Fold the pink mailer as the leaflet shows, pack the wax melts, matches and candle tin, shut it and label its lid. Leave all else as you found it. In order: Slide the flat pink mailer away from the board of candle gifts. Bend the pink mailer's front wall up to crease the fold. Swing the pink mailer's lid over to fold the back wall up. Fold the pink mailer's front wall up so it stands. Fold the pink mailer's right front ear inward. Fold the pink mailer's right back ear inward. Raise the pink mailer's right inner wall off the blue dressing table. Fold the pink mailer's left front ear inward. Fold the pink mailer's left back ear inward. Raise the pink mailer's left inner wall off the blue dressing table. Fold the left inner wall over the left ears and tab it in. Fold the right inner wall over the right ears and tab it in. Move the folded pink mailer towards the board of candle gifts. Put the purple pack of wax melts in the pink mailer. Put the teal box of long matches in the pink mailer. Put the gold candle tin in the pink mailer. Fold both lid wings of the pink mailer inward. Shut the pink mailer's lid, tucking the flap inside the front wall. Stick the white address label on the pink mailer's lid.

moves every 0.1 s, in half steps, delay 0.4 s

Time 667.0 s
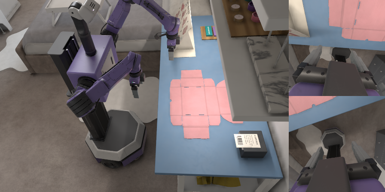C552 R470744452500600500482500402094e421680384 L522744521500600500482500402094e464673580

hold
R500502500
Re504492499 L500502500e504492501
Re508484497 Le506482501
Re511474496 Le510474500
Re511472496 L500500500e510470500
Re511472496 Le511472502
R498498500e510476496 Le508476501
Re508484497 L500498500
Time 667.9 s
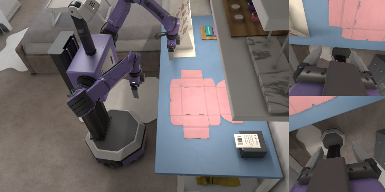C552 R470744452500600500482500402094e422679384 L522744521500600500482500402094e465672580

R500498500 L500498500
hold
hold
hold
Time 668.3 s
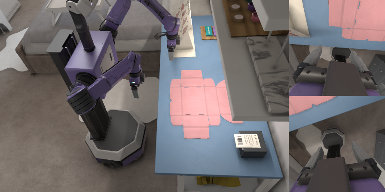C552 R470744452500600500482500402094e424675383 L522744521500600500482500402094e466667580

B500500498
B500500491
B500500480
L500500498 B500500468
B500500459
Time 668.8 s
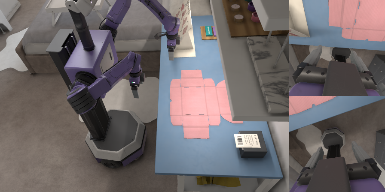C552 R470744452500600500482500402094e424674383 L522744521500600500482500402094e467666580

R497500497 B500500450
L499500498 B500500443
B500500436
B500500430
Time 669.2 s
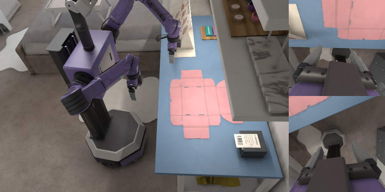C552 R467744447500600500475500403094e418673382 L523744512500600500475500403094e471666576

L499498498 B500500425
B500500422
B500500421
B500500420
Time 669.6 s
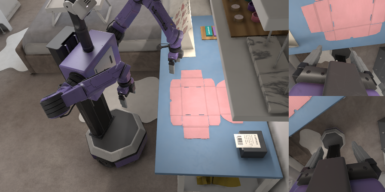C552 R456744434500600500459500409094e398674379 L524744489500600500459500409094e483666562

L500500500 B500500421
B500500423
B500500427
R500500500 B500500433
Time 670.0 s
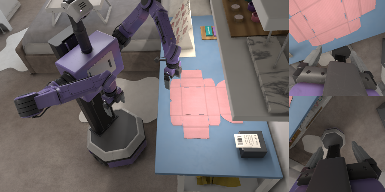C552 R439744422500600500438500421094e370674382 L518744459500600500438500421094e495666540

B500500440
B500500447
L500500503 B500500455
B500500465
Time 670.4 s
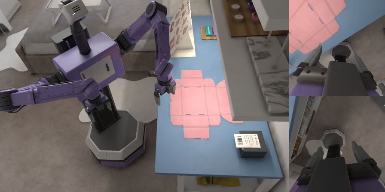C552 R423744414500600500424500435094e343674390 L507744434500600500424500435094e502666515

R502500501 B500500475
B500500485
R503500502 L503500502 B502500494
B510500500
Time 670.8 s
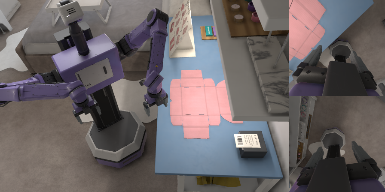C552 R407744410500600500413501450094e326674400 L494744416500600500413500450094e503666497

B524500501
B539500501
B550500501
B557500501
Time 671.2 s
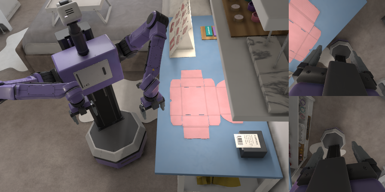C552 R404744410500600500412500453094e322674404 L491744412500600500412500453094e503666491

B559500500
B556500500
B549500500
L498498504 B538500501
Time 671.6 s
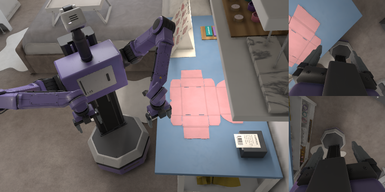C552 R413744394500600500412500453094e329673390 L500744396500600500412500453094e510666479

B524500500
B509500501
B501500506
R496496507 B499500515
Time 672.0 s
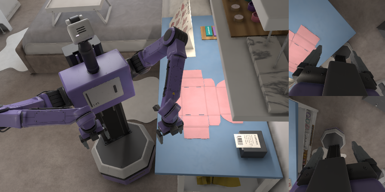C552 R424744373500600501412500453094e340673369 L511745375500600500412500453094e521666457

B499500526
B500500536
L504502500 B500500545
R502500501 B500500552
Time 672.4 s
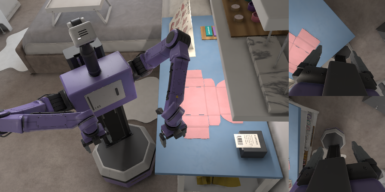C552 R426744370500600500412500452094e344673363 L513744374500600500412500452094e524666453

B500500560
B500500566
R503500500 B500500572
L501500501 B500500576
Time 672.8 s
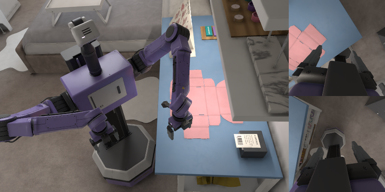C552 R437744372500600501418500442094e354673356 L523744385500600500418500442094e524666464

B500500579
B500500580
B500500580
B500500580
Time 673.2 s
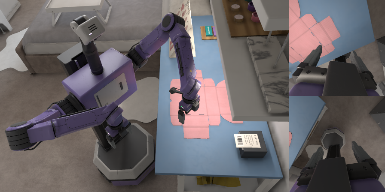C552 R454744378500600500432500427094e375673346 L535744409500600500432500427094e521666485

B500500578
B500500574
B500500568
B500500562
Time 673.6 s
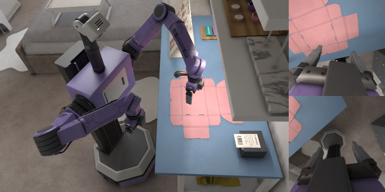C552 R473744390500600500451500413094e403673340 L544744439500600500451500413094e512666510

B500500555
L499500498 B500500548
B500500539
R498500498 L500500498 B500500529
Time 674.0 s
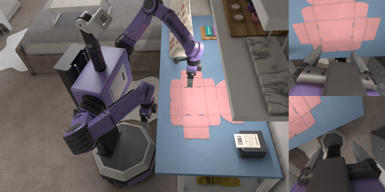C552 R485744402500600500469500405094e430673340 L545744465500600500469500405094e498666530

B500500519
B500500509
L500500496
hold
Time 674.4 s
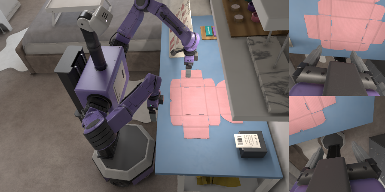C552 R493744414500600500485500401094e448673344 L543744485500600500485500401094e486666542

hold
hold
hold
R507516521500476500486 L509520493495476505460
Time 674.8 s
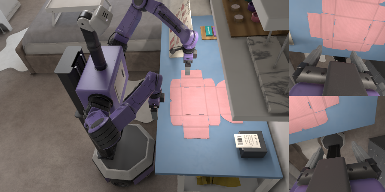C552 R494744416500600500487500401094e452673345 L542744488500600500487500401094e483666544

R511530545498450498500 L520540483491450511460
R518544562498432498500e575510541 L530558478488432516460
R520546568498426498500e582518545 L534562478486426516460
R521548570498424498500e580524547 L534562478486424516460
R519546570498424498500e578528549 L531560476486424516500
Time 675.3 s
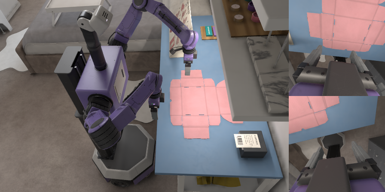C552 R494744416500600500490500400093e452673345 L542745487500600499490499400080e484666543

R517546571500424498500e575532551 L533560474486424516500
R519546570500424498500e571538552 L535560476486424516500
R519548570500424498500e567542552 L535562476484422516500
R521548570500424496500e563546555 L535562476484424516500
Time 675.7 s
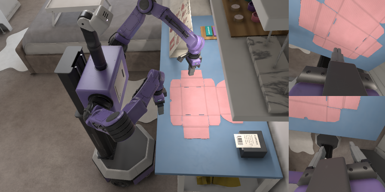C552 R497752427501600499531498405080e465675353 L547755484492599490531493405000e490669538

R519548570500424496500e559548555 L535560476486424516500
R519548570498424496500e555552556 L537560475486424516500
R518548568498424498500e551556556 L537560475486424516500
R518548566498426498500e545558555 L536562478486426514500
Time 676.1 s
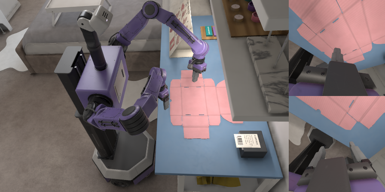C552 R500760439502600498569497427080e478681362 L553765480490597478570491429000e496674534

R517556554500440498500e536556546 L530568482489440511500
R515564539500458498500e528554535 L521572487493458507500
R511560521500476498500e520548520 L511564493495478505500
R509548509e513534510 L504548498
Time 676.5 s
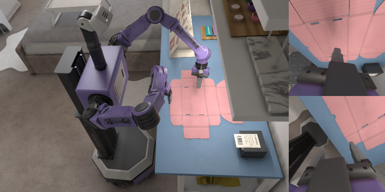C552 R503768451504600498593495464080e487690372 L559776475493594466594495468000e501680531

R504536502 L500532500
R504528500 L500522500
R502526500 L500516500
R502524500 L500514498
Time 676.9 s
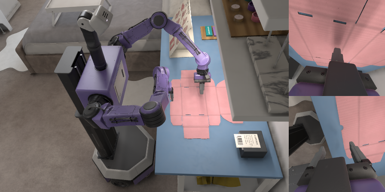C552 R506778458505600499600495492080e493699379 L563787473498591460600500496000e506687529

R502518500 L498510500
hold
hold
hold
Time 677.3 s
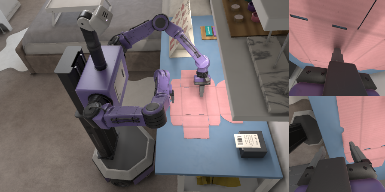C552 R507783458506600499600494493080e494702380 L564792473498591459600500497000e507690528

hold
hold
hold
R504500500
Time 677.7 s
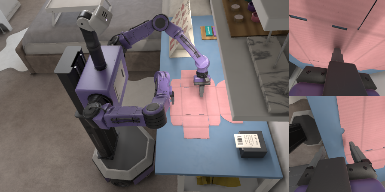C552 R507786458506600499600494493080e494703380 L564792473499591459600500497000e507690528

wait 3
L493510493
L486510484
L474510469
L462512454
L453512443
L450510437
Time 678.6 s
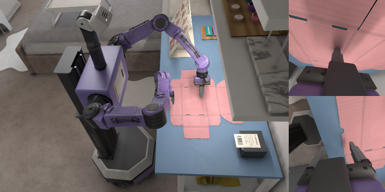C552 R507786458506600499600494493080e494703380 L564792473499591459600500497000e507690528

R500506500502500500500 L448512440
R500514500 L453512441e496492470
R500516500 L458512451e497496476
R502514500 L467512462e500500482
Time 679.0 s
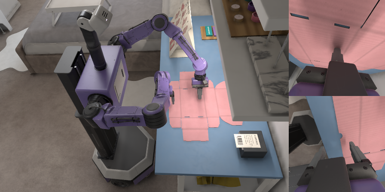C552 R507786458506600499600494493080e495703380 L559792467500591459600499497000e506688525

R502510500 L479512474e503502488
Le503504494
hold
hold
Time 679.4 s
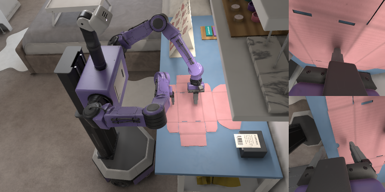C552 R507787459506600500600494493080e495704380 L553792459500591459600499497000e505685520

hold
L498500498500496502500
L502492504500492502500
L520490520
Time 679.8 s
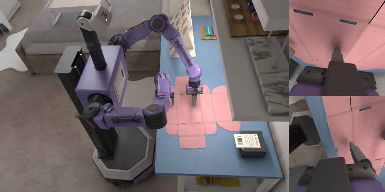C552 R507788459506600500600494493080e495705380 L550792456499591459600499497000e505684519

L538492534
L536502532
L521514520
R500500500 L507518507
L500516500
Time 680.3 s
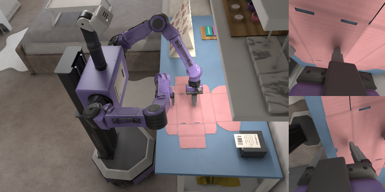C552 R507789458506600500600494493080e495705380 L551791456500591459600500500000e505683519

L495516495
L491516489
R502502500500500502500 L484516484
L477516477
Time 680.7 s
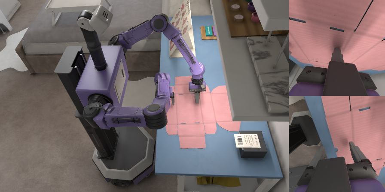C552 R507788459506600500600494493080e495705380 L555792461500591459600500501000e506686521

L472516471
R502500496 L470516469
R501500488500496500500 L473516473
R497500478500492500500 L477516477
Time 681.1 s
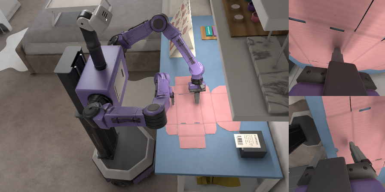C552 R507788459506600500600494493080e495705380 L555792460501591459600499501000e506685520

R495500478 L481516480
hold
hold
hold
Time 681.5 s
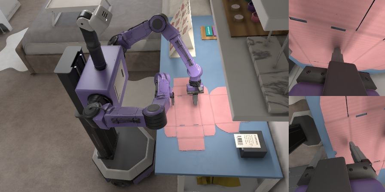C552 R507788458505600500600495493080e495705380 L552792457501591460600499501000e505684518

hold
R514520496498498500500e504520502 L493522495
R522538495498496500500 L493528495
R524540495 L493530495
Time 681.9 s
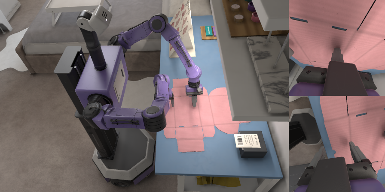C552 R506788456506600500600494497080e494705377 L550792455501592460600499501000e505683517

R520528498
R518514500
R520508500
R526506499
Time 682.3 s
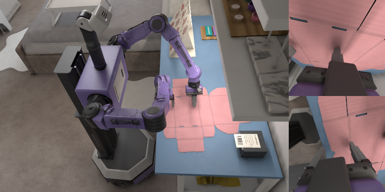C552 R507791455506600499600494498080e494707377 L550792455502591459600499501000e505684517

R530506498
R526504499 L489530493
R520502498 L487530493
R518498498 L485530494
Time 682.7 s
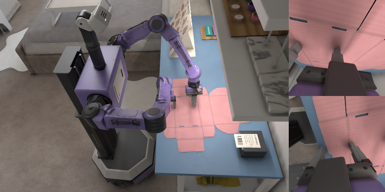C552 R509793455505600499600495499082e495709378 L550792455502591459600498501000e505684517

R518492498
R520484498
R524474499
R528468499502500496507e498490496
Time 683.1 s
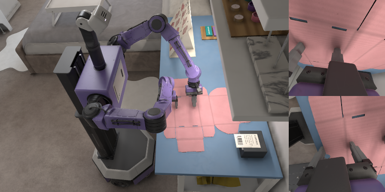C552 R511794455504600499600496499082e495710378 L550792455502591459600498501000e505684517

R532464498501500494500
R536464498501502492500
R540462497501502488500
R544462499500502482500
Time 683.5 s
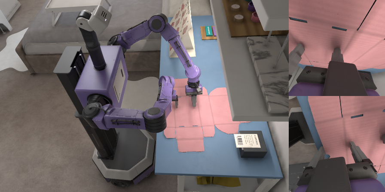C552 R511792455503600499600497499084e495708378 L550792455503591459600497501000e505683517

R546464498501502478500
R546468498501502476500
R540474497501502474500e493480495
R516482498501502472500e491478493 L489526495
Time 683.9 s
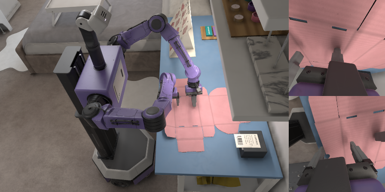C552 R513785455504600499600496499085e494706377 L550792455503591459600497501000e505683517

R490490499500502468500e491474495 L493522495
R468506500500502468500 L493520495
R456520499501500472500
R454540500500500480500
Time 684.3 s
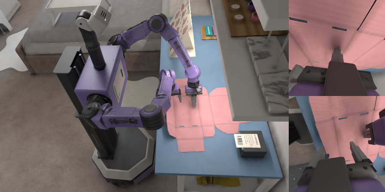C552 R518779455513599499599487499083e493701377 L550792455503591459600497501000e505683517

R466548498500500486500
R480540498e508516513
R492522499500498496500e505512505
hold
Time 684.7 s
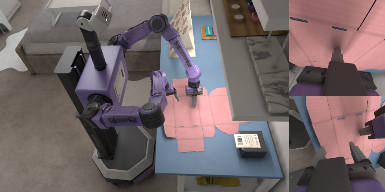C552 R514779455531595499595469498080e492697377 L550792455502591459600499501000e505683517

R502504500500500500500
hold
hold
R502502498 L495500495e501502506
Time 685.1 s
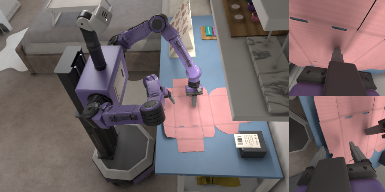C552 R509785455537593499593463499080e493698380 L550792455501591459600499501000e505684517

L503480494e497494508
L536474494
R502500500 L572474497
R510510499 L589496499
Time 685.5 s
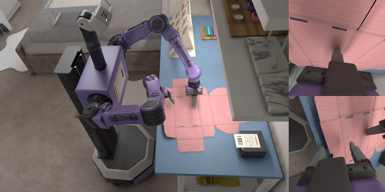C552 R509785455537593499593463499080e493698380 L550792455501591459600499501000e505684517

R520522500 L586516498
R522522499 L562526499
R516512500 L536526500
R512494499 L514522500
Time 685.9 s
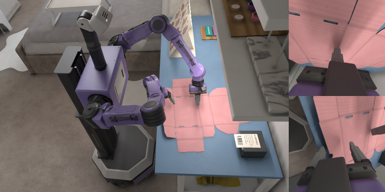C552 R509785455537593499593463498080e493698380 L557789454500591459600500501000e505685517

R512476499 L504520500
R518454500e492484485
R528436499500500500490
R536420500 L502520500
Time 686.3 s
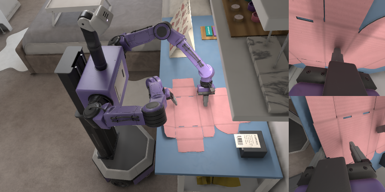C552 R512788455537593499593463499080e494700380 L567792454499591459600501500000e509694514

R546410498500500498489
R556404499502500496500e480462484
R566400498501500492490e482468486
R574404497501500490500e485474490
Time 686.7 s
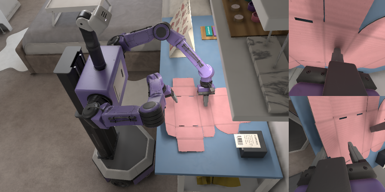C552 R515780455537593499593463499071e493698378 L567792454500591459600500501000e509695514

R578412499501500488494e488476497
R584422498501502488500e492484503
R590432497499502488500e499492506
R594444497499500488500
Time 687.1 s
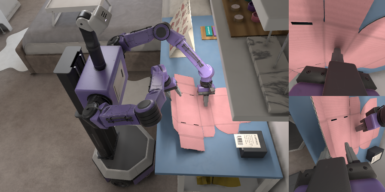C552 R523764455540592500592460499051e489691375 L567792454500591459600500501000e509695514

R590456497501500488500
R568472498
R536488500
R480512500e495496495
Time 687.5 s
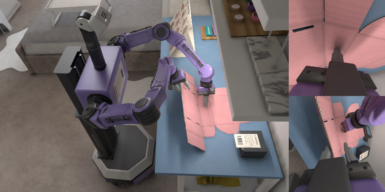C552 R536750454545589499589455498045e488688375 L567792454500591459600500501000e509695514

R428536501500500498500e490490485
R389564501e490490485
R379582500e493490493
R393586501e500500502
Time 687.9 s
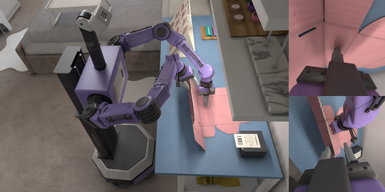C552 R546745454549587499587451498045e488688377 L567792454500591459600500501000e509695514

R415580500e505506509
R434574500e510510515
R446566500e510510519
R462548501e508508513
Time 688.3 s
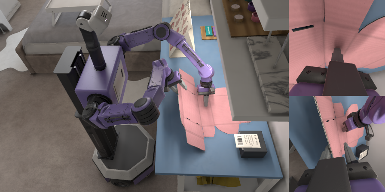C552 R528755455551586499586449498045e487686375 L567792454500591459600500501000e509695514

hold
hold
hold
hold
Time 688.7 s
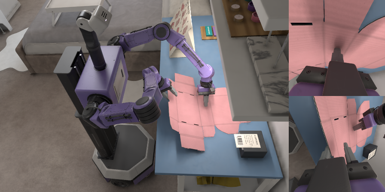C552 R516767455550586499586450498045e488687377 L567792454500591459600500501000e509695514

hold
hold
R506504499
R508504499
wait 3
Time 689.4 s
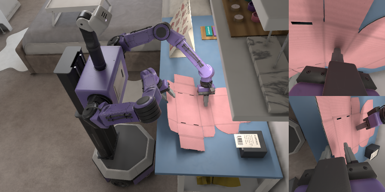C552 R514769455550587499587450498045e489688378 L567792454500591459600500501000e509695514

R490458501 L502488500
R484418500502504502500e472454485 L503456506500500500500
R512412501512524501500e474458483 L512428537496496498500
R548440498526546501525e486482488 L519412572490492497500
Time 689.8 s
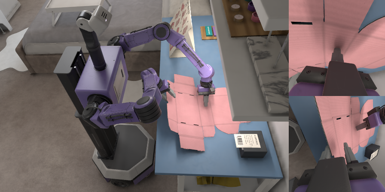C552 R515769455550587499587450498045e489688378 L567792454500591459600500501000e509695514

R574476499536566500500e500500496 L526422600483488496500
R582502498542576501500e506508501 L536440613479486496500
R564526496548584500500e509512507 L540462616477482497500
R543542491550588498500e509512507 L544476616475480495500
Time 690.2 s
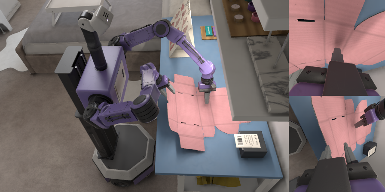C552 R514759455550587499587450494045e485683376 L568787455500591459600500501000e508691516

R525552491552590496500e511516507 L544486614475480495500
R519556492552590496500 L546490613475480495500
R517568492554588494500 L553498602473478493500
R513580490551582488500e516524514 L563508585469476494500
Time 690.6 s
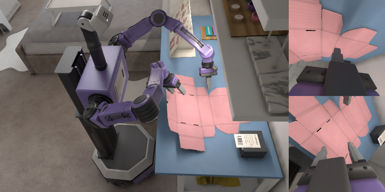C552 R526758454549587499575458449070e486684376 L574775473506586450600498510000e504686533

R503594490546568476500e523536521 L569528554467474492500
R493602489536552467500e528546533 L572546526465472492500
R487592493524530465500 L560560499471476493500
R486574498512514466500 L542566485477480495500
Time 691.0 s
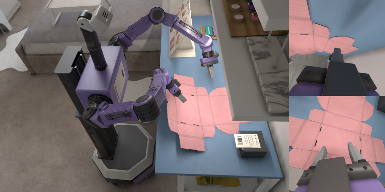C552 R530767453550587499535479409070e488686378 L581773492516577438598497522000e501692548

R490552501505504477500 L523558477
R492536501503500488500 L511546476
R496526500 L507532477498498498500
R500520500 L506524479
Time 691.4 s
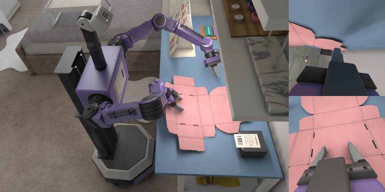C552 R530785451565576499500499400070e492693383 L594781499530562428593500538000e503707553

R500514500
L501508494
hold
hold
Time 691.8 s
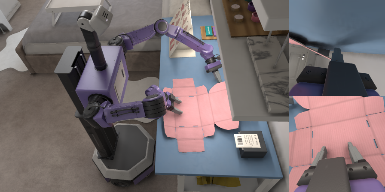C552 R529791451570571499499500400070e494697388 L596789495533559426591500541000e506715550

hold
hold
R500516498 L515504458
R500522498 L525506420
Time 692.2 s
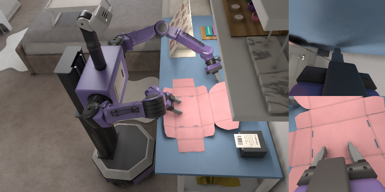C552 R529791452571570500499500400070e494698388 L596790494533559426591500541000e506716549

L525498420
R499524494 L514486450498502500500
L502462480485510494500
L489440493468520488500
L472424501454528485500
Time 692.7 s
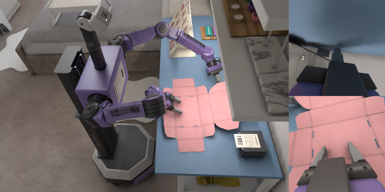C552 R529791452572570500499500400070e494698388 L598790489533559426591500541000e508717545

L456412503446536484500
L436408504446542486500
L422410503448544490500
L408422503459544495500
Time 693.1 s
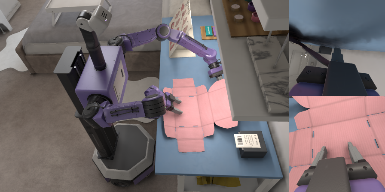C552 R529791452572569500499500400070e494698389 L599786482532555423593500538000e509718543

L397440500472542499500
L390464493488540499500e472488548
L385490482504538500500
L388516469516532498500
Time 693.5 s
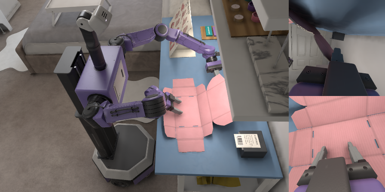C552 R529791452572569500499500400070e494698389 L589770482515524404599500515000e506723550

L394536454524526499500
L409544444526516497500
L420548441526508497500
L429550448526504497500
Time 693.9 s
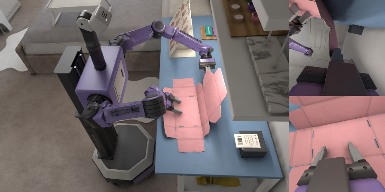C552 R529791452572569500499500400070e494698389 L571761482493513401600500493000e501721558

L439552461524502497500
L449554476522500497500
L457556479520500498500
L468550488518500498500
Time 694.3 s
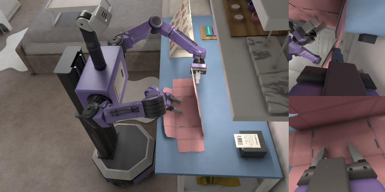C552 R529791452572569500499500400070e494698389 L554767474483527405598500482000e498716562

L477542497514500498500
L484532500
L494520499
L518490498493502505500
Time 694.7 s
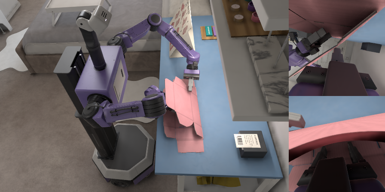C552 R529791452572569500499500400070e494698389 L544776469483539410598500481000e497712563

L548458498481502506500
L587440500469498508500
L615442504464492506500
L636466524468482504500
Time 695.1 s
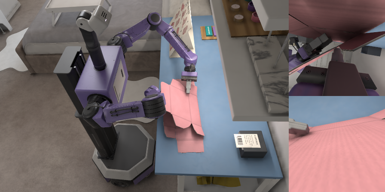C552 R529791452572569500499500400070e494698389 L541779468484544412598499482000e497711564

L643490547478472503500e520550467
L629516585492468501500e508544485
L602530611504468500500
L566526593508476499500
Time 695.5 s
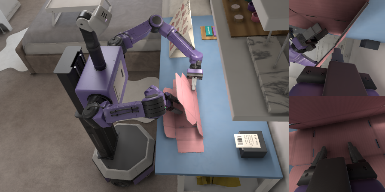C552 R529791452572569500499500400070e494698389 L552771468483531406598500483000e500715560

L535516554
hold
hold
hold
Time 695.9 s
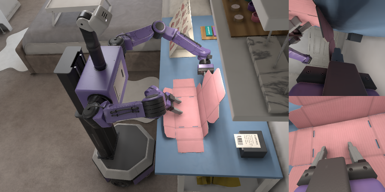C552 R529791452572569500499500400070e494698389 L572771479498524403600500498000e502722556

L504504502
hold
hold
L506506499
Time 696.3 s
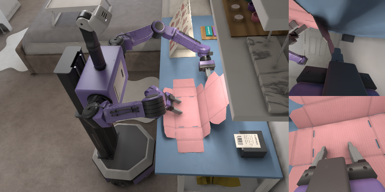C552 R529791452572569500499500400070e494698389 L576773486504526404600500504000e501722558

L508506501
hold
hold
L504504500
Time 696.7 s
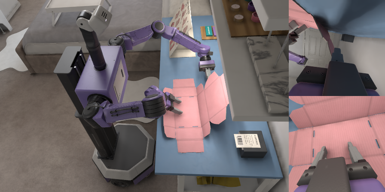C552 R529791452572569500499500400070e494698389 L576773486504526404600500504000e501722558

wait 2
L506504513512518482500
L507502527524536465500
L511500539532550452500
L511502541536554447500
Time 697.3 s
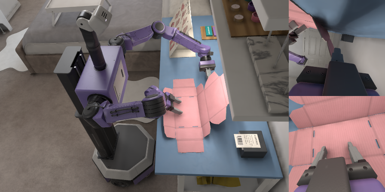C552 R529791452572569500499500400070e494698389 L577773487504526404600500504000e502723557

L501502540538554445500
L486502536538554445500
L461500527538554445500
L440500519536554447500
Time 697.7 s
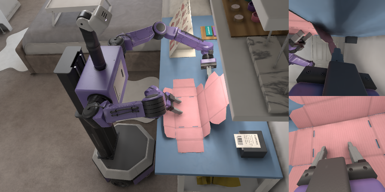C552 R529791452572569500499500400070e494698389 L577773490494536407598484487000e504722553

R498520496 L425498513536554447500
R494516497499500508460 L420500504536554447500e449428561
R485502496499500512460 L418504472534550452500e457438543
R473486497500502518460 L419510433531546456500e472450519
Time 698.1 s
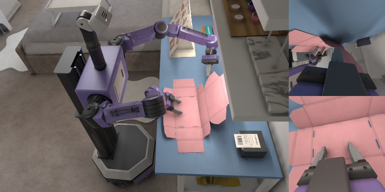C552 R529791452572569500499500400070e494698389 L575773496482559422579462453000e506716550

R464468498501502522461 L422512401529542460500e491452491
R455448497499502524500 L421516383526540463500
R434450484500500530500e476456454 L431520375522534465500
R414458468501500538500e470462437 L444530372519530472500
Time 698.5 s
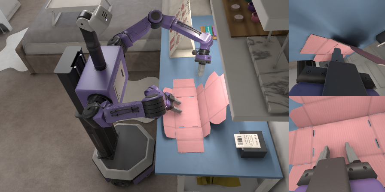C552 R528791452571571500499500400039e494698388 L562773497482580442547455424000e498703560

R389474449502500548500e464468418 L462540372515524476500
R373486435500502554500e461480408 L477550372512518482500
R383510435500500550500e468498419 L485558391508514485500
R409530448499500540500e485520439 L492564414507510489500
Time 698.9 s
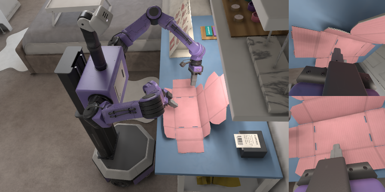C552 R522786451562578499498500400000e491691384 L551775481489590458520460411000e498695556

R448544468499500526500 L496560450
R478546485 L499552478
R498540496 L501538494
R502534500 L500528500
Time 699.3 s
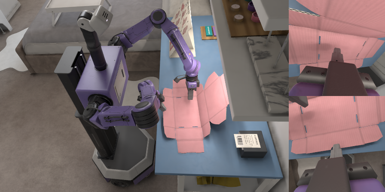C552 R502781441536593500498500400000e485687369 L544783458497595468501468405000e505692538

R502522500 L500518500
hold
hold
hold
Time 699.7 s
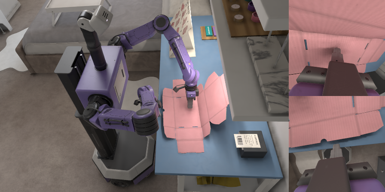C552 R495789437525597500498500400000e486692366 L543792451499595470498470405000e509695530

hold
hold
hold
R500498500
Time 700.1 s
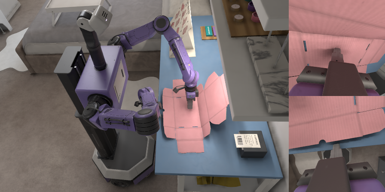C552 R496791437526597499498500400000e487693367 L543793451499595469498469405000e509696530

hold
hold
R500500500
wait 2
R516506496 L500514500
R530510494 L500520500
R532508494
R524502495
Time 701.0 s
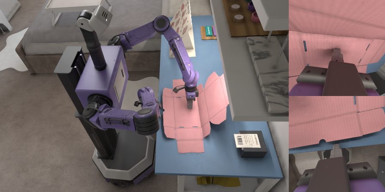C552 R495791437525597499498500400000e487693367 L543793451499595469498469405000e509696530

R518492498502502496500
R516484498501500492500e493494495
R522474499500500486500e491488495
R526470499500500484500e492484497
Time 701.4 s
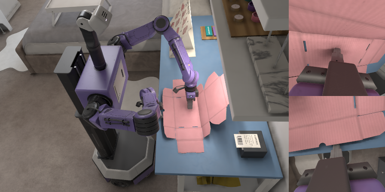C552 R498792437526597499498500400000e487694366 L543793451500595469498469405000e509696529

R530470498499500478500e492482503
R530474498499500474500
R538476499499500472500
R548474498501500472500
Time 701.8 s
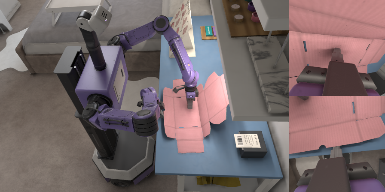C552 R501790436529596500498500400000e486693365 L543793451500595469498469405000e509696529

R556476499499500476500
R560482499500500482500
R562490499501500488500e502506498
R562500497501500490500e505516495
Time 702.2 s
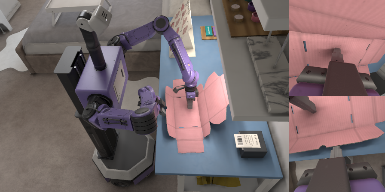C552 R505785436542591499498500400000e485690366 L543793451500595469498469405000e509696529

R562510497499500492500e510520497
R562520497499500494500
R556528497499500494500
R548532498
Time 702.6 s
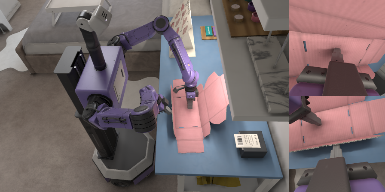C552 R513782436552586499498500400000e485689367 L543793451500595469498469405000e509696529

R532526498500500496500
R516514498
R490492499500500504500
R468478500502500514500
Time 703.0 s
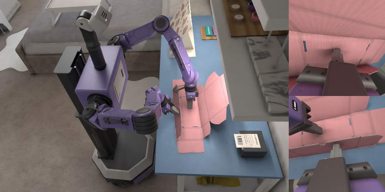C552 R522783436556583499498500400000e486692367 L543793451500595469498469405000e509696529

R446472500501500524500e480472484
R430476500502500530500e478472483
R422490501500500536500e484484486
R424502503501500538500e491492489
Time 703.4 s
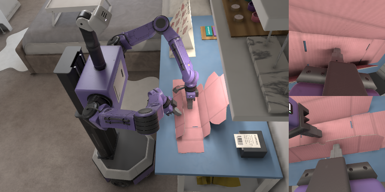C552 R526786436558582499498500400000e487694367 L543793451500595469498469405000e509696529

R446508502501500528500
R470506502500500516500
hold
hold
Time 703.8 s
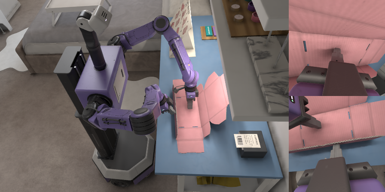C552 R515781436544590499498500400000e484689364 L543793451500595469498469405000e509696529

R502502500500500502500
hold
hold
R496502484514498518500
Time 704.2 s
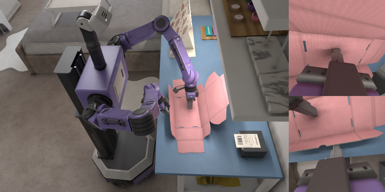C552 R508782436533594499498500400000e484689364 L543793451500595469498469405000e509696529

R490502469529494537500
R488504449545492543500e423578362
R490506435555492540500e396594351
R497510422562494529500e368604359
R502512415565494520500e357600384
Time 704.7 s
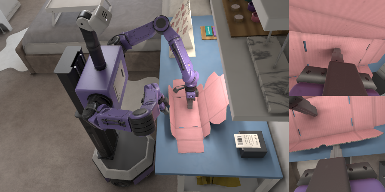C552 R508782436531595501498501400000e483689362 L543793451500595469498469405000e509696529

R506514417567494506500e352592411
R508516418566492492500e357578435
R509520422564492478500e366564458
R510520428557494471500
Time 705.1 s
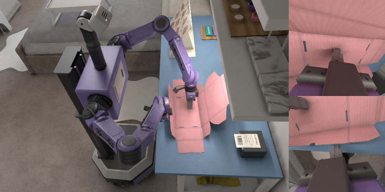C552 R506782426508595530499530405000e467703338 L543793451500595469498469405000e509696530

R510516448540498477500
R509510471520500485500
hold
hold
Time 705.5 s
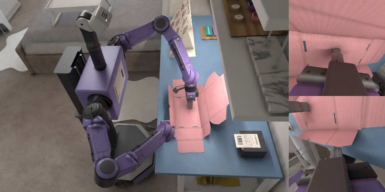C552 R506785413506577564503564423000e443718325 L543793451500595469498469405000e509696530

hold
hold
R516500496500498500500 L500522500
R531496492500496500500 L500524500
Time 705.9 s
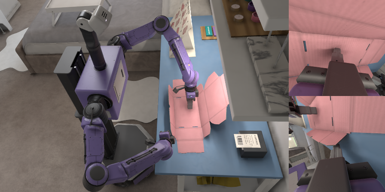C552 R507787406513563576511576436000e434721323 L543793451500595469498469405000e509696529

R547488492498498500500
R556484499
R562482515495500505500
R564482531493500505500
R558488547491502505500
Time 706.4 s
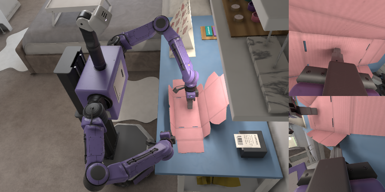C552 R509786405513563577512576436000e435721324 L543793451500595469498469405000e509696529

R549494559491502505500
R538504564493502507500e570492528
R528514563493502507500e562498527
R515522559e551502526
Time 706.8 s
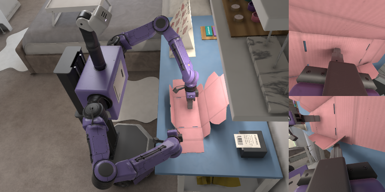C552 R518783407511565575511574434000e445719326 L543793451500595469498469405000e509696529

R504526554497500504500
R501522538
R506512515
R535500474495502505500
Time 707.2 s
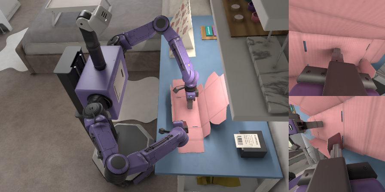C552 R525783417509569572508571430000e457717330 L543793451500595469498469405000e509696529

R565490436487502508500
R586478409481502508500
R591470398479502509500
R590464395479502507500e522480517
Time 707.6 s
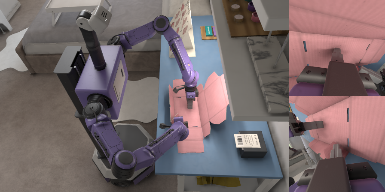C552 R525786424508571570507570429000e463717333 L543793451500595469498469405000e509696529

R591466400481502506500
R602480423487500508500
R617494454493500507500
R626508479497500506500
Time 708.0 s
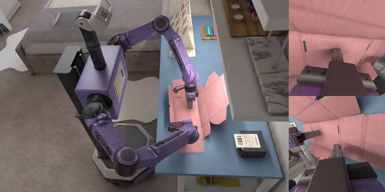C552 R535783414506576565504565424000e466714336 L543793451500595469498469405000e509696529

R626514495501500506500
R595532523
R553554554
R508552553e511526521
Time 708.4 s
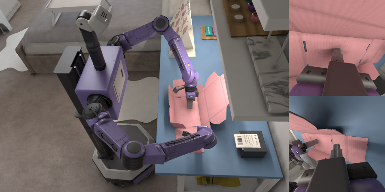C552 R553778398502582557501557418000e474713342 L543793451500595469498469405000e509696529

R481530526500502500500
R458504505504502503500
R444488501511502509500
R435486514515500510500
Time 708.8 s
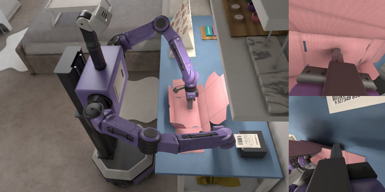C552 R569782400500582558499558418000e488719360 L543793451500595469498469405000e509696529

R433486530515500510500
R441490549515500506500
R451492562514500502500
R466502567514500496500
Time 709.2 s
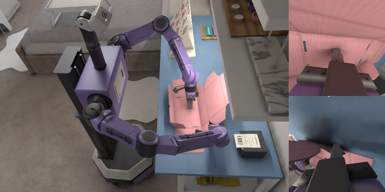C552 R565785403500581558498558419000e485718354 L543793451500595469498469405000e509696529

R478510567513500490500e488516485
R490520564510500483500
R501530560507498475500
R508526547503498475500
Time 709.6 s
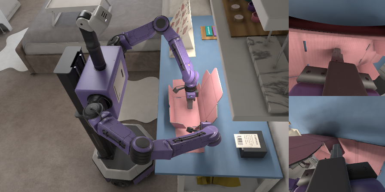C552 R553782410497575566495566425000e479716347 L543793451500595469498469405000e509696529

hold
R503510526
L496524498
R504504498 L496524498
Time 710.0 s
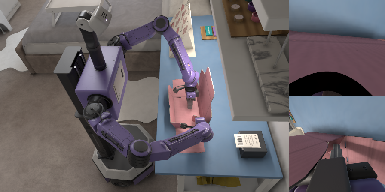C552 R549783419502571570499570429000e477719345 L543793451500595469498469405000e509696530

hold
hold
hold
hold
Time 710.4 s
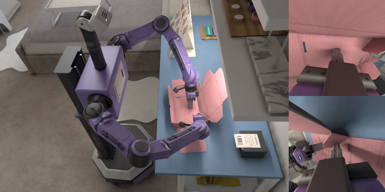C552 R550786425508570571506570429000e478720346 L544793452500595469498469405000e509696529

hold
R504506498
hold
hold
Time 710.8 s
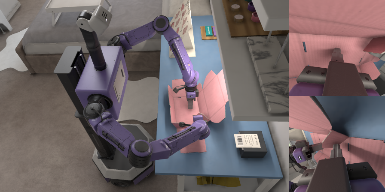C552 R550786425508570571507570429000e478720346 L544793452500595469498469405000e509696530

R504504500
hold
hold
R465496464497502525500
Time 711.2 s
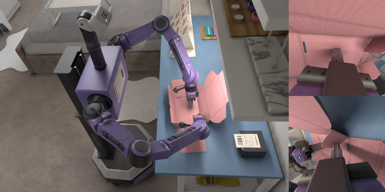C552 R550786425508570571507570429000e478720346 L544793452500595469498469405000e509696530

R433486427491502543540
R428474390474502537540e455452459
R444470372456500517540e449440460
R467472363439498497540e452434468
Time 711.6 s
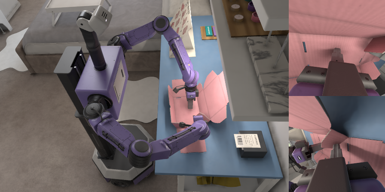C552 R550786424508570571507570429000e478720346 L544793452500595469498469405000e509696530

R484482365428496488533
R494506384422496489500
R501532405423498495500
R502544435439498499500
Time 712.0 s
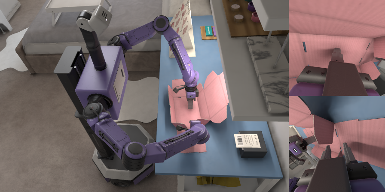C552 R541783412496576564494564424042e471713340 L544793452500595469498469405000e509696530

R503544459460500499500
R504530479478500499500
R503518492
hold
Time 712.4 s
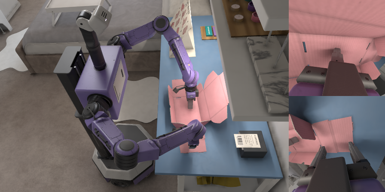C552 R537782390500597524498524403075e468703339 L544793452500595469498469405000e509696529

hold
hold
R508514503500498502500e506514501
R513524505502494502500e513518507
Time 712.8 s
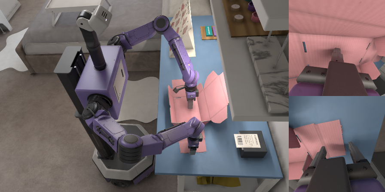C552 R537788385500600506498506400075e471700342 L544793452500595469498469405000e509696529

R517532508e520520512 L496526498
R519532508502494500500e520520512
R515526508500496500500
R509518507
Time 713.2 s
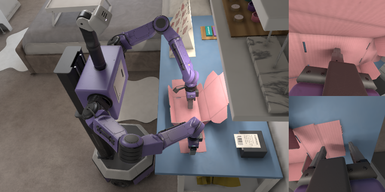C552 R537789385500600506499506400075e471701342 L544793452500595469498469405000e509696529

R505512511
R504508514
R502506516
R502506516
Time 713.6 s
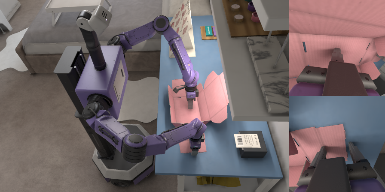C552 R540793387499600506502506400075e474704344 L544793452500595469498469405000e509696530

R502504514 L498526496
L497526494
R503498510
R503492510
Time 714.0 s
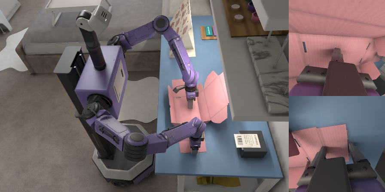C552 R540794388500600505502505400076e475704345 L544793452500595469498469405000e509696529

R503484512
R502478514
R502470518506500501500
R503466524508500501500
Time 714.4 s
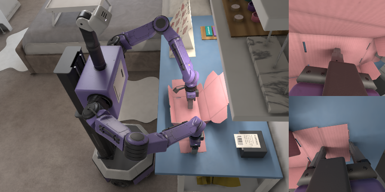C552 R540794389500600505502505400077e476704346 L544793451500595470498470405000e509696529

R503460528514500500500
R502456534520498502500
R503456540526498501507e484504484
R502460546532498502500
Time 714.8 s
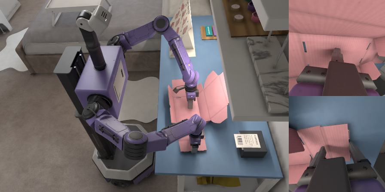C552 R540789390500600505502505400078e475702346 L544793451500595470498470405000e509696529

R502466548536500502500
R502474546536500502500
R502484536532500502500
R503492522529500503500
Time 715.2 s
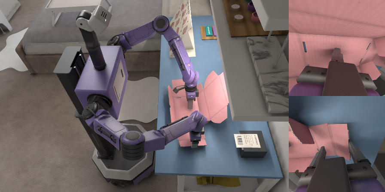C552 R540781393499599513502513401078e473699345 L544793451500595470498470405000e509696529

R503500490531500502500 L498524496
R505506461534500502500 L496522498
R505518439536500502500
R504528433534500502500
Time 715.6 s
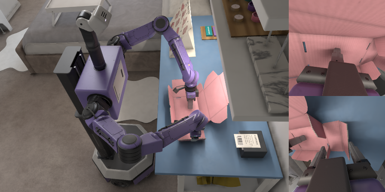C552 R539774400499595530502530405076e471701342 L544793451500595470498470405000e509696529

R503540439528500501500
R502548453522500501500
R503538473514500500500e491532491
hold
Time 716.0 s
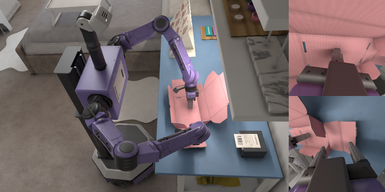C552 R540775394498588547502547412075e467706337 L544793451500595469498469405000e509696529

R503508496
hold
hold
hold
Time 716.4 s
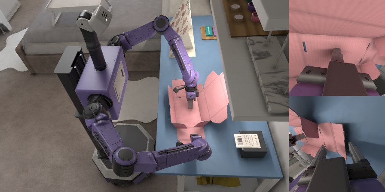C552 R540782386498582557502557418075e464712334 L544793451500595469498469405000e509696529

R502514518500502500500
R502522536
R501522538
R502510530
R502500518
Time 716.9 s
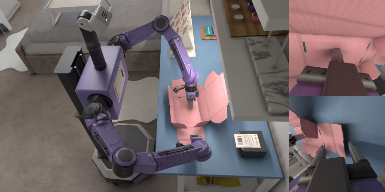C552 R540782386498582557502557418075e463714334 L544793451500595469498469405000e509696529

R501492512
R502488516
R502484520
R503480524
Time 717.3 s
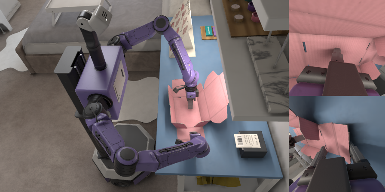C552 R540785392499582557501557418076e465714335 L544793451500595469498469405000e509696529

R503474526
R503464528
R502454534
R503444542e500480504
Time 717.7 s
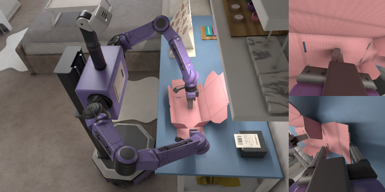C552 R540782394499582557501557418076e465713335 L544793451500595469498469405000e509696529

R502436552e507476509
R502434568e514476514
R504438580
R501452595
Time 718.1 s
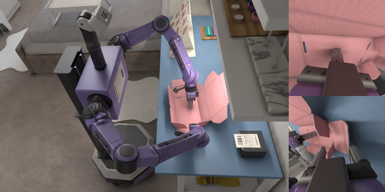C552 R539775400499582557501557418076e466710336 L544793451500595469498469405000e509696529

R502464602
R501484607
R502498600
R502504570
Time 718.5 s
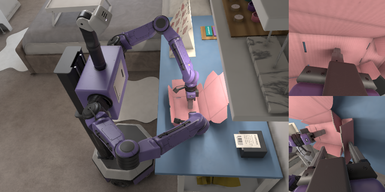C552 R539765409499582557501557418076e468705338 L544793451500595469498469405000e509696529

R503504528
R504500465e483512480
R504500413e463518458
R504514383e451526447
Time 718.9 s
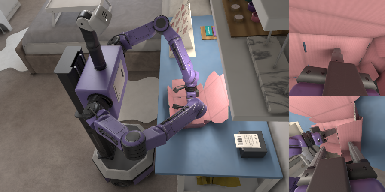C552 R539761429499582557501557418075e475701345 L544793451500595469498469405000e509696529

R504530379e454528453
R504542397500500500500
R504542419
R504530451
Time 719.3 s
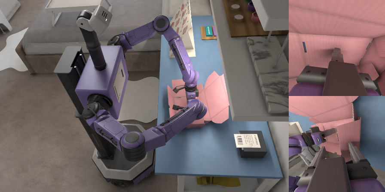C552 R539761423499582557501557418075e474701344 L544793451500595469498469405000e509696529

R503516475
hold
hold
hold
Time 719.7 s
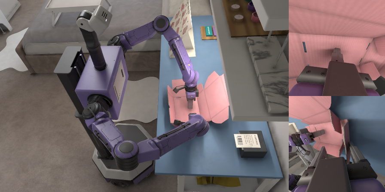C552 R539766406499582558501558418075e467706338 L544793451500595469498469405000e509696529

R505464473 L490486519488496503500e490500548
R504428453500496500495 L485456544478494503500e471492598
R502418468493478493500 L476444583469494498500e449496645
R494436503486456486500 L467450613467496494500e426508670
R492458535479440480500 L460470634467498490500e401532681
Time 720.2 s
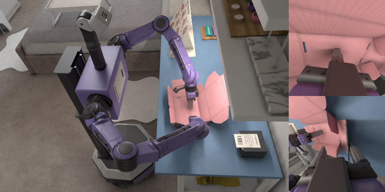C552 R539767404499582557501557418075e466706337 L544793451500595469498469405000e509696529

R496476549478434481500 L459482640469500490500e380556676
R497488555477430479500 L457488628471502489500e366572657
R495500561479428478500 L455488612471504489500
R496516567477426477500 L451490582473504491500
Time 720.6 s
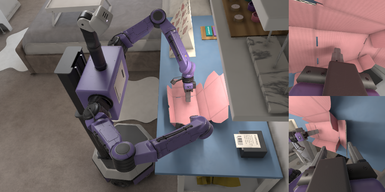C552 R540756399496584555512555417070e465703337 L540786463502590456500456410000e502695550

R497532575477426477500e556498560 L450490556477504491500
R498544581477424477500e556506564 L450492538479504492500
R498550583477424477500e554512566 L449490532479504492500
R500552581477422475500 L447494529479502492500
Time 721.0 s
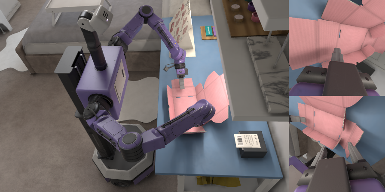C552 R539753408488591540550540424070e473699344 L534783485508580440496440420000e481706577

R499560577477424475500 L443496525481502492500
R499588559479432476500 L435510516485502494500
R498616536481442480500e531552537 L430524506
R500630516486454486500e525566525 L438534483
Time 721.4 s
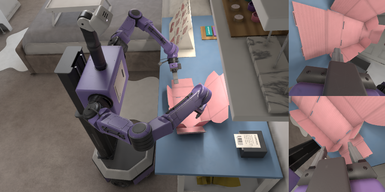C552 R539758420487596524580525446070e482699355 L526782492510572431492432428000e462717587

R499624508491466489500e518568516 L453536463
R500598502e511552511 L474530455
R500568502 L489520455
R500542500500498498500 L497510462
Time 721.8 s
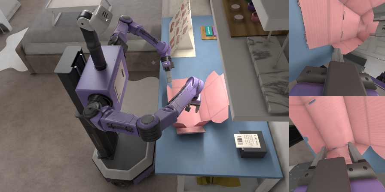C552 R538770432494600506598507483070e489703365 L516782497513564424488425435000e445728590

R500528498 L498506468
R500516498
hold
hold
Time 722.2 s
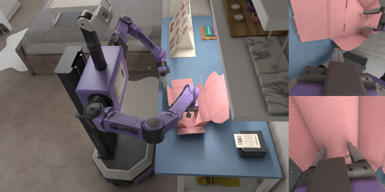C552 R538790433499600500600501501070e492713368 L509787491512563423488424436000e447727590

hold
hold
hold
L502498498
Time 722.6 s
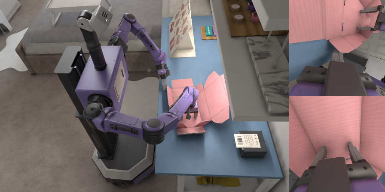C552 R538793433500600500600500502070e492714368 L509788486512563423488424436000e453724589

L500496498
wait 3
R500516498 L510496503500498500500
R500520498 L519490508
R500522498 L537482506502498502500
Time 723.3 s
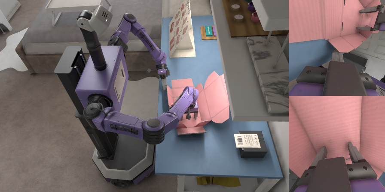C552 R538794433500600500600500502070e492714368 L508788486512563423488424436000e453724589

L550476500
L561476485504498503500
L563476468507498505500
L559482453509498505500
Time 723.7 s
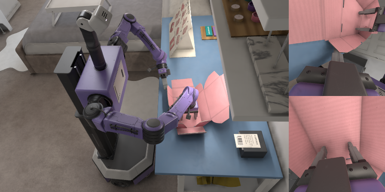C552 R538794433500600500600500502070e492714368 L509787486513563423488424436000e453724589

L551490439509498505500
L539502437509498505500
L527512436509498505500e588456441
L515520440505498505500e575470441
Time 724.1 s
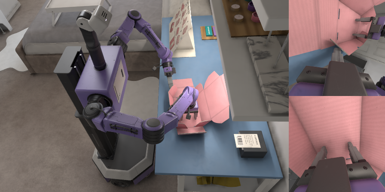C552 R538794433500600500600500502070e492714368 L519783484512566426490426433000e463718587

L505526445503500506500e564480446
L501522460e542488465
L506512483500500504500
L535500524499498510500
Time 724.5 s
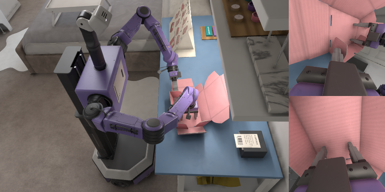C552 R538794433500600500600500502070e492714368 L525783474511570429493430429000e480707578

L566492563498498518500
L580488595495500527500
L578488612494500531500
L572490616490500531500
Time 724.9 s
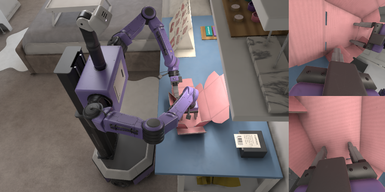C552 R538794433500600500600500502070e492714368 L525785468509571430495430429000e488705571

L574494612490500531500
L591504584491500527500
L611516551492500521500e568522444
L630524523494500517500e589536417
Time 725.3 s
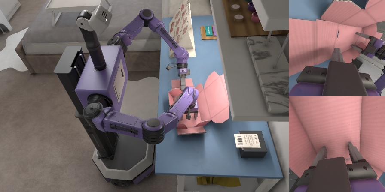C552 R538794433500600500600500502070e492714368 L538784484499570428506429430000e484711576

L629530501494498515500e591546398
L592528459
L543522424
L504510431
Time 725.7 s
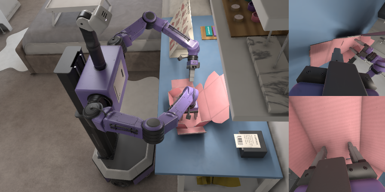C552 R538794434500600500600500502070e492714368 L553784498488565425517427434000e488714572

L483498462
L468484488
L457474493502500498500
L449470482505502491500
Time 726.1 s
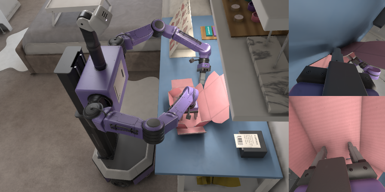C552 R538794434500600500600500502070e492714368 L566788491485562423521426436000e502720558

L450472466506502485500
L454478449508502481500
L460488438510502479500
L470500433511502475500
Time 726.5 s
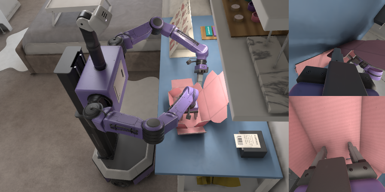C552 R538794434500600500600500502070e492714368 L561785488486563424521426436000e500717560

L480510434510502469500e502484496
L492520436506500465500e509494489
L503528443502500466500
L507524459501500476500
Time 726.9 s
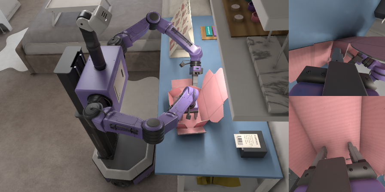C552 R538794434500600500600500502070e492714368 L553781480493568427512428432000e495711565

hold
hold
hold
hold
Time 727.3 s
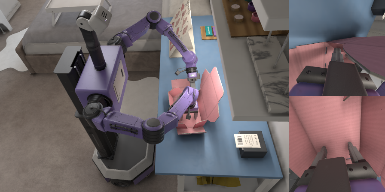C552 R538794434500600500600500502070e492714368 L551784470506571430499430429000e496708564

hold
hold
L504504500
L506506499
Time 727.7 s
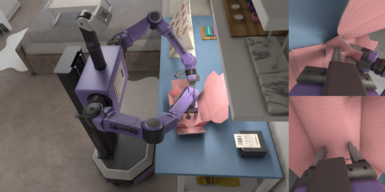C552 R538794434500600500600500502070e492714368 L551785468510571430495430429000e497708562

hold
hold
hold
L464498533501502524500
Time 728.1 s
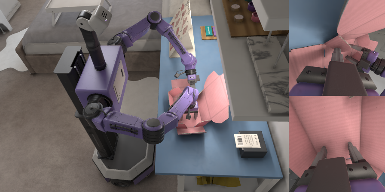C552 R538794434500600500600500502070e492714368 L551785468510571430495430429000e497708562

L428490569507502541540
L420480604523500538540
L438474622543500519540e439440544
L463474631560502499540
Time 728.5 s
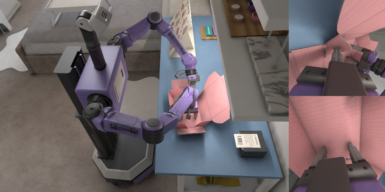C552 R538794434500600500600500502070e492714368 L551785468509571430495430429000e497709562

L480482631573504489535
L492508618579504490500
L499532595580502494500e521420439
L504546566562500499500
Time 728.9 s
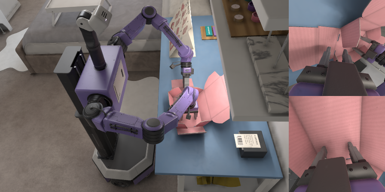C552 R538794434500600500600500502070e492714368 L539782485496581441506441419054e489703570

L505544540542500501500
L502532520522500501500
L503518508
hold
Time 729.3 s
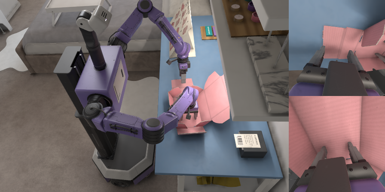C552 R538794434500600500600500502070e492714368 L537782502500597475503475403075e485690568

hold
hold
R500524498 L501522494
L501540490
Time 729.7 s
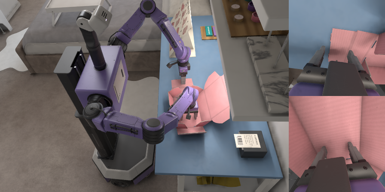C552 R538794434500600500600500502070e492714368 L537788507500600493503493400075e490686560

L501542488
L503528488
L503514488
L504508485
L504508481
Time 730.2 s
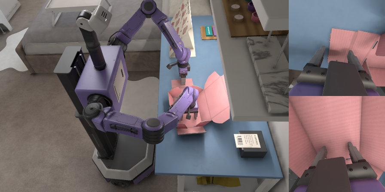C552 R538794434500600500600500502070e492714368 L537791506500600494503494400075e492686559

R500526500 L504506479498502500500
R500526502
L503502488
R498524504 L503498492
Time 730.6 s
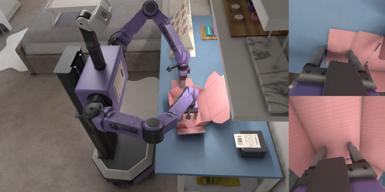C552 R538794434500600500600500502070e492714368 L537794505500600495503495400076e494687556

L505492489
L505484487
L504476485e491496509
L504470481494500501500
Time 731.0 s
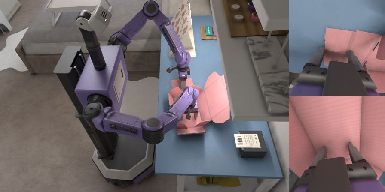C552 R538794434500600500600500502070e492714368 L537794503500600496502496400077e495686555

L503464477492500501500
L505458471486500500507
L504454463480500500500
L505454457472502499500
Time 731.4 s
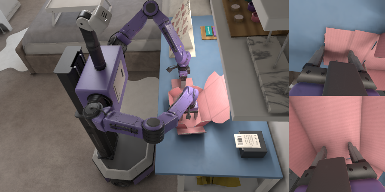C552 R538794434500600500600500502070e492714368 L537792503500600496502496400078e494685555

L504458453468502500500
L504464451464502498500
L504472453464500498500e481536545
L504482463466500500500
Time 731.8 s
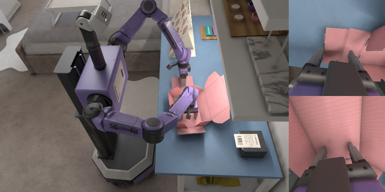C552 R538794434500600499600500502070e492714369 L537784500500600492503492400079e491683557

L504492479470500502500
R500522500 L503500510468500502500
L503506538466500500510
R500520498 L501516560464500500500
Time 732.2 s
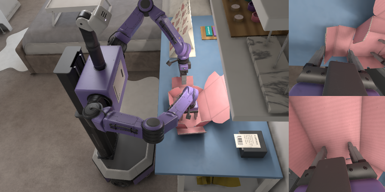C552 R538794434500600500600500502070e492714369 L537776494501597477502477403077e487685563

L500526566466500500500
L501540558472500499490
R500520500 L501548544478500499500
L503540526486500500500
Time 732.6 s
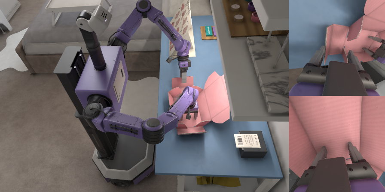C552 R538794434500600500600500502070e492714368 L537774494501592461502461408077e482693571

R500520498
hold
hold
hold
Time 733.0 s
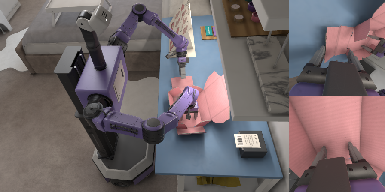C552 R538794434500600500600500502070e492714368 L537780504502584445502445416076e473705581

hold
hold
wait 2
L502500498
hold
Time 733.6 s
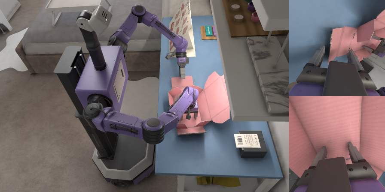C552 R538794434500600500600500502070e492714368 L537782506502582443502443418076e472707582

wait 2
L504512479
L504518463
L503518459
L504510469
L503496475
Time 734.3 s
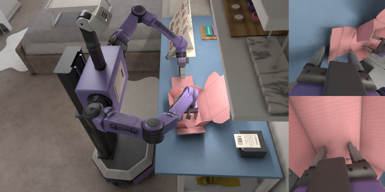C552 R538794434500600500600500502070e492714368 L537782506502582443502443418076e472707582

L505482473
L504472469
L504468469e507488493
L502462469
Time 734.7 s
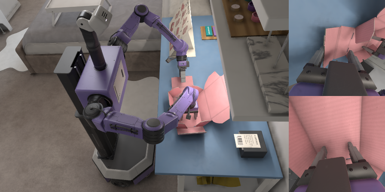C552 R538794434500600500600500502070e492714368 L537784500501582443502443418076e477705579

L502454468
L503444457
L505436445
L506434429
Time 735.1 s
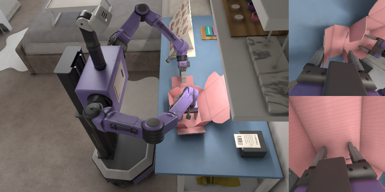C552 R538794434500600500600500502070e492714368 L537779495502582443502443418076e478702578

L504438417
L505450405e542456445
L506464397e547462436
L505484393e552468427
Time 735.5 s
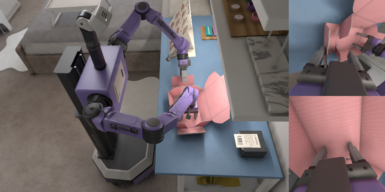C552 R538794434500600500600500502070e492714368 L537771489502582443502443418076e480698576

L506498399e550476428
L503506427
L502504469
L502500534
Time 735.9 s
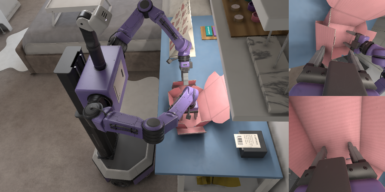C552 R538794434500600500600500502070e492714368 L537761472502582443502443418076e486690567

L500500587
L502514617
L500528619e443550581
L500540601
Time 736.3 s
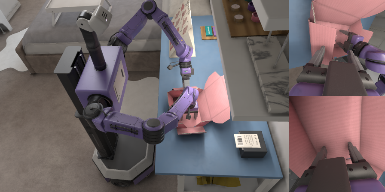C552 R538794434500600500600500502070e492714368 L538761461502582443502443418076e493686557

L501540578
L502532548
hold
L503508508
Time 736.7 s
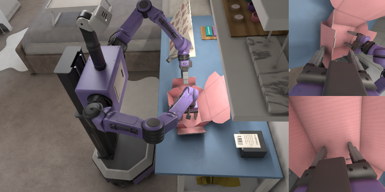C552 R538794434500600500600500502070e492714368 L537763479502582442502442418076e485691569

hold
hold
hold
hold
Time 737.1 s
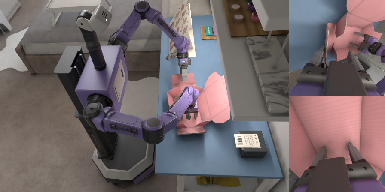C552 R538794434500600500600500502070e492714368 L537767487502582442502442418076e480696575

R500476498500500500524 L504482514
R500430498e493464491 L503460528
R500386500e489444489 L501436544
R495368495e484436486 L495428559498502500500
R490392463500500496500e471446461 L492460586488502499500
R487424427499500492500e453462429 L494506603476500501460
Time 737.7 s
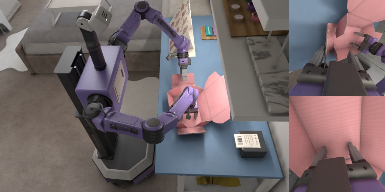C552 R538794434500600500600500502070e492714368 L537767488502582443502443418076e479697575

R483456395501500488500e438482407 L496552585478500501460
R480472388500500486500e430494402 L497576545486500502460
R484494413 L497584494496500500460
R490514451 L499578460
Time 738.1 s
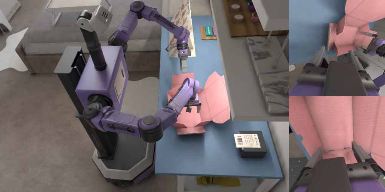C552 R538774432501600500600499502094e489704365 L537756497502581441501441419076e471700581

R496520482 L500566452
L501552462
R500504500 L501530478
L499514488
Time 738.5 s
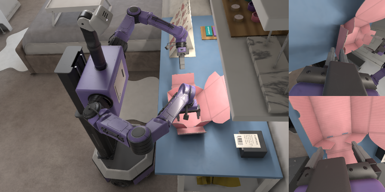C552 R535768415508600501600492502094e479702350 L537767507501574433502433426003e465710586

hold
hold
hold
hold
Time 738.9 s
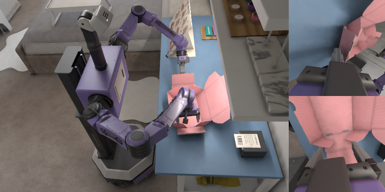C552 R535770413509600500600491502094e478703348 L537776500501574433502433426000e471707583

hold
hold
R498498500 L498498500
R496498500
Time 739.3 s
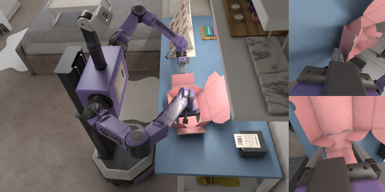C552 R535770413508600500600492502094e478703348 L537777500502574433502433426000e472707582

L496498500
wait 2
L500500500
hold
R500504500500498498500
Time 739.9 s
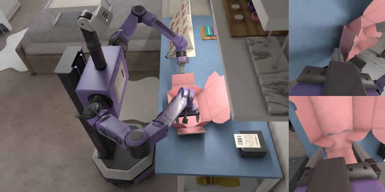C552 R534770413508600500600492502094e478703348 L536776500502574433502433426000e471707583

R500516500
R500522498500498496500
R500520498501498494500
R506512501501504492500 L501492490
R517508506501516494500 L500474468
R530512513501528494500 L501460445502500500500
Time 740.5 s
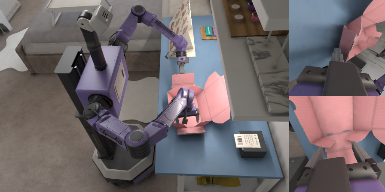C552 R534771413509600500600491503094e478703348 L536776500502574433502433426000e471707583

R536516514501532492500e521502524 L502458435504500500500
R536520514503528488500e519508520 L503464441
R533520508502518486500e511512511 L501474456504500500500
R529520505500510484500e507510505 L501484472
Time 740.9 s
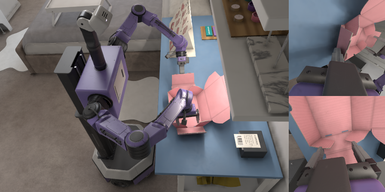C552 R535772413513599500599487501094e478704348 L536775498502574433502433426000e472706582

Re504512502 L500492486
hold
R502512502500500496500
hold
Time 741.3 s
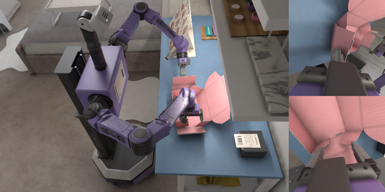C552 R542774415518598499597482484093e481704351 L536768488502576435502435424000e477699578

hold
hold
hold
L504502500
hold
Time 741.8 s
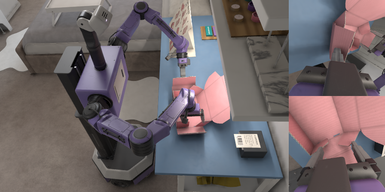C552 R543774415521598499596479484094e481705351 L536767487502576435502435424000e478698577

L506502499
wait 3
R502518500501502506500
R502522500502500514500
R502528500500500520500
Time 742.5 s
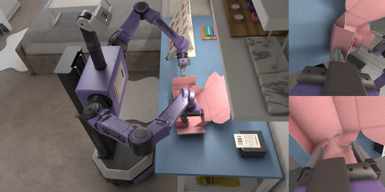C552 R543774415521598499596479484094e481705351 L537767487502576435502435424000e478698577

R500528500500500520500 L502502498502500500534
R490528499500504516500 L504504481505500489500
R478530501501508512483 L506508467508500481500e512482484
R470534502502508516500 L508508469508500481500e510484487
R468534504503504522479 L505508477505500487522
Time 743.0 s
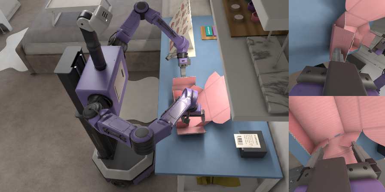C552 R543775415516599499598485484094e482705353 L537767487502576435502435424000e478698577

R471532508501490522500 L505510475505500489500
R479524511500476518492 L506514467507500489500
R483526510500464514500 L504514469507500491500
R489522507501460510500e506522503 L504508479
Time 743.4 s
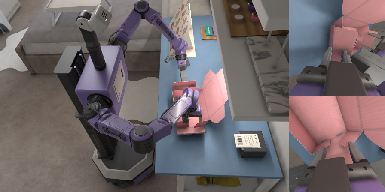C552 R541775415510599499598490480075e483704353 L537768483508578438497438422034e480696575

R490522503501470508500e506522503
R492524499498482504500
hold
R494522497498496502495
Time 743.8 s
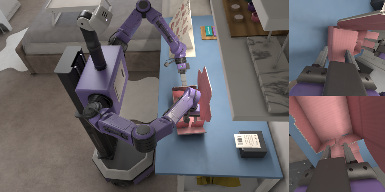C552 R538777417501600500599499490042e484705355 L538770479513579441493441420056e483692571

hold
hold
hold
hold
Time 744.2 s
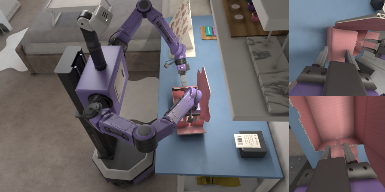C552 R538777418498600501600502502043e484707355 L538770478514580441492442419056e483691570

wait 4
L502502498
hold
hold
R494516497498500502503 L504514481509496495510
R492516497498500504505 L504524465519496490500
R490514497499500508500 L503532455531494490500
R489514495499500510500 L501534458540492495497
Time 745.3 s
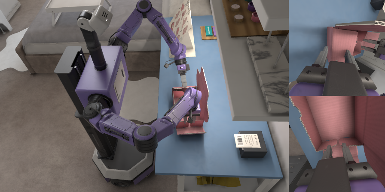C552 R537777418498600501600502503035e484707355 L538770478514580441492441419056e484691570

L500536468546490498500
R494514497499500506500 L500536480546490498496e522430344
L499536490546492498500
L498536496542492497493
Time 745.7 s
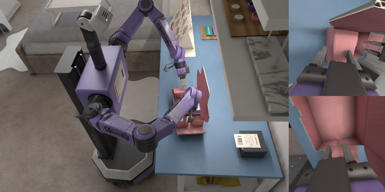C552 R537777418496600500600504502039e485707356 L538773473518584448492449414066e488683560

L498538502536492494500
L499540506529492490492
L499542510523494489500
L501540512519496488489
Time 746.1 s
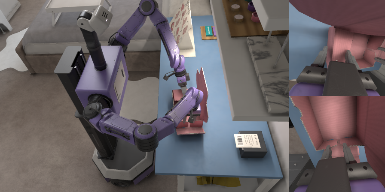C552 R536777418493600500600507502039e485706357 L538779469521594473497473404060e492670535

L508532513518496484500
L513522508518496482500e467500393
L513514508514496486500e482504438
Le505508493
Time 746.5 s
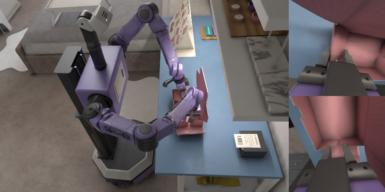C552 R536777418492600500600508502039e485706357 L537785470526596491501491400045e491666514

Le524510535
L505502505502498498493e530512551
L513502510501500494500e518508530
L520500516503500488500e500500498
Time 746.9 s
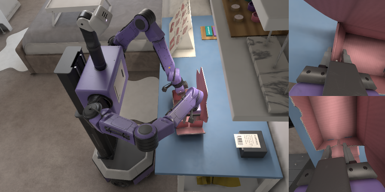C552 R536777417492600500600508502039e485706357 L538789471535594501502500400035e487666498

L520498516502500486500e484494470
L514494512502498486490e477490458
L507494507501500490490e478490464
L504496503499500492490e483494472
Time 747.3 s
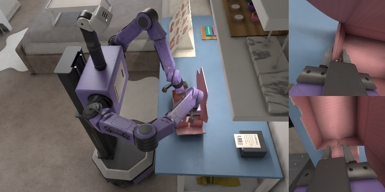C552 R536777418492600500600508502039e485706357 L539790472536593502503501400031e491667504

L504500503501500494490e488498481
L502500502502498496491
R498514500500500500500 L502500500502498498491
L504500500502498498492
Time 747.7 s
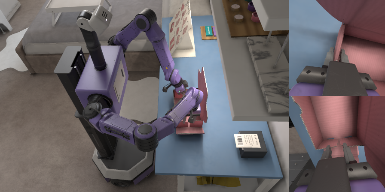C552 R536777417492600500600508502040e485706357 L541789473543590501502500400022e488666499

L504500500502498498492
L504500500502496498493
hold
hold
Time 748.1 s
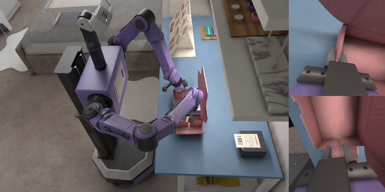C552 R536777418492600500600508502040e485706357 L541789474545589500501499400015e487665498

hold
hold
L504510500503496494506e505508487
L506518499503496490500
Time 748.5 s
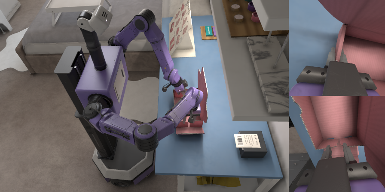C552 R536777418492600500600508503040e485706357 L541789474545589500501500400015e487665498

L504524500503496490500
L502528498503496492506e524524499
L502530498e524524499
L500528498502496496500e520522498
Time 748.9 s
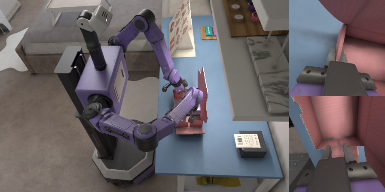C552 R536777418493600500600507502040e485706357 L541789474545589501502500400015e487666498

Le517520494
hold
L502522498503500494500
hold
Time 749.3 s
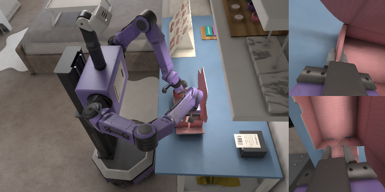C552 R536777418493600500600507502039e485707357 L542790474549587501502500400016e489667499

hold
R500466498 L502520498503500494490
R499424494500504502461e487464493
R502412480507522507500
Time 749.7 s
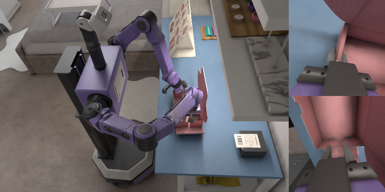C552 R536777418493600500600507502039e485706357 L542791474548588501503499400016e489668498

R501434462516544514500
R502464447521562522500
R503480441525570525500
R505484439525572525500e462512452
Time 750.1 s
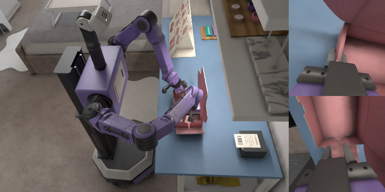C552 R536775418492600500600508502040e484704356 L542791474549587501503499400015e489668499

R505486439525574525500 L502520498
R507486439525574525500
R507486439525574525500
R509488439525572525500
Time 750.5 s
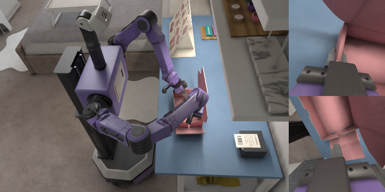C552 R535763410485598514595519473000e479701350 L542791474549587500502499400014e489668499

R509494439525572525500
R507510441523572525500
R505526443523572525500e447532458
R503542445525572525500
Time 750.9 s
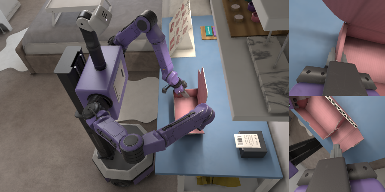C552 R536760400482592536571537441000e472703342 L542791474549587500501499400014e489668499

R504552451525570523500
R504570483518554518500
R504582520512536513500
R505574540
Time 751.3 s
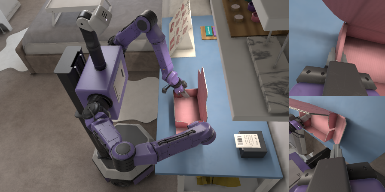C552 R536761390488583555535555424000e464706335 L542791474549587500501499400014e489668499

R503556538
R503532522
R501516510500502500500 L502518498503496494500
hold
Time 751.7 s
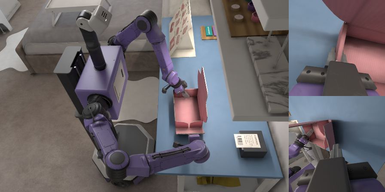C552 R537771386500575566502566425000e458711331 L542791474548588500501499400014e490668499

hold
hold
hold
hold
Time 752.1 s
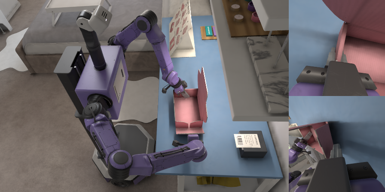C552 R537778391501574567499567426000e459713332 L542791474548588500501499400014e489668499

R506502497
R508504497
R506504499
hold
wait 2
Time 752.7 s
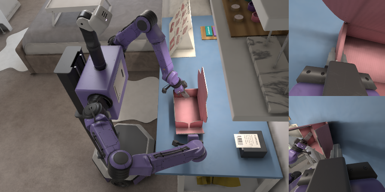C552 R537778391502574567499567426000e459713332 L542791474548588500501499400014e489668499

R502490516
R500476534 L504518498
R500462550
R503456558500500500512e509484507
R505460558497500494500e507488505
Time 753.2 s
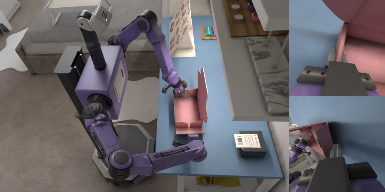C552 R537778391502574567499567426000e460713332 L542791474548588500501499400014e489668499

R505468556493500489523e505482505
R506480554490500485500e505482505
R506494554488500483522
R508506553490500483500
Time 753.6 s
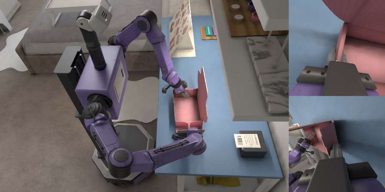C552 R537773398502575567499567425011e460711333 L542791474548588500501499400014e489668499

R508514551490502483500
R506514536
hold
hold
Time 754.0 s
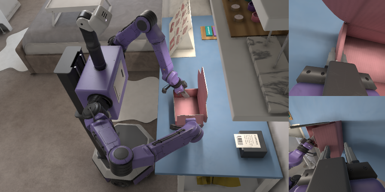C552 R537769406506577563503563423048e462708334 L542791474548588500501499400014e489668499

hold
hold
R504514516491500493510
R506526532480502488500
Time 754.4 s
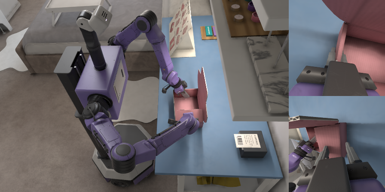C552 R538770414514580559507558419056e464706335 L542791474548588500501499400014e489668499

R505534542469504490500
R503536540461508495497
R501538528456510499500e554442568
R502538518454510500494
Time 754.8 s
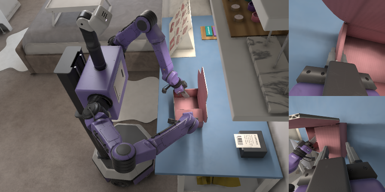C552 R538771416515581557508556418067e464706336 L542791474548588500501499400014e489668499

R501540508456510499500
R502538502457510497493
R501540494463508492500
R503542490471508489492
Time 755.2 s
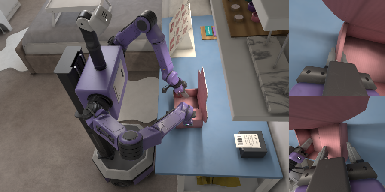C552 R538777422520591537506537407059e472697344 L542791474548588500501499400014e489668499

R503542488478506488500
R502540486483504490490e516494532
R510532487484504486500
R517524488484506482493
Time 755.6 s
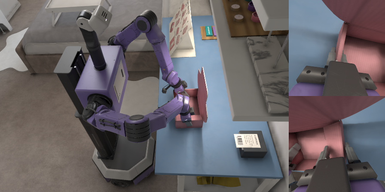C552 R538783423524596513502514401045e479689357 L542791474548588500501499400014e489668499

R526516483485504480500
R530510480492502481500
R526506483496502484500
R516500486498500486471 L504518498
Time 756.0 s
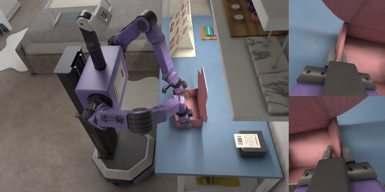C552 R538788421530595504499504400035e482687364 L542791474548588500501500400014e489668499

R511498491501500490500
R506498497501500492500
hold
hold
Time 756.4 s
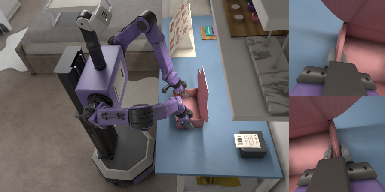C552 R541789419541591498498499400021e483685367 L542791474548588501503500400014e489668498

hold
hold
R506510499499502494506
R506520499499502490500
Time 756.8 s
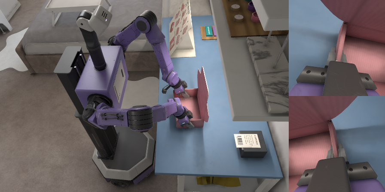C552 R541789418545589500499500400014e482685366 L542791474548588501502500400014e489668498

R506526499499502490500
R504532500499502492506
R502532500
R502530500498502498500
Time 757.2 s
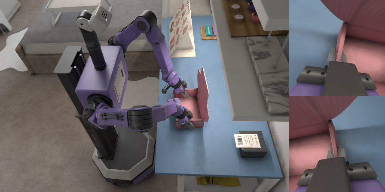C552 R542789418546589500499500400015e482685366 L542791474548588501502500400014e489668498

hold
R502528500
hold
hold
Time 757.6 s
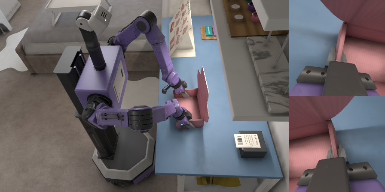C552 R542790418549587500498500400015e483686366 L542791474548588501502500400014e489668498

hold
hold
hold
R504526500
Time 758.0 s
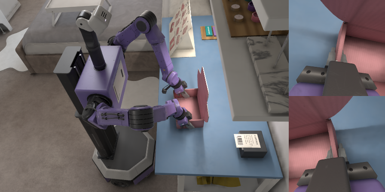C552 R542791418548587499498500400015e483686367 L542791474548588501502500400014e489668498

R504528500
R504530500
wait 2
R504514500 L504506498502498496500
R504496500500500498500 L504492498502498498500
R504476500 L504472498
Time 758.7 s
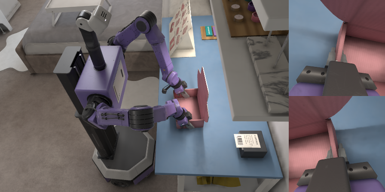C552 R542791418548588499498500400015e483686367 L542791474548588501502500400014e489668498

R504458500 L504456498
R498460500 L498460498
R496476502498500500500
Re500500498
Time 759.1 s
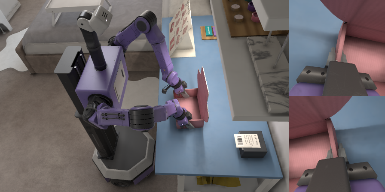C552 R542791418548588499498500400015e483686367 L542791474548588501502500400014e489668498

hold
hold
L498500498
B500500499
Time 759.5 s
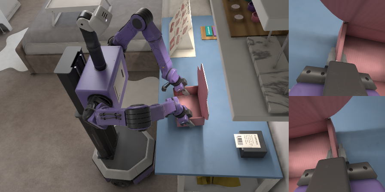C552 R542785418549587500499500400014e480682366 L542785474549587502502501400013e484664498

B500500495
B500500488
B500500480
B500500474
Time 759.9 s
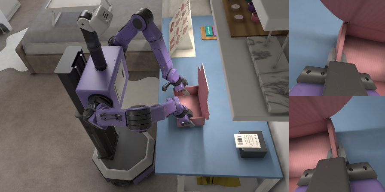C552 R542785418548587500499500400014e480683365 L542785474549587502502501400013e484663498

R498500498 L499500496 B500500469
B500500463
B500500457
R498502500 B500500452
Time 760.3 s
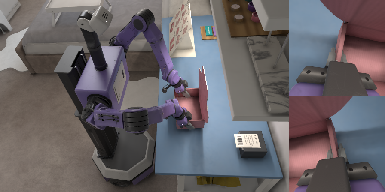C552 R541785413548587498495500400014e477683363 L543785468549587500498501400013e485663496

B500500447
B500500441
L497500497 B500500437
R498500501 B500500433
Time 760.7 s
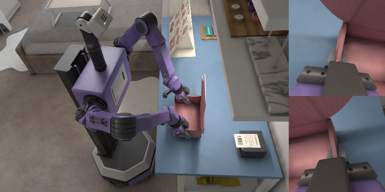C552 R534785398548587492483500401014e466683356 L543785453549587494486501401013e489663488

B500500429
R498500501 B500500426
B500500423
L499500498 B500500420
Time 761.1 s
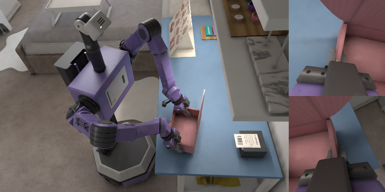C552 R521786378546587484465500406014e448683349 L540785430547587485469501405013e493663475

B500500418
R498500501 B500500417
B500500415
B500500414
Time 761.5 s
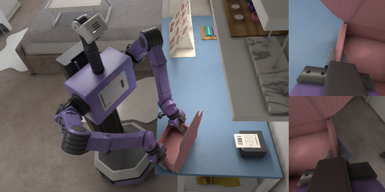C552 R500785356541587474445500416014e423683345 L530785403542587475448501415013e494663457

B500500414
B500500415
B500500416
B500500417
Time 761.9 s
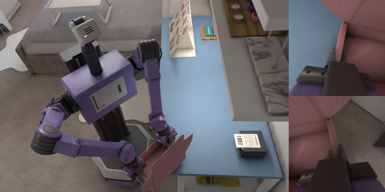C552 R471786337533588464426500433014e394683346 L512785376535587465428501431013e491663438

B500500418
B500500421
B500500424
B500500427
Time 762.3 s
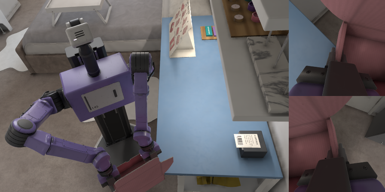C552 R439786327523587457411500454014e366683356 L488785354525587457413501451013e483663419

B500500430
B500500435
R502500502 B500500439
B500500444
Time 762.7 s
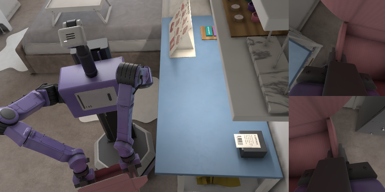C552 R407786325512587453403501476014e343683370 L461785340514587453404501473013e472663404

R504500502 B500500449
B500500454
B500500459
L500500500 B500500465
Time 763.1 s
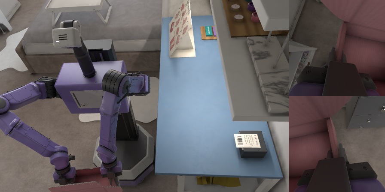C552 R384786329504587452400501493014e326683387 L440785334506587451400501490013e460663394

B500500472
R504500501 L502500502 B500500478
B500500484
R506500501 B500500490
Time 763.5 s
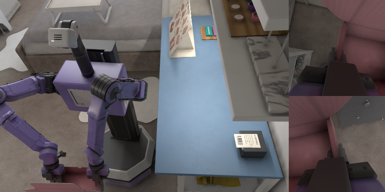C552 R366786335497587452400501508014e317683400 L422785332498587451400501504013e450663388

B499500496
B493500500
R502500501 B484500501
B473499501
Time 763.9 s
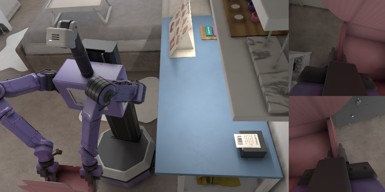C552 R357785339493587452401500515014e313683407 L413785332495587451401501512013e445663386

L500496506 B462500500
R503496505 B453500498
B446500498
B440500500
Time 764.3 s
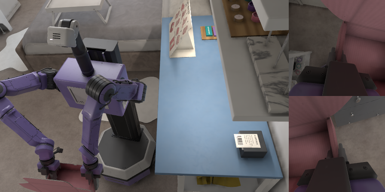C552 R358786341493588452401501515014e314683411 L413786334495587452401501512013e445663389

B436500499
B434500499
B433500500
B434500500
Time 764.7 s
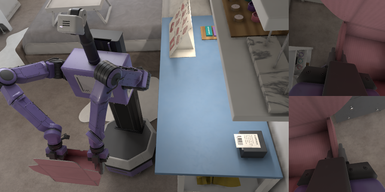C552 R363786360493588452401501515014e319683429 L418785353495587451401501512013e450663407

B438500500
B443500499
B450500499
B458500500
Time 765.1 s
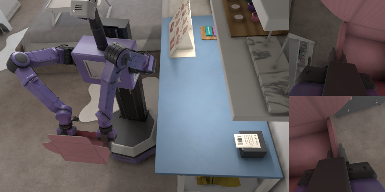C552 R371785392493587452401500515014e327683457 L427785384495587451401501512013e458663435

B468500500
B478500500
B489500500
hold
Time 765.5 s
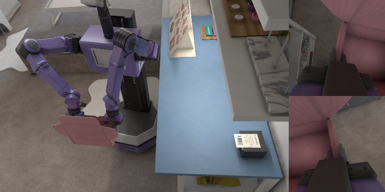C552 R377785413493587452401500515014e333683481 L432785405494587451401501512013e465663459

hold
hold
hold
hold
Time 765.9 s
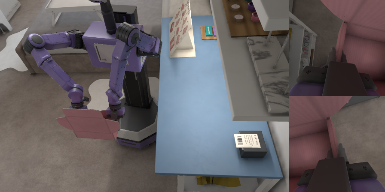C552 R380785423493587452401500516014e336683491 L435785415494587451401501513013e467663469

hold
hold
R500500500500500500500 L500500500500500500500
B500500504
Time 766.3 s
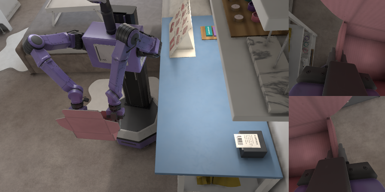C552 R380785422493587452401500515014e336683491 L435785415494587451401501513013e467663468

B501500511
B502500519
B502500527
R501500498 B502500534
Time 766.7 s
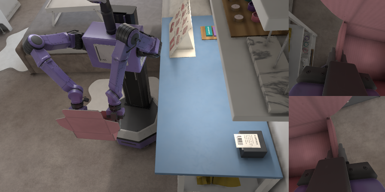C552 R380786422493587452401501515014e336683491 L435785414494587451401501513013e467663469

R502500500 L502500500 B503500541
L502500502 B504500546
R502500500 L502500500 B504500552
L502500500 B505500558
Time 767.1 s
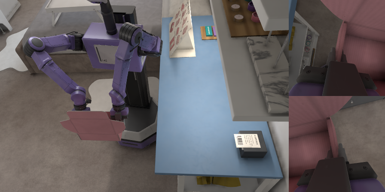C552 R386786419496587452401501510014e338683486 L441785414497587451400501508013e471663470

B505500564
R502498500 B505500569
L502500502 B506500573
B506500576
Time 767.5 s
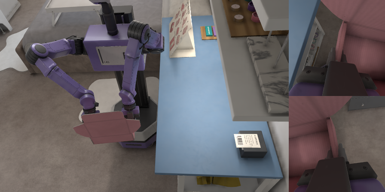C552 R403786411502588452400501496014e347683471 L459785414503587451400501494013e480663473

R502500500 B506500579
B507500581
B507500583
B507500585
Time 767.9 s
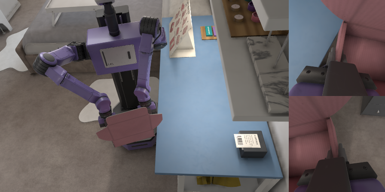C552 R434785404514588454404501473014e363683451 L487785420515587453404500471013e493663481

L499500502500498500500 B507501586
B507501585
B506501584
B506501582
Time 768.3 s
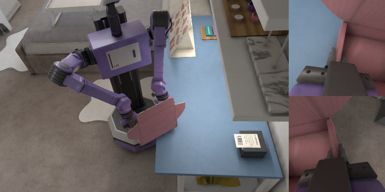C552 R463786404523588458412501453014e387683433 L512785430524587457413501451013e506663493

L499498502 B507501579
B507500576
B506500572
B505500569
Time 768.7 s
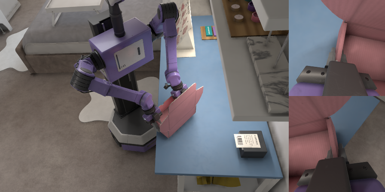C552 R497786411533588465426501432014e415683421 L537785450534587465428501431013e516663509

B505500564
B505500558
R499500498 L499500498 B504500552
B503500547
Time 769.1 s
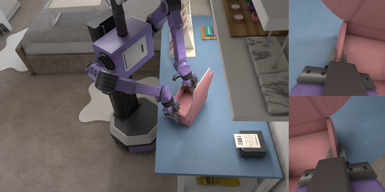C552 R528786428541588475446501416014e443683416 L557785475542587475448501415013e521663525

B503500540
B503500533
B503500526
R499500498 L499500498 B502500519
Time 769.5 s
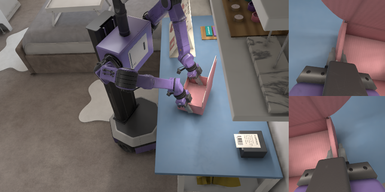C552 R546786443545588482461501408014e465683417 L566785495546587482463501407013e522663538

B501500511
L499498498500500500500
R497498499
hold
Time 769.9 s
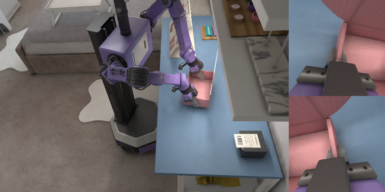C552 R554786452546588486470501405014e478683419 L570785506547587487472500404013e522663545

hold
L500500500
hold
hold
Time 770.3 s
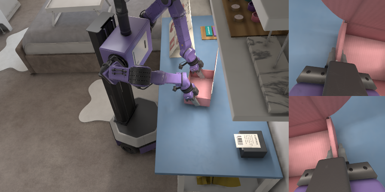C552 R555785453547588487471501404014e481683420 L570785507548587487473500404013e522663547

R509504490500506500490 L520504487500506500500
R518510481500512500500 L541510474500512500500
R526520474500518500500 L558520462500518500500
R528528473500518500500 L560528461500518500500
R521526478500516500500 L547528469500514500500
R513522486 L530522478
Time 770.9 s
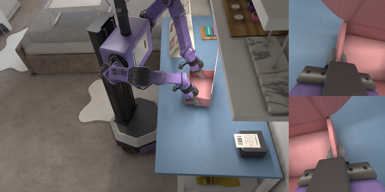C552 R555786453546588486470501405014e480683420 L571785506548587487472500404013e522664547

R506512493 L513512490
R501508497499504498519 L505506496499502498519
L502502499499500498500
R500502500 L502498499
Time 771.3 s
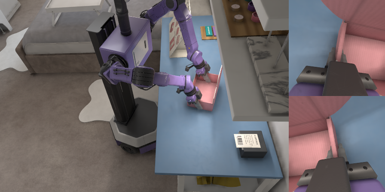C552 R559790449545588483461501408014e484686421 L581789500545587482462500407013e529670545

R500484500 L500482500
R498464501498500501500 L502462499
R498448501499500503500e479474496 L500448500503500507500
R498444501501498506500 L497446499508500518500
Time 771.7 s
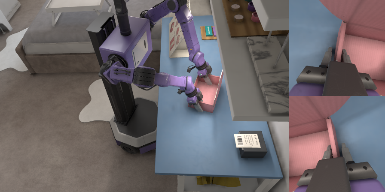C552 R560791448544588481459501409033e485687421 L582791499545587481460500408032e530671544

R498448501504498509500 L494450502512500528500
R501444497506498513500 L494446502516502537500
R501434497506500515500 L493434503519502544500
R499436498506500513500 L490434502516502541500
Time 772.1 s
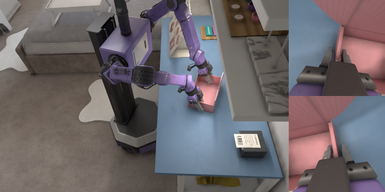C552 R560788448544588481459501409033e483684422 L583787499545587481461500408032e529669547

R497458499504500509500 L490456502510502528500
hold
hold
hold
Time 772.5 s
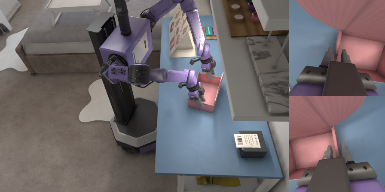C552 R560777447538591484460500408033e479680420 L582776499528595489461501408032e539671564

hold
L500498500
hold
R498500501
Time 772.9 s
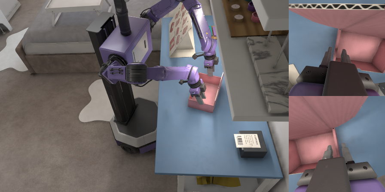C552 R560771447535593485460500408033e477679420 L581771500516598493460500408032e542673568

R498498501
hold
R498498501
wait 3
R485486476518520507500e477512471 L519502549502484510500
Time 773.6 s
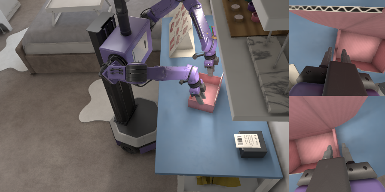C552 R560771447534593485460500408033e477678420 L581771499516598493460500408032e542673568

R472472451537540515500e454520448 L539506596504466520500
R462462431551556522500e437526435 L553508634507454527500
R459458430556560524500e435526441 L555512644507448527500
R462456432557562526500e441528449 L556518646504438520500
R468456435557562526500 L554526646503428512500
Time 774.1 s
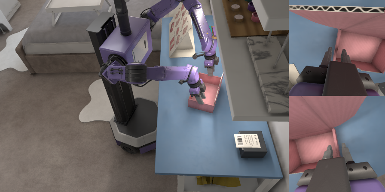C552 R559771447533593486458502409033e476679419 L582771501515599494462500408032e542673569

R483460446556562524500 L554532646502422504500
R498462460556562524500 L553534645501420502500e497508558
R511464469556562524500 L553536645500420500500e498514555
R520466476556562524500 L552534645500420500536e499516553
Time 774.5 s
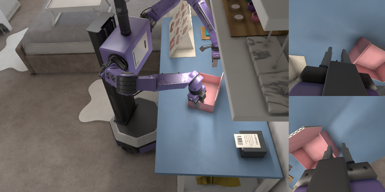C552 R553765436521598504433517428033e465683409 L590772521503600499486499401032e545676582

R524466479556562524500 L549528649502422499500e497516549
R525464478558562523500 L542520649502426499500e495514548
R525464476558562523500 L537508652502432499500e489514550
R529464477555560522504 L531500652502438499500e485512552
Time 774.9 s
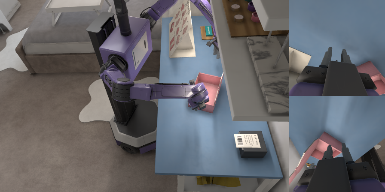C552 R551758428514594530410524465033e462687405 L599778546499600499530500405032e544678592

R536470482545552520500 L527494654502442499500e484514553
R544476490535540515500 L523492655502442499500e486516549
R554486499521524508500 L524492657502442499500e489522546
R559494505 L524492657500444500500e494528542
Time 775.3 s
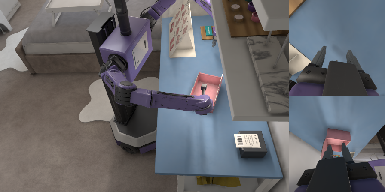C552 R555752423518580557402513512033e464692403 L608782574499600499573500431068e544681601

R544498507 L526490656500444500500e499534538
R524500505 L524490651501446502500e503540532
L517494621503460501500
L510498585502476499500
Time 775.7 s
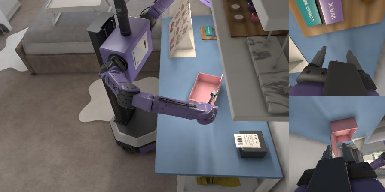C552 R561747421526569568407498537037e467695404 L612781597500600499590500456068e541683610

L505502546
L502502519
hold
hold
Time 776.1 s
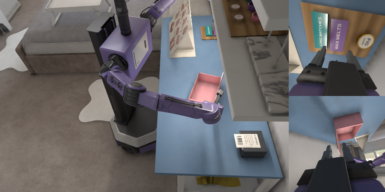C552 R568747422527567569408497540037e473697406 L616780623499600499599501488068e541690615

hold
hold
hold
L500498500
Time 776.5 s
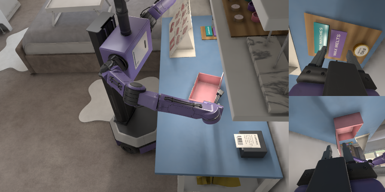C552 R568747422527567569408497540037e473697406 L617780631500600500600500495068e541692617

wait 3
L497516499500500500460
L497532499
L497542497
L499542498
L499532498
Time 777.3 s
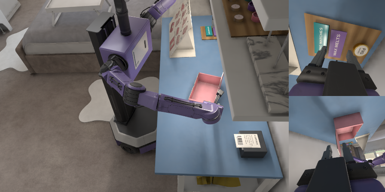C552 R568747422527567569408497540037e473697406 L617780631500600500600500495068e541692617

L499524498
hold
hold
L500502500
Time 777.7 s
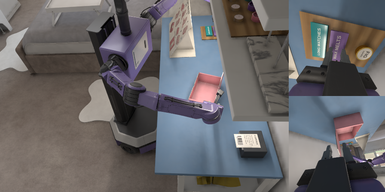C552 R568747422527567569408497540037e473697406 L616787631500600500600500495028e542694616

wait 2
L500502500502500499500
L500504500
L506504499
L515504500
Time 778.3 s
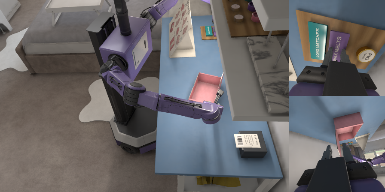C552 R568747422527567569408497540037e473697406 L616789631500600500600500494028e543696616

L523504499
L523502499
L517490499
L506478499500500500540
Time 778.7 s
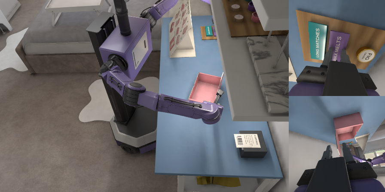C552 R567747421528567569408497540037e473697406 L617789631500600501600500494029e543695616

L500474500
L497478499
hold
L498496501
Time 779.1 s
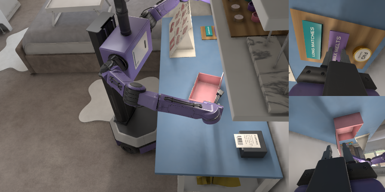C552 R568747422527567569408497540037e473697406 L620789631500600500600500495028e546698614

hold
hold
hold
hold
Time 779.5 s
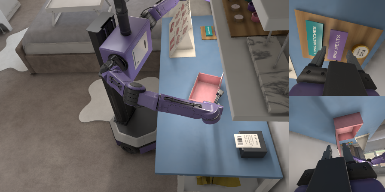C552 R568747422528567569408497540037e473697406 L620785630500600500600500495069e545696614

hold
L500516500
L498532501500498500496
L498536501
L498526501500498500496
L500514500
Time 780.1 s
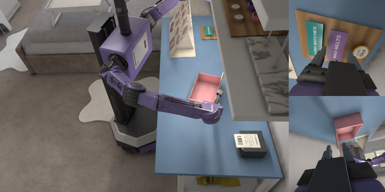C552 R568747422527567569408497540037e473697406 L620785631500600500600500495069e545696614

L500506500499500498496
hold
L500502500500500500496
hold
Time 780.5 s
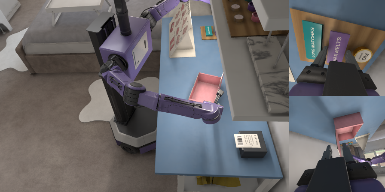C552 R568747422527567569408497540037e473697406 L620790631500600501600500495061e546699614

L500500500500500500496
hold
hold
hold
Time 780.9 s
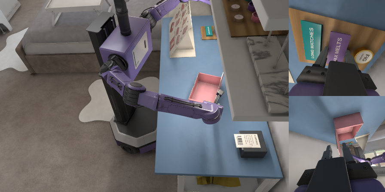C552 R568747422527567569408497540037e473697406 L620791631500600500600500495055e546699614

L496470480500508500500e487476506
L490444456500516500500e481454506
L483442416500530500500
L474464383501542502500
L470486358501550502500
L468498350499552503500e497458467
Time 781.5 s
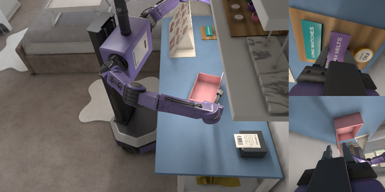C552 R568747422527567569408497540037e473697406 L619789629500600500600500493054e546698614

L468500349498554501500e498464466
L467498349498554501500e503472462
L467498349498554501500e506474454
L466496349498554501500e509478450
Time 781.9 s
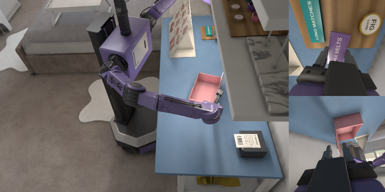C552 R568747422527567569408497540037e473697406 L616783610500600501595500470054e542688611

L462492351500558500500e507480449
L457484353498562501500e504480453
L452474357498568501500e499478457
L444464361498572501500e498478460
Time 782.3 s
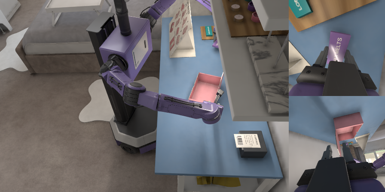C552 R568747422527567569408497540037e473697406 L610783584500600500581500441054e543682605

L443460363500574500500e496478460
L441456362500576500500e497482458
L440456365500576500500
L440458365498574501500
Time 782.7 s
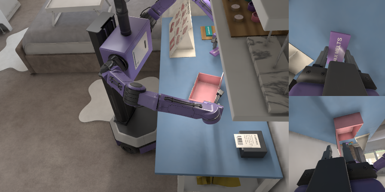C552 R568747422527567569408497540037e473697406 L603780559500600500554500416054e544678596

L439464363498568501500
L443470361498558501500e505500430
L444480359498544501500e505506420
L443492357499530503500e504512407
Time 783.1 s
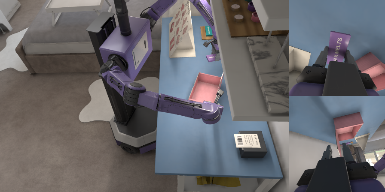C552 R568747422527567569408497540037e473697406 L595774539500600501518500402054e543675588

L443498357500522500500e500516398
L442500355500516500500
L444500354497516499500
L444502354498516501500
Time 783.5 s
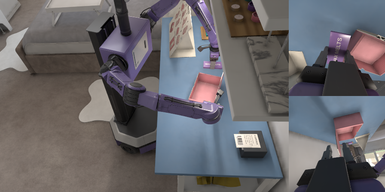C552 R568747422527567569408497540037e473697406 L584768512500600500480500402054e543674577

L444502354498516501500e480542393
L446502360498514501500e477550395
L455510384497512499500e478550409
L467516414497508499500
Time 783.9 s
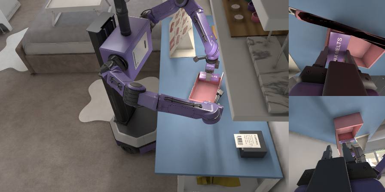C552 R568747422527567569408497540037e473697406 L574768488500600501469501405054e542677559

L481514451
hold
hold
L502500499500500500500
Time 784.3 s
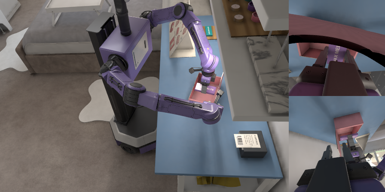C552 R568747421527567569408497540037e473697406 L565769466499600501461500408054e539685541

hold
hold
hold
L504536500
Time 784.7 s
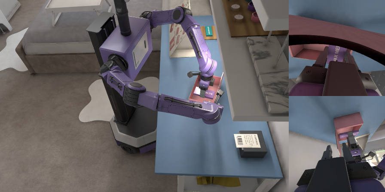C552 R568747422527567569408497540037e473697406 L564771461500600500460500408054e537688536

L506572499
L506600499
L504602498499500498500
L501582502
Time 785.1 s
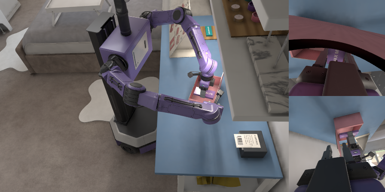C552 R568747421527567569408497540037e473697406 L564771461500600500460500408054e537688536

L498556501e506530493
L498530501e506520498
L500514500500500500510
L500504500500500500509
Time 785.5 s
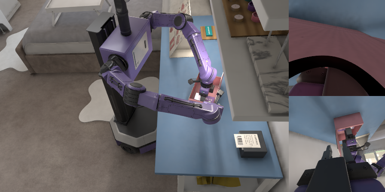C552 R568747421527567569408497540037e473697406 L565785461499600500460500408054e538696533

hold
L500500500
hold
hold
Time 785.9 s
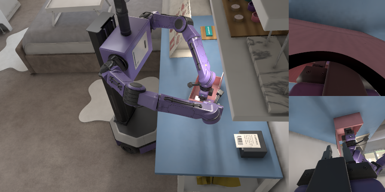C552 R568747422527567569408497540037e473697406 L565792461500600500460500408064e539700532

L500468500
L500432500
L500388500
L501368508
L516388541500494500500e502430551
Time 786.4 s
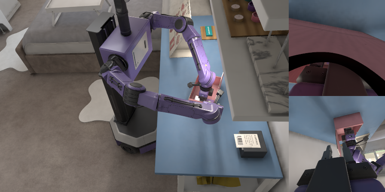C552 R568747422527567569408497540037e473697406 L565792461500600500460500408063e539700532

L531428582500488500500e517434575
L547468619501484502500e527442597
L556490641501480502500e529450607
L558502651501480502500e526458611
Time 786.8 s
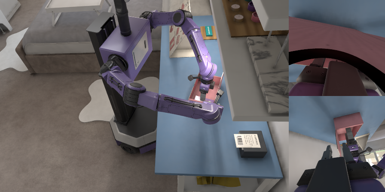C552 R568747421527567569408497540037e473697406 L565774462500600500460500408063e537691534

L560506655502478499500e520466613
L560508655502478499500e515476611
L560508655503478501500
L560510655501476502500
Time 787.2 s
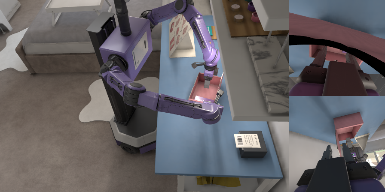C552 R568747422527567569408497540037e473697406 L573768481500600500469500405063e541681549

L560514655501470502500
L559522653500454500500e500500591
L558532651502438499500e499504579
L558538649502428499500e499508568
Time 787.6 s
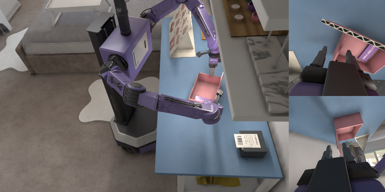C552 R568747422527567569408497540037e473697406 L583769506501600500481500402063e544676568

L558540649502424499500e499512559
L558538649500424500500
L556538650500424500497
L548530651502426499497
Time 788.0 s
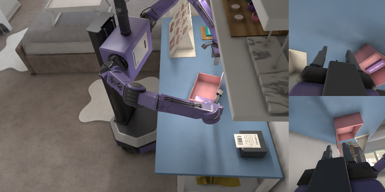C552 R568747422528567569408497540037e473697406 L593773532500600500509500400063e544675584

L533524653502428499500e490512552
L515510657502434499500e477504564
L501502660500438500500e467500571
L492494663500442500500e462496569
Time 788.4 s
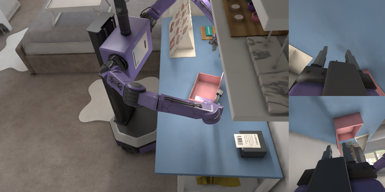C552 R568747422527567569408497540037e473697406 L602779554500600499546499411060e544677594

L485492663502444499500e459496566
L483490662502444499500
L483488662502444499500
L483488662501444502500
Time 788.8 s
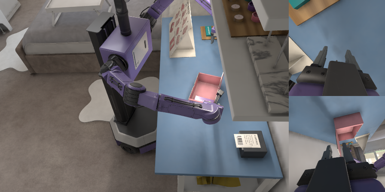C552 R568747422527567569408497540037e473697406 L605782584500600500580500440060e541679604

L485490657501446502500e472512542
L488494629501460502500e481516537
L494498592502476499500e488516527
L498500551502490499500
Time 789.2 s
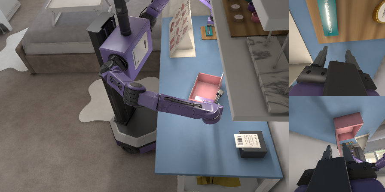C552 R568747422527567569408497540037e473697406 L603780612501600500595499470060e533678615

hold
hold
hold
hold
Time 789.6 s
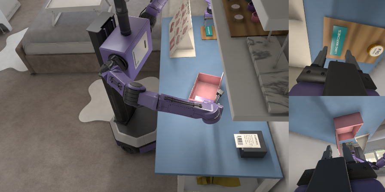C552 R568747422527567569408497540037e473697406 L601779631500600499600500491060e530681622

L501520497
L503542497
L503556497
L502556499500500500496
L502542499
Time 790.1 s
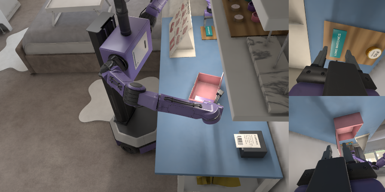C552 R568747422527567569408497540037e473697406 L601779634500600500600500492060e529681622

L500528500
L500514500500500500496
L500506500
L500504500500500500496
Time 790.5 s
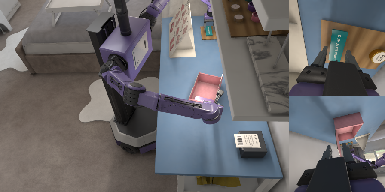C552 R568747422527567569408497540037e473697406 L601787634500600500600500492060e532685622

hold
L500500500500500500496
hold
L500498500500500500496
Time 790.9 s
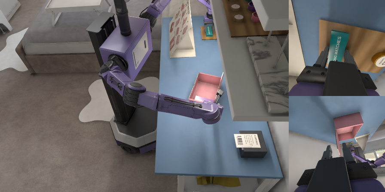C552 R568747422527567569408497540037e473697406 L601791634500600500600500492052e534687622

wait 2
L500468480500506500500e490482498
L503444455500514500500e484464489
L507444414500528500500e492460477
L509466379500540500500e507468465
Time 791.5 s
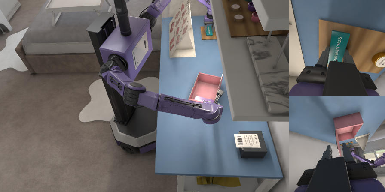C552 R568747422527567569408497540037e473697406 L602791634500600500600500492047e534687622

L511488358501548502500e520480456
L513500348500550500500e527486451
L512502347498550501500e533492449
L512500345498550501500e533496445
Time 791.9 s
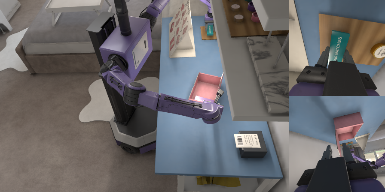C552 R568747422527567569408497540037e473697406 L602784627500600500599500485047e532683621

L512498345498552501500e536500441
L510498346498552501500e534502437
L502494349498554501500e529500440
L491488352497558499500e522496440
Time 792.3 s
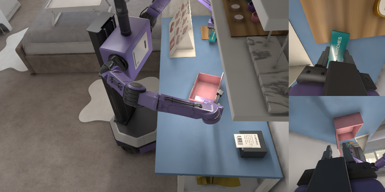C552 R568747422527567569408497540037e473697406 L604783603500600501591501458047e536680613

L474478354497564499500e511490450
L461468358498570501500e504484453
L449462361500572500500e499482457
L445458362500574500500e498482455
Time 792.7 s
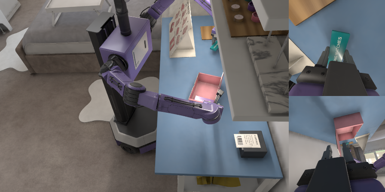C552 R568747422527567569408497540037e473697406 L606783580499600501577501436047e542680602

L442458364500574500500e500484454
L442458364498574501500e502488449
L442462364498570501500e503494442
L443468363499566503500e504500433
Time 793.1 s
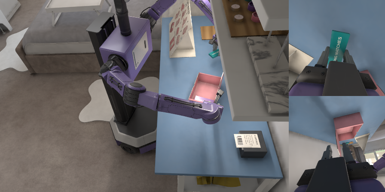C552 R568747422527567569408497540037e473697406 L601778552500600500542500409047e544677593

L446478360498554501500e505506421
L449488356498544501500e506512408
L450498354498534501500e505518400
L452504357500530500500e502526399
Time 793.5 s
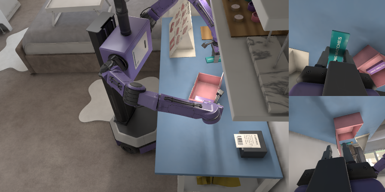C552 R568747422527567569408497540037e473697406 L591771529500600501500501400047e544675584

L460512382500524500500
L471518412497518499500
L483516451
hold
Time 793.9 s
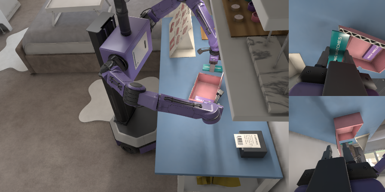C552 R568747422527567569408497540037e473697406 L583768508500600501474501403047e544676570

hold
L500500500500500500500
hold
hold
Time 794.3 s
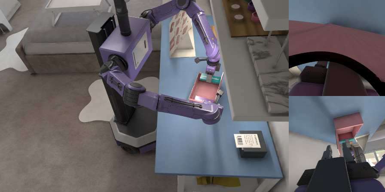C552 R568747421527567569408497540037e473697406 L577771488500600501460500408047e544681557

L503536501
L503570501
L503598501
L503600501
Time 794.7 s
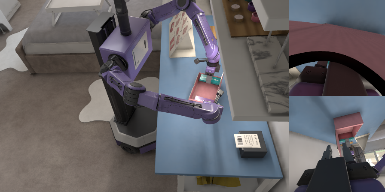C552 R568747422527567569408497540037e473697406 L576771487500600500460500408047e544681557

L501580502e514542483
L498554501e511532491
L498530501
L498514501500500500510
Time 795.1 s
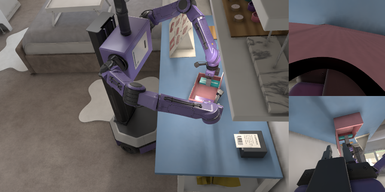C552 R568747422528567569408497540037e473697406 L577780487500600500460500408047e546685554

L500504500500500500509
hold
L500500500
hold
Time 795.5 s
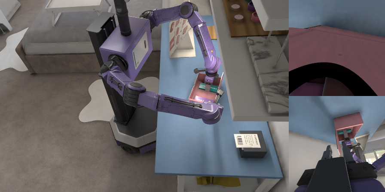C552 R568747421527567569408497540037e473697406 L577791487500600500460500408047e548691552

hold
L500468500
L500432500
L500388500
L501368508500498500500e478436535
L514390542502494499500e484442555
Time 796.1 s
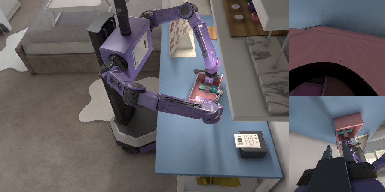C552 R568747422527567569408497540037e473697406 L577792488500600500460500408056e548691552

L528430581501486497500e492452573
L543472621502480495500e497464589
L552498641501476493500e498472597
L556510650503474492500e498480597
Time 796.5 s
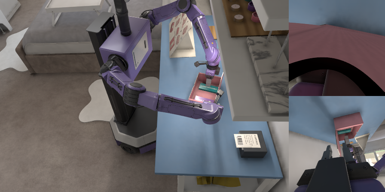C552 R568747422527567569408497540037e473697406 L577774488500600500461500408056e545683555

L559518653503470492500e496486591
L563524651504462489500e493492579
L567530650503456488500e492498569
L570532648505452487500e494502557
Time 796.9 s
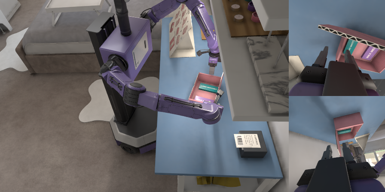C552 R568747422527567569408497540037e473697406 L584769508504600501471502404056e544676569

L572532648504452485500e495504550
L572532648504450485500e498508542
L572532648504450485515e501512539
L573526649504452485500e502516536
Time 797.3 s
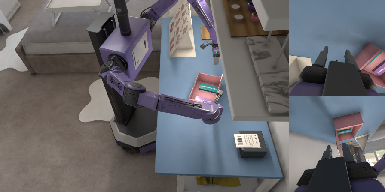C552 R568747422527567569408497540037e473697406 L595773533509600504493504400056e543674584

L573520649504454485500e502520536
L573510649505458487500e503522538
L573500649503460488500e506526539
L575494649503464488500e507530536
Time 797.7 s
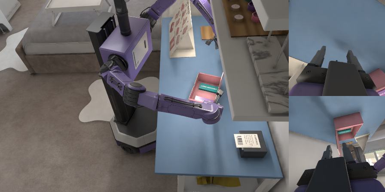C552 R568747422528567569408497540037e473697406 L607778558515598509523506403071e543676592

L576494650503464488500e509538535
L574494651503464488500e513544529
L574492651503464488500e517552525
L573492649503464488500e521560519
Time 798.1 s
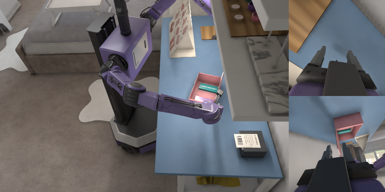C552 R568747422528567569408497540037e473697406 L619780583519597515546505411071e544680599

L571492644503466488500e527570512
L553496619503474492500e523564508
L535498585502484495500e514550507
L516498548
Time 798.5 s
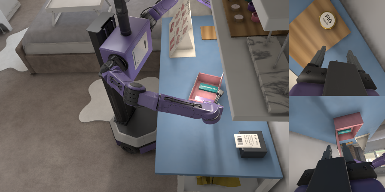C552 R568747422528567569408497540037e473697406 L632779609521595521564502423071e545687605

hold
hold
L502500499
hold
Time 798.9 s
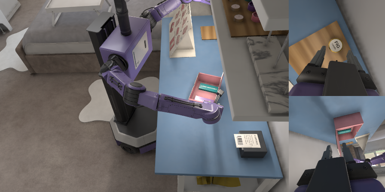C552 R568747422528567569408497540037e473697406 L640779628522594525575500433071e549697607

hold
L504516498504510494500
L504532500509518490500
L503552501
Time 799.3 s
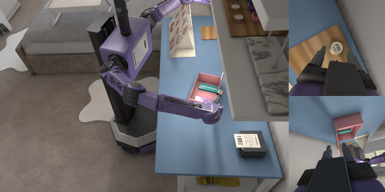C552 R568747422527567569408497540037e473697406 L640779629522594526575500434071e549699607

L503558501505510496496
L502548499
L502532499500502500496
L500516500
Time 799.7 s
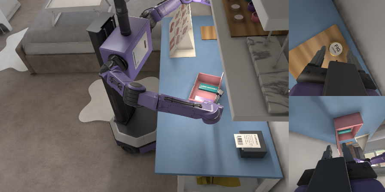C552 R568747422527567569408497540037e473697406 L641782629527593527571500429071e549699607

L498508501500500500496
hold
L500500500500500500496
hold
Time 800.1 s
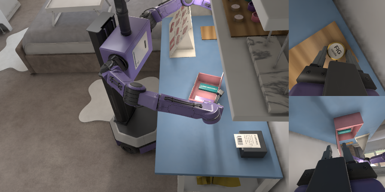C552 R568747422527567569408497540037e473697406 L641790629528592527569500427063e550702607

L500500500500500500496
hold
hold
hold
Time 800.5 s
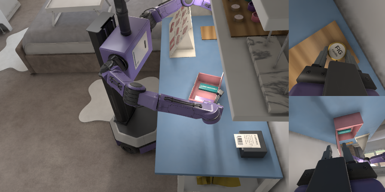C552 R568747422527567569408497540037e473697406 L641790629528592527569500427057e551703607

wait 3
L490468482500510500500
L480444459500522500500
L461444419499542498500
L443466387500558500500e452418525
L433488364500568500500e454434524
L431500355501574502500e460448519
L430504352501576502500e467460514
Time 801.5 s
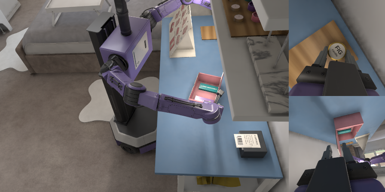C552 R568747422527567569408497540037e473697406 L641788628529592526567500425057e549698608

L429502350501576502500e473470514
L427500351500576500500e479482511
L428500352498576501500e485490511
L429496356498578501500e489502516
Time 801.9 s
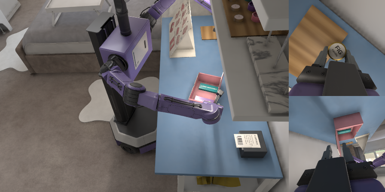C552 R568747422527567569408497540037e473697406 L630783606538592514534500406057e541685611

L433490364498580501500e494512522
L438482370500582500500e497524528
L440474380500584500500
L442470386501586502500
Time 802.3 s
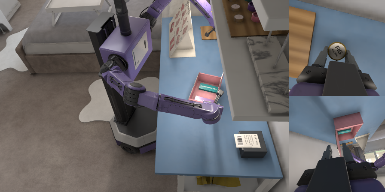C552 R568747422527567569408497540037e473697406 L619783581540592497490501400057e537681613

L444468389499586503500
L444468389499586503500
L443466392498586501500
L443466392498586501500
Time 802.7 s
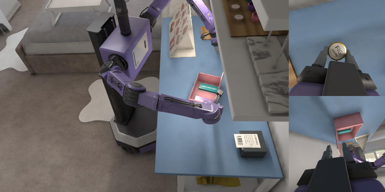C552 R568747422527567569408497540037e473697406 L609781562535592482451501413057e536683616

L441466393498586501500e533520466
L442470390498582501500e539516453
L440472386498576501500e540510437
L440482376498562501500e541500417
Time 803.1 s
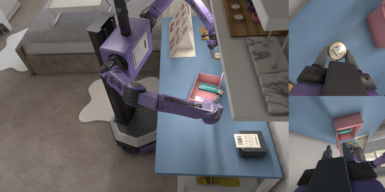C552 R568747422527567569408497540037e473697406 L598775541519592467412501452057e539688617

L440488365498548501500e538494401
L441496358498536501500e535494389
L439498354500532500500e530500383
L439500354500530500500
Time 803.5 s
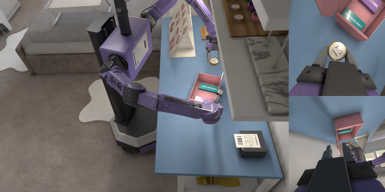C552 R568747422528567569408497540037e473697406 L589770522502592461400501498057e545690609

L441500358498530501500
L451508382498524501500
L464516411498518501500
L480514448
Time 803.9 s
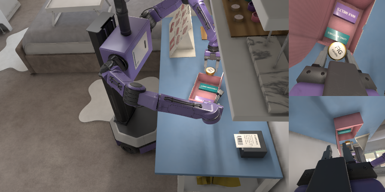C552 R568747422528567569408497540037e473697406 L579768499491592463403500524057e551689591

hold
hold
hold
hold
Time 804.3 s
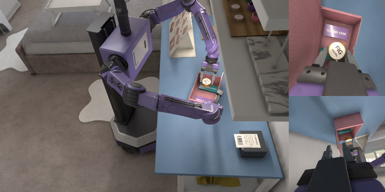C552 R568747421528567569408497540037e473697406 L571769480485592464407500538057e553691573

hold
hold
hold
hold
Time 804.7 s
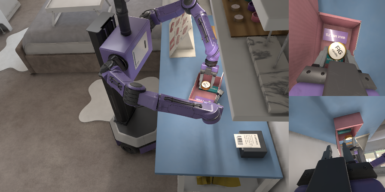C552 R568747422527567569408497540037e473697406 L569770475484592464408500540057e553692570

L503500501
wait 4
L497530499
L497560497
L497580499
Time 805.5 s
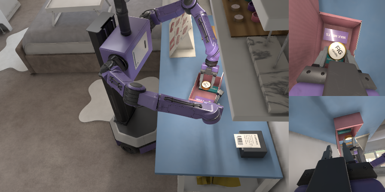C552 R568747422527567569408497540037e473697406 L569771475484592464408500540057e553692570

L500578500499498498500
L500558500e508530494
L500538500
hold
hold
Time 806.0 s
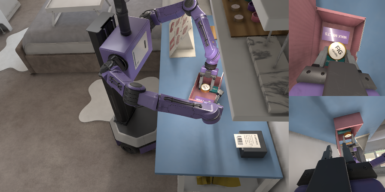C552 R568747422528567569408497540037e473697406 L569778475484592464408500540057e554695568

L500500500
hold
hold
L501500502
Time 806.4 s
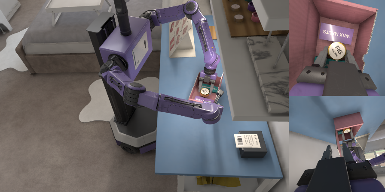C552 R568747422528567569408497540037e473697406 L569786475485592464408501539057e555700567

L502502506499500503500
L504504509
L503508507
L502512504
L500514500
L500514500
L500514500
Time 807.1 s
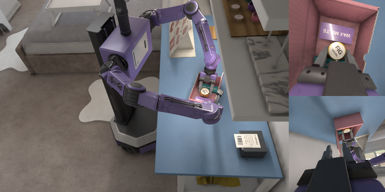C552 R568747421527567569408497540037e473697406 L569787475485592464408500539057e556700568

L500514500
L498512501
hold
hold
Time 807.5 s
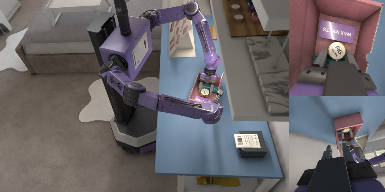C552 R568747422527567569408497540037e473697406 L570789476484592464408500539057e556702568

hold
hold
L500500500500500500510
hold
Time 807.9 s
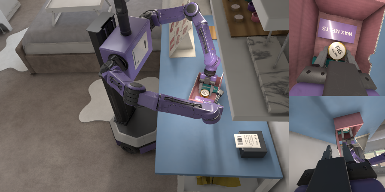C552 R568747422527567569408497540037e473697406 L570791476484592464408500539057e556703567

hold
hold
L500484500
L501454502501498502500
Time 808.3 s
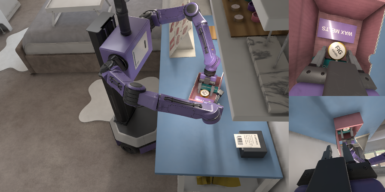C552 R568747422527567569408497540037e473697406 L570791476484592464408500539067e556703567

L500426504502478510500
L497412512507444525500
L495412519510416539500
L497416529513400546500
L512424549512398554469e479446553
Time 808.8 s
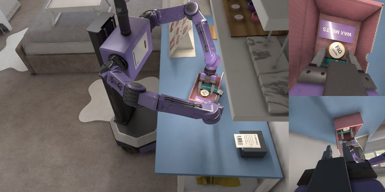C552 R568747422527567569408497540037e473697406 L570789476484592464408500539067e556701568

L535434581510400559500e487470582
L556446609506402565500
L568452628503404568500
L573456634502404571500
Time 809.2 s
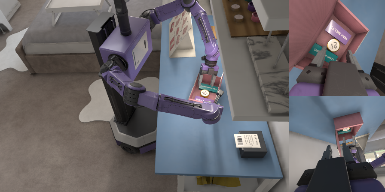C552 R568747422527567569408497540037e473697406 L569773480483590461403478492067e552690572

L575456633502406571500
R500502500 L573460614507406571500
R501502502 L569464584514410572500
R501504502 L561470546519412575500e499500498
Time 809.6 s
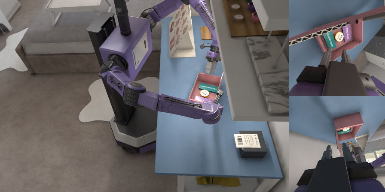C552 R568747422527567569408497540037e473697406 L578763498475584451437448442036e550686588

R501504502 L556474513524414577500e510498467
R501504502 L551478491528416580500e515500450
R502504504 L549478483528418580500
R502506504 L549478481528418580500
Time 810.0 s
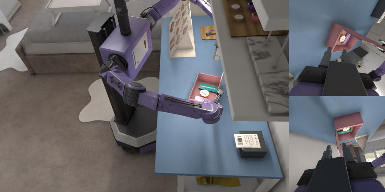C552 R568747422528567569408497540037e473697406 L590756516472575440501438422036e547687601

R502506506501500502500 L549478481528418580500
R503508507 L541482474525430568500
R505512511 L525494463516452548500
R506512513 L512500462508474525500
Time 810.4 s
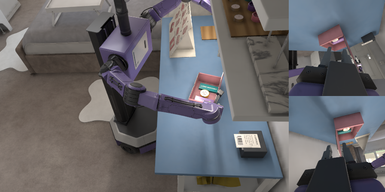C552 R568748422528567569408497540037e473697406 L598753515469571437556460428036e549686594

hold
R501504506
L499500498500498500500
hold
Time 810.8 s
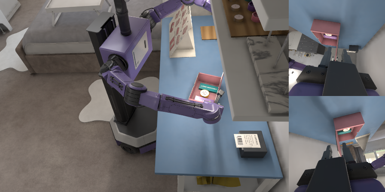C552 R569750424527567569408496540037e474697406 L605750510468567433590501457036e552688585

hold
R506512513 L493514488500498500500
R511524526501498497500 L485526476500496500500
R517536539 L481538465500496500500
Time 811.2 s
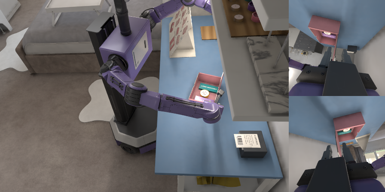C552 R569750425527567569408496540037e474698407 L605750508468567433592504460036e552689583

R517538539 L481538465500496500500
R513530529 L484530472500496500500
R506518519 L489518481
R502508510 Le497492482
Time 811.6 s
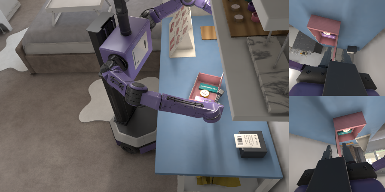C552 R570752426527567569408496539037e475698407 L604752506469567433592504461036e552689582

Le491482469
Le488474457
Le486474452
Le486478452
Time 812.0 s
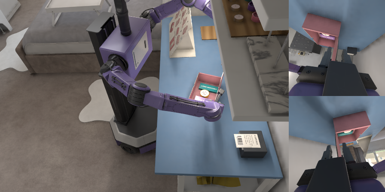C552 R572758432527566570408497539037e477700408 L601758501470567432593504463036e552689580

Re506488508
Re515472520
Re520460531
Re522456536
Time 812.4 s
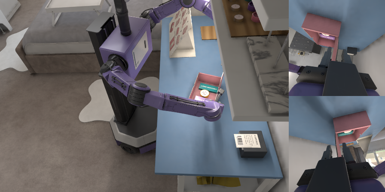C552 R572758432527566570408497539037e477700408 L601758501470567432593504463036e551686574

Re524458540
Re525462544
Re529466546
R500500500500500500464e529470548 L500500500500500500464
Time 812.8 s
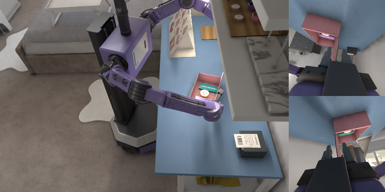C552 R572758432527566570408497539037e479696411 L601758501470567432593504463036e549684570

R500498500e521478539
R500498500500502500500e509486520 L500500500500498500500
R497498499500504500500e498490505 L498500501500496500500
R497500499498506501500e491490499 L498500501500494500500
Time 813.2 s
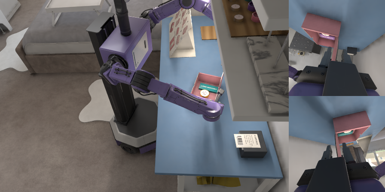C552 R572758432527566570408497539037e483690418 L601758501470567432593504463035e549684570

R494498502498514501500 L494500502502486499500
R491498504498526501500 L491500504502474499500
R487498510498544501500 L485498504502458499500
R480498515498562501500 L477498503502440499500
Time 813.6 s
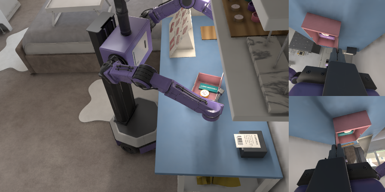C552 R572758433528566570408497540007e486686422 L601758501471567432593504464006e549684571

R478496520498574501500 L472498501504428498500
R478496525499580503500 L467498499504422500500
R480498528497582503500 L467498495504420500500
R484500529497582503500 L468500492504420500500
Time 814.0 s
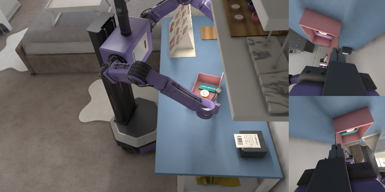C552 R571758433537567565414497552007e481681422 L600758501480567429597504477006e546678573

R487502530497578503500 L469504489504424500500
R489504531497574503500 L468506487505428502500e521528585
R492502532497570503500e469542428 L470504487505432502500e543552580
R496500530497574503500 L475498482504428500500
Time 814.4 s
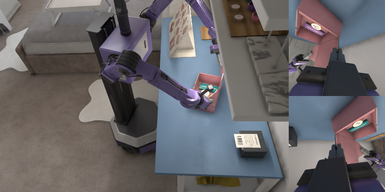C552 R568757436561568542446497584007e470667426 L596757501513568428598503520006e536666577

R502496530498578501500 L482498477502424499500
R506494530497582499500 L482498473501422497500
R504498531496574491500 L481502476498428490500
R488510529487554471500 L472512490488448472500
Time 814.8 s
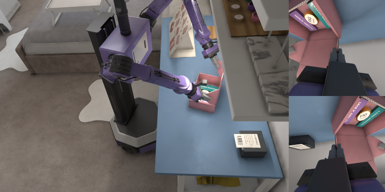C552 R566758441571570510487498599007e463667421 L591758499542570442580502560006e536667589

R476520526481530451500 L466522502478472453500
R468526522476512439500e570510572 L463530509473490442500
R471528519475502437500e581524587 L467532510471498438500
R474534516475496437500e596540607 L471536508472502440500
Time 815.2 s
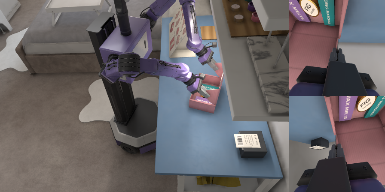C552 R566758446568569473537500593007e470669425 L587758496566569470542499591006e539668579

R480534513475494441500e599560619 L475538508475504441500
R483532512477494447500e590576607 L481538506477506447500e478578353
R487526510479494457500e571578585 L484534503482506458500e483580385
R491516508 L489522500489504474500e493558433
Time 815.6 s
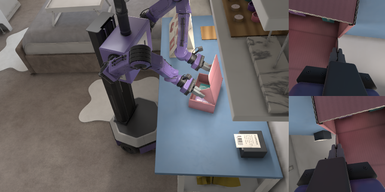C552 R561763449583539459545499589007e482670437 L582762497586539468535500594007e538669563

R495508504494498487500
L497506497498502496500
L498504496
hold
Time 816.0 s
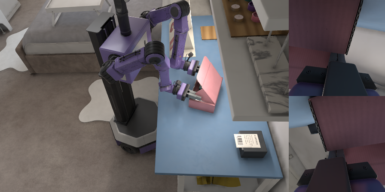C552 R558768450591508459541498591007e497681454 L579768499592508462538501593006e534680539

R500498500500500500512 L499502498500500500500
hold
Re499502487
R498500501
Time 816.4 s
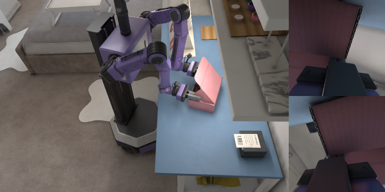C552 R557769451591504460540498591007e500684457 L578768499592504461539501592006e534684535

hold
R483500507e499502494
R463498516e499502494
R445498524e500502496
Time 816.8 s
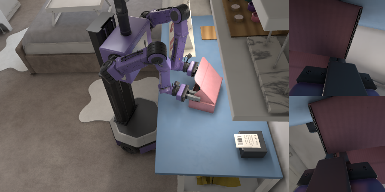C552 R557769451591504460540498591019e500684457 L578768499592504461539501592006e534684535

R437498525e502504499
R437490495498496501500e492492477
R439478450497490503500
R466454417492480508500
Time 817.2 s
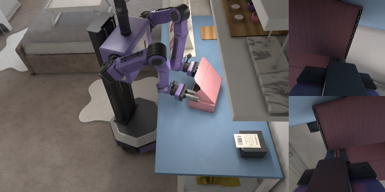C552 R554768452591504460540498591019e500684455 L578769499592504461539501592006e534684535

R502432408491470510500 L499502498
R529418416488460514500e376392425
R540412426487452516500e361394444
R541414443483442522500e361406470
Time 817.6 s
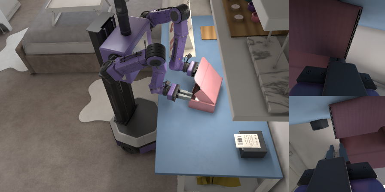C552 R543766450593505463537500593019e498683452 L578769499592504461539501592006e534684535

R535420461481434526500e369424484
R523442473482446523500e389456469
Re407490440
R503490492494488507500e422516416
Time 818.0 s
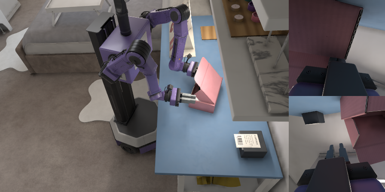C552 R547754437598509482517507598019e480667440 L578769499592504461539501592006e534684535

Re427532407
R501500502e432544407
Re432552412
Re435558419
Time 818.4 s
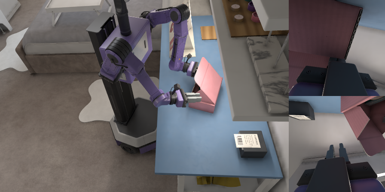C552 R552743432597521512484517597019e461657434 L578769499592504461539501592006e534684535

Re437564425
Re442568431
Re445572439
Re451572447
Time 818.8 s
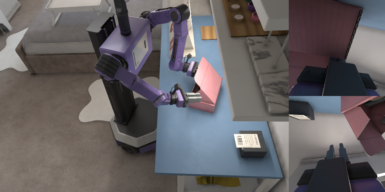C552 R552743432597521513484517597019e449664419 L578769499592504461539501592006e534684535

Re454572454
Re458572459
R504488505497490503540e461562469
R516454517490466513540e457554477
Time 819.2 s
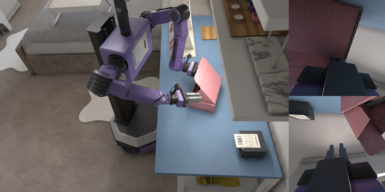C552 R552743432597521512484517597019e439675407 L578769499592504461539501592006e534684535

R527422528485444520540
R533400536479432527500e503548481
R535402546477428527500e548516490
R545426574479430527500e596480506
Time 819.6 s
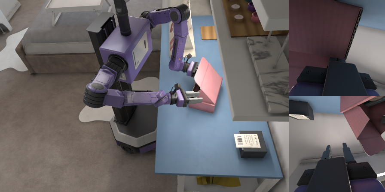C552 R552742432596522515481518596054e432687400 L578769499592504461539501592006e534684535

R556456609482432523500
R561484631483436522500
R562502639485440520500
R555518642486448517500
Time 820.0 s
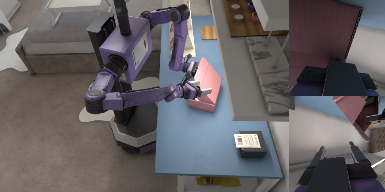C552 R557729437583537542449523583078e431694397 L578769499592504461539501592006e534684535

R540534633485460515500e623486563
R507544602478478516500
R475548563476492515500
R460546533480500513500
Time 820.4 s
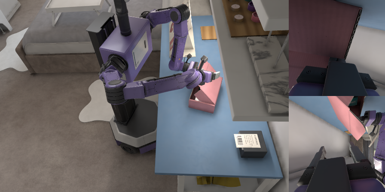C552 R568724459553554565416520551078e455687402 L578769499592504461539501592006e534684535

R460544517488502512500
R466548512492502512500
R473554509492502512500
R482562508490502513500
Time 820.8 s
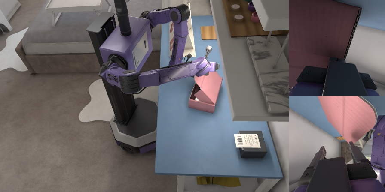C552 R569731476538566565409517537078e470683412 L578769499592504461539501592006e534684535

R489566505488502514500
R500564500487502514500e530502520
R511562495486502513500
R523560492488502514500
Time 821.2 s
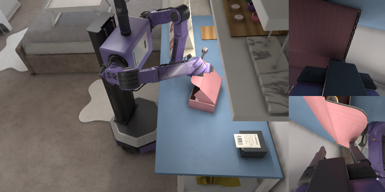C552 R564738478534572561408513537078e469679414 L578769498592504461539501592006e534684535

R530556489489502509481
R528542488488502497500
R524524490488500483464
R518512490486500473500
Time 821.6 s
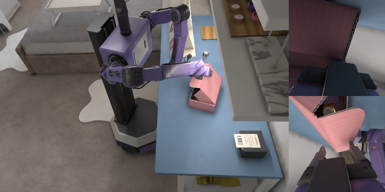C552 R564748479529578555408507537079e474679417 L578769499592505461539501592006e534684535

R512508493488500472490
R513506494490500476490
R509504496493500483490
hold
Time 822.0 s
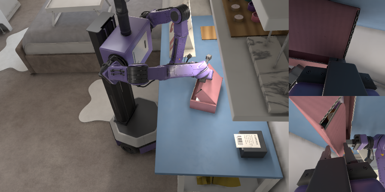C552 R568754477529581551408510537044e478680420 L578769499592505461538501592006e534684535

R504504498
hold
hold
L500500500500500500512
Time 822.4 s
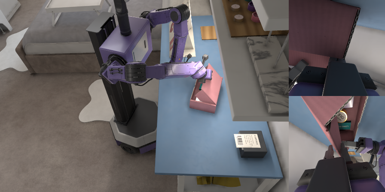C552 R570755476541579546410525536026e477678420 L578769499592505461539501592006e534684535

Le507502506
hold
hold
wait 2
L494500502e503502503
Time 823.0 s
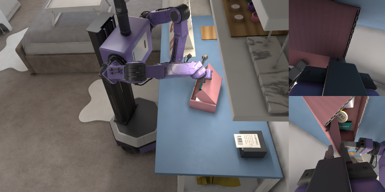C552 R570755476541579546410526536026e477677421 L578769499592505462538501592006e534684536

L474500511e504502505
L454498520e504502505
L441498525e502504499
R501506497499500498500 L450496535e512500512
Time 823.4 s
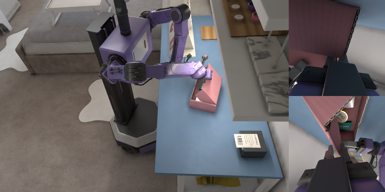C552 R570755476541579546411526536026e477677421 L578769499592505462538501592018e535684536

R498510496497496493500 L489490559504502505500e525484548
R495516498494494485500 L531486576509504516500e536458604
R486528502491496480500 L556484565518502536500e541432676
R476536506491498478500 L560488537526502554500e528428721
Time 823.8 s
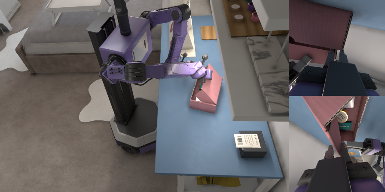C552 R570755476541579546411526536026e477677421 L570768502592505461539501592018e535684537

R471542508491500480500 L553490516530502565500e501438726
R469544509494500485508 L544490505531510567497e475454696
R471544508496500491500 L532492499534524564500e457462649
R473544507499500498515 L522492495533538557500e447458595
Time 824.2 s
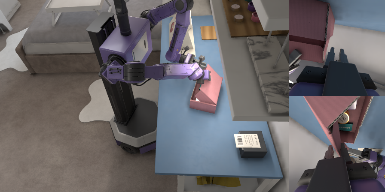C552 R568757476547576544412535533026e475677420 L575766513590518461539499592018e541679551

R478536505503500507500 L513494494533544551500
R480532504505500517509 L508494494529544546500
R484526503509500527500 L507494495526538539500
R486520504512500532500 L508488492518532531500e380430306
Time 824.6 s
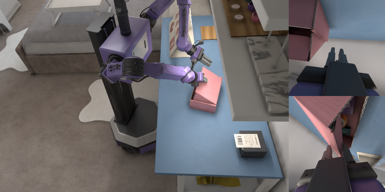C552 R563764478554573542416545532045e474673423 L582765514574557464546496589015e539670585

R488516503513500536500 L511484491515526524500e384462291
R490514502513500536503e515546474 L510484493514524522500
R493516503516500543500e522552480 L504492500513520520500
R496516502518500553500e535560489
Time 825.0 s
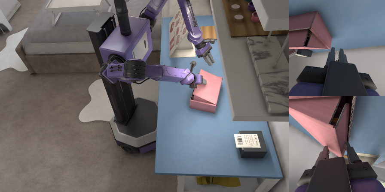C552 R561768479548576544413536533056e476676422 L584765514547580462567496574015e527659582

R499516503520500557500 L499502503505506507500
R501512502519500550500
R501510502516498537500
L498502501
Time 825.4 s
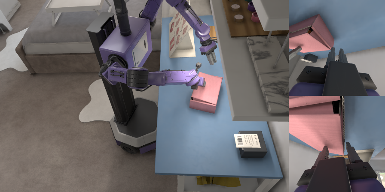C552 R559771479530581551407513535059e478683417 L586762513532587463577500564015e512655553

R501504502504500509500
hold
hold
R500500500
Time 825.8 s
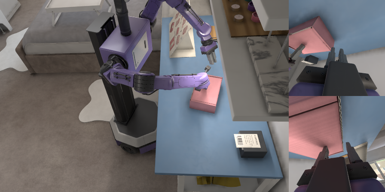C552 R559773480508580559407484534059e484691418 L586762514530588464578500563015e511656551

R501480491499500498500
R505458476497500493467
R518452429490502476500
R526462384482502458500e437480455
R535472348477502447500e423494442
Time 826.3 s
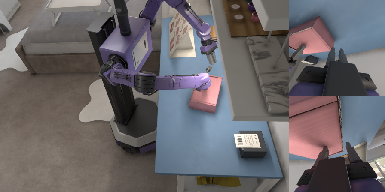C552 R559772480506580560408482534059e485692418 L585763514530588464578500563015e511656551

R538478336476502443500e419506439
R539478333475502441500e421516443
R538478336472504440500e422526446
R538484340471504436500
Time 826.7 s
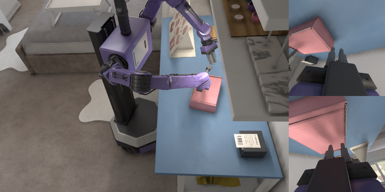C552 R561767473513581557407490535026e479688415 L586763514530588464578500563015e511656551

R536492345471504432500
R534506357469504428500
R531514369468504425500
R524516389471504432500
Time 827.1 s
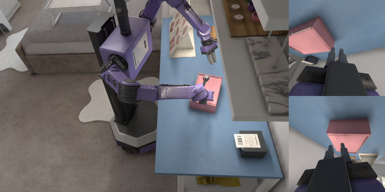C552 R568762442544578543412531535026e466690405 L586763514530588464578500563015e511656551

R519516407475504441500
R515512419478504449500
R514512426479504452500
R510510428480504454500e467624505
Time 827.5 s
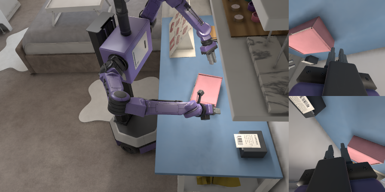C552 R574762418574560530433569528026e454702397 L586763514530588464578500563015e511656551

R509510431481504456500e478622516
R509510431482504458500e487618525
R511512430483504455500e500616535 L500500500
R515514428482504453500
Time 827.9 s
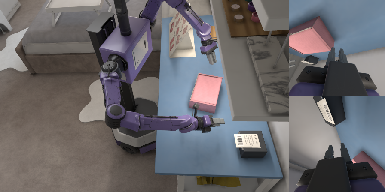C552 R577764404590537522459589517026e447721393 L586763514530588464578500563015e511656551

R520518441484504459500
R528520464491504473500e543556534
R528516488e537522519
hold
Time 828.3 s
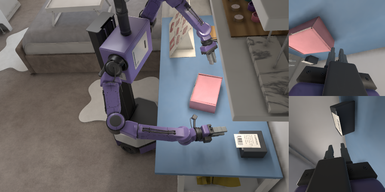C552 R579766392597517518482598507026e445741396 L585763514530588464578500563015e511656551

hold
hold
R501500502
hold
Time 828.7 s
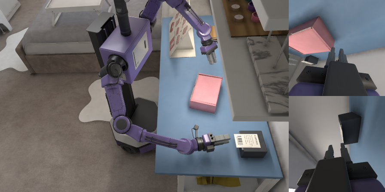C552 R582769384599501516499600501026e451752402 L586763514530588464578500563015e511656551

hold
hold
hold
hold
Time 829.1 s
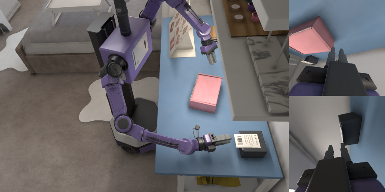C552 R584770384599500515500600500026e452752402 L586763514530588464578500563015e511656551

R501498502
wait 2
R500500500
hold
R500504500
R502520499
R511536500
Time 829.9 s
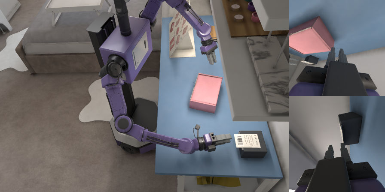C552 R584769385599500515500600500026e452752402 L586763514530588464578500563015e511656551

R537534504e548508521
R560522509e572500526
R558508508
R537502506500502500474
hold
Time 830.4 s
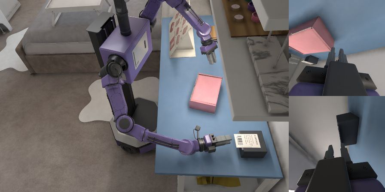C552 R585773385599500515500600500026e453753403 L585763514530588464578500563015e511656551

hold
R502496499
R502498499500500500500
R500496500
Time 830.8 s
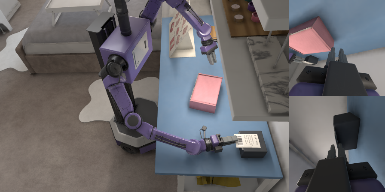C552 R593775386599499515500600501012e463753407 L586763514530588464578500563015e511656551

R500488500
R500464500
R497438503 L498498496500502500500
R481432521499502503500 L493496473502516499500
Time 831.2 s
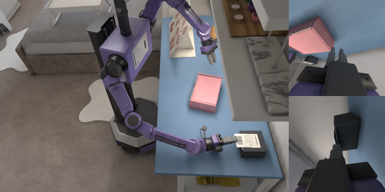C552 R593775386599499515501600500000e464753407 L586763514530588464578500563015e511656551

R461442545500504504500 L487492445502532499500e513504499
R435466576499506507500 L484490422504544498500e518508497
R416482597499508509500 L483488414504548500500
R405492613498510512500 L483486414504550498500
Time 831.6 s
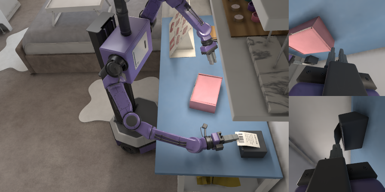C552 R593768386599499515500600501000e462751405 L586763513529588463578500562015e511656551

R401494619498510512500 L481486415504550498500e522516486
R402496622498510512500 L482486417502550499500e529518492
R407496623498510512500e425500502 L482488417502550499500e530522489
R418498624500510511500e450484495 L482488417502550499500
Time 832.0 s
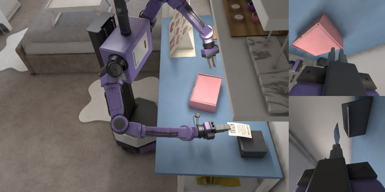C552 R583762398599504510496600500000e448749400 L583761501520589459591498541015e513657550

R430496626499512507500e479478492 L482488417504550498500
R448498631500514500500e509502501 L481488415504550498500e535534481
R463496638501514491500e535528511 L481488415504550498500e540538481
R481494643500514485500e561564530 L484488418502550499500e540544476
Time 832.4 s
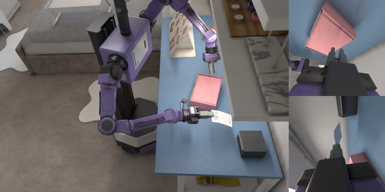C552 R566762419599512504488599500000e431751400 L580759486508590457599497513015e517660547

R494494648499516483500e576594556 L485488424502548499500
R504496651499516483500e584614584 L488492446502534499500
R506496645499516483500e579614603 L492496471
R507500617e562588593
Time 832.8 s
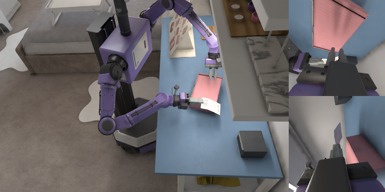C552 R558762441599512496488599500000e430750400 L577757472496591459599497483015e522666543

R507502582499506494500
R506504543
hold
hold
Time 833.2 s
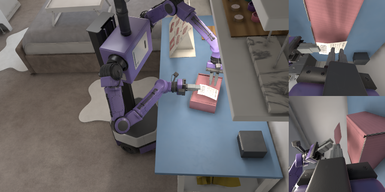C552 R558761466599502487498600500000e443768412 L575756463489592461594496465015e526672539

hold
hold
R496522502 L498528501498500501500e518510507
R493542503501498497500 L496556500e528520505
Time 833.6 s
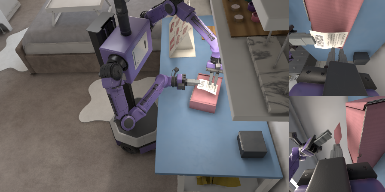C552 R559762473599500485500600500000e449775421 L575756463489591461594496465015e526672539

R493552503 L495580498
R496544502 L497584499
R498528501500500500500 L497570499
L498554501500500500500
L498534501
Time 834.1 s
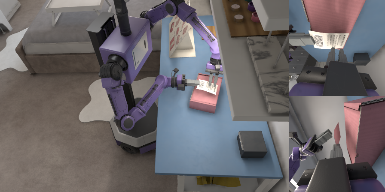C552 R559763474599500485500600500000e448775421 L575758463489591461594496465015e528673540

L500522500
L500512500
R500498500500500500512
hold
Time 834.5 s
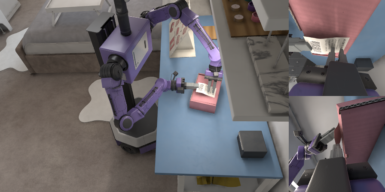C552 R558770474599499486501600500000e446776421 L574772463488591460594497465015e532678538

hold
hold
R500500500
R484500503
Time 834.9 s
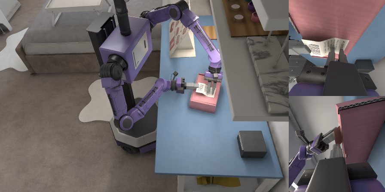C552 R558771474599500486500600500002e446776421 L574774463488591460594497465016e533680538

R463500505500498500500 L500504500
R444496500500488500500 L500496500
R433490492500478500500e435452441 L494484502
R437484470500466500500e424414415 L472472510
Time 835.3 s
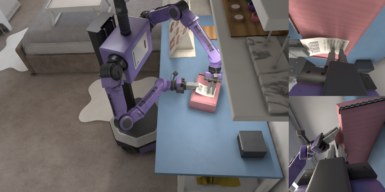C552 R558770474599499486501600500013e446776421 L574774463489591460594497465015e533680538

R443478455499458498500e420386406 L447466518
R456478447500458500500 L430482526
R469482453500462500500 L431502527
R482490469498474501500 L450522521
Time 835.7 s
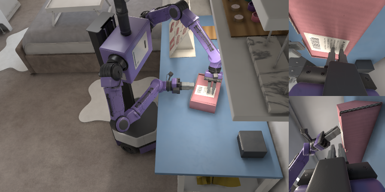C552 R550770474600499491501600500013e439772416 L574774463488591460594497465015e532679538

L472530512
L489528505
L496522502
hold
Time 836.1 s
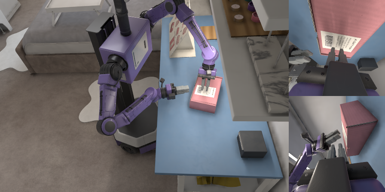C552 R541766466599499515501600501013e427753402 L564770467489591460594496466015e527671541

L500508500
hold
hold
hold
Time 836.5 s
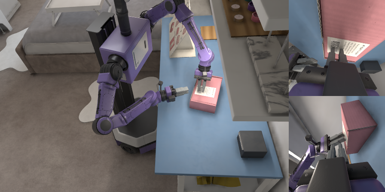C552 R541766464598499521501600500013e425748400 L561774468488591460594497465015e527671541

hold
R501500497
R503500497
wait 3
R492496477 L501486502
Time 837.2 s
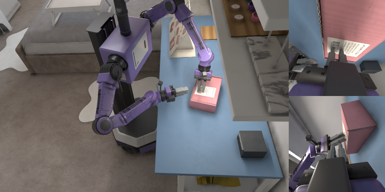C552 R540766464598499520501600500013e425749400 L561774468489591460594496465015e527671541

R484488452501500502538 L503464512501500502535
R474482430 L511436545500500500500
R469476422 L517420584
R468476416 L522414612
R470478415 L524414622
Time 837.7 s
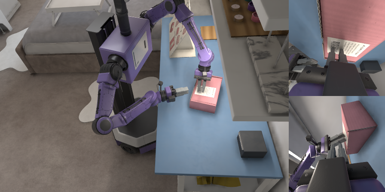C552 R540765463598499520501600500013e424748399 L560774468488591460594497465015e527671541

R469478413 L525414624
R471480417 L525418618
R477484442 L515442585
R489492470 L507470547
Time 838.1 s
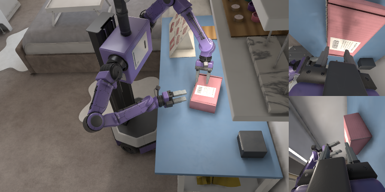C552 R536762451598500520500600500051e416732396 L563763479489591460594496465050e524663551

hold
hold
hold
hold
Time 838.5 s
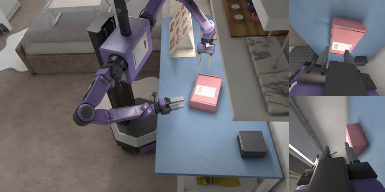C552 R531759437598500521500600500051e410717397 L567749498489591460594496465050e519655567

hold
hold
R498500501
hold
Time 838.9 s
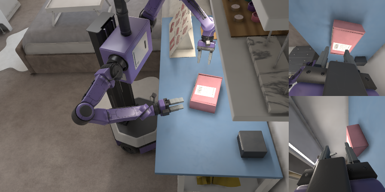C552 R530758436598500521500600500051e409716397 L567748500488591460594497465050e518654568

hold
hold
hold
hold
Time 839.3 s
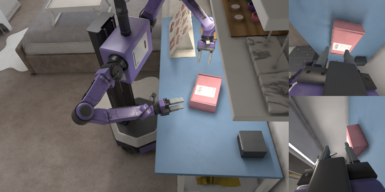C552 R530758436598500520500600500051e409716397 L567748500488591460594497465050e518654568

hold
hold
hold
hold
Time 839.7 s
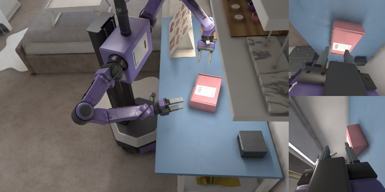C552 R530758436598500520500600500051e409716397 L567748500488591460594497465050e518654568

hold
hold
hold
hold
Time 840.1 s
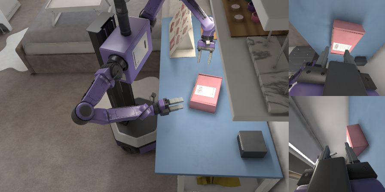C552 R530758436598500520500600500051e409716397 L567748500488591460594497465050e518654568

done
